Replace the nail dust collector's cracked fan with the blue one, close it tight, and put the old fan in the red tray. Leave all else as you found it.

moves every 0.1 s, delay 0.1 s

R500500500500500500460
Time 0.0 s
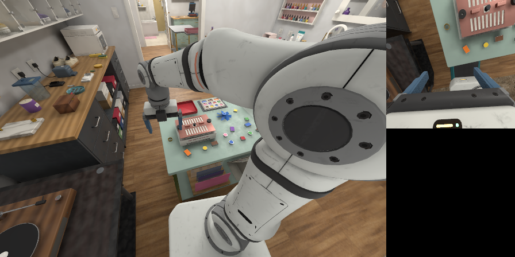C545 R467594341499600501599501516110e524513272

R501500504500502500460
R502501510500507500460
R503504519500521500460
R505508527500540500460
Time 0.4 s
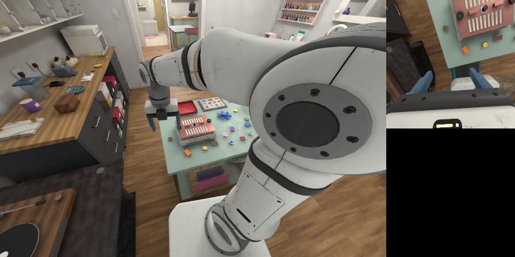C545 R468594342499600501599501512089e523513273

R506511531500553500460
R506513532500559499500
R506515531500560499500
R505516531501560499500
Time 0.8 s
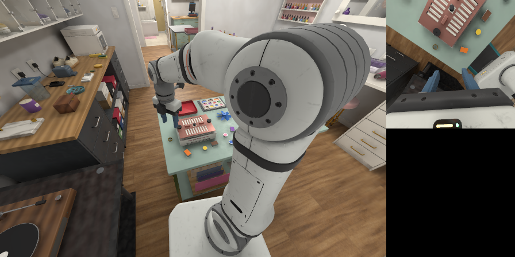C545 R470599356500600500579500438049e519514281

R506517530501560500500
R505518529501560500500
R505519528501560500500
R505520528501560499500
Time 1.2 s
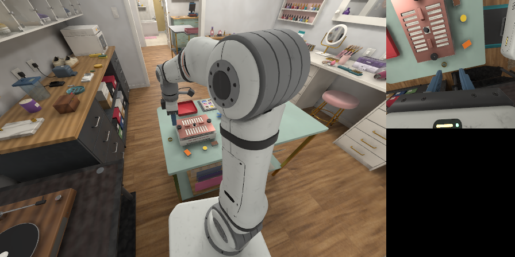C545 R472606368500600500505500400040e514516291

R505521527500558499500
R505522526500556500500
R504521521501542500500
R503517515501523500500
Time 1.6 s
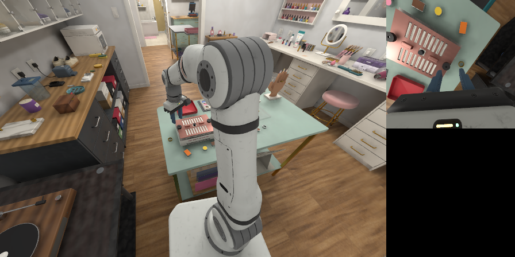C545 R474615379500600499431499427040e511520302

R501512509501508500500
R501507505
R501504501
R500501500
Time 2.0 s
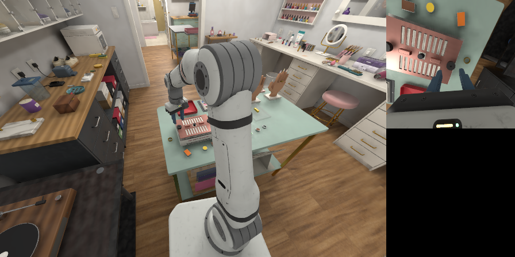C545 R475620383500600500423500436040e509522307

hold
hold
R500501500
R500507499
R501514498
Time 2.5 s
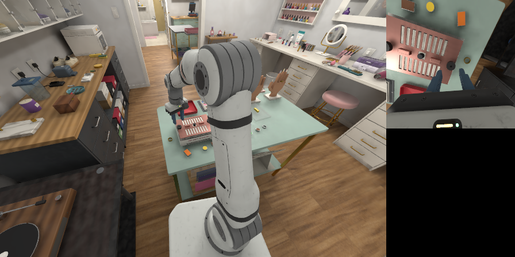C545 R474620383500600500423500436040e509522307

R501521498
R500523499
R500520499
R500514499500501500500
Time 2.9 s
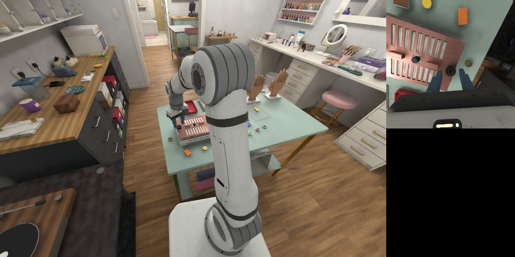C545 R475629382500600500423500436040e508524309

R500509499
R500506500
hold
hold
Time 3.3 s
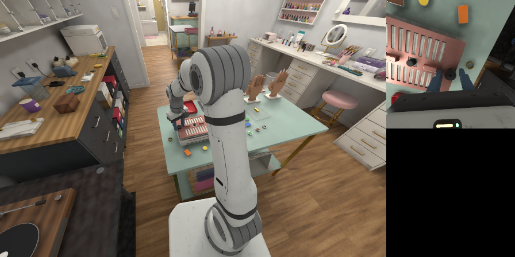C545 R475632382500600500422500437040e507525311

R500500500500500500460
hold
hold
hold
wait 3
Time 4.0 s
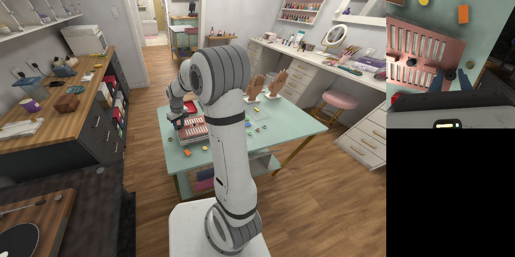C545 R475633382500600500422500437031e507525311

hold
hold
hold
R500500500500493500500
R500500500500485500500
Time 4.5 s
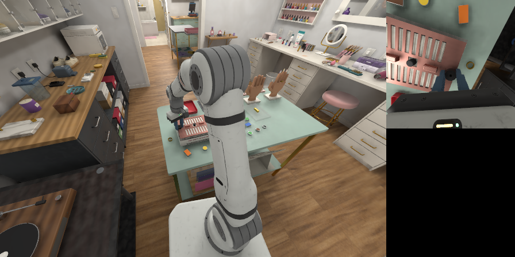C545 R475633382500600500422500437025e507525311

R500500500500477500500
R500500500500470500500
R500500500500463500500
R500500500499456501500
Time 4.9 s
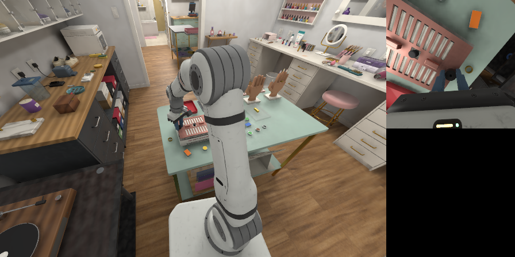C545 R475633382500600500445500417025e507525311

R500500500499448501500
R500499500499441501500
R500500499499438501500
R500500499499438501500
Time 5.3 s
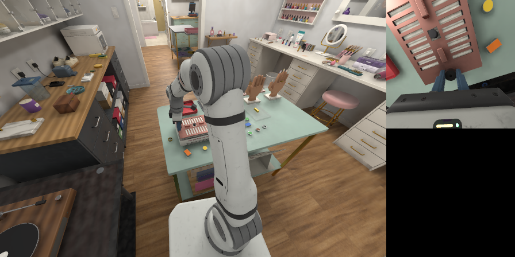C545 R475632382500600501513501401025e507525311

R500500499499438500500
R500500499498437500500
R500499499498437500500
R500499499498437500500
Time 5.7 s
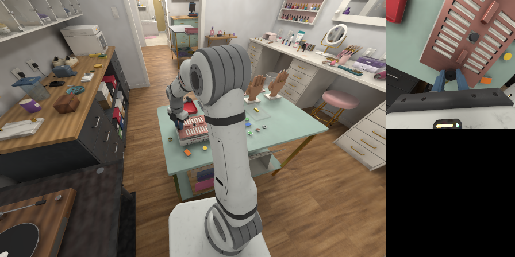C545 R475632382500600501578501438025e507525311

R500499499499437500500
R500499499499437500500
R500499499499437500500
R500500499499437500500
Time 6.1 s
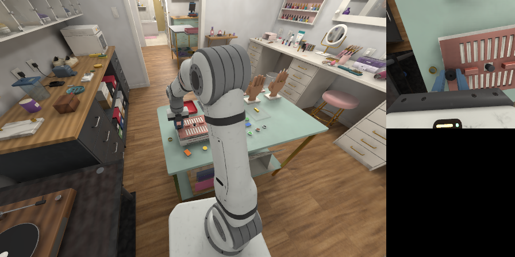C545 R475632382500600501594500533025e507525311

R501500499499437500500
R501499499499437500500
R501499499499438500500
R501499499499438500500
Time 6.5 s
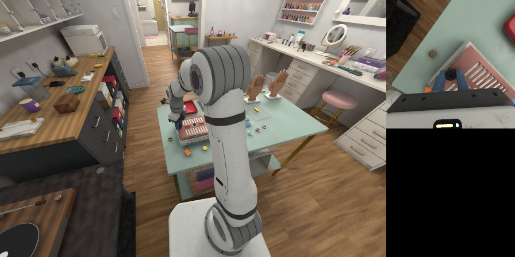C545 R475632382500600501534499594025e507524311

R501500499499437500500
R501500499499437500500
R501500500499437500500
R501500500499437500500
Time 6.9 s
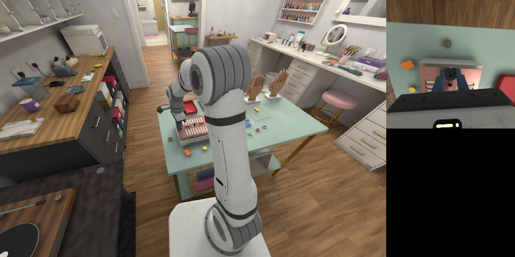C545 R475632382500600501458499591025e507524311

R501499500499437500500
R501499500499439500500
R500500500499449500500
R500500500499462499510
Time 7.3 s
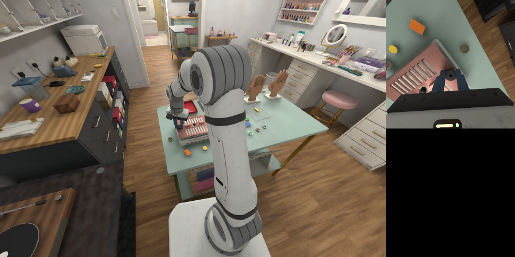C545 R475632382499600501403499524025e507524311

R500500500499478499509
hold
R500500500500499500500
hold
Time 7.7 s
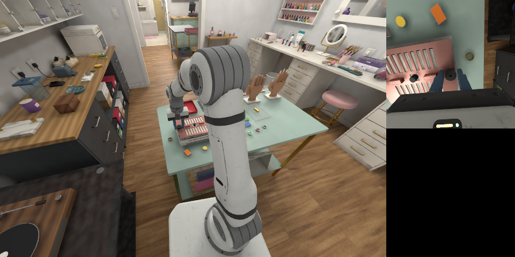C545 R475632382500600500402500478032e507525312

hold
R500499500500524500500
R500499500500548500500
R500499500500559499500
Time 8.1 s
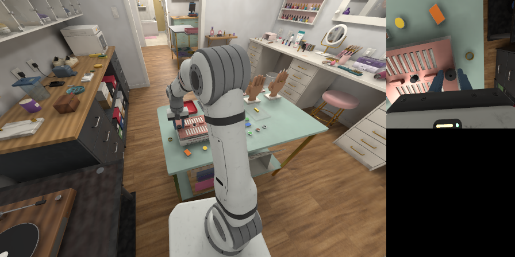C545 R475632382500600500401500489034e507525311

R500500500500560499500
R500500500500560499500
R501500500501561500500
R500500500501561499500
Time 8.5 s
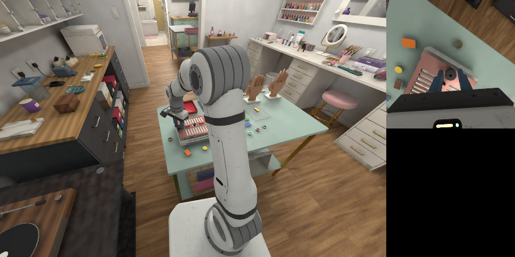C545 R475632382500600500426500567034e507525312

R500500500500560499500
R500500500500560500500
R500500500501560500500
R500499499500560499500
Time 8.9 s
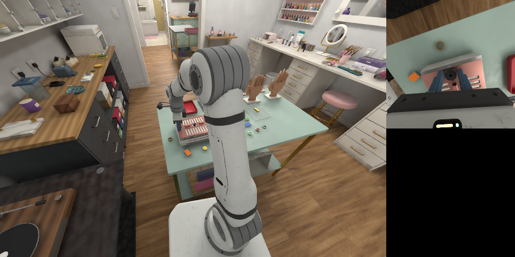C545 R475632382500600500502500600034e507525311

R500499500500560499500
R500500500500561500500
R500500500501560500500
R500500500500560499500
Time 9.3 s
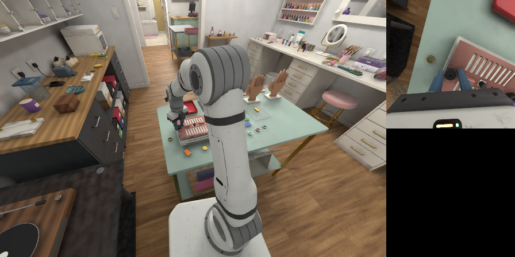C545 R475632382500600500577500564034e507525311

R500500500500560499500
R500500500500561500500
R500500500501560500500
R500499500501560499500
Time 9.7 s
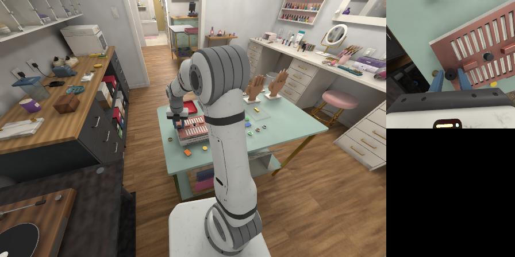C545 R475632382500600500599500483034e507525312

R500499500500560499500
R500500500500561500500
R500500500501557500466
R500500499501537500500
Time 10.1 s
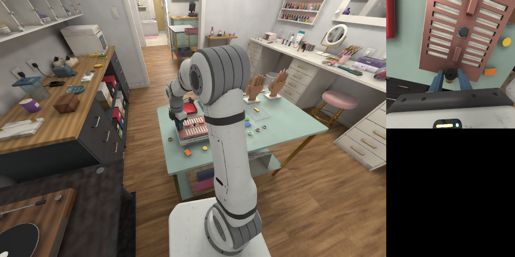C545 R475632382500600500552500415034e507525312

hold
hold
R501500500499496500500
R501500500499475500500
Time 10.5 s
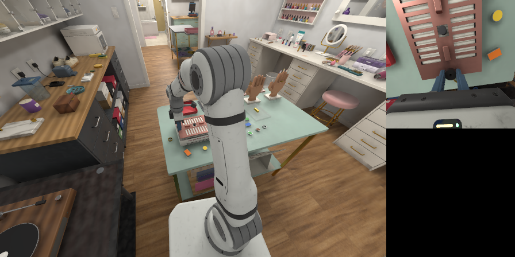C545 R475632382500600500522500402025e507525311

R501500500500452500500
R501500500499439500500
R501500500499436500500
R501500500499436500500
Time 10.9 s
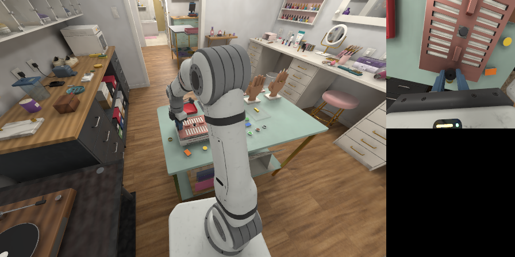C545 R475632382500600500569500428025e507525311

R500500500499436500500
R500500500499436500500
R500500500499436500500
R500500500499437501500
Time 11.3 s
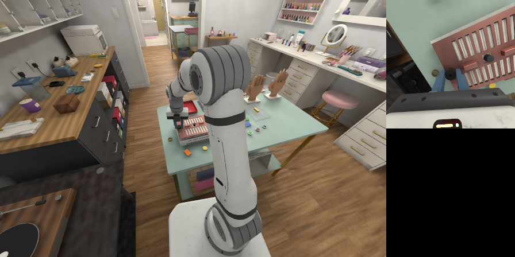C545 R475632382500600500600500510025e507525311

R500500500499437501500
R500500500499437500500
R500500500499437500500
R500500500499437501500
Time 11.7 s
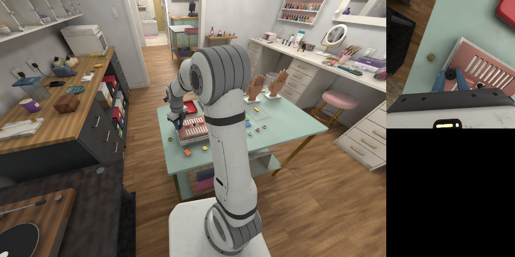C545 R475632382500600501555499584025e507525311

R500500500499437501500
R500500500499437500500
R500500500499437500500
R500500499499437500500
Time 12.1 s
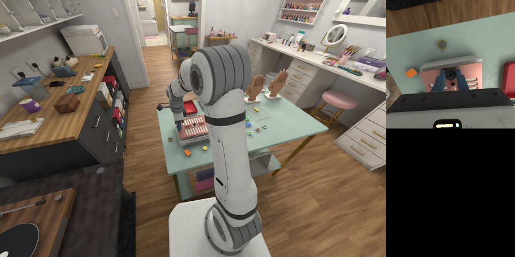C545 R475632382500600501469499595025e507524311

R500500499499437500500
R500500499499437500500
R500500499499439500500
R500500499499448500500
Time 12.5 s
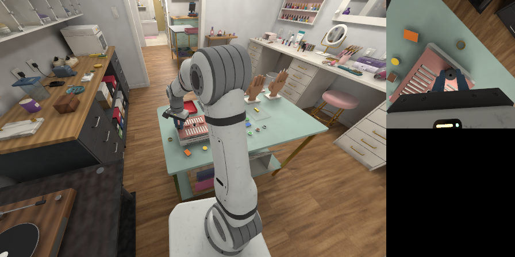C545 R475632382500600501406499535025e507524311

R500500499499461500510
R500500499499478500509
hold
hold
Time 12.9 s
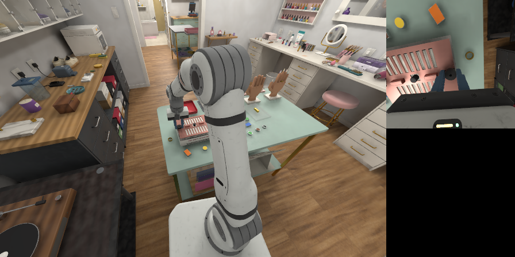C545 R475632382500600501402500479031e507524311

hold
hold
R500500500500524500500
R500500500500548499500
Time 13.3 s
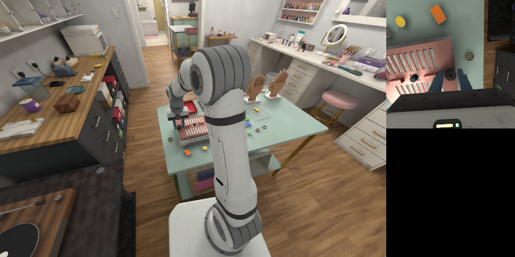C545 R475632382500600500402500480034e507525311

R500500500500559499500
R500499500500560499500
R500499500501560500500
R500500500501560500500
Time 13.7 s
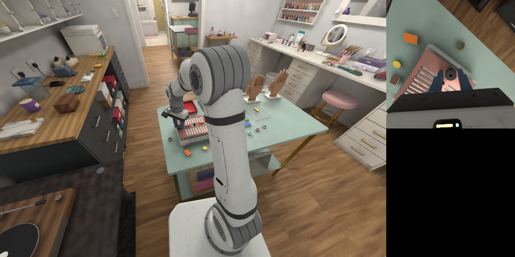C545 R475632382500600500419500559034e507525311

R500500500500560499500
R500500500500561499500
R500500500500561499500
R500500500501560500500
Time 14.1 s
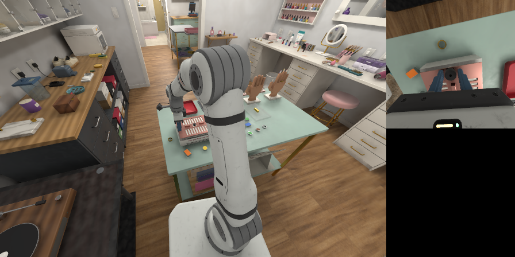C545 R475632382500600500492500600034e507525311

R500500500501560500500
R500499500500560500500
R500499500500560500500
R500500500500561499500
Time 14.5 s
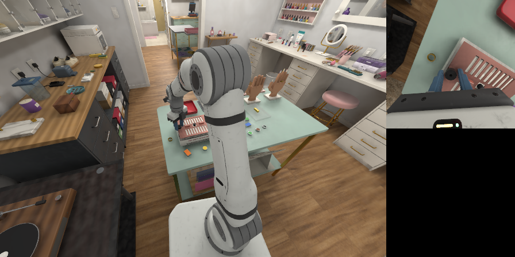C545 R475632382500600500570500572034e507525311

R500500500500561499500
R500500500500560500500
R501500500501560500500
R501500500500560499500
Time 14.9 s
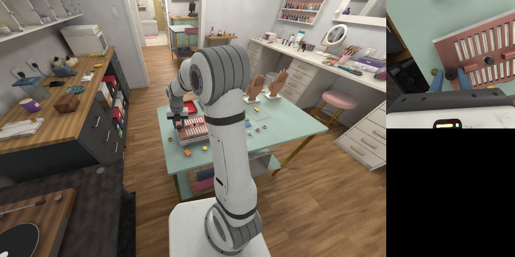C545 R475632382500600500600500494034e507525311

R500499500500560499500
R500500500500560500500
R500500499501560500500
R500500500501557499466
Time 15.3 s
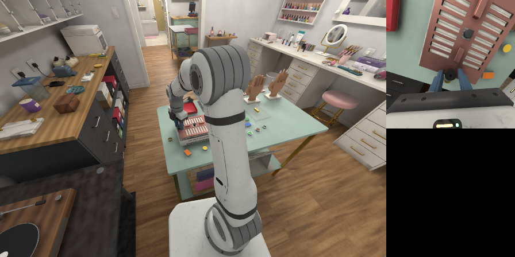C545 R475632382500600500561500421034e507525312

R500500500500537499500
R500500500500515500500
hold
hold
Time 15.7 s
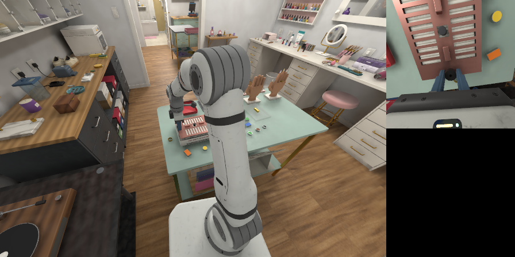C545 R475632382500600500521500402026e507525311

hold
R500499500500495500500
R500499500500475500500
R500499500500452501500
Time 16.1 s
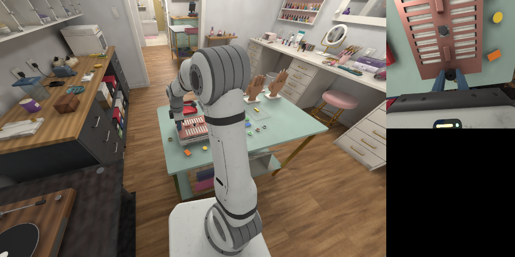C545 R475632382500600500527500404025e507525311

R500499500500440501500
R500499500499438501500
R500499499499437501500
R500499499499437501500
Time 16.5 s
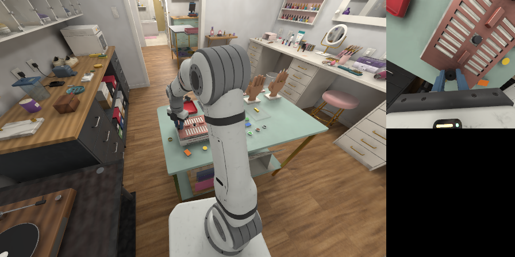C545 R475632382500600500589500455025e507525311

R500499499499437501500
R500499499499437501500
R500499499499437501500
R500499499499437501500
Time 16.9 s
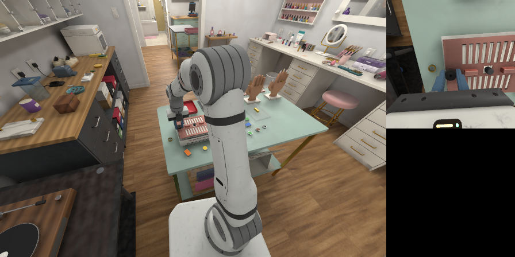C545 R475632382500600500595500531025e507525311

R500499499499437501500
R501499499499437500500
R501499500499437500500
R501499500499436500500
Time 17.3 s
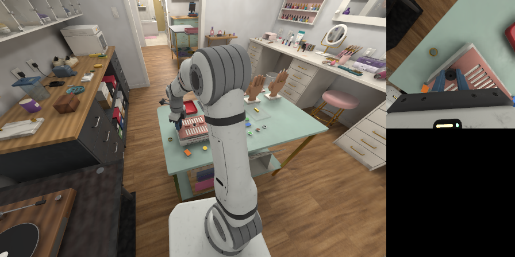C545 R475632382500600501524499597025e507524311

R501499500498436500500
R501499500498437500500
R501499500499437500500
R501499500499437500500
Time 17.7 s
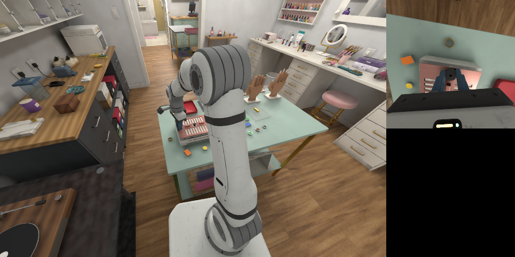C545 R475632382500600500448500586025e507524311

R501499500499437500500
R501499500499439500500
R500499500499449500500
R500499500499461500510
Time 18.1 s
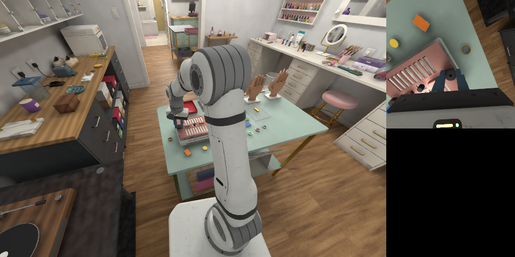C545 R475632382500600501400500505025e507524311

R500499500499478500509
hold
hold
hold
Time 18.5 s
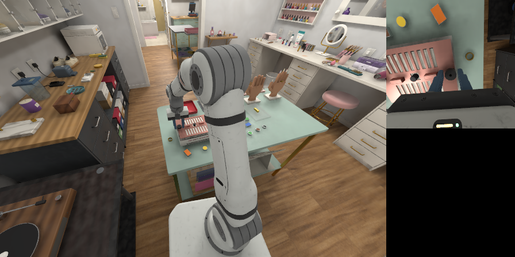C545 R475632382500600500402500478034e507524311

hold
R500500500500524500500
R500500500500548500500
R500500500500559499500
R500500500501560499500
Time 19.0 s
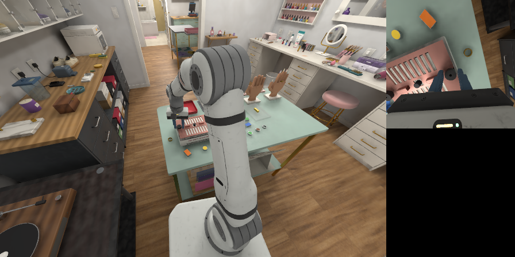C545 R475632382500600500401500510034e507525311

R500500500501560499500
R501500500501560500500
R500500500500560500500
R500500500500561500500
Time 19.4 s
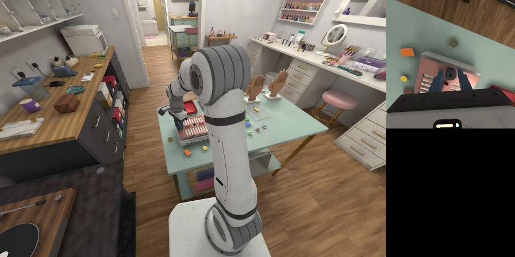C545 R475632382500600500442500581034e507525311

R500500500500561499500
R500500500500560499500
R500500500500560499500
R500499500500560500500
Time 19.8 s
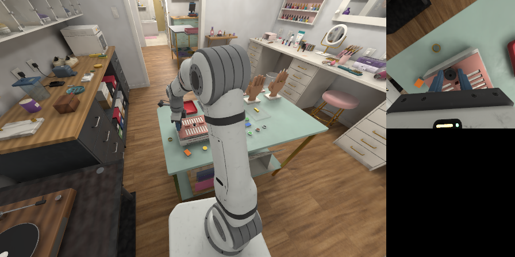C545 R475632382500600500524500597034e507525311

R500499499501560500500
R500500499501560499500
R500500500500560499500
R500500501500561500500
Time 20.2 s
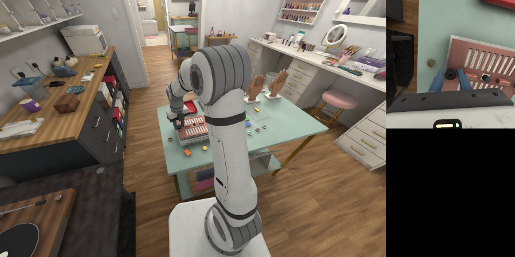C545 R475632382500600500583500555034e507524311

R500500500500561500500
R500500499500560500500
R500500500500560499500
R500499500501560499500
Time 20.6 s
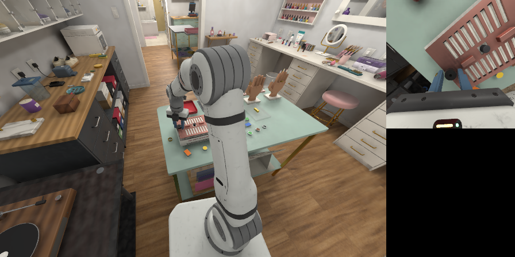C545 R475632382500600500593500463034e507525311

R500499500501560499500
R500500500501556500466
R500500500500537500500
R500500500500515500500
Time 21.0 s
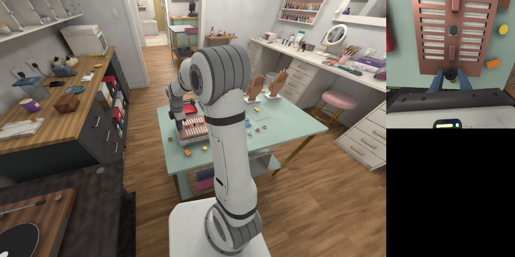C545 R475632382500600500535500406034e507525311

hold
hold
hold
R500500500500496500500
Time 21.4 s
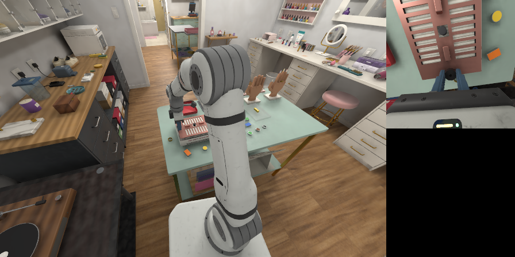C545 R475632382500600500522500402025e507525311

R500500500500477500500
R500500500500455500500
R500499500500443501500
R500499500499440501500
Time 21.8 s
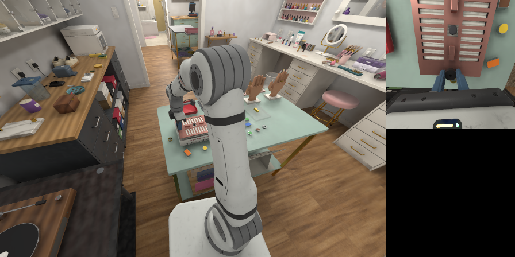C545 R475632382500600500551500414025e507525311

R500499500499440500500
R500499500499440501500
R500499500499441501500
R500499500499441500500
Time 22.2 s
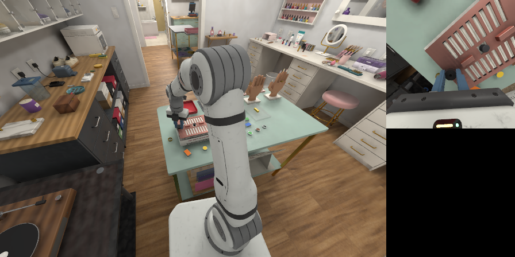C545 R475632382500600500596500471025e507525311

R500499500500440501500
R500499500499440501500
R500498500499440501500
R500498500499440501500
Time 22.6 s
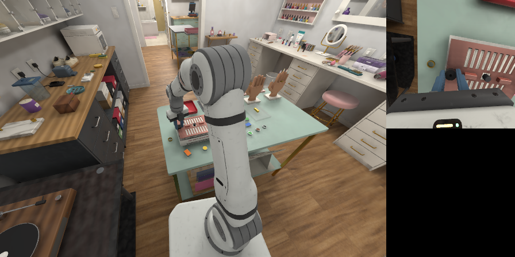C545 R475632382500600500579500561025e507525311

R500498500499440501500
R500498500499441501500
R500498500499441501500
R500498500499440501500
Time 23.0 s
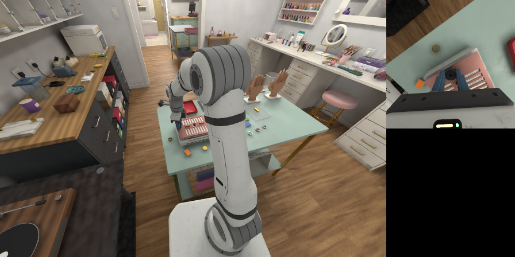C545 R475632382500600500507500600025e507524311

R500498500499440500500
R500498500499440500500
R500498500499440500500
R500498499499444500500
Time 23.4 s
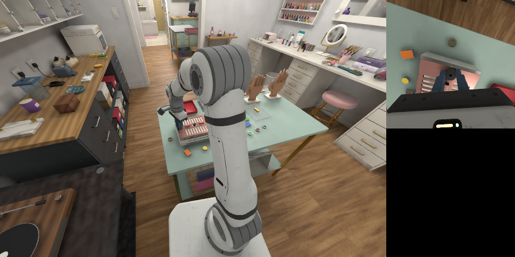C545 R475632382500600501430500571025e507524311

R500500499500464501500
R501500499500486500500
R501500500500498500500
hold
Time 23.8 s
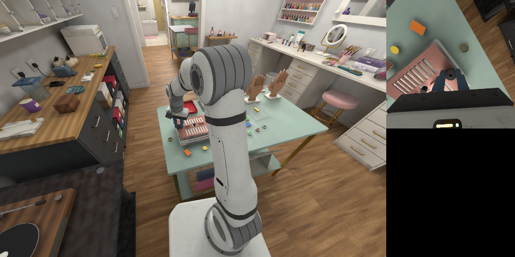C545 R475631382500600500403500525025e507524311

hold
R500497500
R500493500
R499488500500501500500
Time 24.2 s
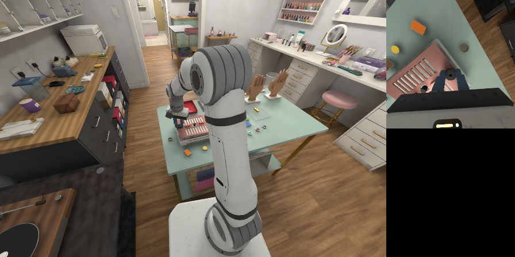C545 R475630382500600500403500525025e507524311

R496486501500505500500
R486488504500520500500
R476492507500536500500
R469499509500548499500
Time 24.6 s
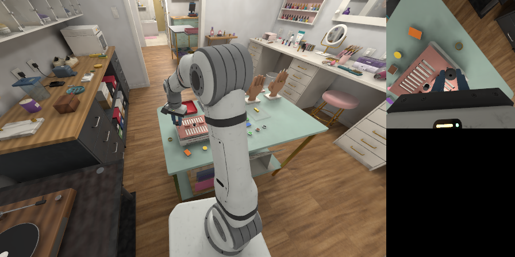C545 R472626383500600500407500537026e507524310

R469506509500555499500
R471516508500558500500
R476524507501559500500
R483530505501559500500
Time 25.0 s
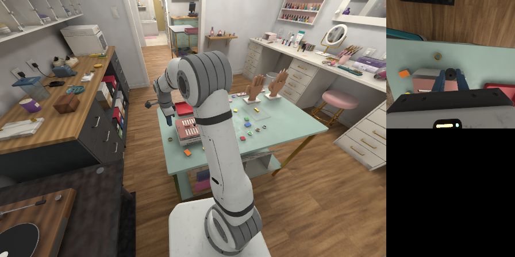C545 R459629387500600499466501594025e500528315

R490533502501558500500
R496533501500550500500
R499531500500540500500
R500525500500523500500
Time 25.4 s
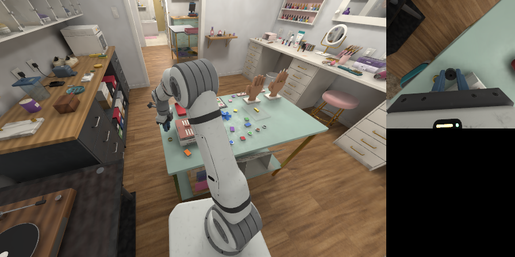C545 R455641388500600500533500594025e495534321

R500517499500509500500
R500510500
R500506500
R500503500
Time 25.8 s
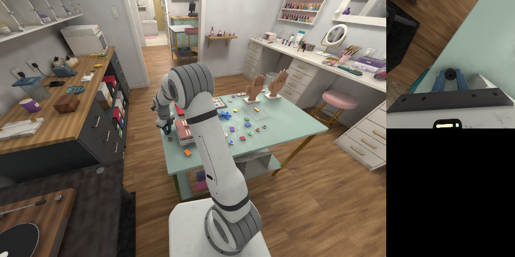C545 R455649388500600499552500585025e493537324

hold
hold
R500503500500500500510
hold
hold
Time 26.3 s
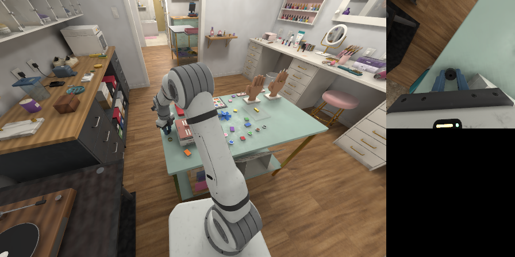C545 R455649388500600500552500585029e493537324

hold
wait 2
R500494500
R500486500500502500505
R501472500500515500500
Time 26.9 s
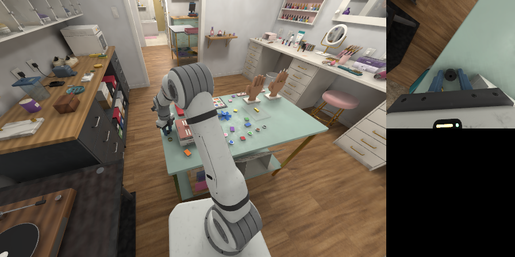C545 R455649388500600500552500585035e493537324

R501462500500530499500
R504455501500544499500
R508454501501552499500
R515455502501557500500
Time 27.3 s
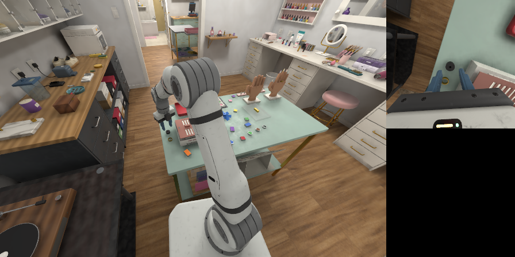C545 R455638388500600500574500567040e496532319

R522458502500558500500
R530465504500558500500
R537471505500558499500
R542480505500558499500
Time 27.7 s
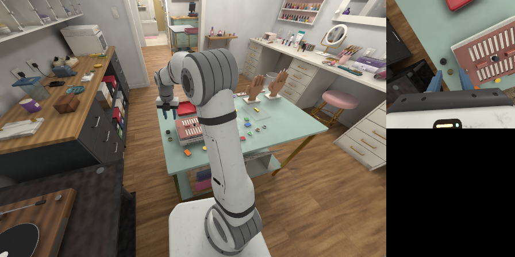C545 R462620389500600500600500494040e504526313

R545487506500558499500
R547495506500558499500
R548500506501558499500
R548505505501558499500
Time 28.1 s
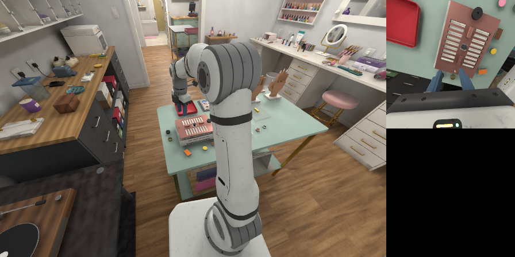C545 R482612391500600499555500416040e512523310

R547508505500558499500
R546511505500558499500
R545513506501556499500
R542515505501551499500
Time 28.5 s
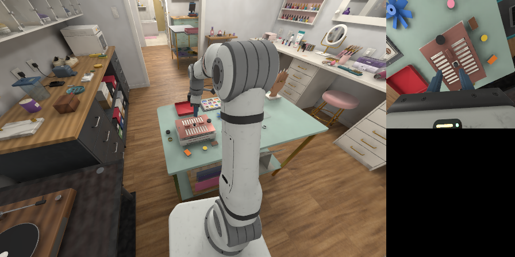C545 R502615394500600499475499403040e518522310

R537516504500544499500
R527514503500528500500
R518510502500512500500
R510506501
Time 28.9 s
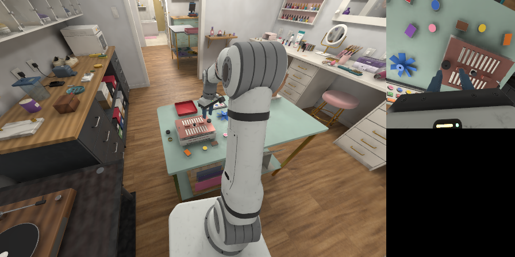C545 R516621395500600499426500433040e523523313

R505504500
R502501500
hold
hold
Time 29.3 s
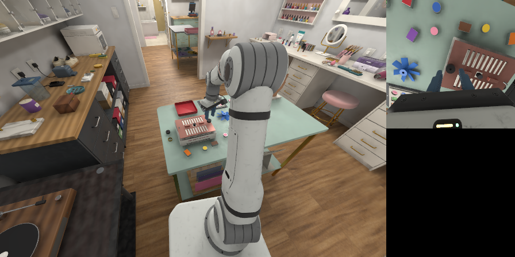C545 R520624396500600499423499437040e524524314

hold
R499506500
R499512500
R499516500
R500515500
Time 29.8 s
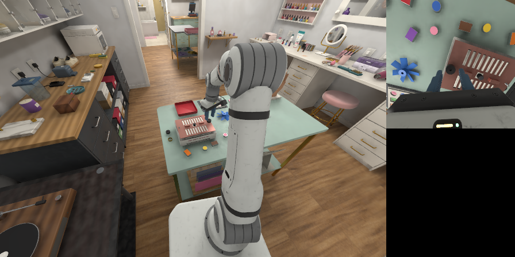C545 R519626396500600500423500436040e524524315

R500513500
R500510500
R500507500501500500500
R500505500
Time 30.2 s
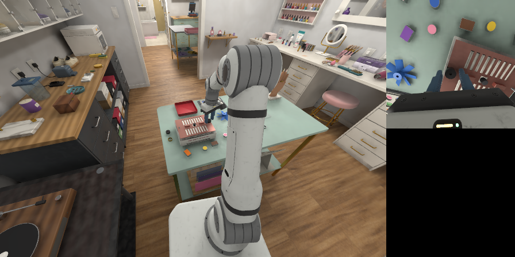C545 R519631396500600499423500436040e524526317

hold
hold
R500500500500500500460
hold
hold
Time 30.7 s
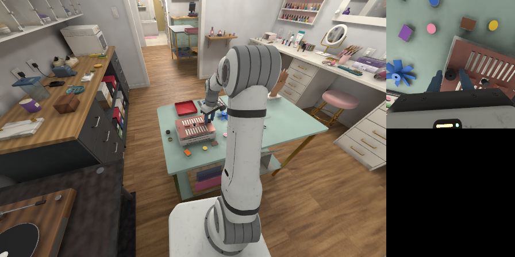C545 R519633396500600500423500436040e524526318

hold
hold
hold
hold
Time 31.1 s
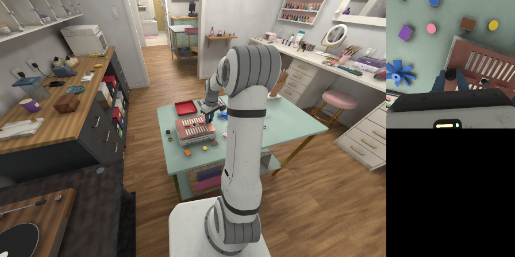C545 R519633396500600500423500436025e524526318

hold
R500499500500493500500
R500499500500485500500
R500499500500477500500
R500499500500471500500
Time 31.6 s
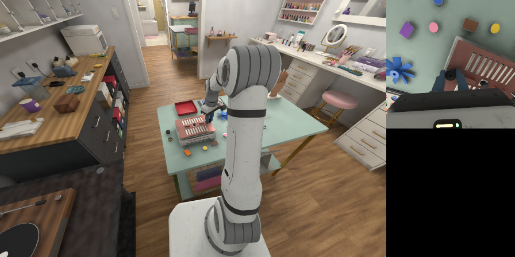C545 R519633396500600500427500432025e524526318

R500499500500463500500
R500499500500456501500
R500499500499450501500
R500499500499445501500
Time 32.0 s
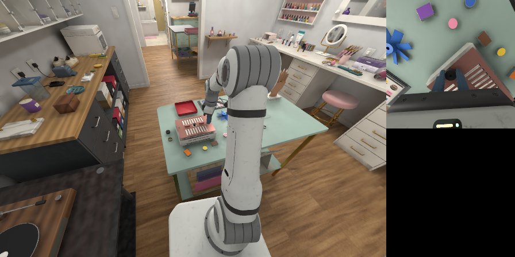C545 R519633396500600500472500404025e524526318

R500499500499443501500
R500499500499442501500
R500499499499442501500
R500499499499442501500
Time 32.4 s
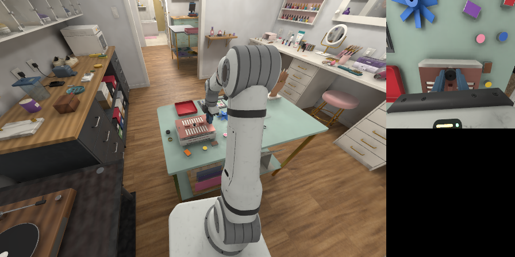C545 R519633396500600501549500413025e524526318

R500499499499442501500
R500499499499442501500
R500499499499442500500
R500499499499442500500
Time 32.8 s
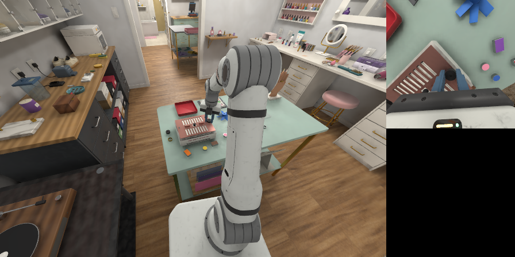C545 R519632396500600501594500467025e524526317

R500499499499442500500
R500499499499442500500
R500499499499442500500
R500499499499442500500
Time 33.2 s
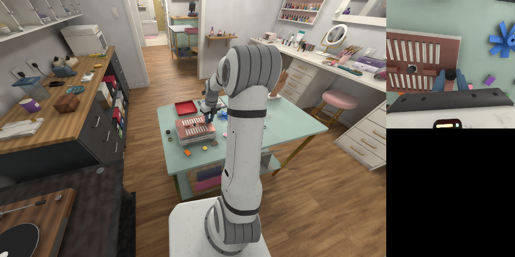C545 R519632396500600501588499547025e524526317

R500499499499442500500
R500499499499442500500
R500499499499442500500
R500499499499442500500
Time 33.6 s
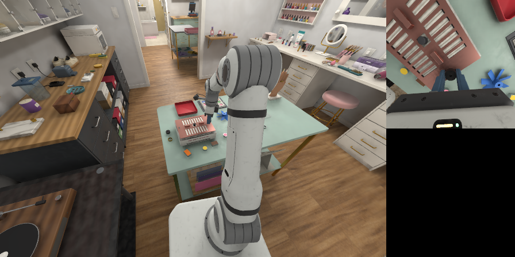C545 R519632396500600501516499599025e524526317

R500499500499442500500
R500499500499442500500
R500499500499442500500
R500499500499444500500
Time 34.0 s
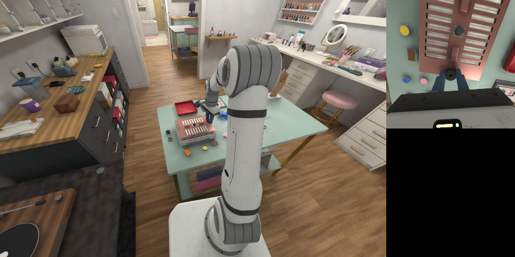C545 R519632396500600501447499585025e524526317

R500499500499452500500
R500499500499463500510
R500499500499478500509
hold
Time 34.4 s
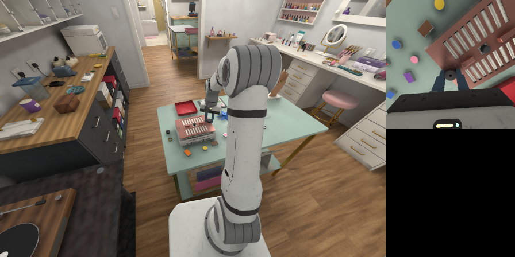C545 R519632396500600501403500522026e524526317

hold
hold
hold
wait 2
R500500499500524500500
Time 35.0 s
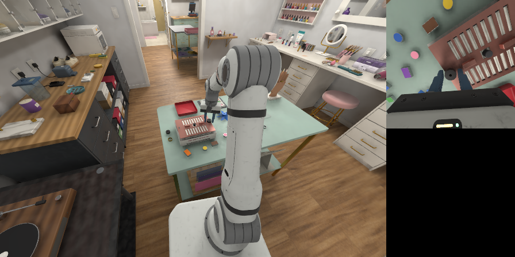C545 R519632396500600500401500515034e524526318

R500500499500548499500
R500500500500559499500
R500500500500560499500
R500500500500560500500
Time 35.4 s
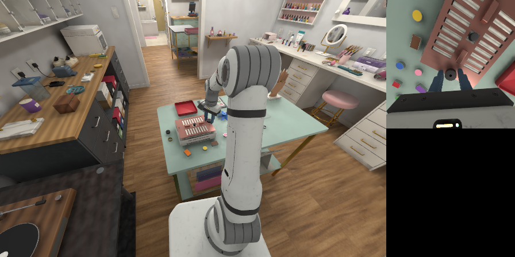C545 R519632396500600500422500563034e524526318

R500500500500560500500
R500500500500560499500
R500500500500561499500
R500499500500561499500
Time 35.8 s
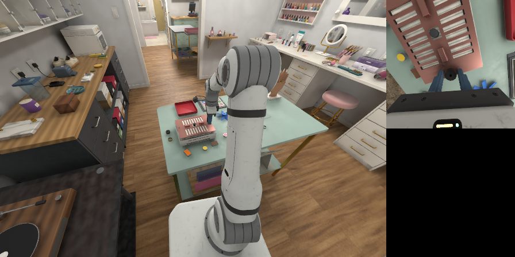C545 R519632396500600500507500600034e524526318

R500499500500560499500
R500500500500560499500
R500500499501560499500
R500500499501560500500
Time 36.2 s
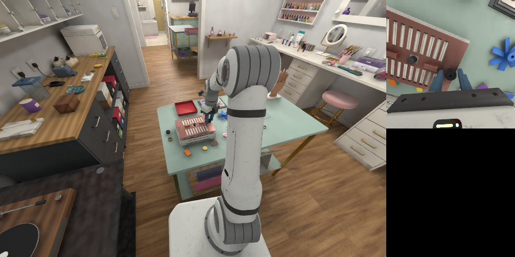C545 R519632396500600500580500560034e524526318

R500500500500560500500
R500500501500561500500
R500500500500561499500
R500499499500560499500
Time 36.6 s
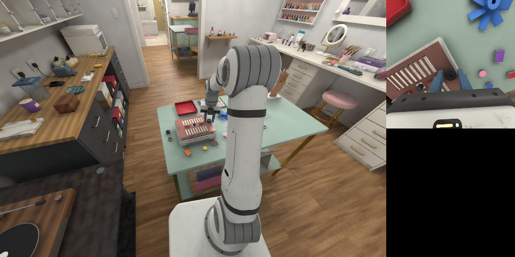C545 R519632396500600500599500489034e524526318

R500499500500560500500
R500500500500560500500
R500500500500560499500
R500500500500560499500
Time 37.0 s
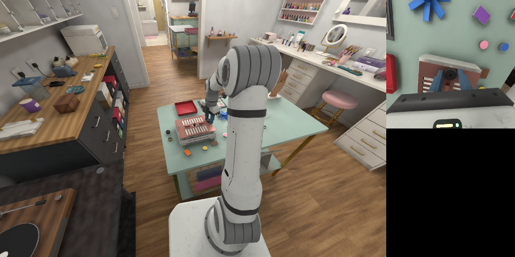C545 R519632396500600500548500412034e524526318

R500500500501557499466
R501500499501537500500
R500500500500515500500
hold
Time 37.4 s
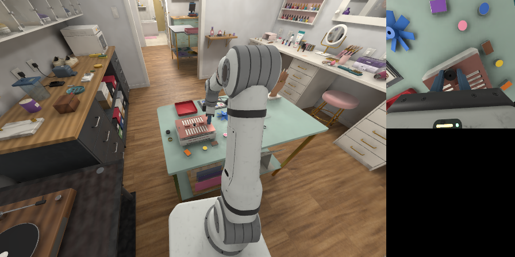C545 R519632396500600500485500401027e524526317

hold
hold
R500499500500495500500
R500499500500475500500
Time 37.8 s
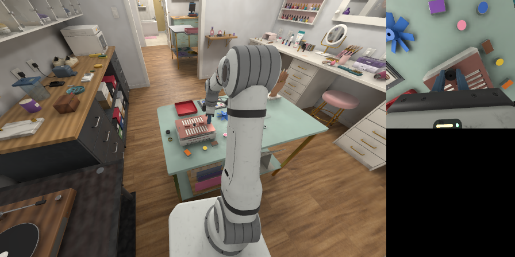C545 R519632396500600500485500401025e524526318

R500499500500452500500
R500499500500440501500
R500499500499437501500
R500499500499437501500
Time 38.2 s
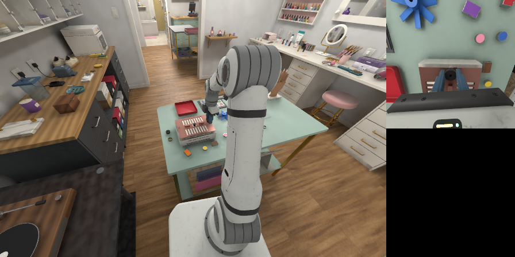C545 R519632396500600500549500413025e524526317

R500499500499437501500
R500499500499437501500
R500499500499437501500
R500499499499437501500
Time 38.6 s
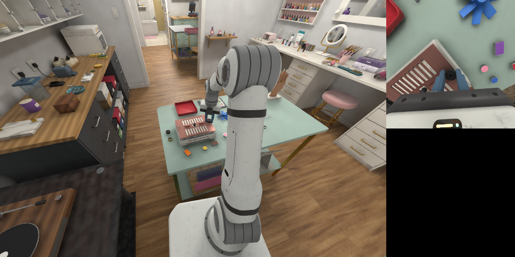C545 R519632396500600500599500484025e524526318

R500499499500437501500
R500499500500437501500
R500499500499437501500
R500499500499437501500
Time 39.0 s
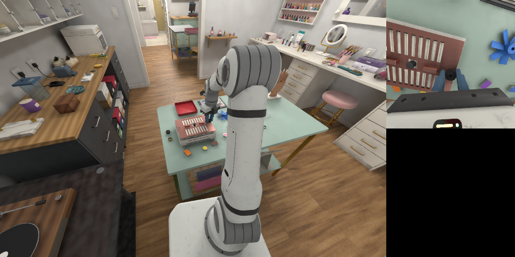C545 R519632396500600500574499567025e524526317

R500499500499437501500
R500499500499437501500
R500499500499437501500
R500499500499437501500
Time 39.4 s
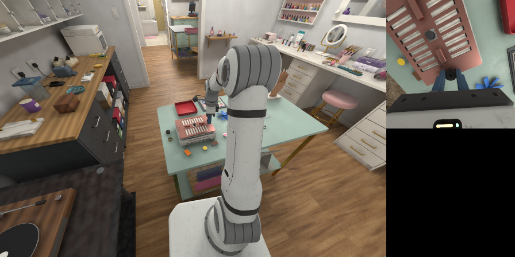C545 R519632396501600501495499600025e524526317

R500499500499436501500
R500499500499436501500
R500499500499439501500
R500499500499449501500
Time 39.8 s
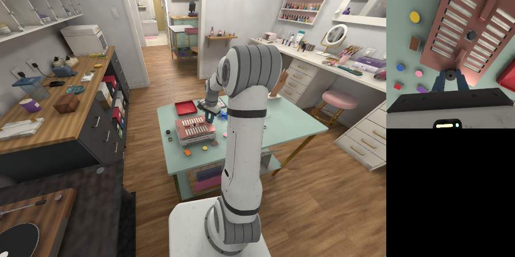C545 R519632396500600501418500558025e524526317

R500499500499462500510
R500499500499478500509
hold
hold
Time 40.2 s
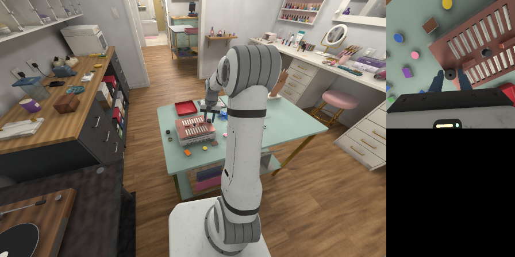C545 R519632396500600500401500515034e524526317

hold
hold
R500501499500524500500
R500501499501548500500
R500500500501560499500
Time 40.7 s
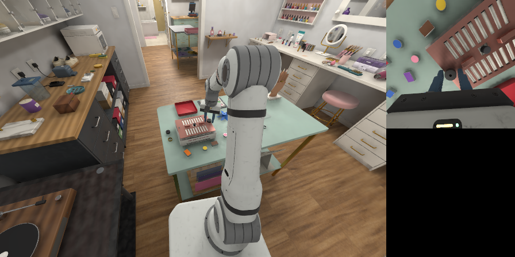C545 R519632396500600500407500536034e524526318

R500499500500560499500
R500499500500560500500
R500500500500560500500
R500500500500560499500
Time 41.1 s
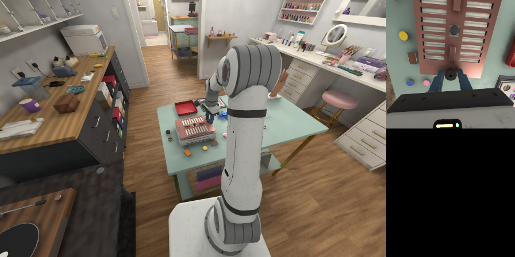C545 R519632396500600500456500590034e524526317

R500500500500560499500
R500500500500560499500
R500499500500561500500
R500500500500561500500
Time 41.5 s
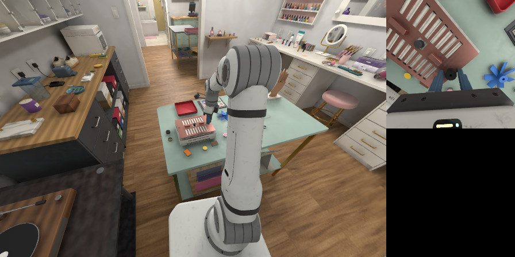C545 R519632396500600500548500588034e524526318

R500500499500560499500
R500500499500560499500
R500500500500560499500
R500499500500560499500
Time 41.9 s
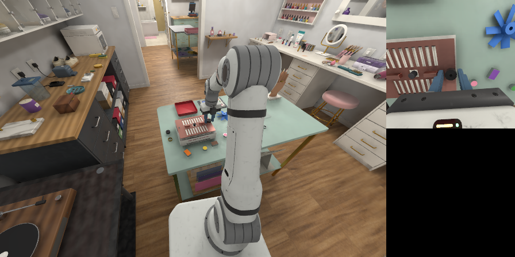C545 R519632396500600500595500531034e524526318

R500499500500560499500
R500500500501561500500
R500500500501561500500
R500500500500560500500
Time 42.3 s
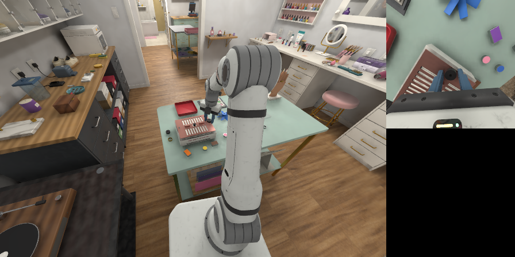C545 R519632396500600500580500439034e524526317

R500500500500560499500
R500500500500560499500
R500499500500556499466
R500499500500537500500
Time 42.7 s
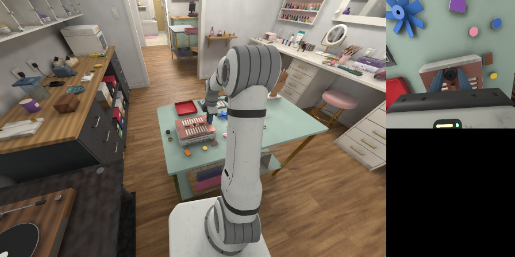C545 R519632396500600500507500400034e524526318

hold
hold
hold
hold
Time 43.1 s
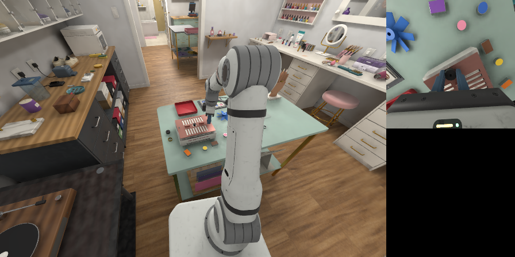C545 R519632396500600500485500401026e524526318

R500500500500496500500
R500500500500475500500
R500500500500452500500
R500500500500440501500
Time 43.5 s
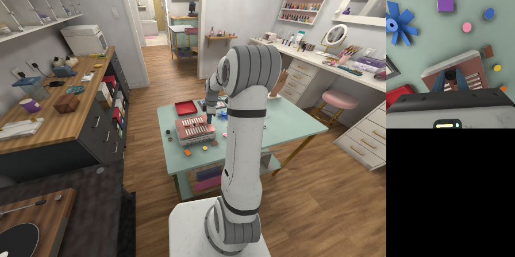C545 R519632396500600500508500400025e524526318

R500500500500438501500
R500500500500437501500
R500500500500437501500
R500500500500437501500
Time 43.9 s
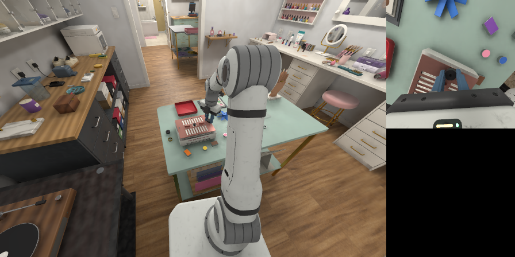C545 R519632396500600500582500443025e524526317

R500500500499437501500
R500500500499437501500
R500500500499437501500
R500500500500437501500
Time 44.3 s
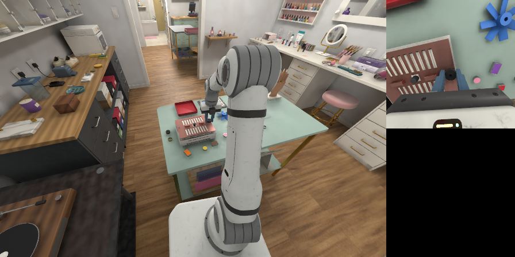C545 R519632396501600500596499528025e524526318

R500500500499437501500
R500500500499437501500
R500500500499436501500
R500500499499437501500
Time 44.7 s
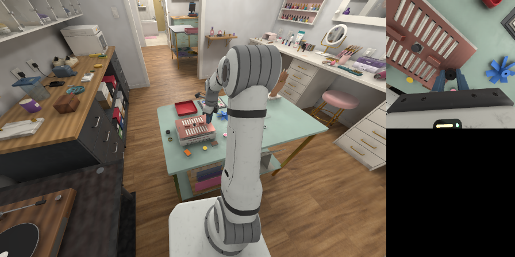C545 R519632396501600501538499592025e524526317

R500500499499437501500
R500500499499437501500
R500500499499437501500
R500500499499437501500
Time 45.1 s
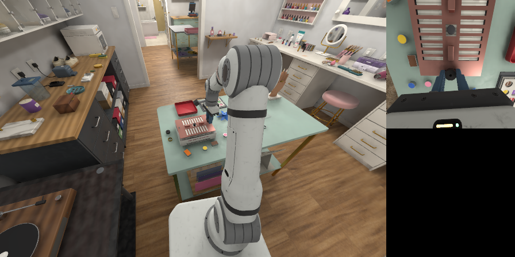C545 R519632396500600501462499592025e524525317

R500500499499439500500
R500500499499448500500
R500500499499461500510
R500500499499478500509
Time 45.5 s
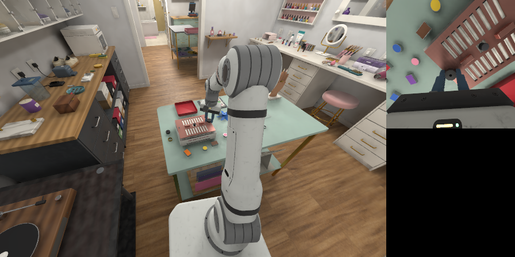C545 R519632396500600501404500527025e524526317

hold
hold
hold
hold
R500500500500524500500
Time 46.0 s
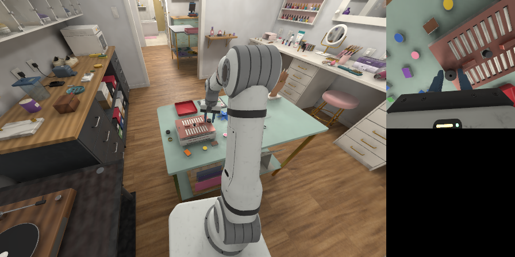C545 R519632396500600500401500515034e524526317

R500500500500548500500
R500500500500559500500
R500500500500560499500
R500500500500560499500
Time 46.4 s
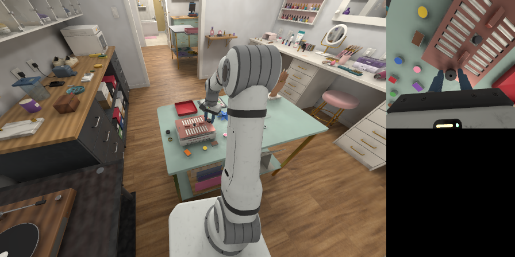C545 R519632396500600500422500563034e524526317

R500499500500560499500
R500499500500561499500
R500500500500561499500
R500500500501560499500
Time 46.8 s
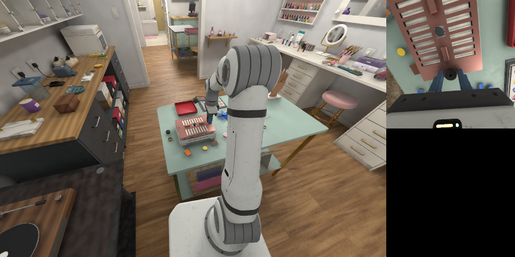C545 R519632396500600500497500600034e524526318

R500500500501560499500
R500499500500560500500
R500500500500560500500
R500500500500560500500
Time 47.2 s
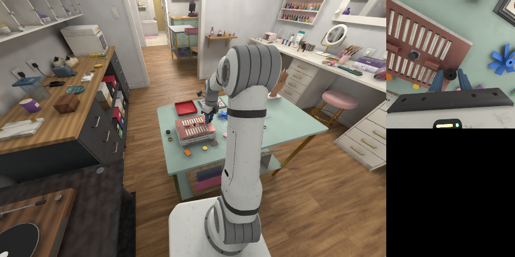C545 R519632396500600500573500568034e524526317

R500500499500560499500
R500500500500561499500
R500500500500561499500
R500500500500560500500
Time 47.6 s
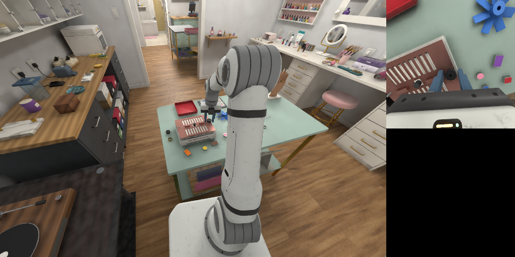C545 R519632396500600500599500489034e524526317

R500500500501560500500
R500500500501560499500
R500499500500560499500
R500499500500560500500
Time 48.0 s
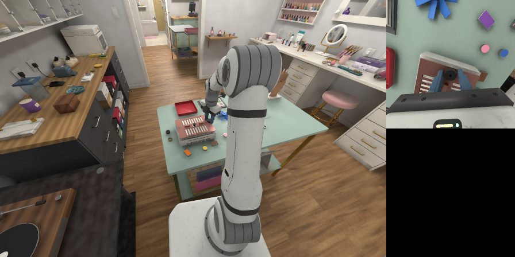C545 R519632396500600500557500418034e524526317

R500500500500557500466
R500500499500537500500
R500500500500515500500
hold
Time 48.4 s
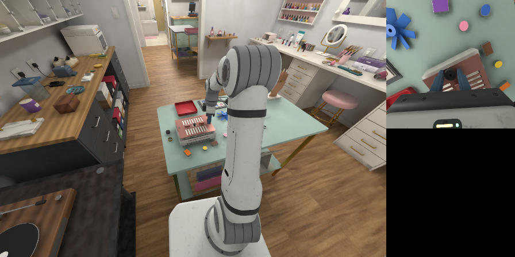C545 R519632396500600500487500401027e524526318

R500500500500496500500
R500500500500476500500
R500499500500455500500
R500499500500444500500
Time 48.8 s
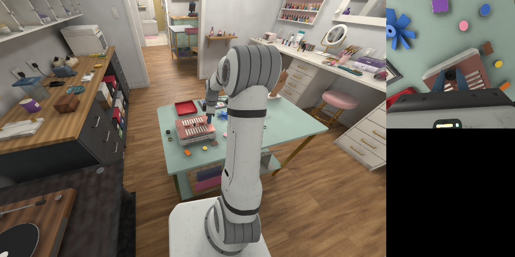C545 R519632396500600500497500400025e524526318

R500499500500441501500
R500499500500441501500
R500499500500441501500
R500499500500441501500
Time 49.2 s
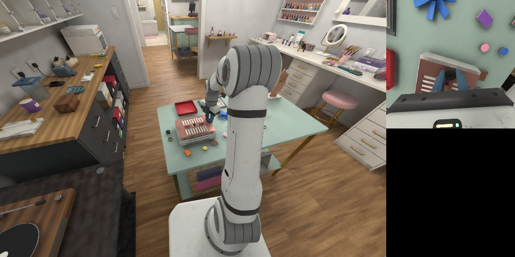C545 R519632396500600500571500429025e524526317

R500499500499441500500
R500499500499441500500
R500499500499441501500
R500498500499441501500
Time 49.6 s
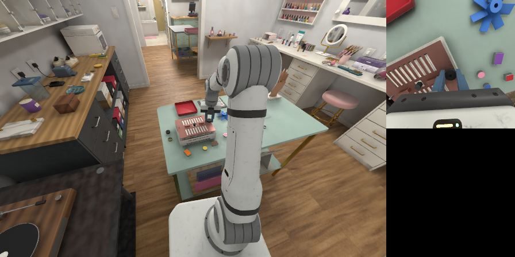C545 R519632396500600500600500495025e524526317

R500498500500441501500
R500498500500441501500
R500498500499441501500
R500498500499441501500
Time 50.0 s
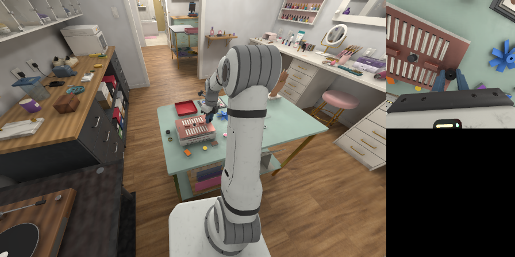C545 R519632396501600500563499578025e524526317

R500498500499441501500
R500498500499441501500
R500498500499441501500
R500498500499441501500
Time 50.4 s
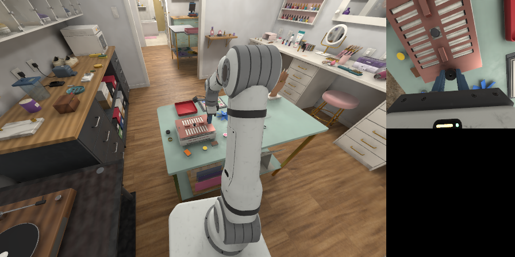C545 R519632396501600501484500599025e524525317

R500498500499441501500
R500497500499441501500
R500498499499444501500
R500500499500464500500
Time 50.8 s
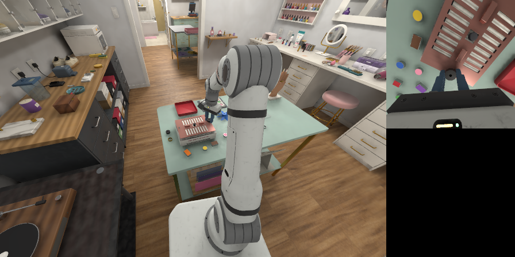C545 R519631396500600500416500554025e524525317

R500501499500485500500
hold
R500500500
R500499500
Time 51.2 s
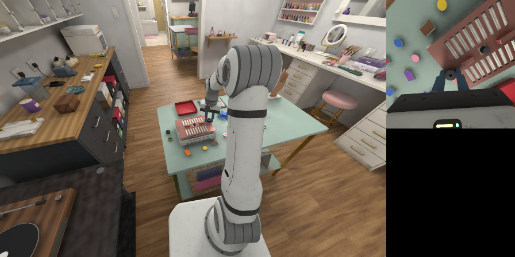C545 R519631396500600500403500524025e524525317

R500496500
R500493500
R501489500500501500500
R505487501500502500500
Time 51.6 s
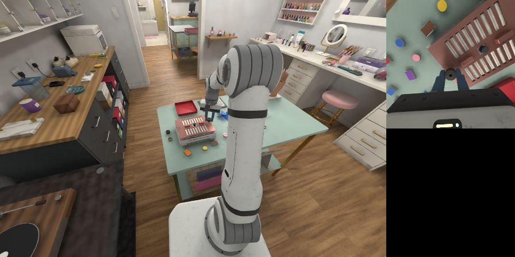C545 R519630396500600500403500525025e524525317

R516490504500505500500
R529496507500509500500
R542505511500513500500
R548514512500516500500
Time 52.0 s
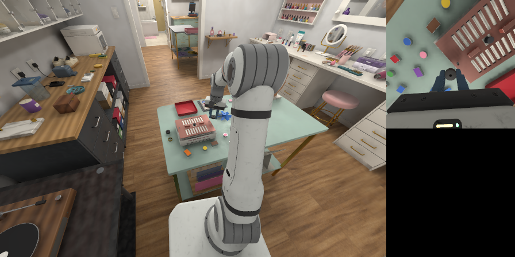C545 R528626398500600500406500534025e526525316

R544526511500518500500
R534537508500518499500
R520540505500514499500
R508537502500510499500
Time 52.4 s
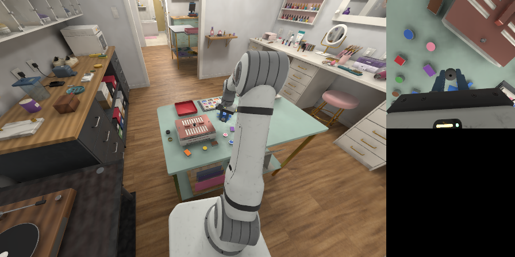C545 R544638402500600499417500556025e534530324

R501527500501506500500
R499518499
R500511499
R500507500
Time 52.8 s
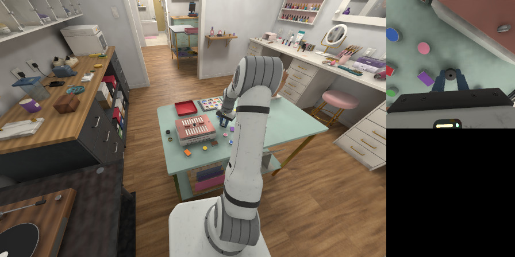C545 R545648402500600500421500562025e535534330

hold
hold
R500502500499500500510
hold
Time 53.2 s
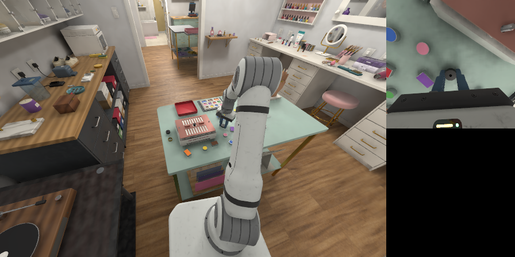C545 R545649402500600500421500562025e535535330

hold
hold
hold
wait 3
R500494500
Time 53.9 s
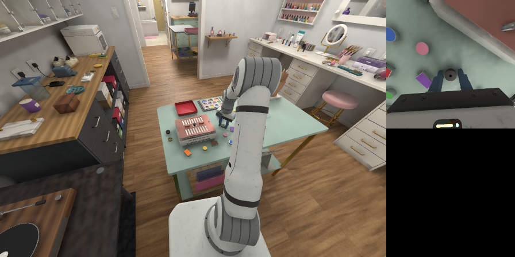C545 R545650402500600500421500562035e535535331

R500486500500500500497
R499475500501504500500
R496467499500509500500
R485462496500514499500
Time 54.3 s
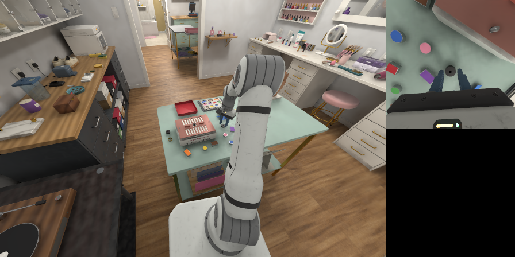C545 R545643402500600500424500564032e535533328

R473463493500518499500
R462468489500520500500
R456475488500521500500
R452481487500521500500
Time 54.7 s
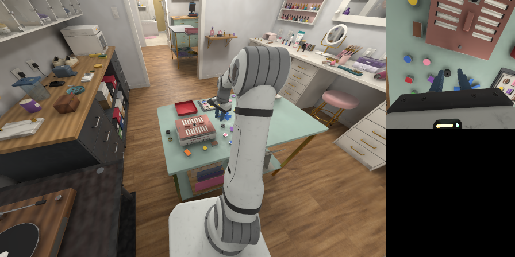C545 R533629399500600500442500582032e530527319

R451485487500520500500
R456489488500517500500
R463494490499514500500
R473498493499508500500
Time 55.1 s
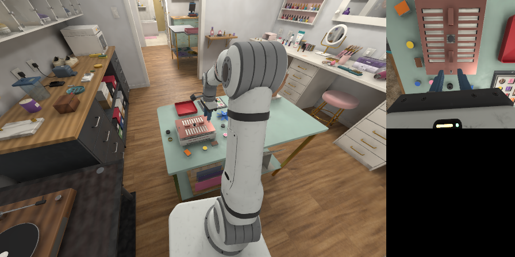C545 R514623394501600501466500594032e523523313

R483500495500503501500
R490501497
R494502498
hold
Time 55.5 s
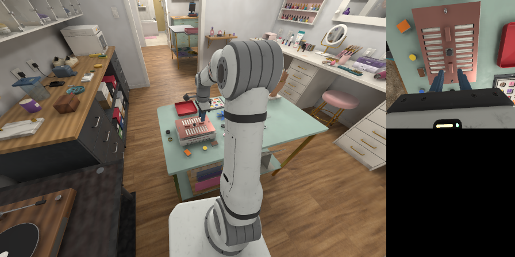C545 R507623392500600500471500596032e520523311

hold
hold
R500505500
R500511500
R500516500
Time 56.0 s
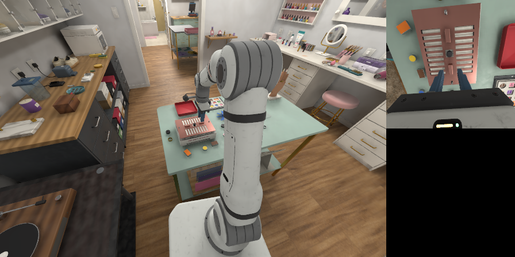C545 R507624392500600500471500596032e520523312

R500516500
R500513500
R500509500
R501506500
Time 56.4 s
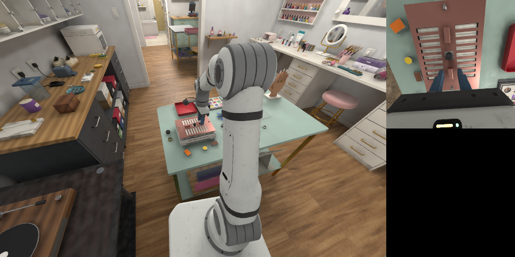C545 R507630392500600500471500596032e519524314

R501505500
hold
hold
hold
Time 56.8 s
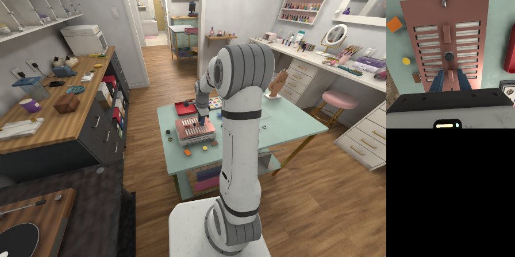C545 R507633392500600500471500596032e519525315

R499499500500500500468
hold
R500500500
hold
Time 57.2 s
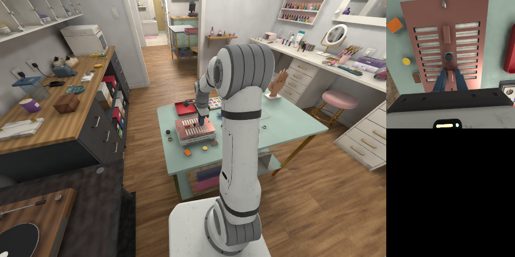C545 R507632392500600500471500596017e519525315

hold
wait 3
R500497500
R500492500
R500485500
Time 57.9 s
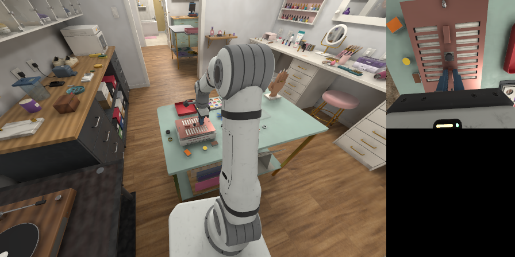C545 R507632392500600500471500596011e519525315

R499479501500501500500
R496477509500506500500
R491478519500513500500
R485483533500523500500
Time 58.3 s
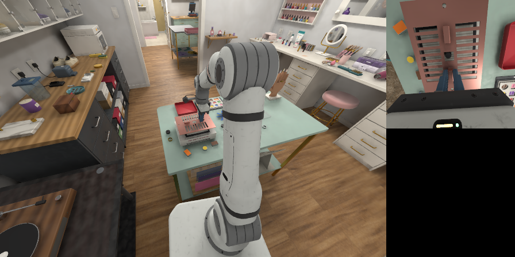C545 R506625393500600500474500596011e519524313

R480486544500533500500
R477491551500538500500
R476496553500539500500
R477505552501540500500
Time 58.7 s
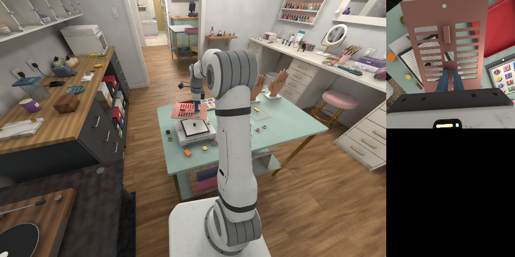C545 R499619410500600500516500599011e516531325

R478513550501540500500
R480526544501540500500
R483536537501538500500
R489540524501532500500
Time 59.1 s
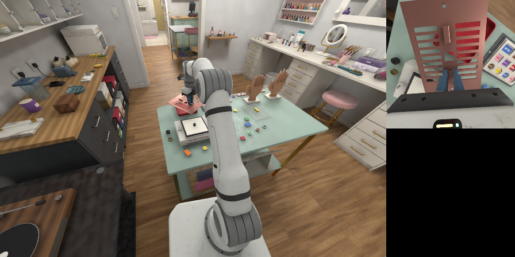C545 R489624430501600499567500575011e510548342

R494537513501524500500
R498528504501514501500
R500519501
R501511500
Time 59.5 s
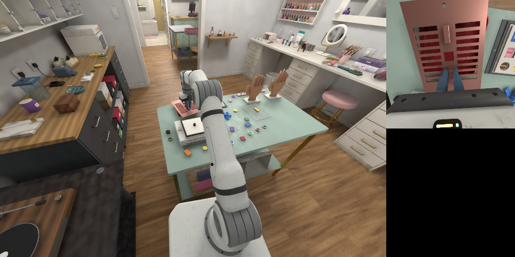C545 R486639437500600499589500546011e507559350

R500506500
hold
hold
R500504500500500499515
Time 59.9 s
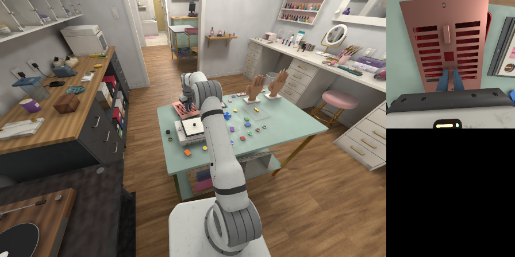C545 R486642438500600500589500546011e507559351

hold
hold
R500501499
hold
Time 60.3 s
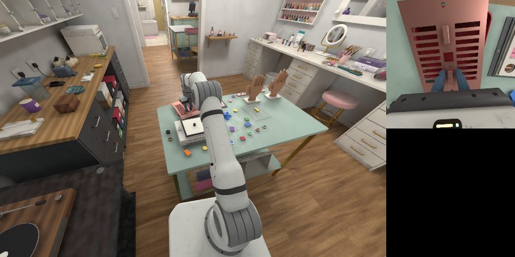C545 R486643438500600500589500546026e507560351

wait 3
R500494499
R500487498499500500506
R501477494
R504472486500502500500
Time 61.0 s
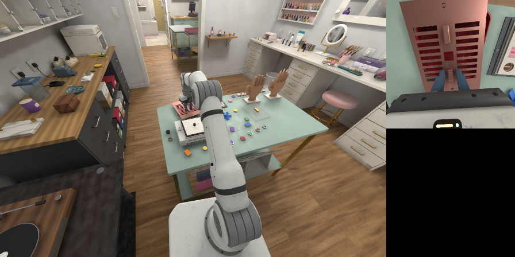C545 R486640437500600500589500545026e507559350

R507471471500504500500
R509473458500505500500
R511477450500506500500
R511482448500506500500
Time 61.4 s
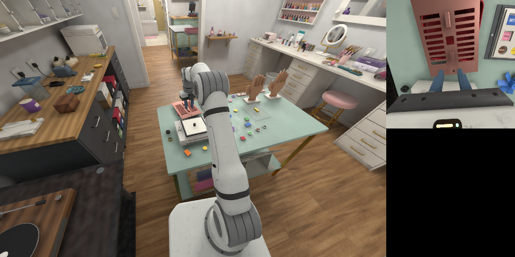C545 R489630426500600500591500541032e509546340

R512486446499506500500
R512489446499506500500
R511493450500505500500
R509497457500504500500
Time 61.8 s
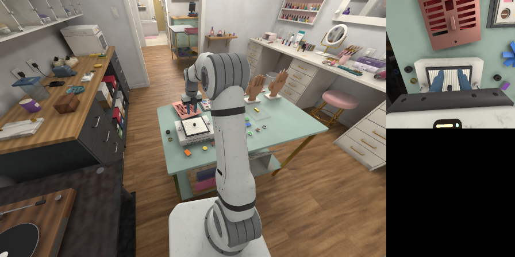C545 R493624407500600500594500534032e514529322

R507501468499503500500
R505503479
R502504489
R501503495
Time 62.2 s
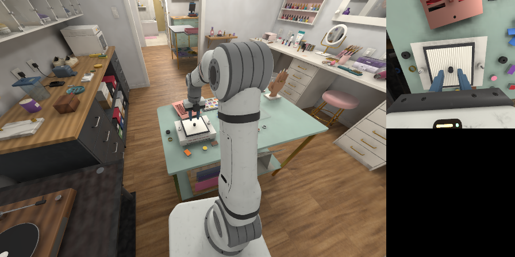C545 R497624390500600500596500529032e516523311

R500501498
hold
R500500500
hold
R500501500
R500505500
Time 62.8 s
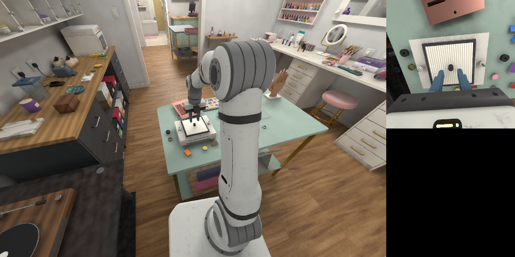C545 R497625389500600500596500529032e516523310

R500511500
R501515500
R501516500
R500513500
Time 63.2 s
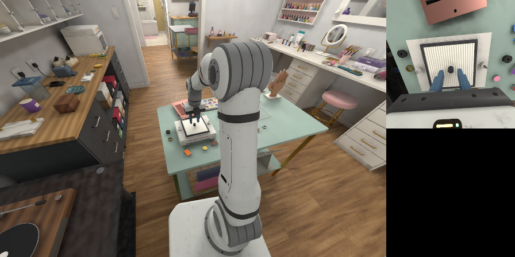C545 R497628389500600500596500529032e516523312

R500510500
R500507500
R500505500
hold
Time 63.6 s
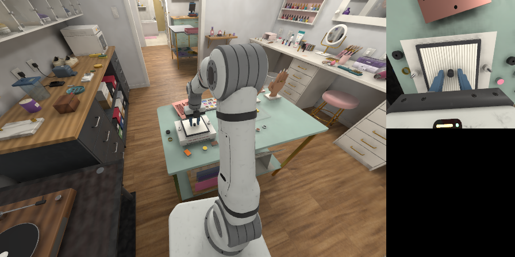C545 R497633389500600500596500529032e516525314

hold
R500499500500500500468
hold
R500500500
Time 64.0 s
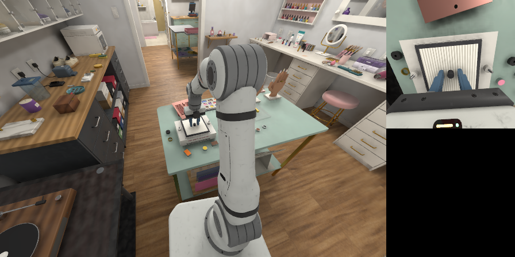C545 R497633389500600500596500529029e515525315

hold
hold
hold
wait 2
R500497500
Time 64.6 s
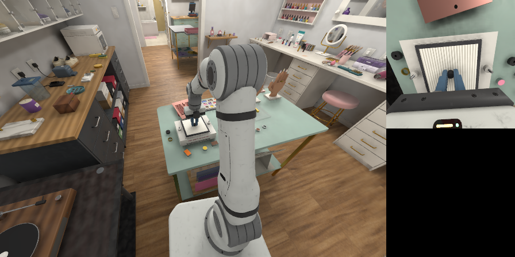C545 R497633389500600500596500529014e515525315

R500493500
R500486500
R500480500
R500476502
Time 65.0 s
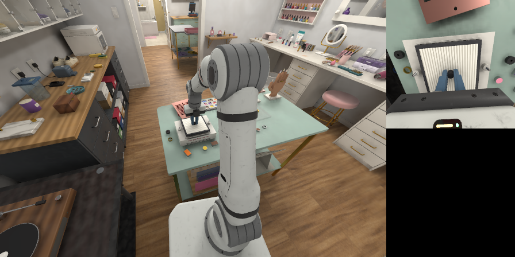C545 R497630389500600500596500529014e516524313

R499476506
R495481519500499499500
R491488534500497499500
R487495546500496500500
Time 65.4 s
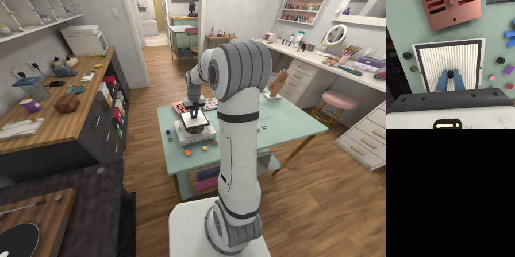C545 R496621395500600500595500530014e516523312

R486500551500495501500
R486503552500495500500
R486506553500495500500
R486509553501495500500
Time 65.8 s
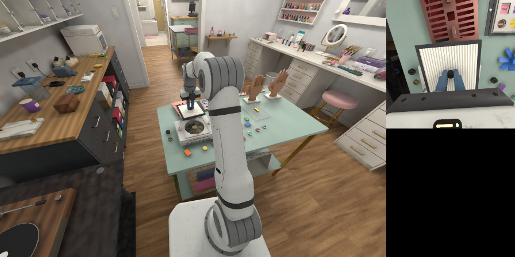C545 R491620412500600499593500536014e512534328

R486511552501496500500
R487515550501496500500
R487518548501495501500
R490521539501496501500
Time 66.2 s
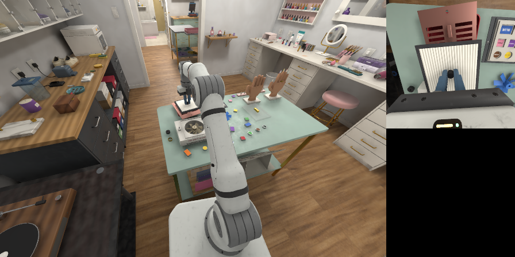C545 R484626436501600499591500542014e507553346

R493521527501497500500
R496518514
R498514506
R500509502
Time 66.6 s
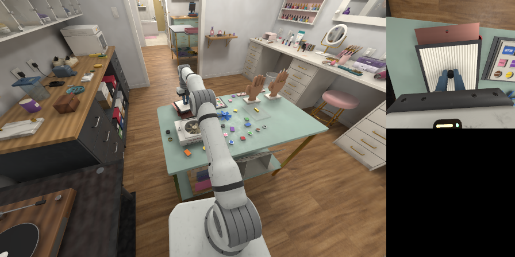C545 R482634446500600500589500546014e504571357

R500506500
hold
hold
R500503500500500500512
hold
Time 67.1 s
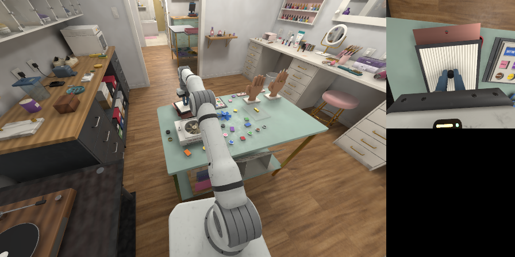C545 R482636447500600500589500546014e504572357

hold
hold
hold
hold
R500494499
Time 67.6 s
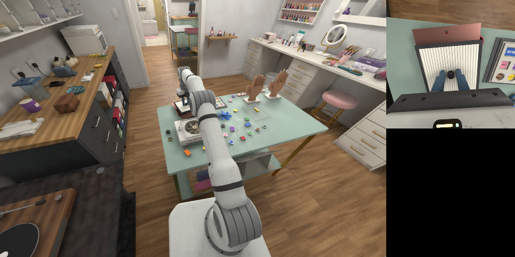C545 R482636447500600500589500546026e504572357

R500486499500500500514
R501478495500501500500
R503474489500502500500
R507474474500503500500
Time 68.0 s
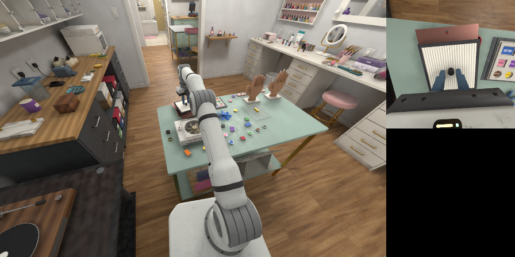C545 R482632446500600500589500546029e505570356

R511477459500504500500
R514483449500505500500
R514488446500505500500
R514494446499505500500
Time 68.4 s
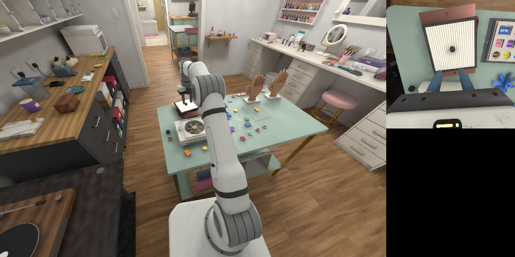C545 R486623431500600501591500541040e508549343

R514497445499505500500
R515501445499505500500
R515503446499505500500
R513507451499504500500
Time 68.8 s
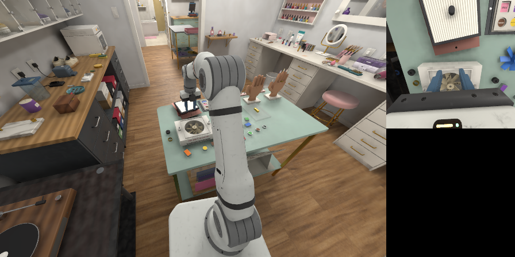C545 R492622409500600500594500534040e513531325

R511510459499503500500
R508511471
R505510482500501499500
R502508491
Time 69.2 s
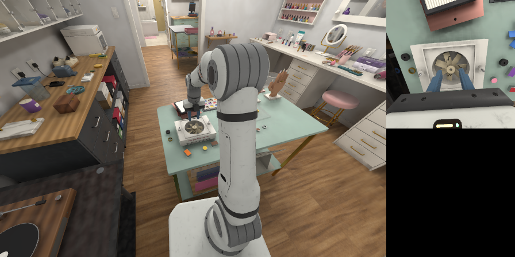C545 R496625392500600500596500529040e516524313

R501505495
hold
hold
hold
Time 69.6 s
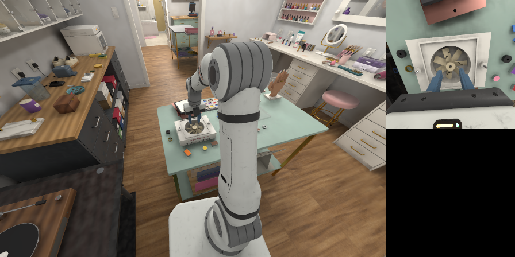C545 R497628389500600500596499529040e516523312

R500508500
R500515500
R500521500
R500522500500500501500
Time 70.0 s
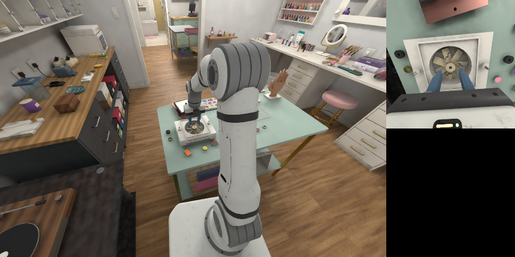C545 R497631389501600500596499529040e516524313

R500519500
R500514500
R500509500
R500506500
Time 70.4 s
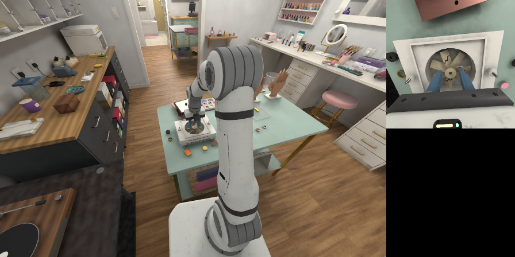C545 R497638389500600500596500529040e515526317

hold
hold
R500500500500500500460
R500500500
hold
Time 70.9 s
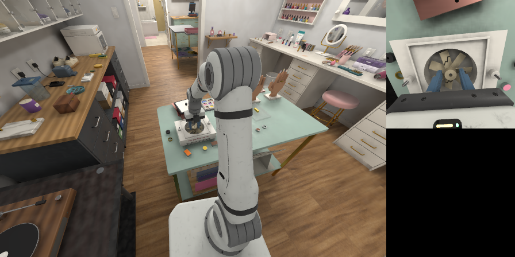C545 R497640389500600500596500529040e515527318

hold
hold
hold
hold
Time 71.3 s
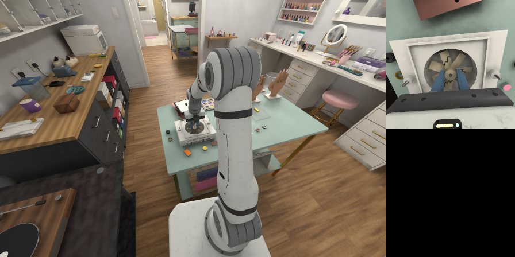C545 R497640389500600500596500529027e515527318

hold
R500497500
R500492500
R500485500
R500479500
R500470500
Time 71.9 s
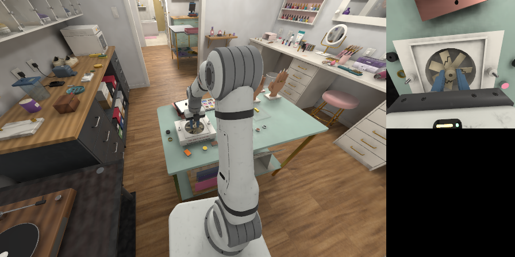C545 R497637389500600500596500529027e515526316

R499464500
R496467502
R491473506
R480476513
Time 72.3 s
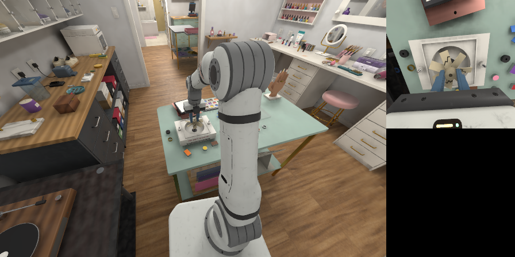C545 R496624390500600500596500529027e516523311

R469475520
R461478525
R457482527
R454488528500500500500
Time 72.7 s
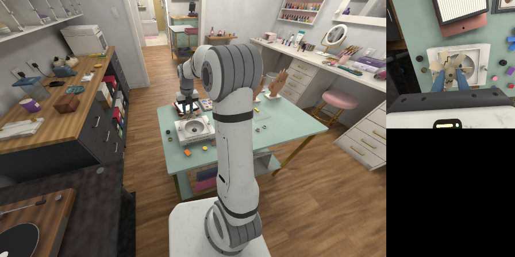C545 R485614397500600500596500529027e512525314

R453495529
R455507528
R458518526
R465531522
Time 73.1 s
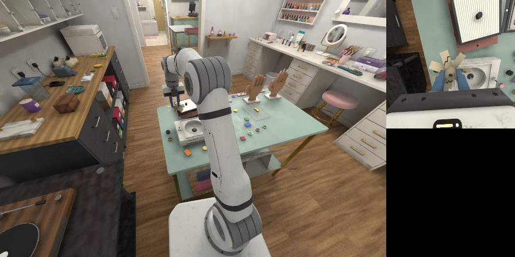C545 R466612408500600499596500529027e502535326

R472542517
R482550511
R490552506
R497546502
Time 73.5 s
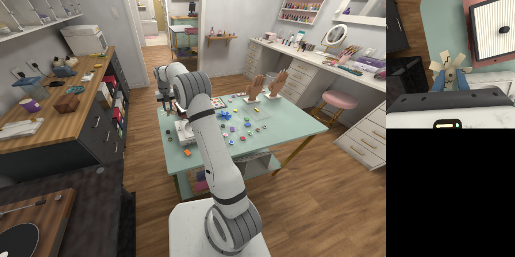C545 R455625415500600499596500529027e494547336

R499537500
R500525500
R500517500
R500510500
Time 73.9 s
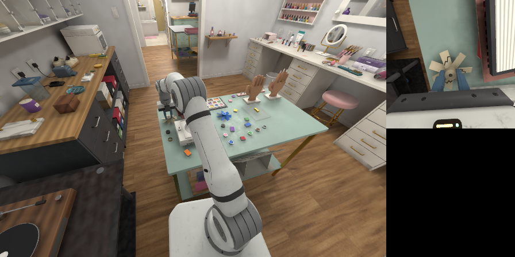C545 R453644417500600499596500529027e491552340

R501506499
R500503500
hold
hold
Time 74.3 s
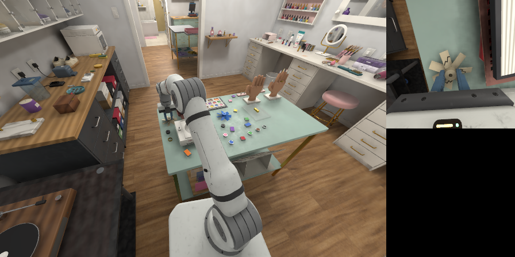C545 R453646417500600500596500529027e491553341

R501503499500500500510
hold
hold
R500501500
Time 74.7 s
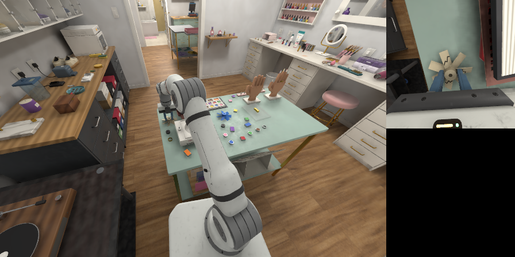C545 R453646417500600500596500529036e491553340

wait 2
R500494500
R501486501500500500503
R507473501
R516466502
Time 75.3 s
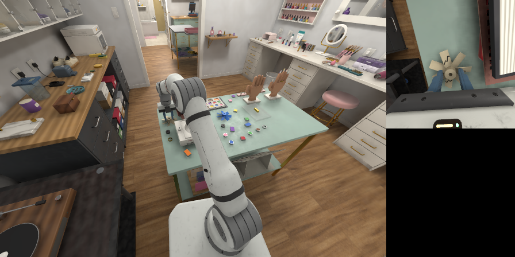C545 R453644417500600500596500529040e492552340

R531466504
R545472506
R554480507
R556485507
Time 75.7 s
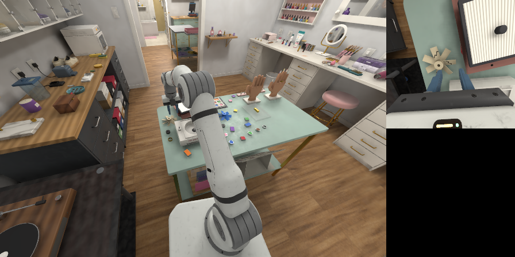C545 R462633418500600500596500529040e499546337

R557490507
R558493508
R558496508
R558499508
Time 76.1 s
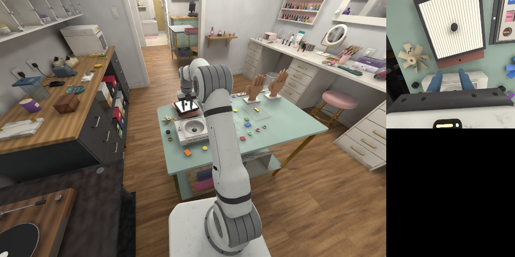C545 R488627421499600500596501529040e510541336

R558500507
R558501507
R558503507
R558506507
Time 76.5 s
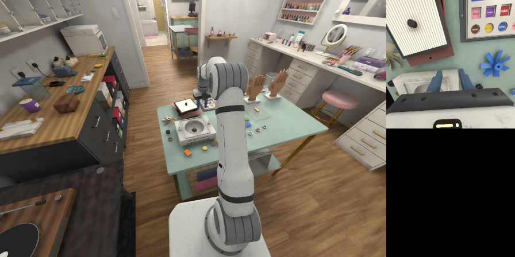C545 R512627424500600500596500529040e521540337

R558509507
R556511507
R551513507
R545515505
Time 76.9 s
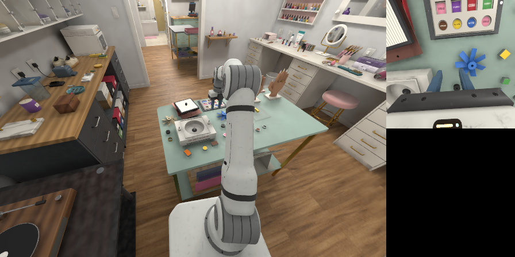C545 R536630427500600500596500529040e531543340

R532515504
R520512502
R509508501
R505505500
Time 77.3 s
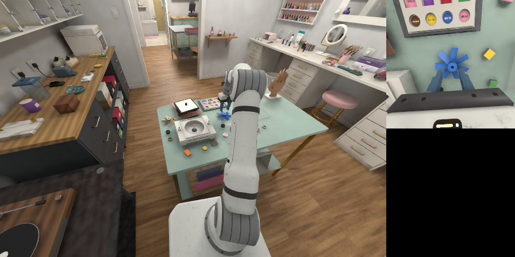C545 R549635429500600500596500529040e538547343

R502503500
hold
hold
hold
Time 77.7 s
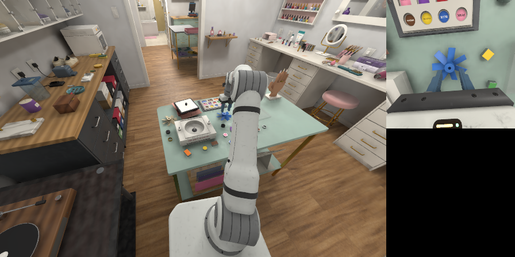C545 R551637429500600500596500529040e538548344

R499505500
R498511501
R498515501
R498515501
R499512500
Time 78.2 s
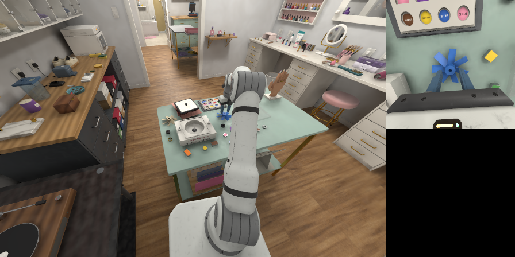C545 R551640430500600500596500529040e538549345

R500509500
R500506500
R500504500
R500502500
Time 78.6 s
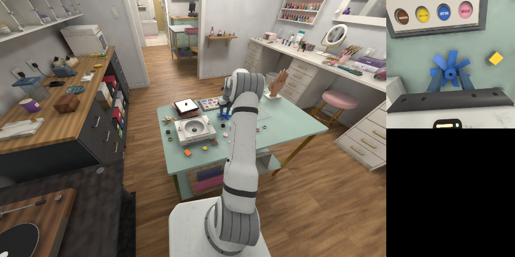C545 R551645430500600500596500529040e538551346

hold
R500500500500500500460
hold
hold
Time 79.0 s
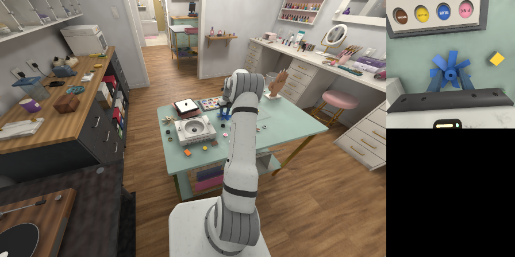C545 R551646430500600500596500529036e538551346

hold
hold
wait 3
R500496499
R500493499
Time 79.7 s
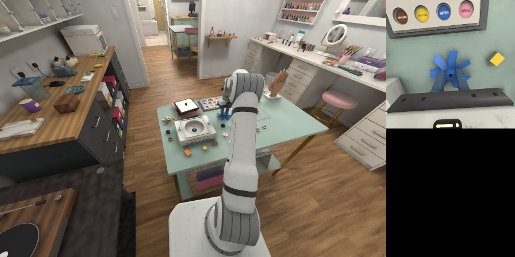C545 R551646430500600500596500529026e538551346

R500486500
R500480500
R496472497
R491467492
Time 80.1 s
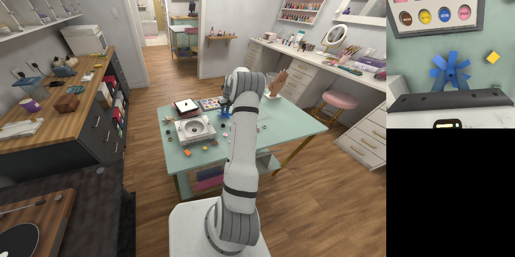C545 R551641430500600500596500529026e538549345

R479467484
R469470477
R461476472
R459481470
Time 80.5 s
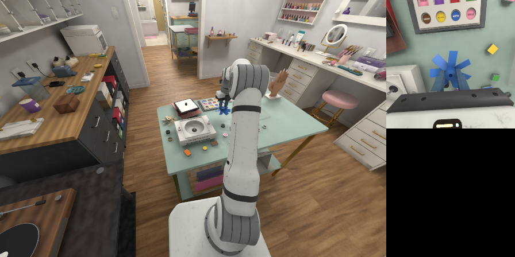C545 R543628424500600500596500529026e534540337

R458485469
R458487468
R458490467
R457493468
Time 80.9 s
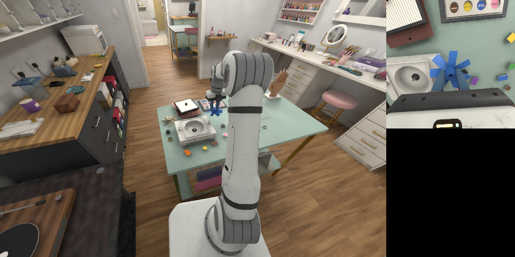C545 R526622411500600500596499529026e526530325

R456496467
R457499468
R462502471
R468505476
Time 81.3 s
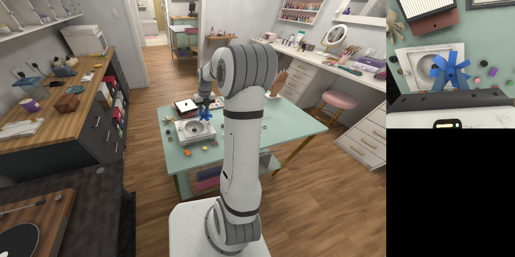C545 R508620398500600500596500529026e520524314

R478506483
R486506489
R493505495
R496504497
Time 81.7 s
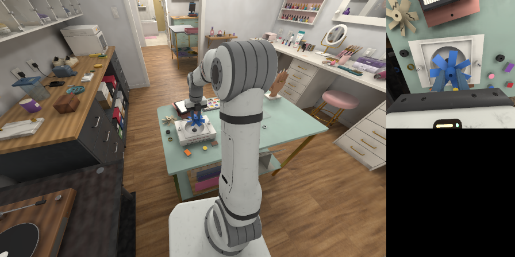C545 R498622390500600500596500529026e517522310

hold
hold
R500500500
hold
R500501500
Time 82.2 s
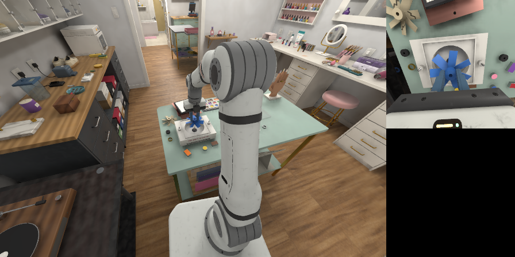C545 R497624389500600500596500529026e517522310

R500508500
R500516500
R500524500
R500526500
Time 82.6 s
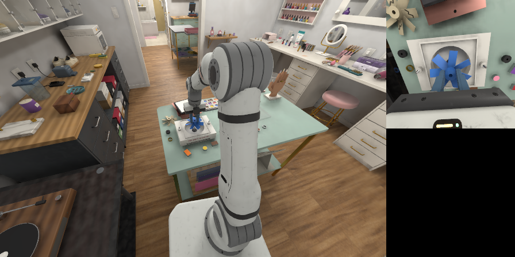C545 R497627389500600500596500529026e516523312

R500523500
R500517500
R500514500
R500512500
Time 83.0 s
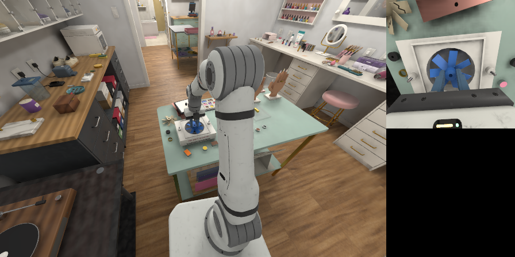C545 R497637389500600500596500529026e515526316

R500509500
R501506500
hold
R500501500
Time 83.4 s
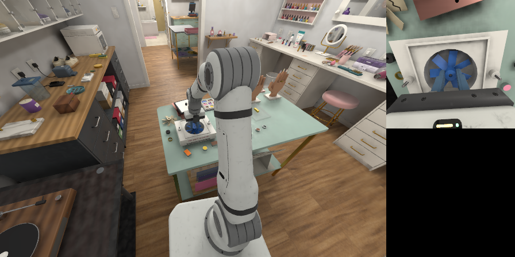C545 R497640389500600500596500529026e515527318

hold
hold
R500501500500500500510
hold
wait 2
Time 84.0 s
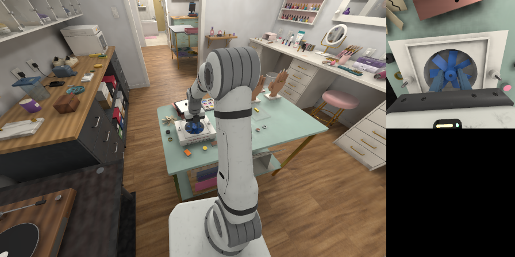C545 R497640389500600500596500529033e515527318

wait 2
R500493500
R500486500
R500474500500499500500
R500466501500498500496
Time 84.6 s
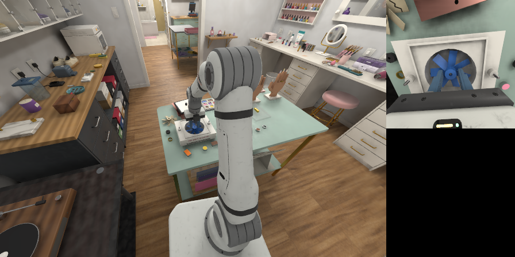C545 R497638389500600500596500529036e515526317

R498465506500498500500
R496470514500498500500
R492478530500497500500
R489483543500496500500
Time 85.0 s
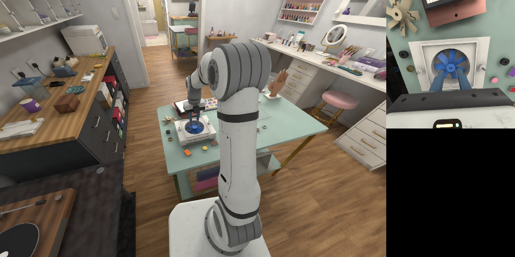C545 R496626391500600500595500531032e516524313

R487490551500495500500
R486494553500496500500
R486498553500496500500
R486501553500496500500
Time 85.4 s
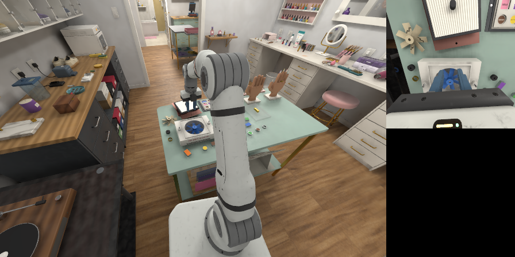C545 R492619409500600500593500537032e512533327

R486504553501495500500
R486507552501496500500
R487511547501496500500
R489514540
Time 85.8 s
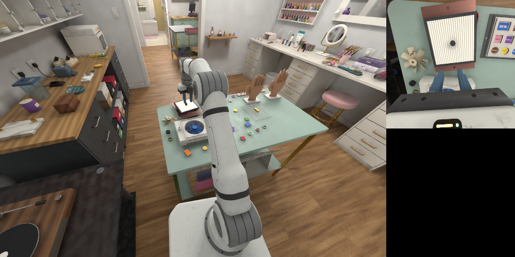C545 R485620433500600499590500543032e508551345

R493512527501498500500
R496510516
R498506508
R499505504
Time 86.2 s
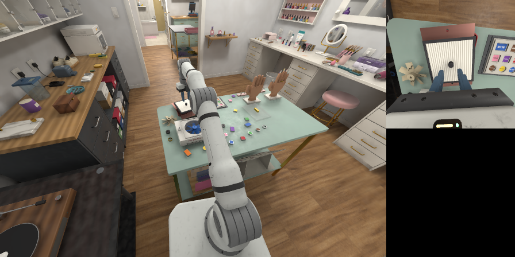C545 R482625445501600500589500546032e505569356

R499502502
hold
R500500500
hold
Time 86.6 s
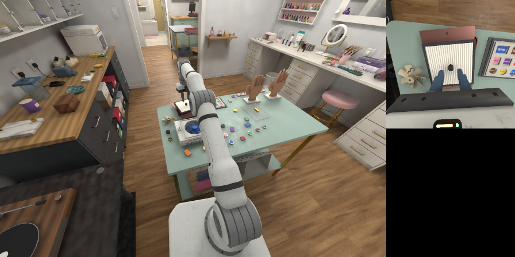C545 R482627447501600500589500546032e504572357

hold
R500505500
R500511500
R500515500
R501515500
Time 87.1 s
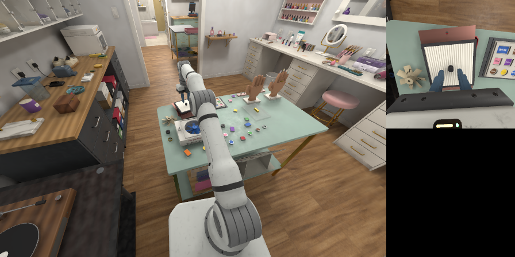C545 R482629447501600500589500546032e504572357

R501513500
R500510500
R500507500
R500504500
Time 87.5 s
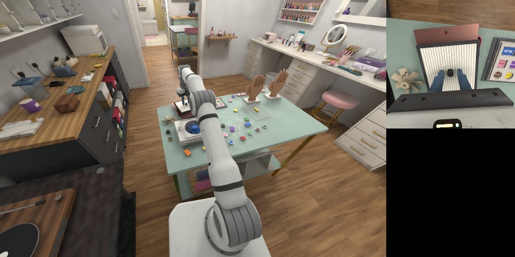C545 R482634447501600500589500546032e504572357

hold
R500500500
R500500500500500501468
hold
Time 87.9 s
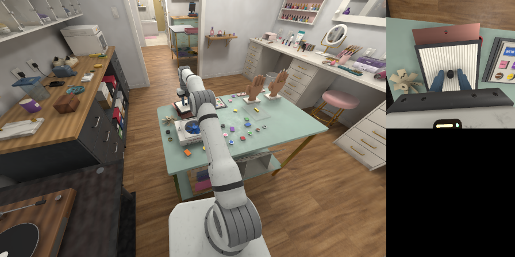C545 R482636447500600500589500546032e504572357

R500499500500500500500
hold
hold
hold
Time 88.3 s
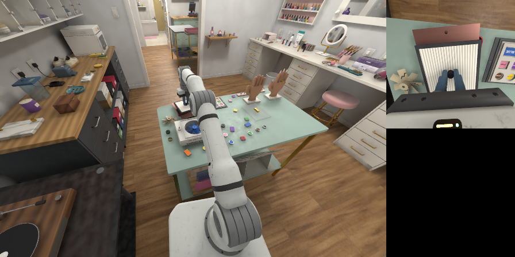C545 R482636447500600500589500546014e505572357

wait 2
R500497499
R500493499
R501486495500501500500
R503481490
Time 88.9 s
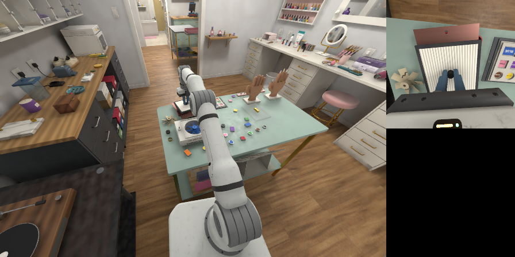C545 R482634447500600500589500546014e505572357

R506476476500503500500
R510475462500504500500
R513477452500505500500
R514482448500505500500
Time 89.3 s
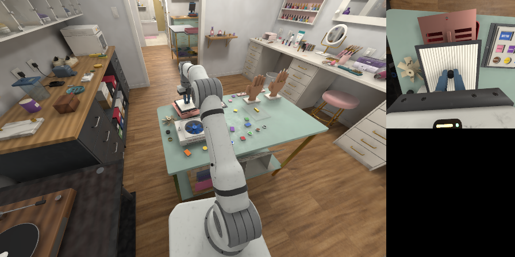C545 R485625435500600500591500542014e507556349

R514488446499505500500
R514490445499505500500
R514494445499505500500
R514497445499505500500
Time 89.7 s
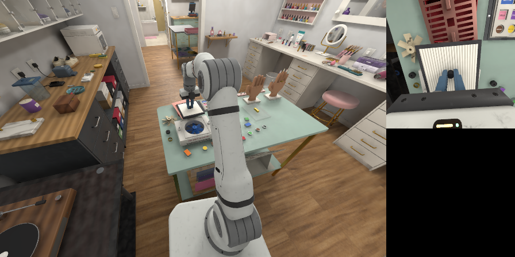C545 R490621416500600501593500536014e511536330

R513501449499504500500
R512504456499503499500
R508507469499502499500
R505507480500501500500
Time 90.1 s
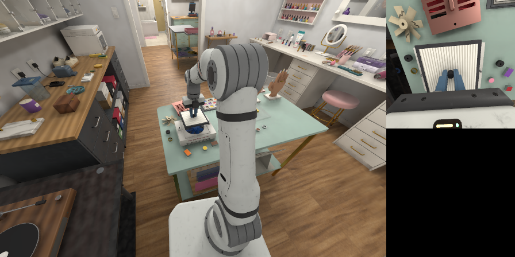C545 R496621393500600500596500530014e516524314

R503505490
R502504495
hold
hold
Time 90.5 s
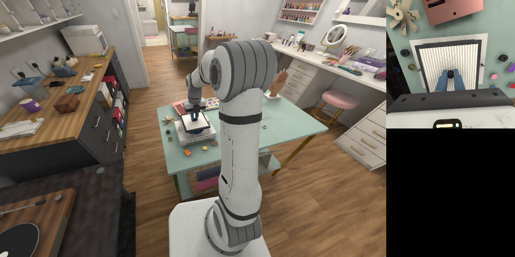C545 R497624389500600500596500529014e517522310

hold
hold
R500506500
R500512500
R500518500
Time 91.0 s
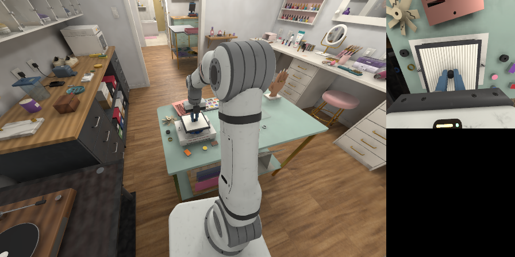C545 R497624389500600500596500529014e516523311

R500518500
R500516500
R500511500
R500507500
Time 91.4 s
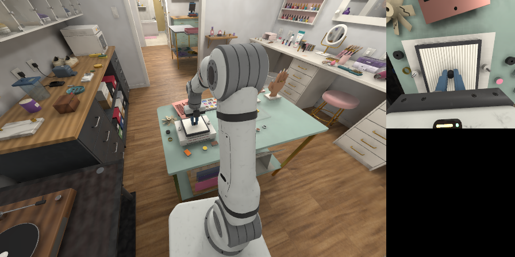C545 R497632389500600500596500529014e516524314

R500504499
R500502499
hold
hold
R500502500500500500512
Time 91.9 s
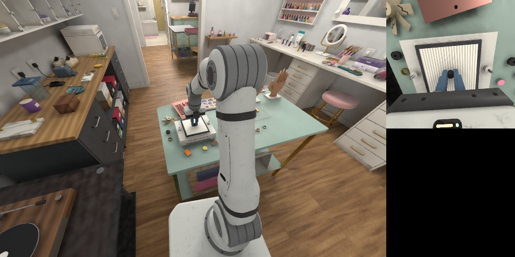C545 R497633389500600500596500529014e515525314

hold
hold
hold
hold
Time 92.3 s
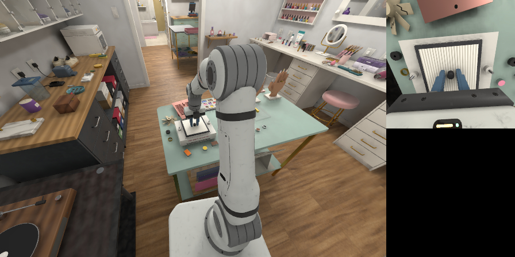C545 R497634389500600500596500529026e515525315

hold
R500492500
R500485500500500500506
R499478503500499500500
R498477510499498500500
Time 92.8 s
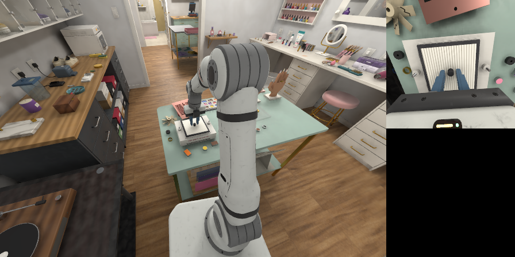C545 R497630389500600500596500529029e516524313

R494481526499497500500
R491488542500496500500
R489497553500494500500
R488502556500494500500
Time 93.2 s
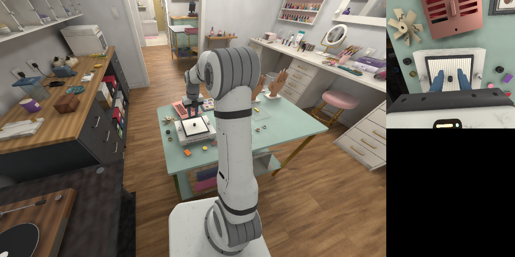C545 R494623402500600500594500534032e515527318

R488507557500494500500
R488510555501494500500
R489514551501494500500
R490516544501495500500
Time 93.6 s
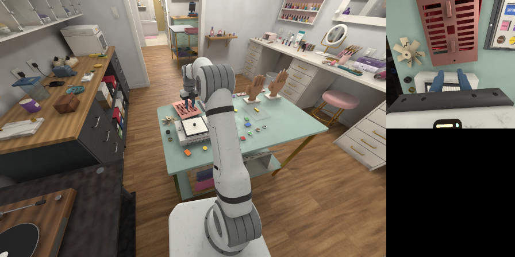C545 R489626425500600499591500542032e510541337

R493516532
R496513519
R498508509
R499506505
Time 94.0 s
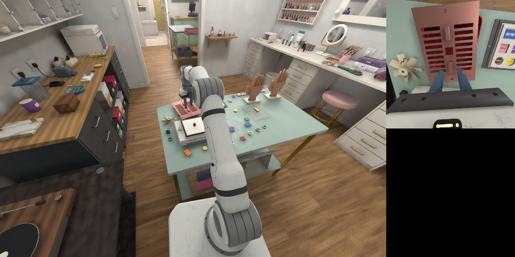C545 R486632437500600500589500545032e508556348

hold
hold
R500499499500499500500
hold
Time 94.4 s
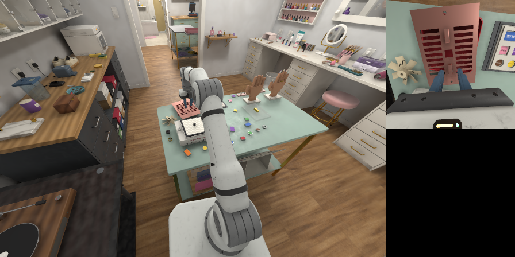C545 R486633438500600500589500545032e507557350

hold
R500506500
R500511500
R500516499
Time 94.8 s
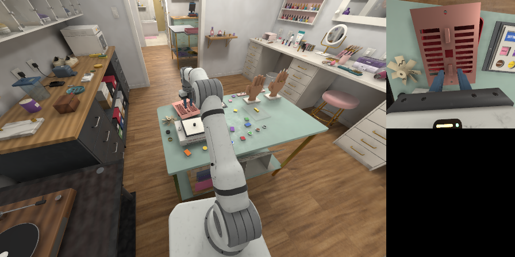C545 R486634438500600500589500546032e507557350

R500515499
R500513499
R500510500
R500507500
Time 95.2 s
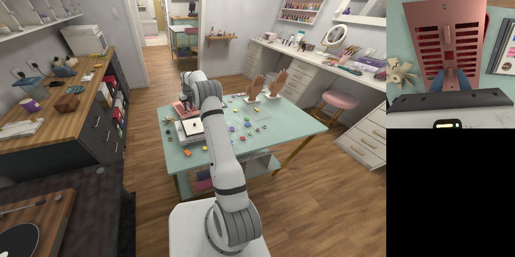C545 R486640437500600500589500546032e507559350

R500504500
hold
R500500500
R500500500500501500468
hold
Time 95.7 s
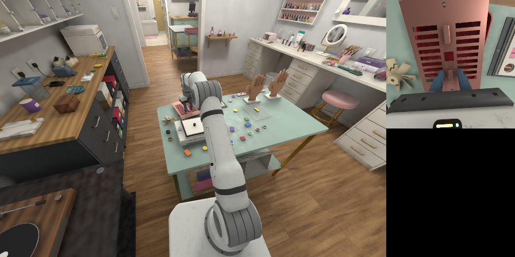C545 R486642437500600500589500546032e507560351

hold
hold
hold
hold
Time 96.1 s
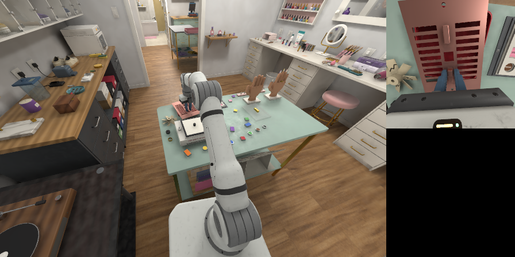C545 R486642437500600500589500545012e507560351

hold
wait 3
R500496500
R500492500500499500500
R500484500500497500500
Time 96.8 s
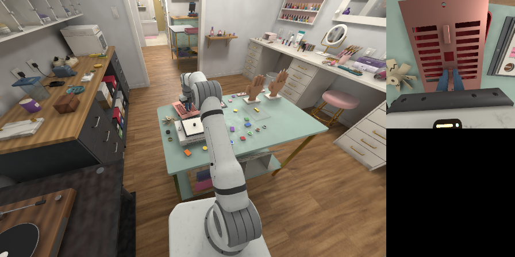C545 R486641437501600500589500546011e507560351

R501476498500493501500
R503465492500482501500
R506457483500471501500
R510457472501464500500
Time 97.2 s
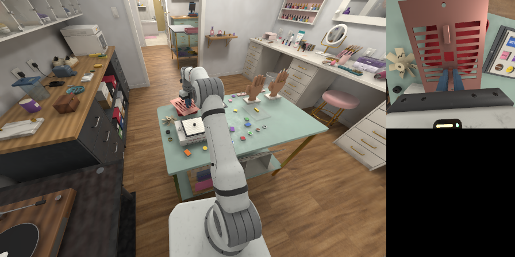C546 R487631435500600499579500561011e508556348

R514465462501461500500
R518476453500460500500
R519485449499460501500
R519494448499460501500
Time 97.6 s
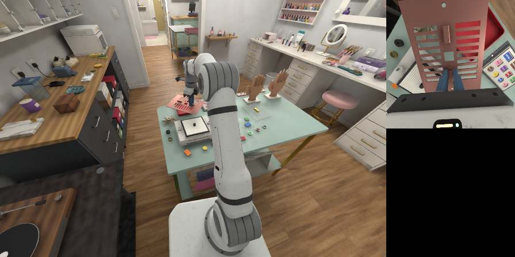C545 R493618419500600500535500594011e512539334

R519501449499461500500
R518506453500465500500
R515509459500471501500
R511509470499482501500
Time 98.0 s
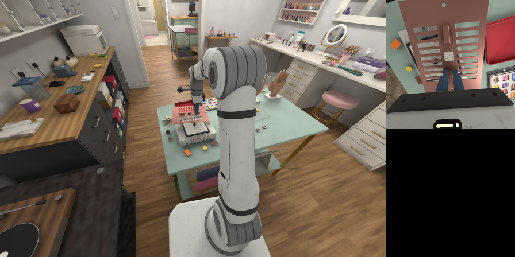C545 R501620399500600500483500599011e517526317

R507507481499492500500
R503505491
R502503495
R501501498
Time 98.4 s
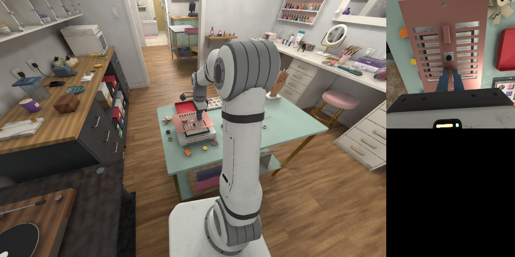C545 R503623391500600500471500596011e519523311

hold
hold
hold
R504505501
R508511502
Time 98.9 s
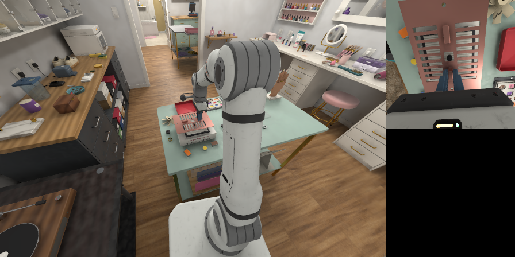C545 R504623391500600500472500596011e519523311

R509515502
R506515502
R502514501
R501512500
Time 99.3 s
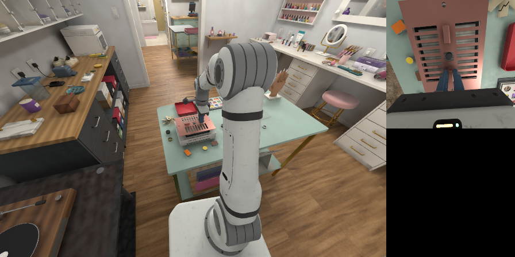C545 R507629392500600500472500596011e519524314

R500509500
R500506500
hold
hold
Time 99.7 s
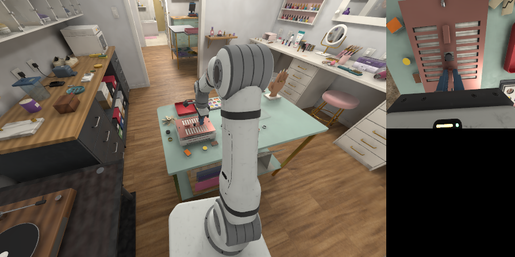C545 R507633392501600500472500596011e519525316

hold
R500502500500500501515
hold
hold
hold
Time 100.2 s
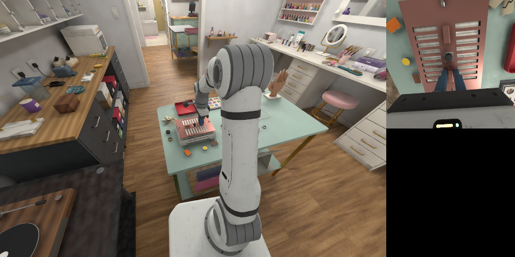C545 R507633392501600501472500596016e519525316

hold
hold
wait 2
R500493500
R499486500500500500514
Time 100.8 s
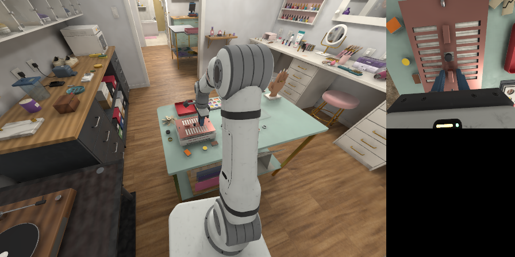C545 R507633392500600500472500596026e519525316

R496479499500499500500
R491477499499497500500
R479473498500492500500
R466471498500487500500
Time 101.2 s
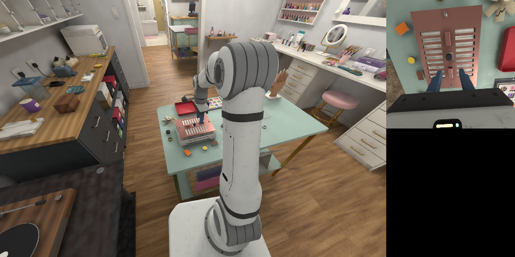C545 R504625392500600500469500595040e519523313

R455473496500484500500
R450478496500483500500
R447486496500482500500
R446493496499482500500
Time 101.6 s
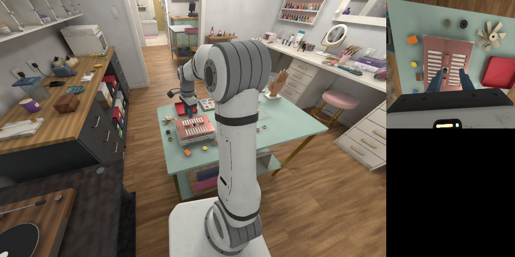C545 R486614390501600500448500585040e514522309

R447506496499482501500
R450518496500482501500
R457531496500482501500
R466540497500483501500
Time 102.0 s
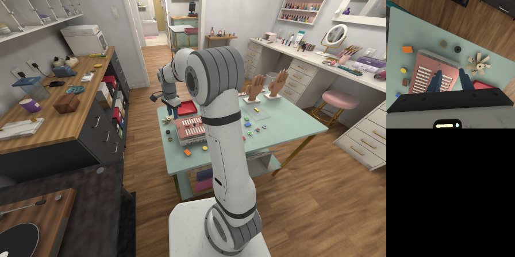C545 R464618389501600500428500569040e505526312

R477544498500485501500
R486541498500487500500
R493531499500492500500
R497521499
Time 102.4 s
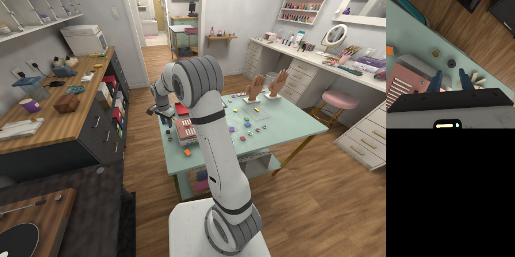C545 R456635388501600499415501553040e497531319

R499511500
R499507500
hold
hold
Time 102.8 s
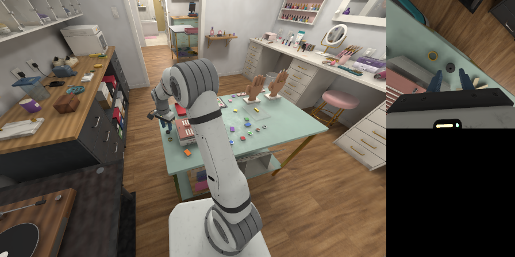C545 R455640388500600500415500552040e495534321

hold
hold
R500505500
R501511500
R501516499
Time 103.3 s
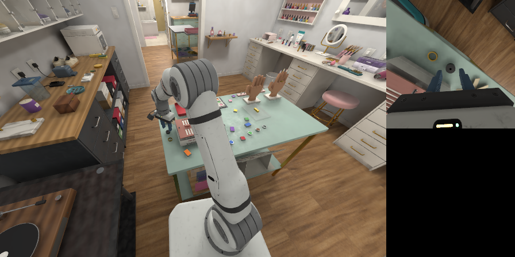C545 R455641388500600500415500552040e495534321

R500516499
R500514499
R500510500
R500506500
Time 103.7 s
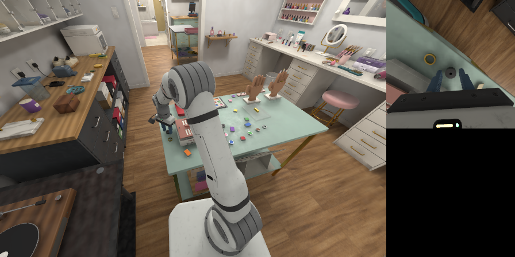C545 R455647388500600500415501552040e494536323

R500504500
hold
hold
R500500500500500500460
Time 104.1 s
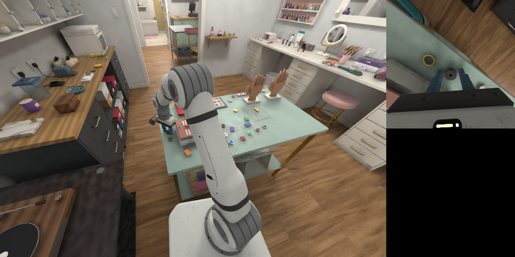C545 R455649388500600500415500552040e493537324

hold
hold
hold
hold
hold
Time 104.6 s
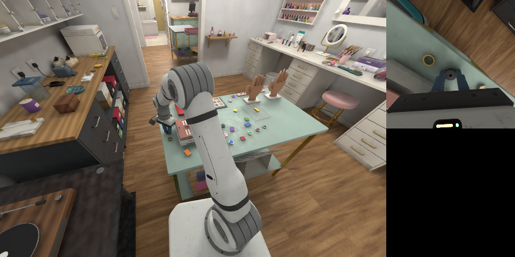C545 R455649388500600500415500552025e493537324

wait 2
R500496500
R500492500500499500500
R500484500500497500500
R500475500500494500500
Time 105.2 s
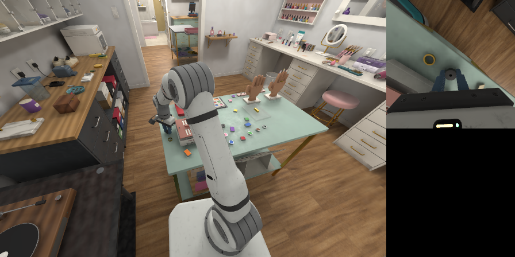C545 R455648388500600500414500552025e494536324

R502462500500483500500
R506453498500471500500
R515452496499465501500
R525460493499466501500
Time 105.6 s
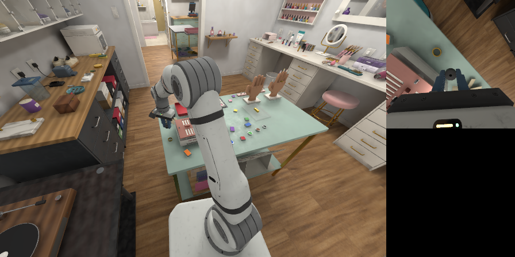C545 R455636388500600500407500537025e497531318

R534479490499468500500
R537496489500472500500
R530506491500482500500
R521508494500492500500
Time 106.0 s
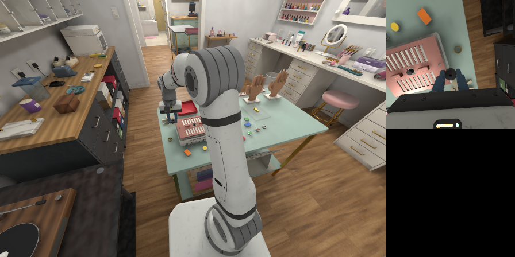C545 R468624384500600500401500485025e506525311

R511507497
R506504499
R503502499
hold
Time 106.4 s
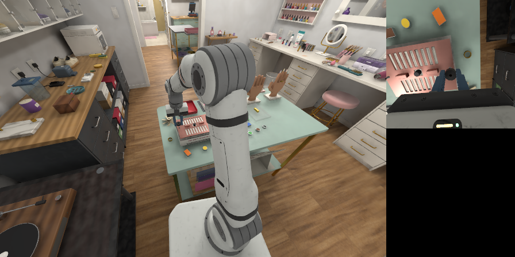C545 R474626382500600500402500478025e508523309

hold
hold
R500504500
R500509499
R500509499
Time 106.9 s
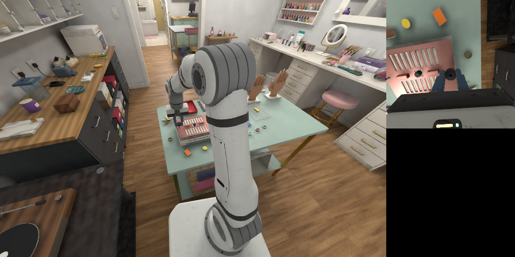C545 R475627382500600500402500478025e508523309

R500506500
R500503501
hold
R499500500
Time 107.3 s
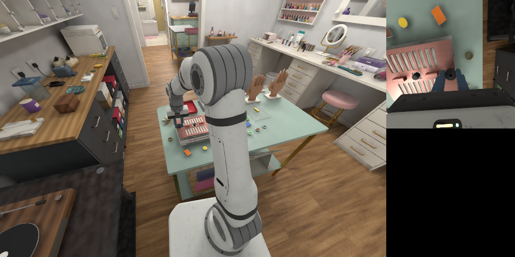C545 R475630382500600500402500478025e508524311

hold
R499500499
hold
R500500499
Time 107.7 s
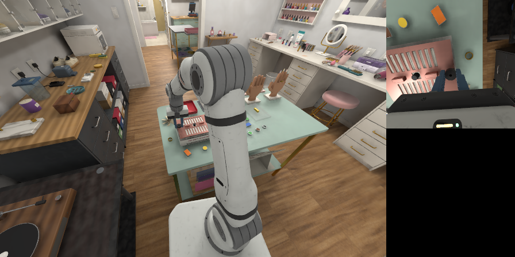C545 R474630382500600500402500479025e507524311

R501500499
R501500500
R501500501
R500501501
R500502500
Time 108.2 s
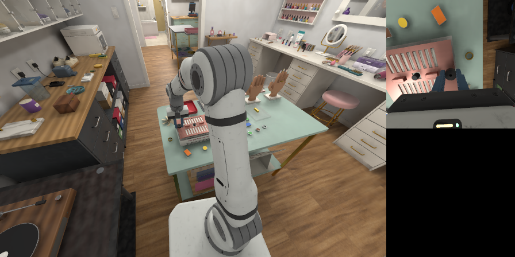C545 R475630382500600500402500478025e508524311

hold
hold
hold
R499503500
R499505500500501500500
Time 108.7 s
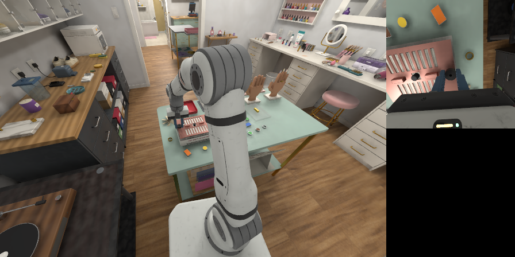C545 R475631382500600500402500478025e507524311

R500504500500509500500
R500502500500521500500
R500502500500538500500
R500502500500551500500
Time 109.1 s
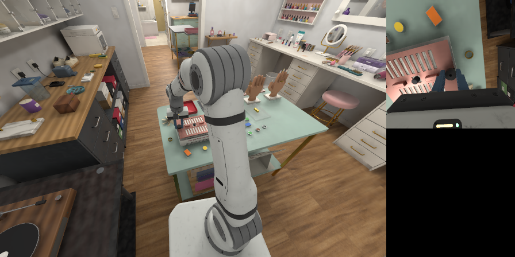C545 R475632382500600500400500492025e507525311

R500502500500558499500
R500502500501559499500
R500502500501559499500
R500502500500560499500
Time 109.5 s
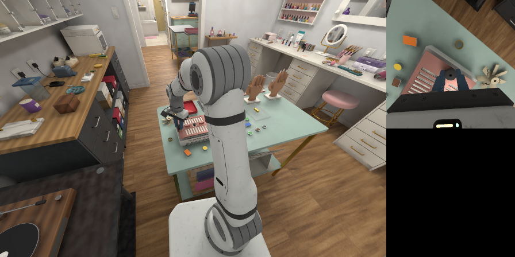C545 R474632382499600500422500563025e507525311

R500502500500560499500
R500502500500560499500
R500502500500560499500
R500502500500560498500
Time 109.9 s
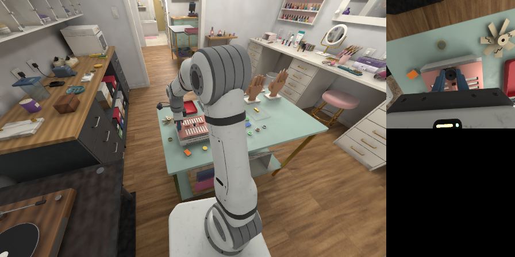C545 R474632382499600500495500600025e507524311

R500502500500559498500
R500502499500559499500
R500502499500560499500
R500502499500560499500
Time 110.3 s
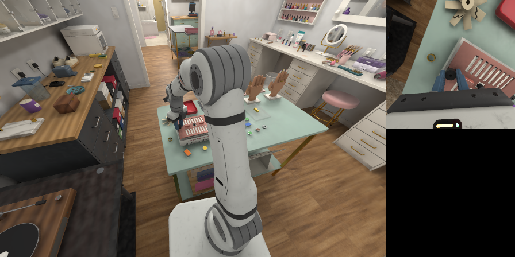C545 R474632382500600500570500571025e507525311

R500502499500560499500
R500502499500560499500
R500502499500560499500
R500502499500560499500
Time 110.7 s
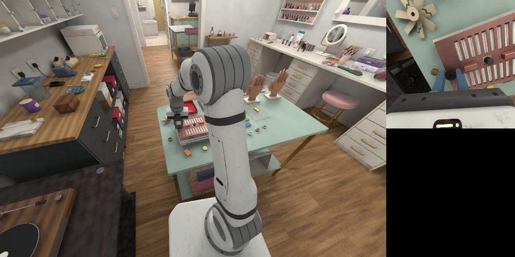C545 R474632382500600500600500505025e507525311

R500502499500559499500
R500502499500559498500
R500502499500560498500
R500502499500560499500
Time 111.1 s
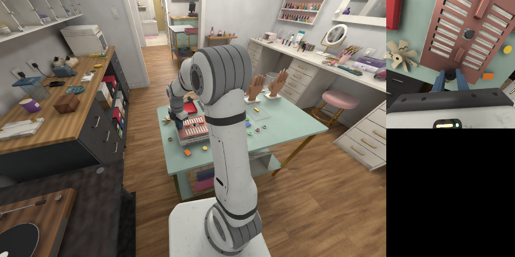C545 R475632382499600500571501429025e507524311

R500502499500560499500
R500502499500560499500
R500502500500560499500
R500502500500558499500
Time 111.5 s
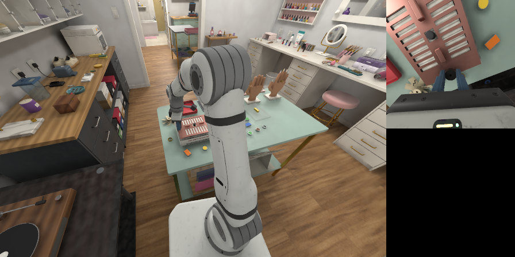C545 R475632382500600500484500401025e507524311

R500502500500549499500
R500502500500538499510
R500502500500522499509
hold
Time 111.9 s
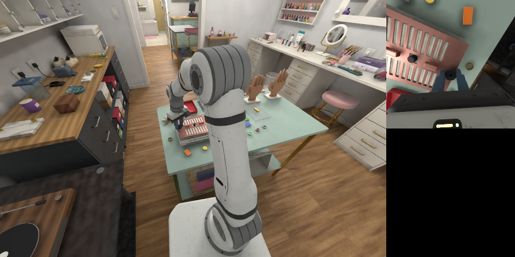C545 R475632382500600500425500434025e507525311

hold
hold
hold
R500499500500477500500
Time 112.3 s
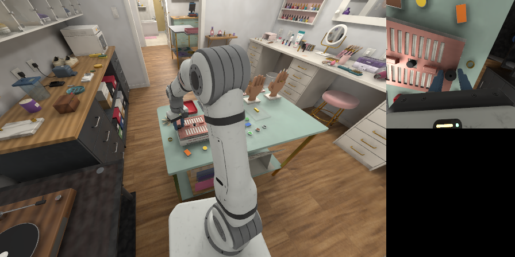C545 R475632382500600500420500440034e507525312

R500499500499453501500
R500500500499441501500
R500500500500440501500
R500500500500440500500
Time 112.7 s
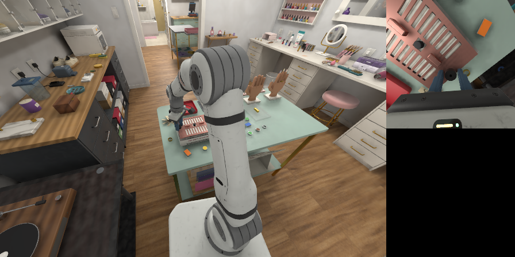C545 R475632382500600500471500404034e507525312

R500499500500440500500
R500500500499439500500
R500500499499439501500
R500500500499440501500
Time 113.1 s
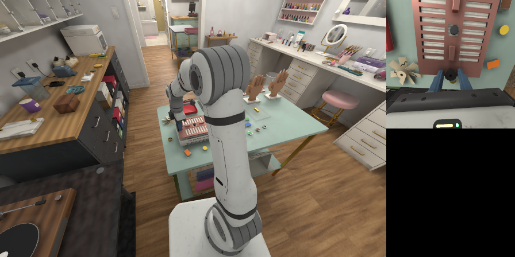C545 R475632382500600500553500416034e507525312

R500500500500440501500
R500500500500440501500
R500500500500440500500
R500500500499440500500
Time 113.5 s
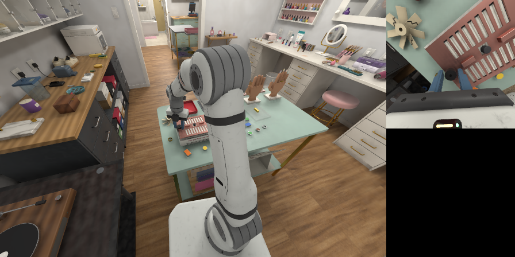C545 R475632382500600500599500485034e507525311

R500500500499439500500
R500499500499439501500
R500499500500440501500
R500500500500440501500
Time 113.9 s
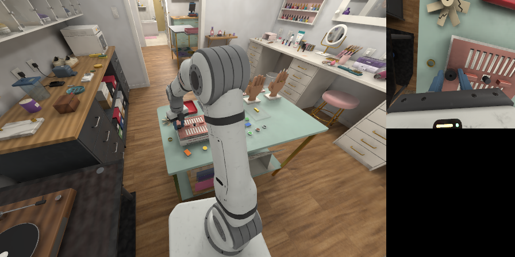C545 R475632382500600499576500565034e507525312

R500500499500440500500
R500500500500440500500
R500500500500440500500
R500500500499439501500
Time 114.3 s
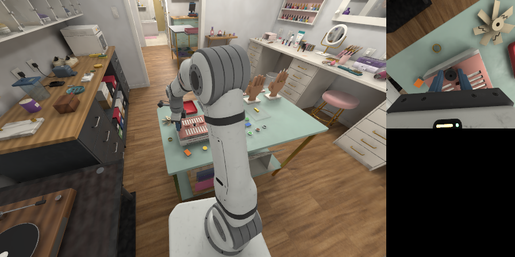C545 R475632382500600500512500599034e507525311

R500500500499443501466
R500500500500464500500
R500500500500486500500
hold
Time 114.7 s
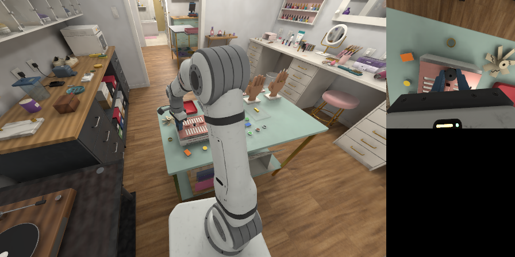C545 R475632382500600500441500581026e507525312

R500499500500504500500
R500500500500525500500
R500500500500548500500
R500500500501560499500
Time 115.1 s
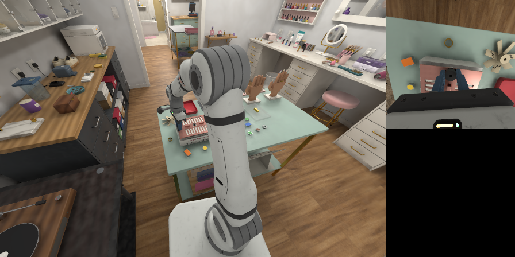C545 R475632382500600500460500592025e507525312

R500500500501562499500
R500500500501563499500
R500500500500563499500
R500500500500563499500
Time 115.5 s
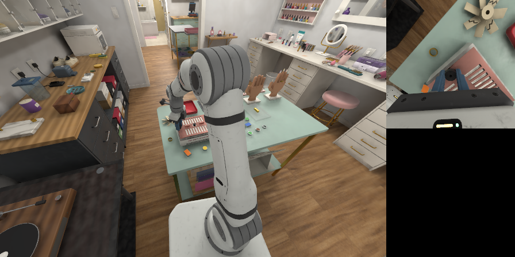C545 R474632382500600500535500594025e507525312

R500500499501563499500
R500500499501563499500
R500500499500563499500
R500500499500563499500
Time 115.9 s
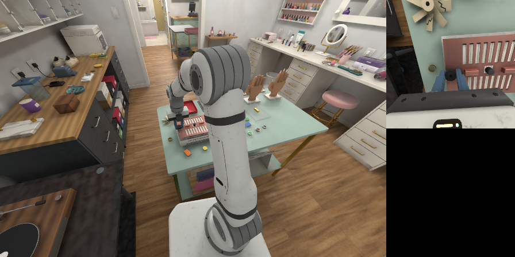C545 R475632382499600500598501520025e507525311

R500500499500563498500
R500500499500563498500
R500500499500563499500
R500500499500563499500
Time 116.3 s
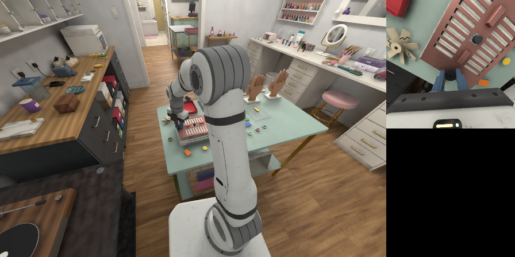C545 R475632382500600500584501445025e507525311

R500500499500563499500
R500500499500563499500
R500500499500564499500
R500500500500564499500
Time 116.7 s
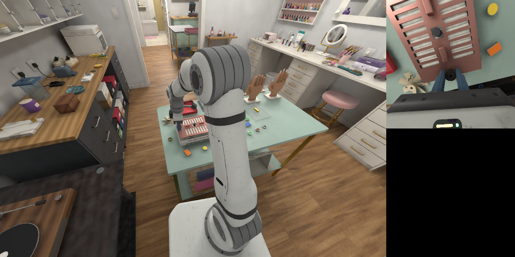C545 R475633382499600500498500400025e507525311

R500500500500561499500
R500500500500551499500
R500500500499538499510
R500500500499522499509
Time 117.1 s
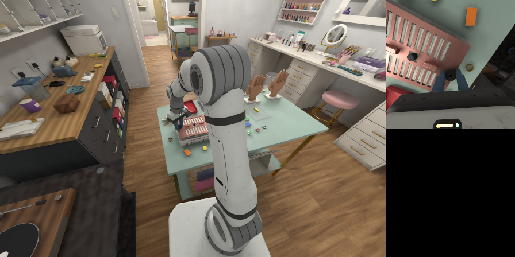C545 R475633382499600500428500431025e507525311

hold
hold
hold
hold
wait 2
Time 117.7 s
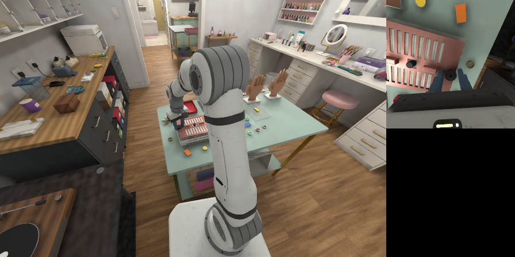C545 R475633382500600499420500441034e507525312

R500499500500476500500
R500499500500453500500
R500499500500441501500
R500500500500440501500
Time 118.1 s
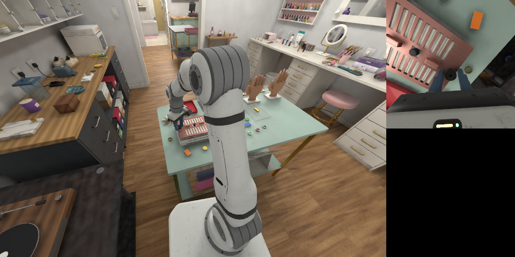C545 R475632382500600500451500413034e507525312

R500500500499439501500
R500500499499440500500
R500500500500440501500
R500500500500440501500
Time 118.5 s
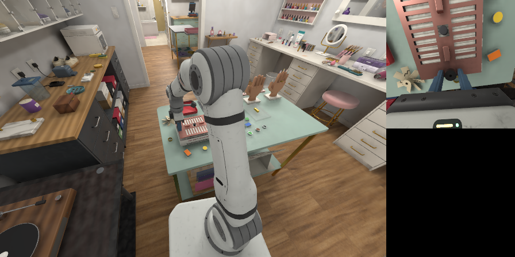C545 R475632382500600500524499403034e507525312

R500500500499439501500
R500500500499439500500
R500499500500440500500
R500499500500440501500
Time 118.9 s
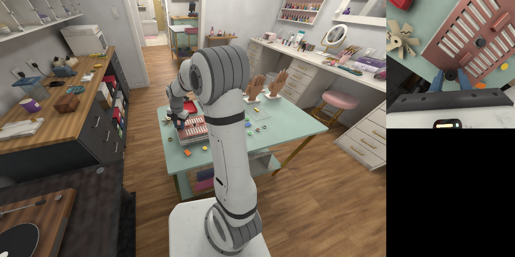C545 R475633382500600499589500455034e507525312

R500500500499440501500
R500500500499440500500
R500500500500440500500
R500500499500439501500
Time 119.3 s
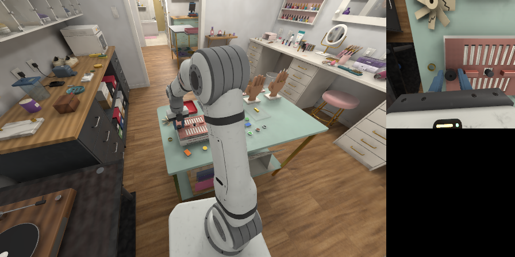C545 R475632382500600500588500547034e507525312

R500500500500439501500
R500500500499440501500
R500499500499440500500
R500500500500440500500
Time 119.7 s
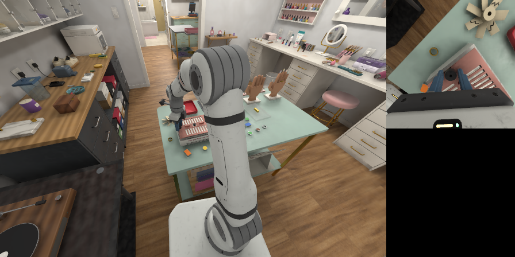C545 R475632382500600499522501597034e507525312

R500500500500440501500
R500500500500444501466
R500500500500463500500
R500500499500485500500
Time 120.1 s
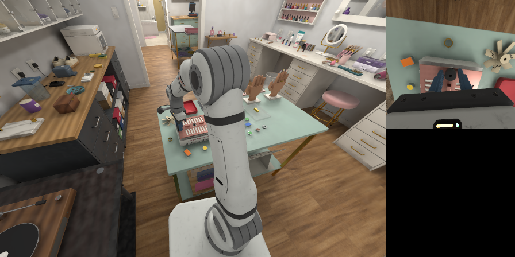C545 R475633382500600500445500584032e507525312

hold
hold
hold
R500499500500504500500
R500499500500525500500
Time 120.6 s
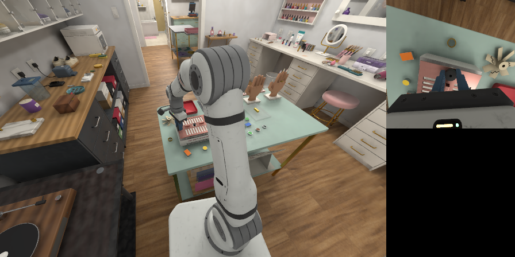C545 R475633382500600500440500580025e507525312

R500499500500548500500
R500499500500560499500
R500499500500563499500
R501499500500563499500
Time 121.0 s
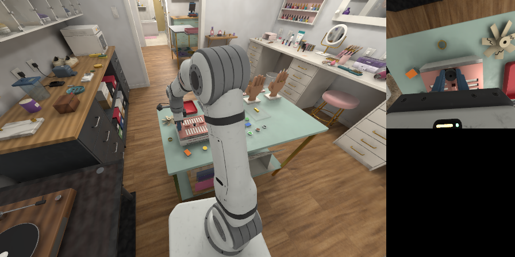C545 R474633382500600500492500600025e507525312

R501499500501563499500
R500499499500563499500
R500499499500563499500
R500499499500563498500
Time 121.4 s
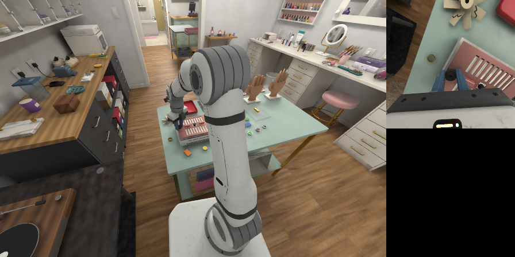C545 R475633382499600500564501577025e507525312

R500499499500563498500
R500499499500563499500
R500499499500563499500
R500499499500563498500
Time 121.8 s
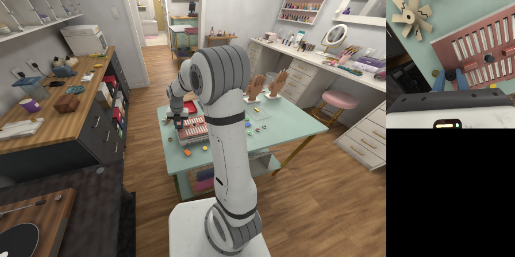C545 R475633382499600500600501498025e507525312

R500499499500563498500
R500499499500563499500
R500500499500563499500
R500499499500563499500
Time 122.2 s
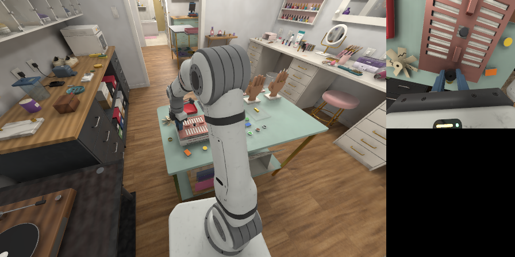C545 R475633382499600500552500414025e507525311

R500499499500563499500
R499499500500563499500
R499499500500561499500
R500499500500552499500
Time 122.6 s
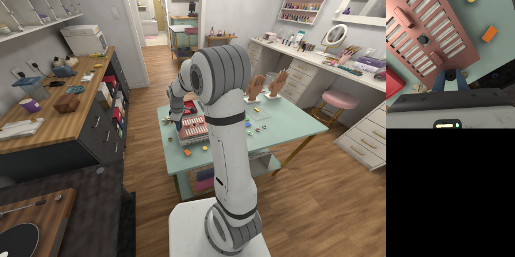C545 R475633382499600500466500406025e507525311

R500499500500539499510
R500499500500522499509
hold
hold
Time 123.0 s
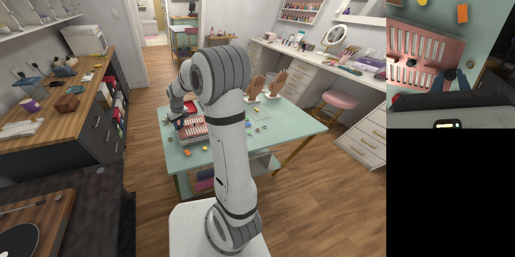C545 R475633382500600500420500440034e507525312

hold
hold
R500500500500476500500
R500500500500452500500
R500500500499441501500
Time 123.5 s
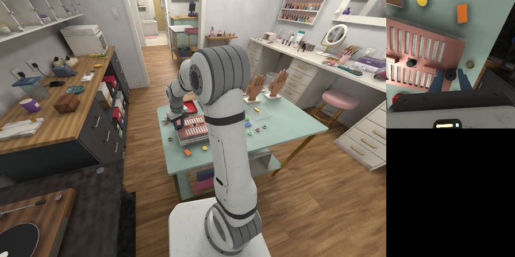C545 R475633382500600500427500432034e507525312

R500500500499440501500
R500500500500440501500
R500500499500440500500
R500499499500440500500
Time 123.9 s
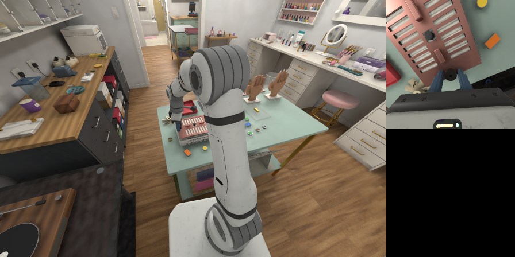C545 R475633382500600500492500400034e507525312

R500500500499439501500
R500500500499439501500
R500500500499440500500
R500500500500440500500
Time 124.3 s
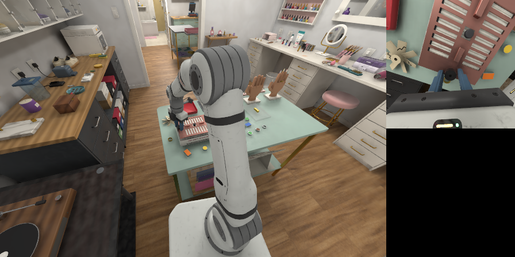C545 R475633382500600500577500437034e507525312

R500500500500440501500
R500500500500440501500
R500499500500440501500
R500499500499439500500
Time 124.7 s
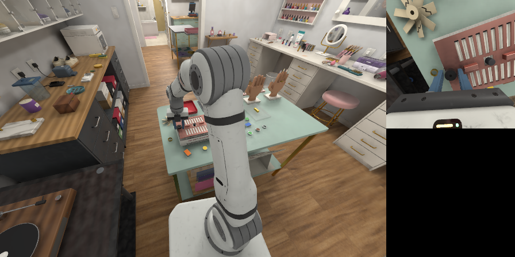C545 R475633382500600500599500517034e507525312

R500500500499439500500
R500500500500440500500
R500500500500440501500
R500499500500440501500
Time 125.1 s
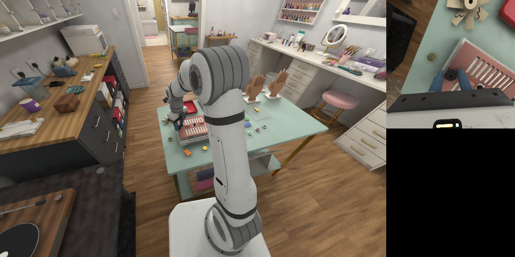C545 R475633382500600500552500586034e507525312

R500500500500440500500
R500500500500440500500
R500500499499443500466
R500500500499463500500
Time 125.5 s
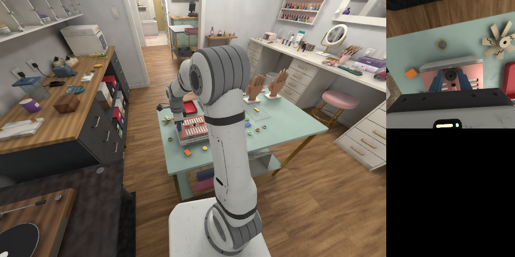C545 R475633382500600500470500595034e507525312

R500500500500485500500
hold
R500499500500504500500
R500499500500523500500
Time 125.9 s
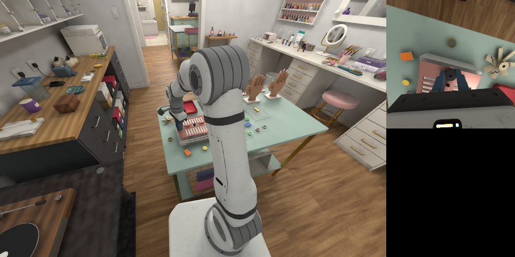C545 R475633382500600500440500580025e507525312

R500499500501544500500
R500499500501556500500
R500500500501558499500
R500499500501558499500
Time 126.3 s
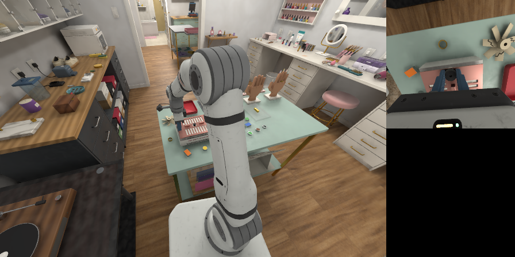C545 R475633382500600500487500599025e507525312

R500499500501558499500
R500499500501558500500
R500499499501558499500
R500500499501558499500
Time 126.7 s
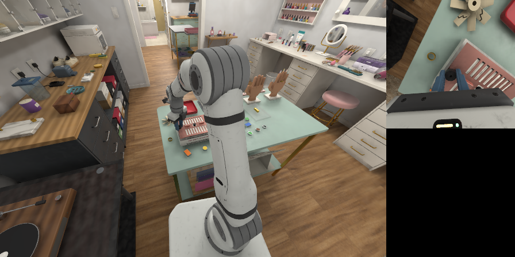C545 R475633382500600500564500577025e507525312

R500500499501558499500
R500500499500558499500
R500499499500558499500
R500500499500558499500
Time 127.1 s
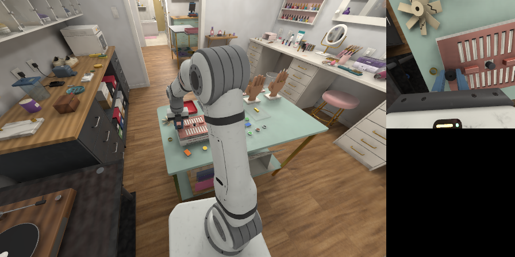C545 R475633382500600500600500505025e507525312

R500500499500558499500
R500500499500558499500
R500500499500558498500
R500500499500558498500
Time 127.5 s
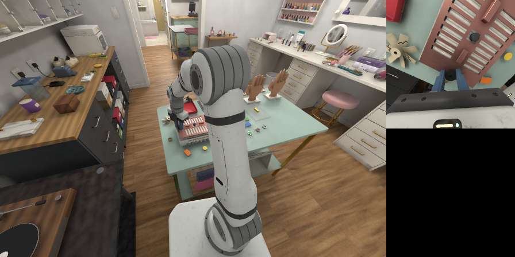C545 R475633382499600500578501438025e507525312

R500500499500558499500
R499500499500555499500
R499500500500552499500
R499500500500547499500
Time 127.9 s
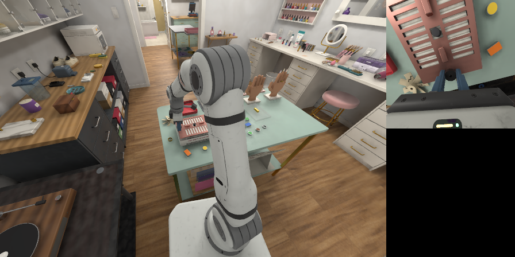C545 R475633382500600500500500400025e507525312

R499500500500542500500
R500500500500535500500
R500500500500529500500
R500500500500519500500
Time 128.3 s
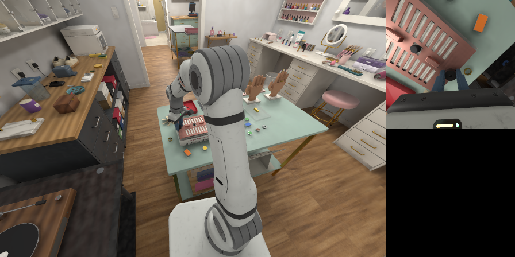C545 R475633382500600500450500413025e507525312

hold
hold
hold
R500499499500502500510
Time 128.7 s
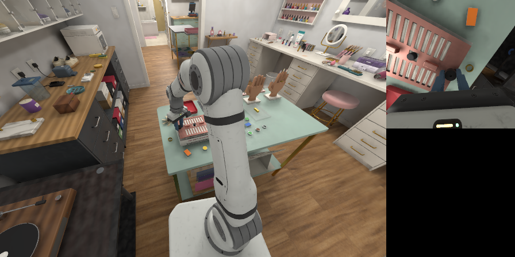C545 R475633382500600500434500425026e507525312

hold
hold
R500500500
hold
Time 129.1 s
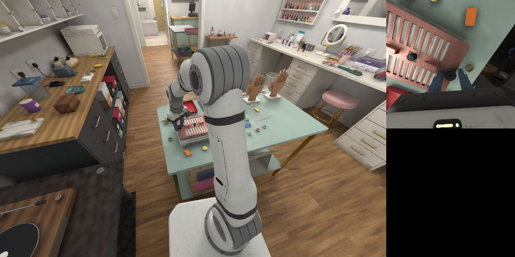C545 R475633382500600500433500426036e507525312

hold
hold
hold
R500493500
R501487500500499500504
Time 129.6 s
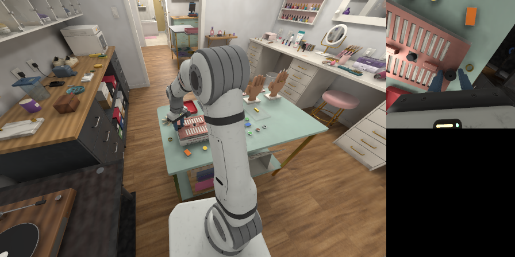C545 R475633382500600500432500426036e507525312

R503482501500494500500
R508481502500486500500
R521482506500470500500
R533485509500456500500
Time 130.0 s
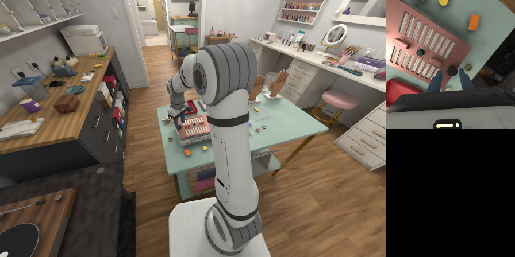C545 R477626383500600500443500418040e509523309

R541490512499447501500
R544493513499444501500
R545496513500443500500
R545498512500443500500
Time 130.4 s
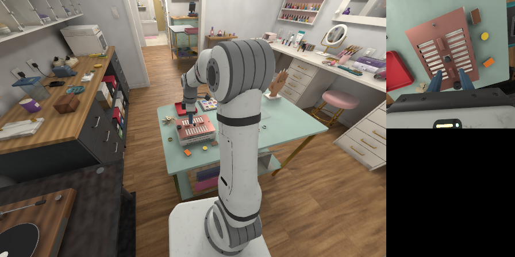C545 R494622388500600500514500401040e515522308

R545500512500443500500
R545502513500443500500
R544504513500443500500
R544506512500443500500
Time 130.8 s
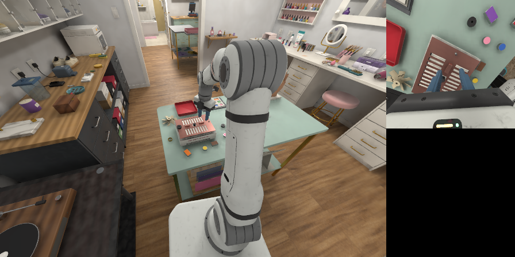C545 R512622393500600500581500442040e521522311

R544509512500442500500
R544512512500442500500
R542516512500443500500
R539520511500444500500
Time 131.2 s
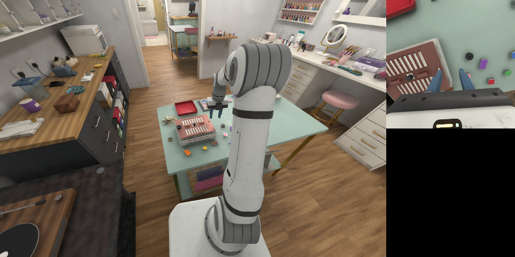C545 R530626398500600500598500519040e527525316

R533524510500449500500
R527526507500457500500
R517523504500473500500
R509516502
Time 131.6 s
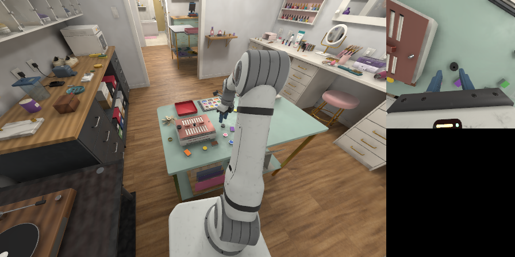C545 R543636402500600500565500576040e533529323

R504510501500497499500
R502506501
R501503500500500500500
hold
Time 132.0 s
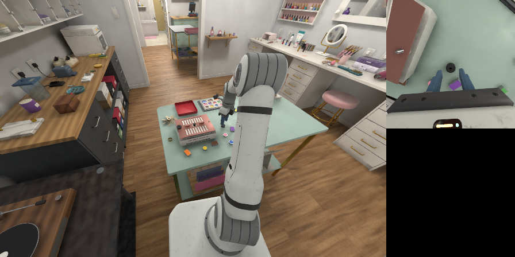C545 R545640402500600500561500579040e534531326

hold
hold
R499505500
R499511500
R500516500
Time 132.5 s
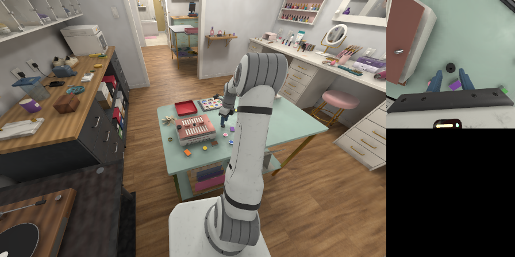C545 R545641402500600500561500579040e535532326

R500516500
R500513500
R500510500
R500506500
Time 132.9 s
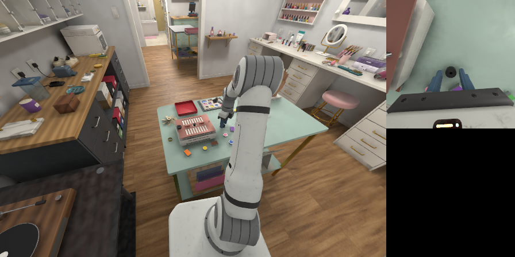C545 R545647402500600500561500579040e535534329

R500504500
R500502500
hold
hold
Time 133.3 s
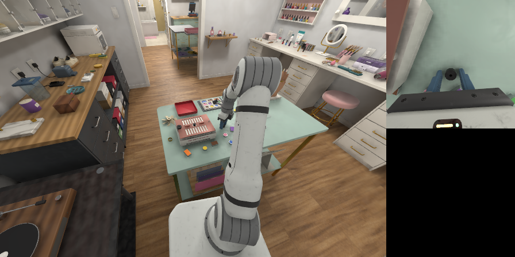C545 R545649402500600500561500579040e535534330

R500500500500500500460
hold
hold
hold
hold
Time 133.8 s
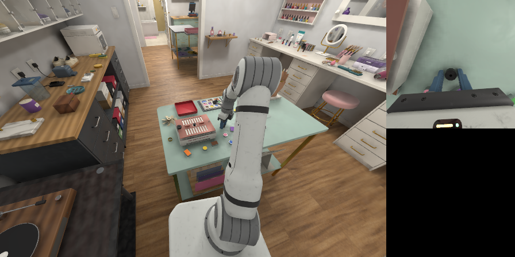C545 R545649402500600500561500579029e535535330

hold
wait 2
R500496500
R500492500
R500486500500496500500
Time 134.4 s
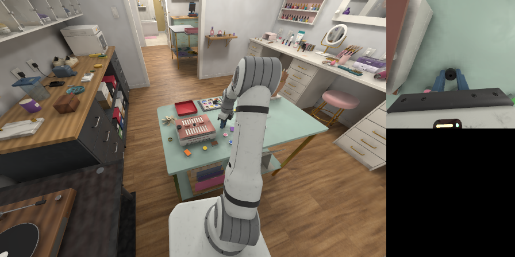C545 R545649402500600500561500579025e535534330

R500480500500489500500
R499474500500472500500
R496471499500455500500
R490472497500446501500
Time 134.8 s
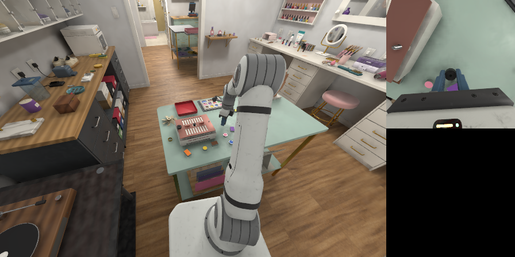C545 R545641402500600500546500589025e534532327

R484476496500443501500
R480480495500442501500
R477484494500442500500
R474487493500443500500
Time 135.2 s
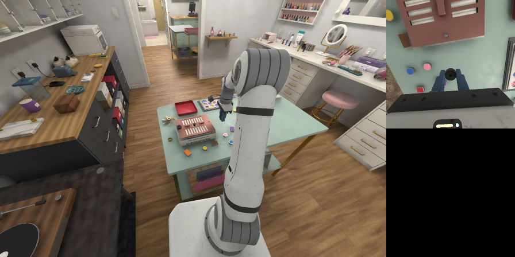C545 R539631401500600500468500595025e532528321

R473490493500444501500
R472492493499446501500
R472494493499451501500
R476497494500468500500
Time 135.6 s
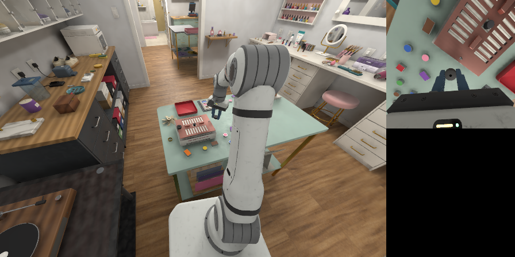C545 R528627398500600500410500544025e527525317

R483500495500486500500
R489502497500496501500
R494502499
hold
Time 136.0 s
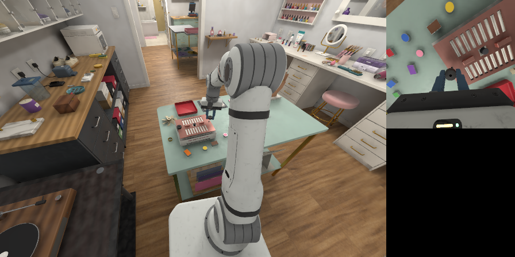C545 R520626396500600500401500515025e524524315

R499500500
hold
hold
R500504500
R500508499
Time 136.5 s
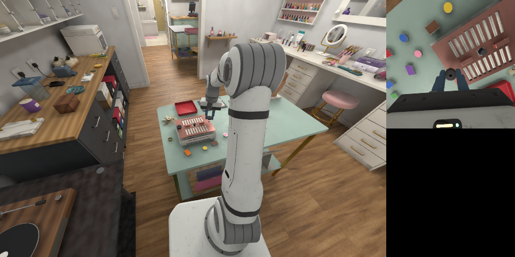C545 R519627396500600500401500515025e524524315

R500509499
R500507500
hold
R500501501
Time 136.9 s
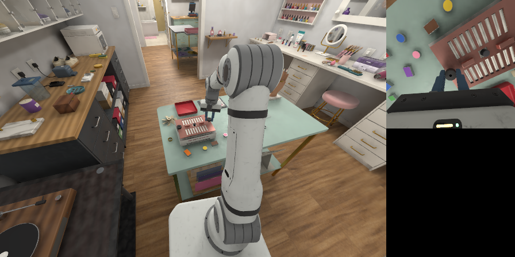C545 R519630396500600500401500515025e524525316

R499499500
hold
R499500499
R500500498
R500500499500500500500
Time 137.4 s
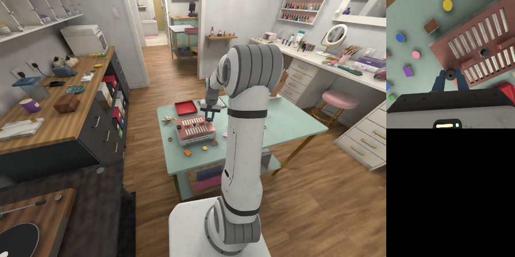C545 R519630396500600500401500515025e524525317

R501499499
R501499500
R501500501
R500501501
R499502500
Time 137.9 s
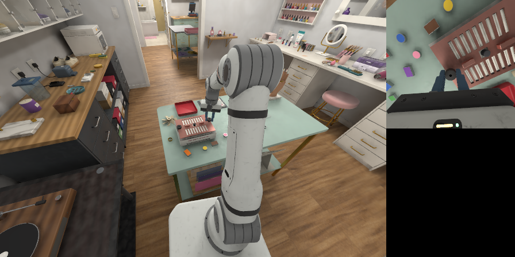C545 R520630396500600500401500515025e524525317

R499502499
hold
hold
hold
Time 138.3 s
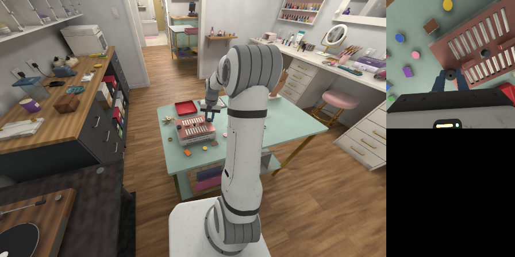C545 R519631396500600500401500515025e524525317

R500502500
R500504500500501500500
R500504500500509500500
R500501500500521500500
R500501500500538500500
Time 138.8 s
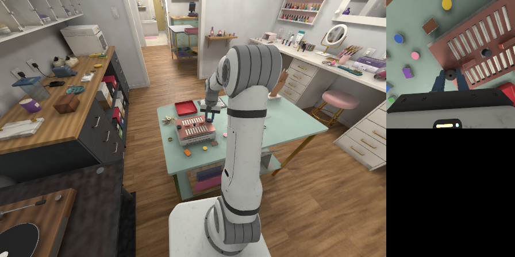C545 R519632396500600500401500517025e524526317

R500501500500551500500
R500501500500557499500
R500501500500559499500
R500501500500560499500
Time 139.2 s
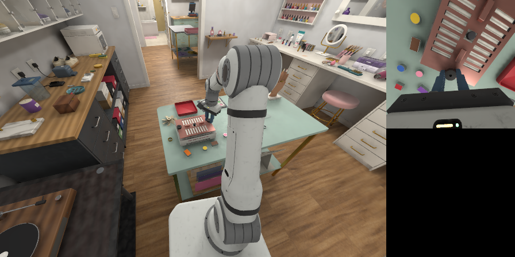C545 R519632396500600500433500574025e524526317

R500501500500560499500
R500501500500559499500
R500501499500559499500
R500501499500560499500
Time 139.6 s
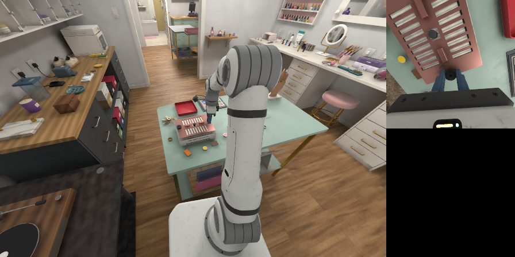C545 R519632396499600500501500600025e524526317

R500501499499560499500
R500501499499559499500
R500501499499559499500
R500501499499559499500
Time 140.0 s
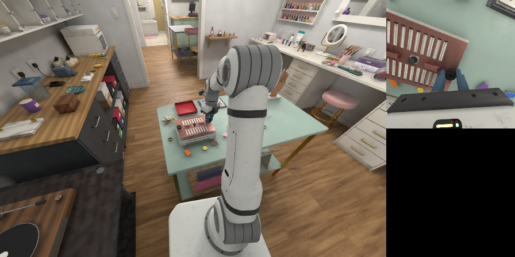C545 R519632396499600501581500558025e524526317

R500501499499560499500
R500501499499560499500
R500501499499559499500
R500501499499559499500
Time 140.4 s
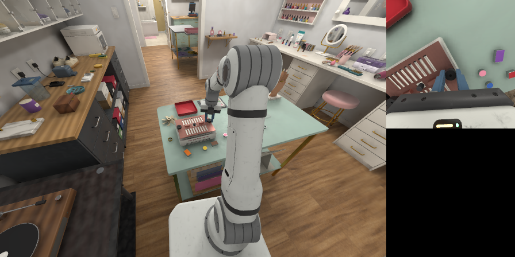C545 R519632396499600500598501478025e524526317

R500501499499559499500
R499501499499559499500
R499501499499559499500
R499501499499559499500
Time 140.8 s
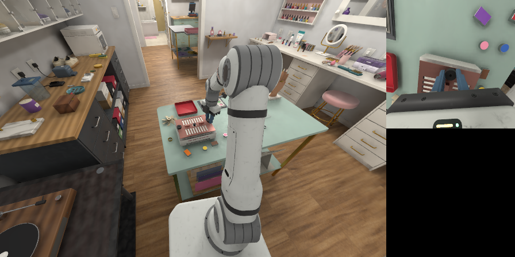C545 R519632396499600501549501413025e524526317

R499501499499559499500
R499501499499559499500
R499501499499559499500
R499501500499559499500
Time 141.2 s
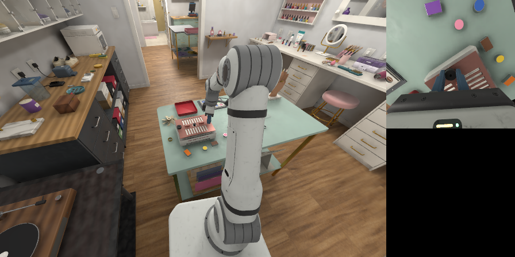C545 R519632396500600501468501405025e524525317

R499501500499558499500
R499501500500549499500
R499501500500537500510
R499501500500521500509
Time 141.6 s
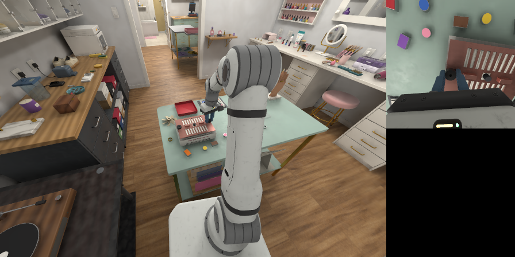C545 R519632396500600500410500456025e524526317

hold
R500500500500502499500
hold
R500500500500500500500
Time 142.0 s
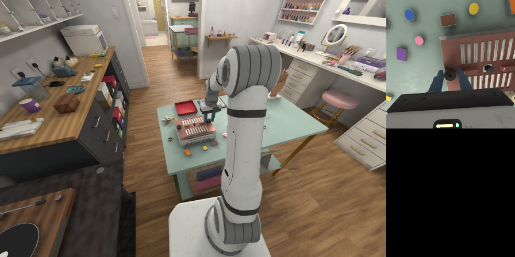C545 R519632396500600500403500474034e524526318

hold
hold
hold
R500499500500476500500
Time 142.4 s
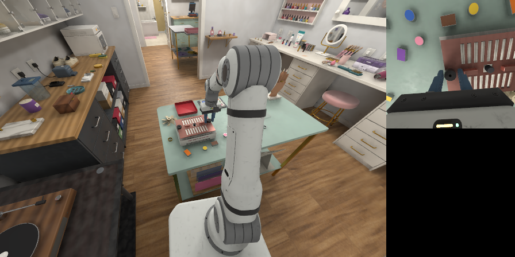C545 R519632396500600500403500474034e524526318

R500499500500452500500
R500500500500440501500
R500500500500440501500
R501500500500440501500
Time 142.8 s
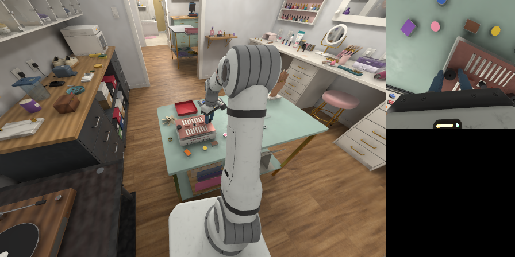C545 R519632396500600500430500428034e524526317

R500499500500440500500
R500500500500440500500
R500500500499440500500
R500500500499439501500
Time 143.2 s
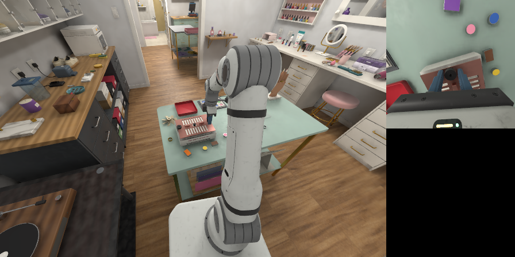C545 R519632396500600500508500400034e524526317

R500500500500439501500
R500500499500440501500
R500500499500440500500
R500500500500440500500
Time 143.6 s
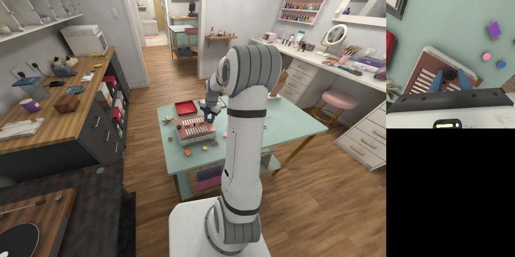C545 R519632396500600500587500450034e524526317

R500499500500440500500
R500499500499440501500
R500500500499439501500
R500500500500439501500
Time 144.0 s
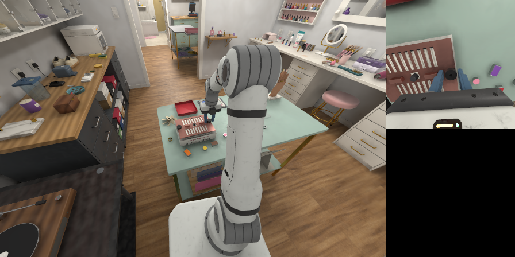C545 R519632396500600500595500533034e524526317

R500500500500440500500
R500500500500440500500
R500500500500440500500
R500500500500440501500
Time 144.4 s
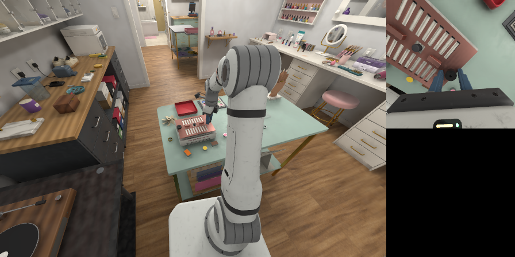C545 R519632396500600500547500588034e524526318

R500499500500443501466
R500500500500463500500
R500500499500485500500
hold
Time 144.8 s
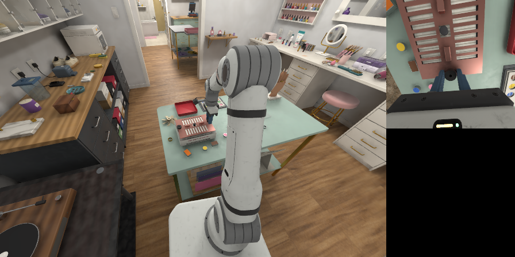C545 R519632396500600500476500597029e524526317

hold
hold
R500500500500505500500
R500500500500525500500
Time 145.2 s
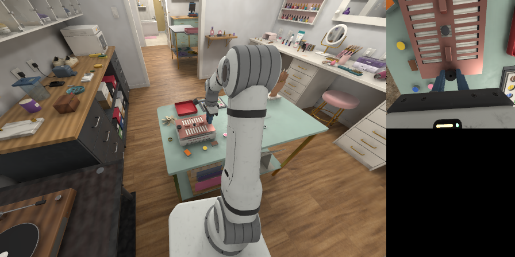C545 R519632396500600500474500596025e524526317

R500500500500548500500
R500500500500560499500
R500500499500563499500
R500500499500563499500
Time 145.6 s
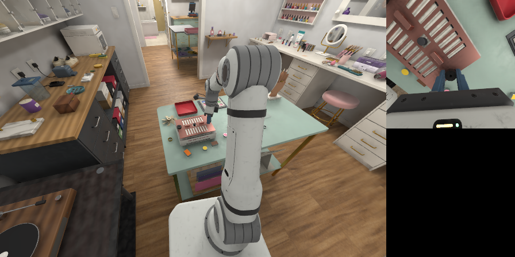C545 R519632396500600500528500596025e524526318

R500500499500563499500
R500500499500563499500
R500500499500563499500
R500500499500563499500
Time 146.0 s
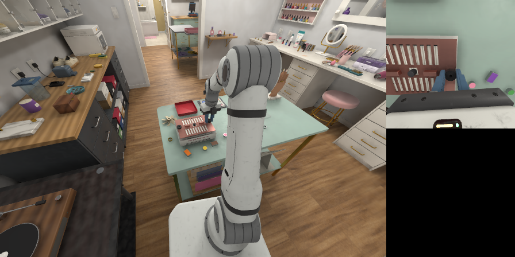C545 R519632396500600500596500527025e524526317

R500500499500563499500
R500500499500563499500
R500500499499563499500
R499500499499563499500
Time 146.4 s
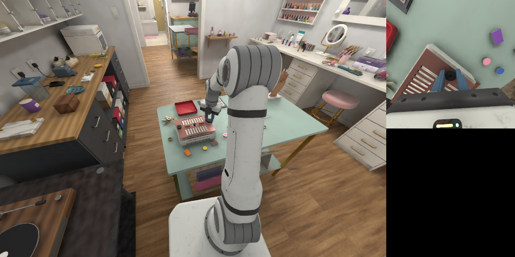C545 R519632396499600501588501452025e524526317

R499500499499563499500
R499500499499563499500
R499500499499563499500
R499500499499563499500
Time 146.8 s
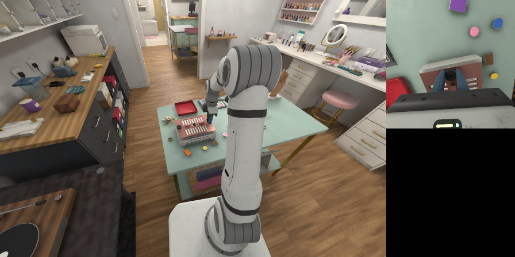C545 R519632396499600501506501400025e524526317

R499500500499563499500
R499500500499563499500
R499500500499561499500
R499500500500552499500
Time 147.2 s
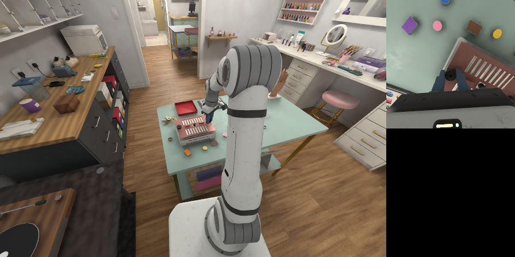C545 R519632396500600500426500433025e524526318

R499500500500539499510
R499500500500522499509
hold
hold
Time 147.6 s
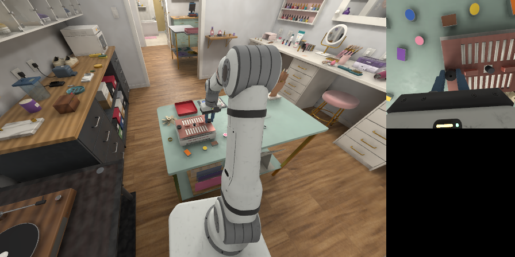C545 R519632396500600500403500474030e524526318

hold
hold
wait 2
R501499500500476501500
R501499500500452501500
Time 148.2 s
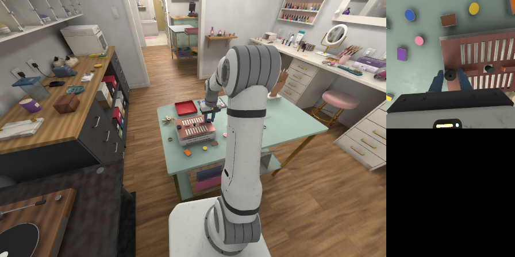C545 R519632396500600500404500471034e524526318

R500500500500441501500
R499500500500440500500
R500500500500440500500
R500500500500440500500
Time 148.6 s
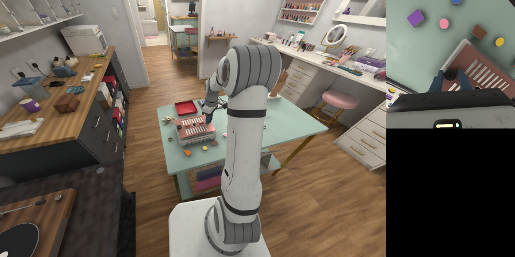C545 R519632396500600500456500410034e524526317

R500500500499440501500
R500500500499439501500
R501500500500439501500
R500500499500440500500
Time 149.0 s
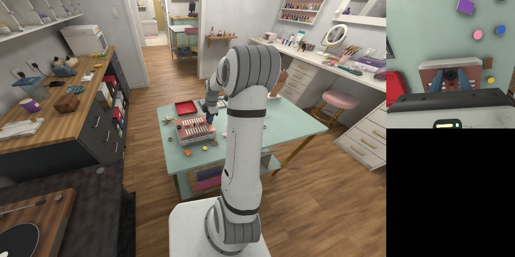C545 R519632396500600500540500408034e524526318

R500499500500440500500
R500499500500440501500
R500500500500440501500
R500500500500440500500
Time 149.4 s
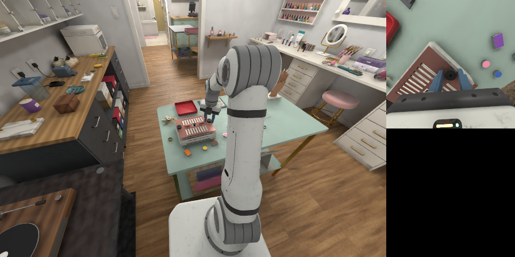C545 R519632396500600500591500460034e524526317

R500500500500439500500
R500500500499439500500
R500500500499440500500
R500500500500440501500
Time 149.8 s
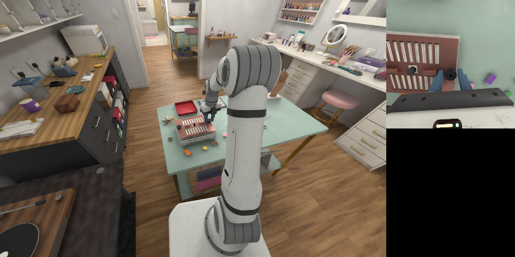C545 R519632396500600500585500552034e524526318

R500499499500440501500
R500499499500440501500
R500500500500440500500
R500500501500443500466
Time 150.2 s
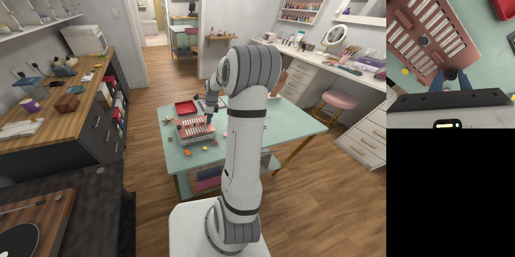C545 R519632396500600500517500599034e524526317

R500500500500463500500
hold
R500500500500498500500
R500500500500504500500
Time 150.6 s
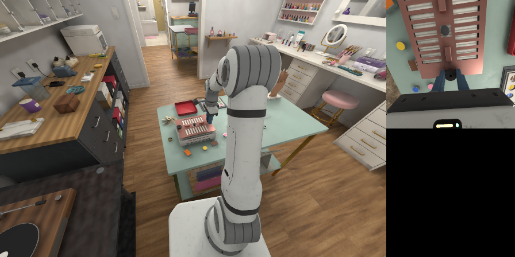C545 R519632396500600500474500596025e524526318

R500500500500525500500
R500500500500548500500
R500500500500560500500
R500500500500562499500
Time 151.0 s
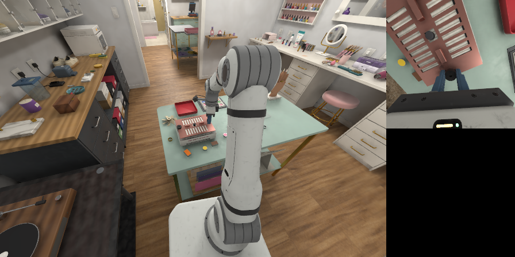C545 R519632396500600500518500598025e524526318

R500500499500563499500
R500500499500563499500
R500500499500563499500
R500500499500563499500
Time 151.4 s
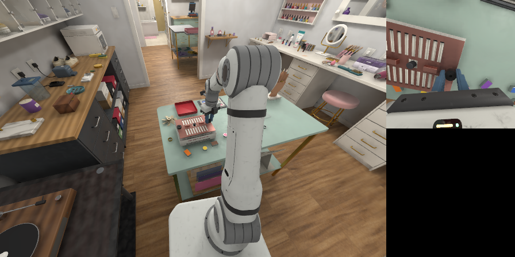C545 R519632396499600500588500548025e524526318

R500500499500563499500
R500500499500563499500
R500500499499563499500
R500500499499564499500
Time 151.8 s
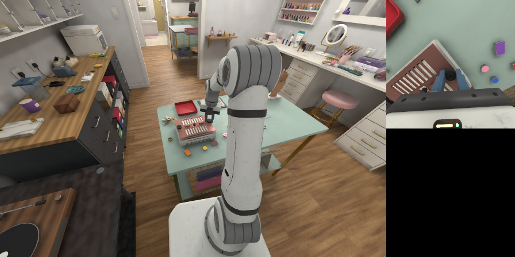C545 R519632396499600501592501462025e524526317

R500500499499564499500
R499500499499563499500
R499500499499563499500
R499500499499563499500
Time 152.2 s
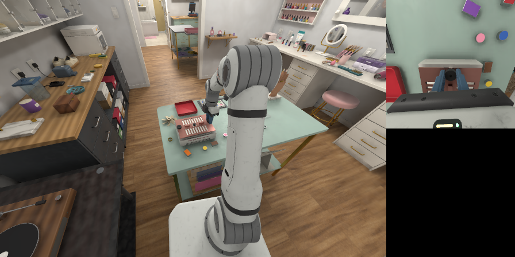C545 R519633396499600501528501404025e524526317

R499500499499563499500
R499500500499563499500
R499500500499563499500
R499500500499561499500
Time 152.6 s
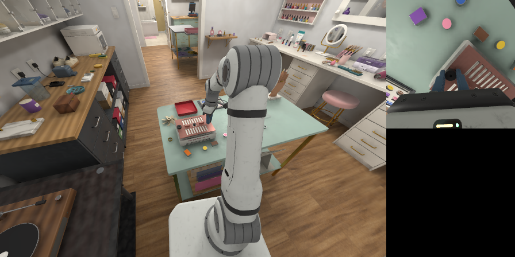C545 R519633396500600500442500418025e524526318

R499500500500551499500
R499500500500538499510
R500500500500522500509
hold
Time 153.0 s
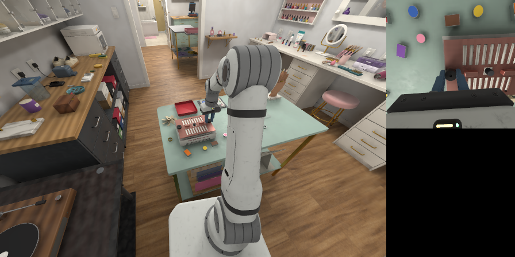C545 R519633396500600500404500471025e524526318

hold
hold
hold
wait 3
R500500500500476500500
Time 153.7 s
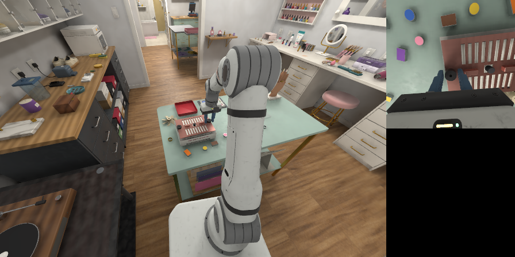C545 R519633396500600500404500474034e524526318

R500500500500453500500
R499499500500441500500
R500499500500440500500
R500500500500439501500
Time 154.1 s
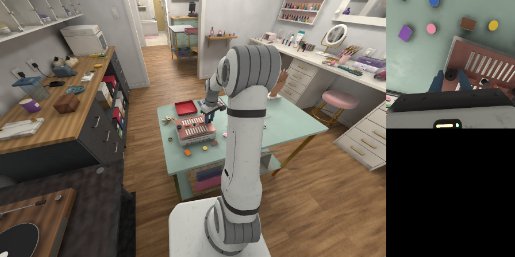C545 R519633396500600500430500429034e524526318

R500500500499440501500
R500500500499440501500
R500500500500440500500
R500500499500439501500
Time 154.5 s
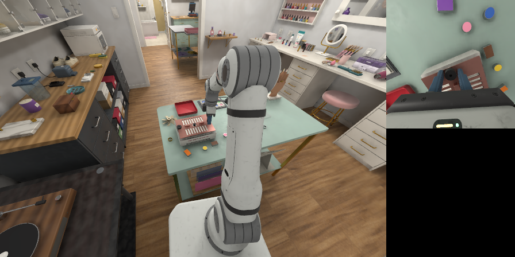C545 R519633396500600500508500400034e524526318

R500499499500439501500
R500499500500440501500
R500500500500440500500
R500500500500440500500
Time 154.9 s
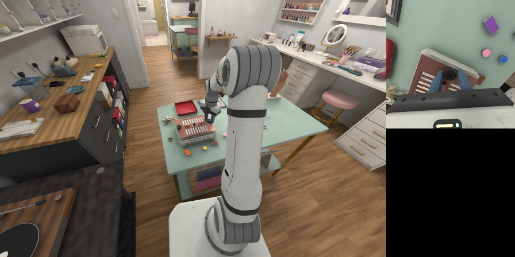C545 R519632396500600500574500433034e524526317

R500500500500440500500
R500500500500440501500
R500500500499439501500
R500500500499439500500
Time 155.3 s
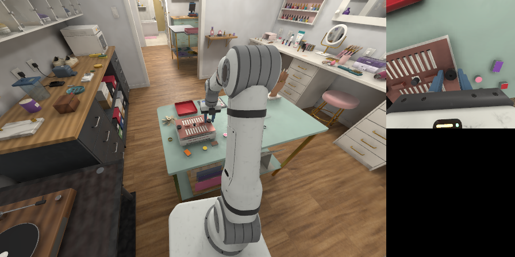C545 R519633396500600500597500522034e524526318

R500500500500440500500
R500500500500440501500
R500499500500440501500
R500500500500440500500
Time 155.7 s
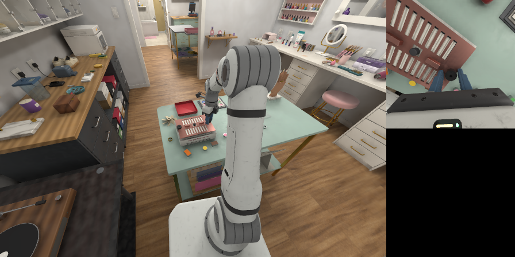C545 R519633396500600500547500588034e524526318

R500500499500444500466
R500500500500463500500
hold
R500499500500497500500
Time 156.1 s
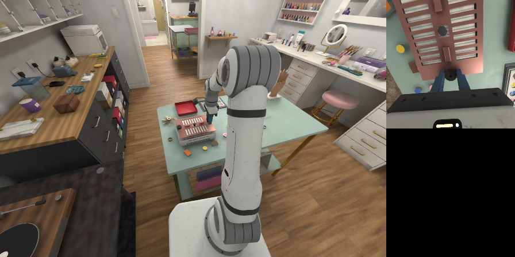C545 R519633396500600500476500597026e524526318

R500499500500504500500
R500499500500523500500
R500499500500544500500
R500500500500556500500
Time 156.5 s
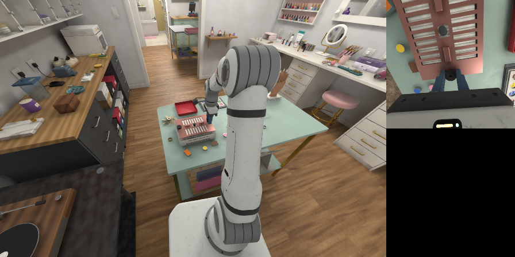C545 R519633396500600500485500599025e524526318

R500500500500558499500
R500499500500558499500
R500499499500558499500
R500499499500558499500
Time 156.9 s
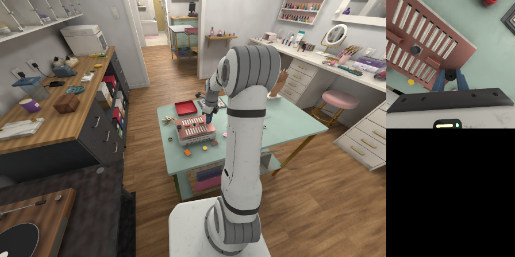C545 R519633396500600500561500579025e524526318

R500499499500558499500
R500500499500558499500
R500500499500558499500
R500500499500558498500
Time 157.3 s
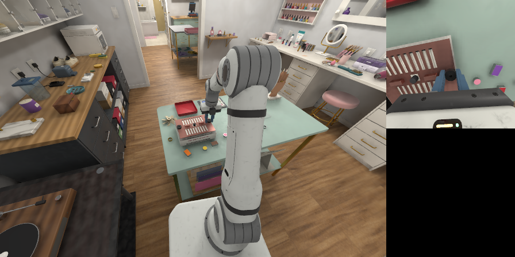C545 R519633396499600500600501509025e524526318

R500499499500558498500
R500499499499558499500
R499499499499558499500
R499499499499558499500
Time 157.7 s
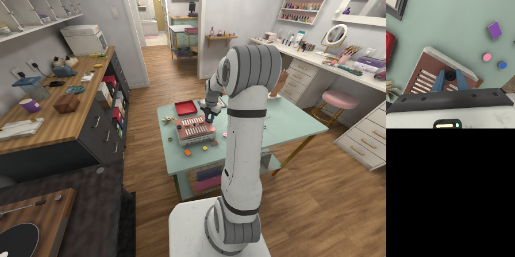C545 R519633396500600500574501433025e524526318

R499500499500558499500
R499499499500558499500
R499499499499557499500
R499499500499555499500
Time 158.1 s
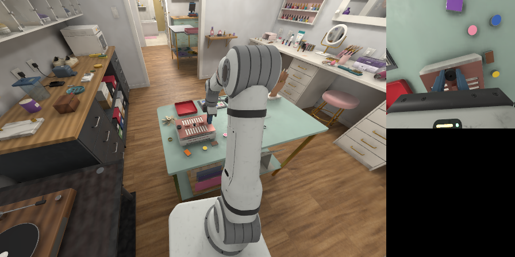C545 R519633396500600501501501400025e524526317

R499500500500552499500
R499500500500547500500
R499500500500542500500
R499500500500535500500
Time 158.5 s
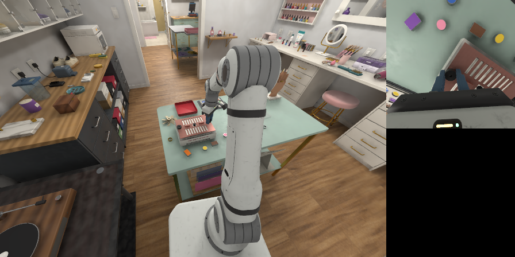C545 R519633396500600500435500424025e524526318

R500500500500529500500
R500500500500519500500
hold
hold
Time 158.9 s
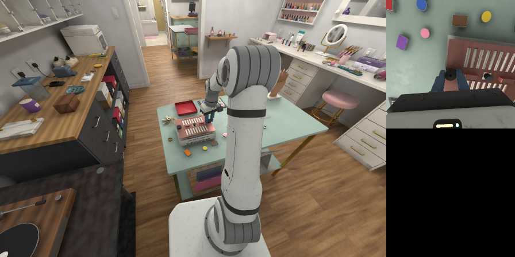C545 R519633396500600500411500453026e524526318

hold
R500500499500502500510
hold
hold
R500499500
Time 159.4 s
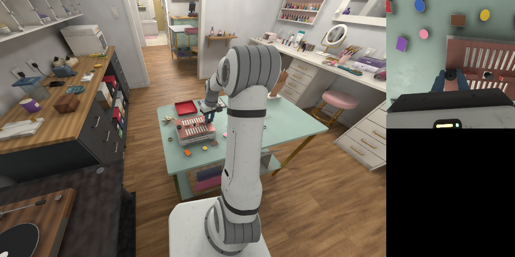C545 R519633396500600500411500455030e524526318

R500499500500500500500
hold
R500500500
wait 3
R500493500
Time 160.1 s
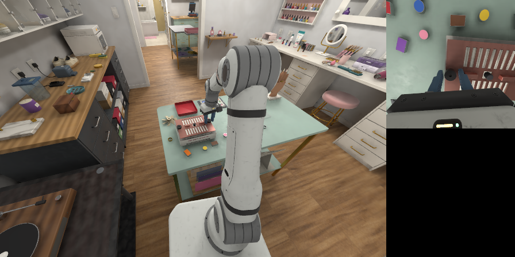C545 R519633396500600500410500456036e524526318

R499486500500500500504
R496481501
R489481503500499500500
R474484508500497500500
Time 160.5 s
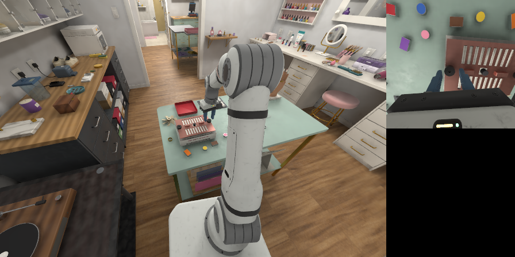C545 R519628396500600500410500456040e524525316

R460489513500496500500
R451496516500495500500
R448499517500495500500
R446502516500495500500
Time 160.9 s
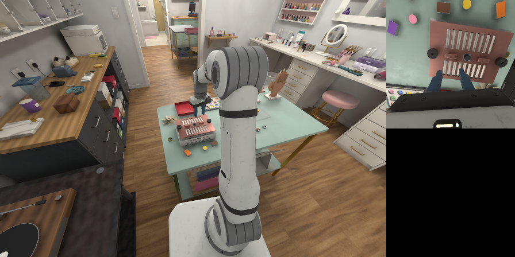C545 R502623401500600500413500450040e518526318

R446504516500495500500
R446507517500495500500
R447509517500495500500
R448512517500495501500
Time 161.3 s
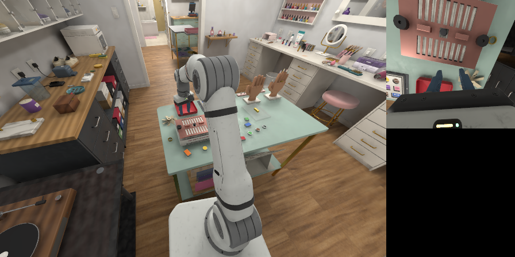C545 R482625407501600500417500445040e508533326

R449514516500495501500
R454517514500496501500
R461519511501497500500
R474517508501498500500
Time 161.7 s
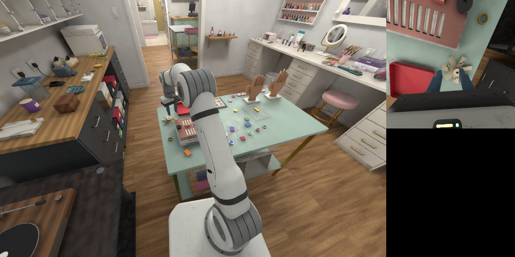C545 R461630414500600499421500439040e497544334

R484513505
R493508503
R497505501
hold
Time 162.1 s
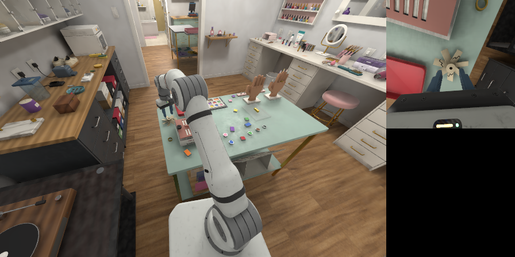C545 R453636417501600500422500438040e492550338

hold
hold
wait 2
R500505500
R500511500
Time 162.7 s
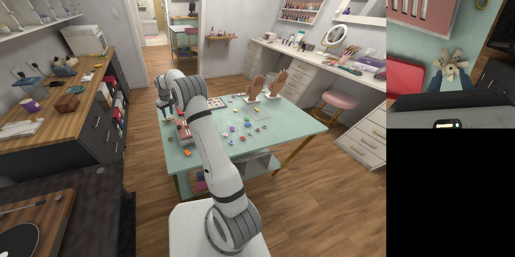C545 R453637417500600500422500438040e492550338

R500516500
R500516500
R500513499
R500509500
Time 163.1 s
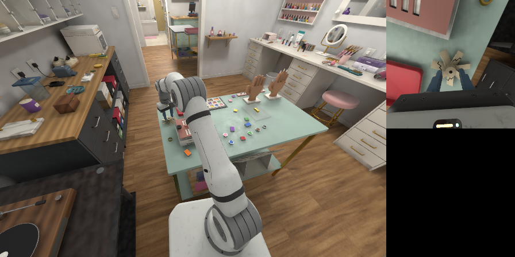C545 R453642417500600500422500438040e491552339

R500506500
R500505500
hold
hold
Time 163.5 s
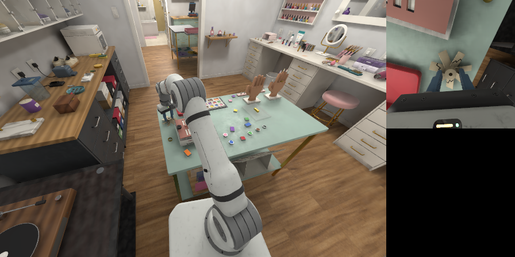C545 R453645417500600500422500438040e491553340

R500500500500500500460
hold
hold
hold
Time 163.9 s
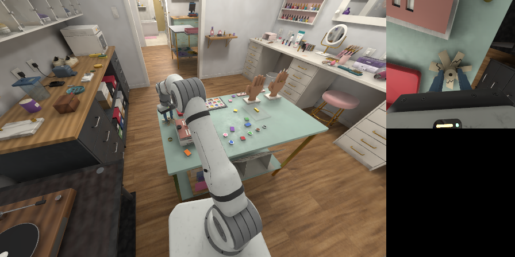C545 R453646417500600500422500438028e491553340

hold
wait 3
R500496499
R500492499
R500483500
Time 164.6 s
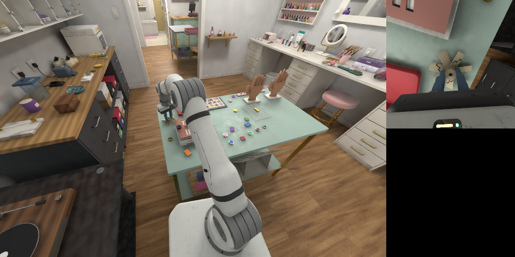C545 R453646417500600500422500438025e491553340

R501477501
R506473507
R513474514
R524479527
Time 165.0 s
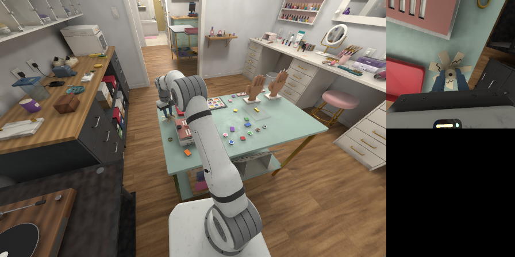C545 R453639417500600500422500438025e492550339

R533485537
R538492543
R539497543
R536502540500500500500
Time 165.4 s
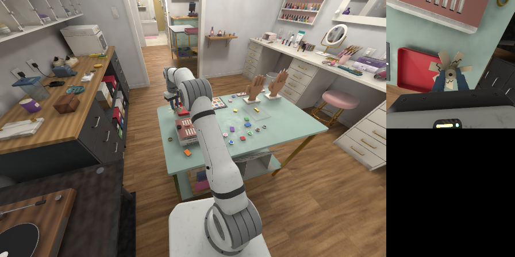C545 R464631429500600500422500438025e498557346

R532506536
R523509526
R515509516
R508506508
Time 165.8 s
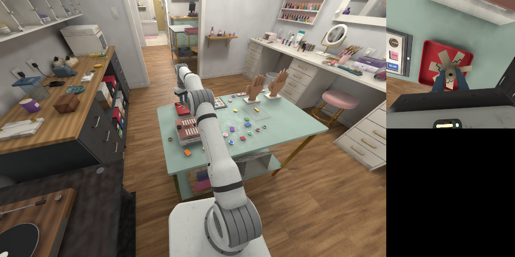C545 R478632445500600500422500438025e503572357

R504504504
R501503501
hold
hold
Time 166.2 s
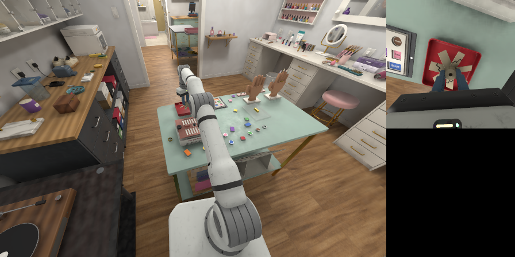C545 R481635448500600500422500438025e504576359

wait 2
R500506500
R500513501
R500519501
R500520501
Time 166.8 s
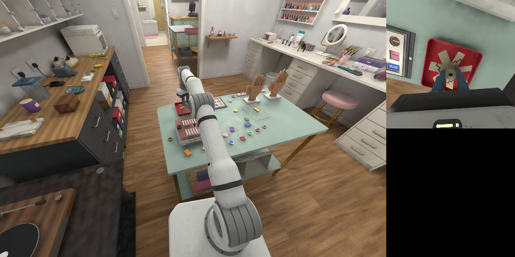C545 R481637448500600500422500438025e504576359

R500517500
R500513500
R500508500
R500505500
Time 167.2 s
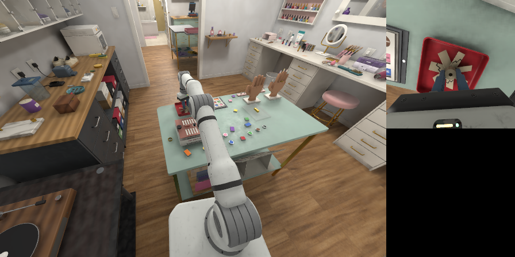C545 R481644449500600500422500438025e504578359

hold
hold
R500503500500500500510
hold
R500503500
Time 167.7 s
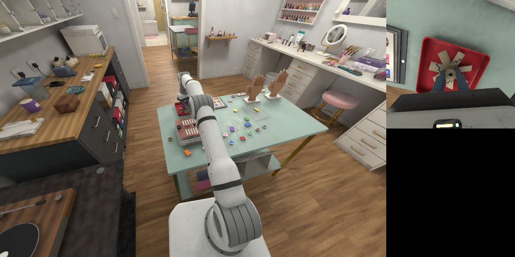C545 R481645449501600500422501438026e504578360

hold
hold
hold
R500495500
R500488499500500500525
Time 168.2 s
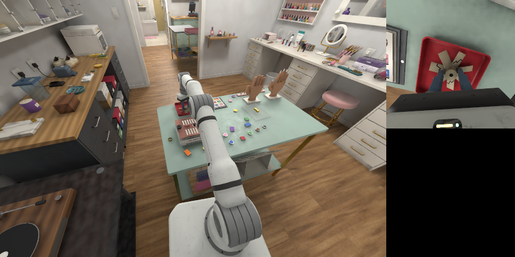C545 R481645449500600500422500438035e504578360

R500480497
R501474494
R503466488
R505460482
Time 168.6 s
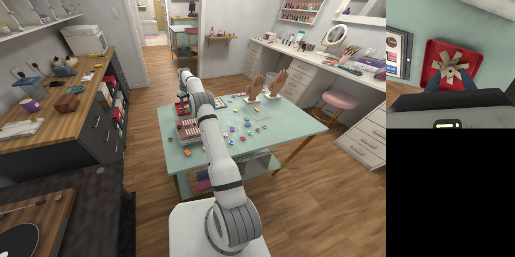C545 R481637447500600500422500438052e504574358

R505458480
R505464481
R504475485
R503484489
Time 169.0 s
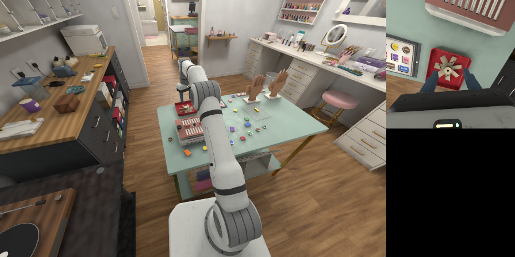C545 R483623440500600501422501438060e506560351

R502492494
R501495496
hold
hold
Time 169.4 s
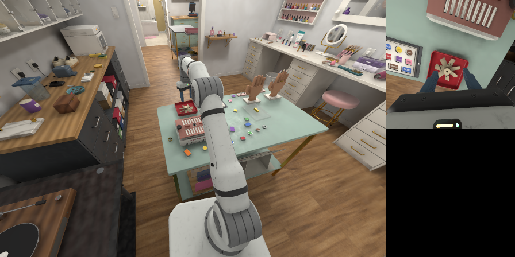C545 R484618437500600500422500438060e507555347

hold
hold
hold
hold
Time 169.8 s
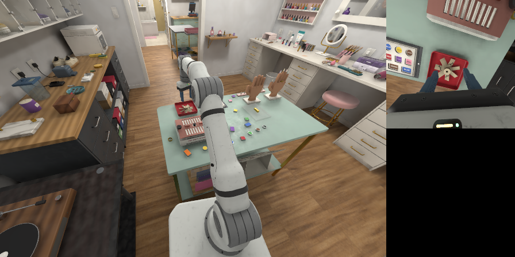C545 R484618437500600500422500438060e507555347

hold
hold
hold
hold
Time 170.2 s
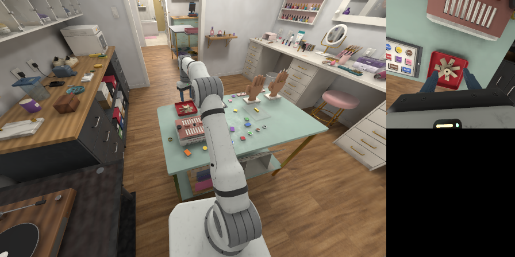C545 R484618437500600500422500438060e507555347

done
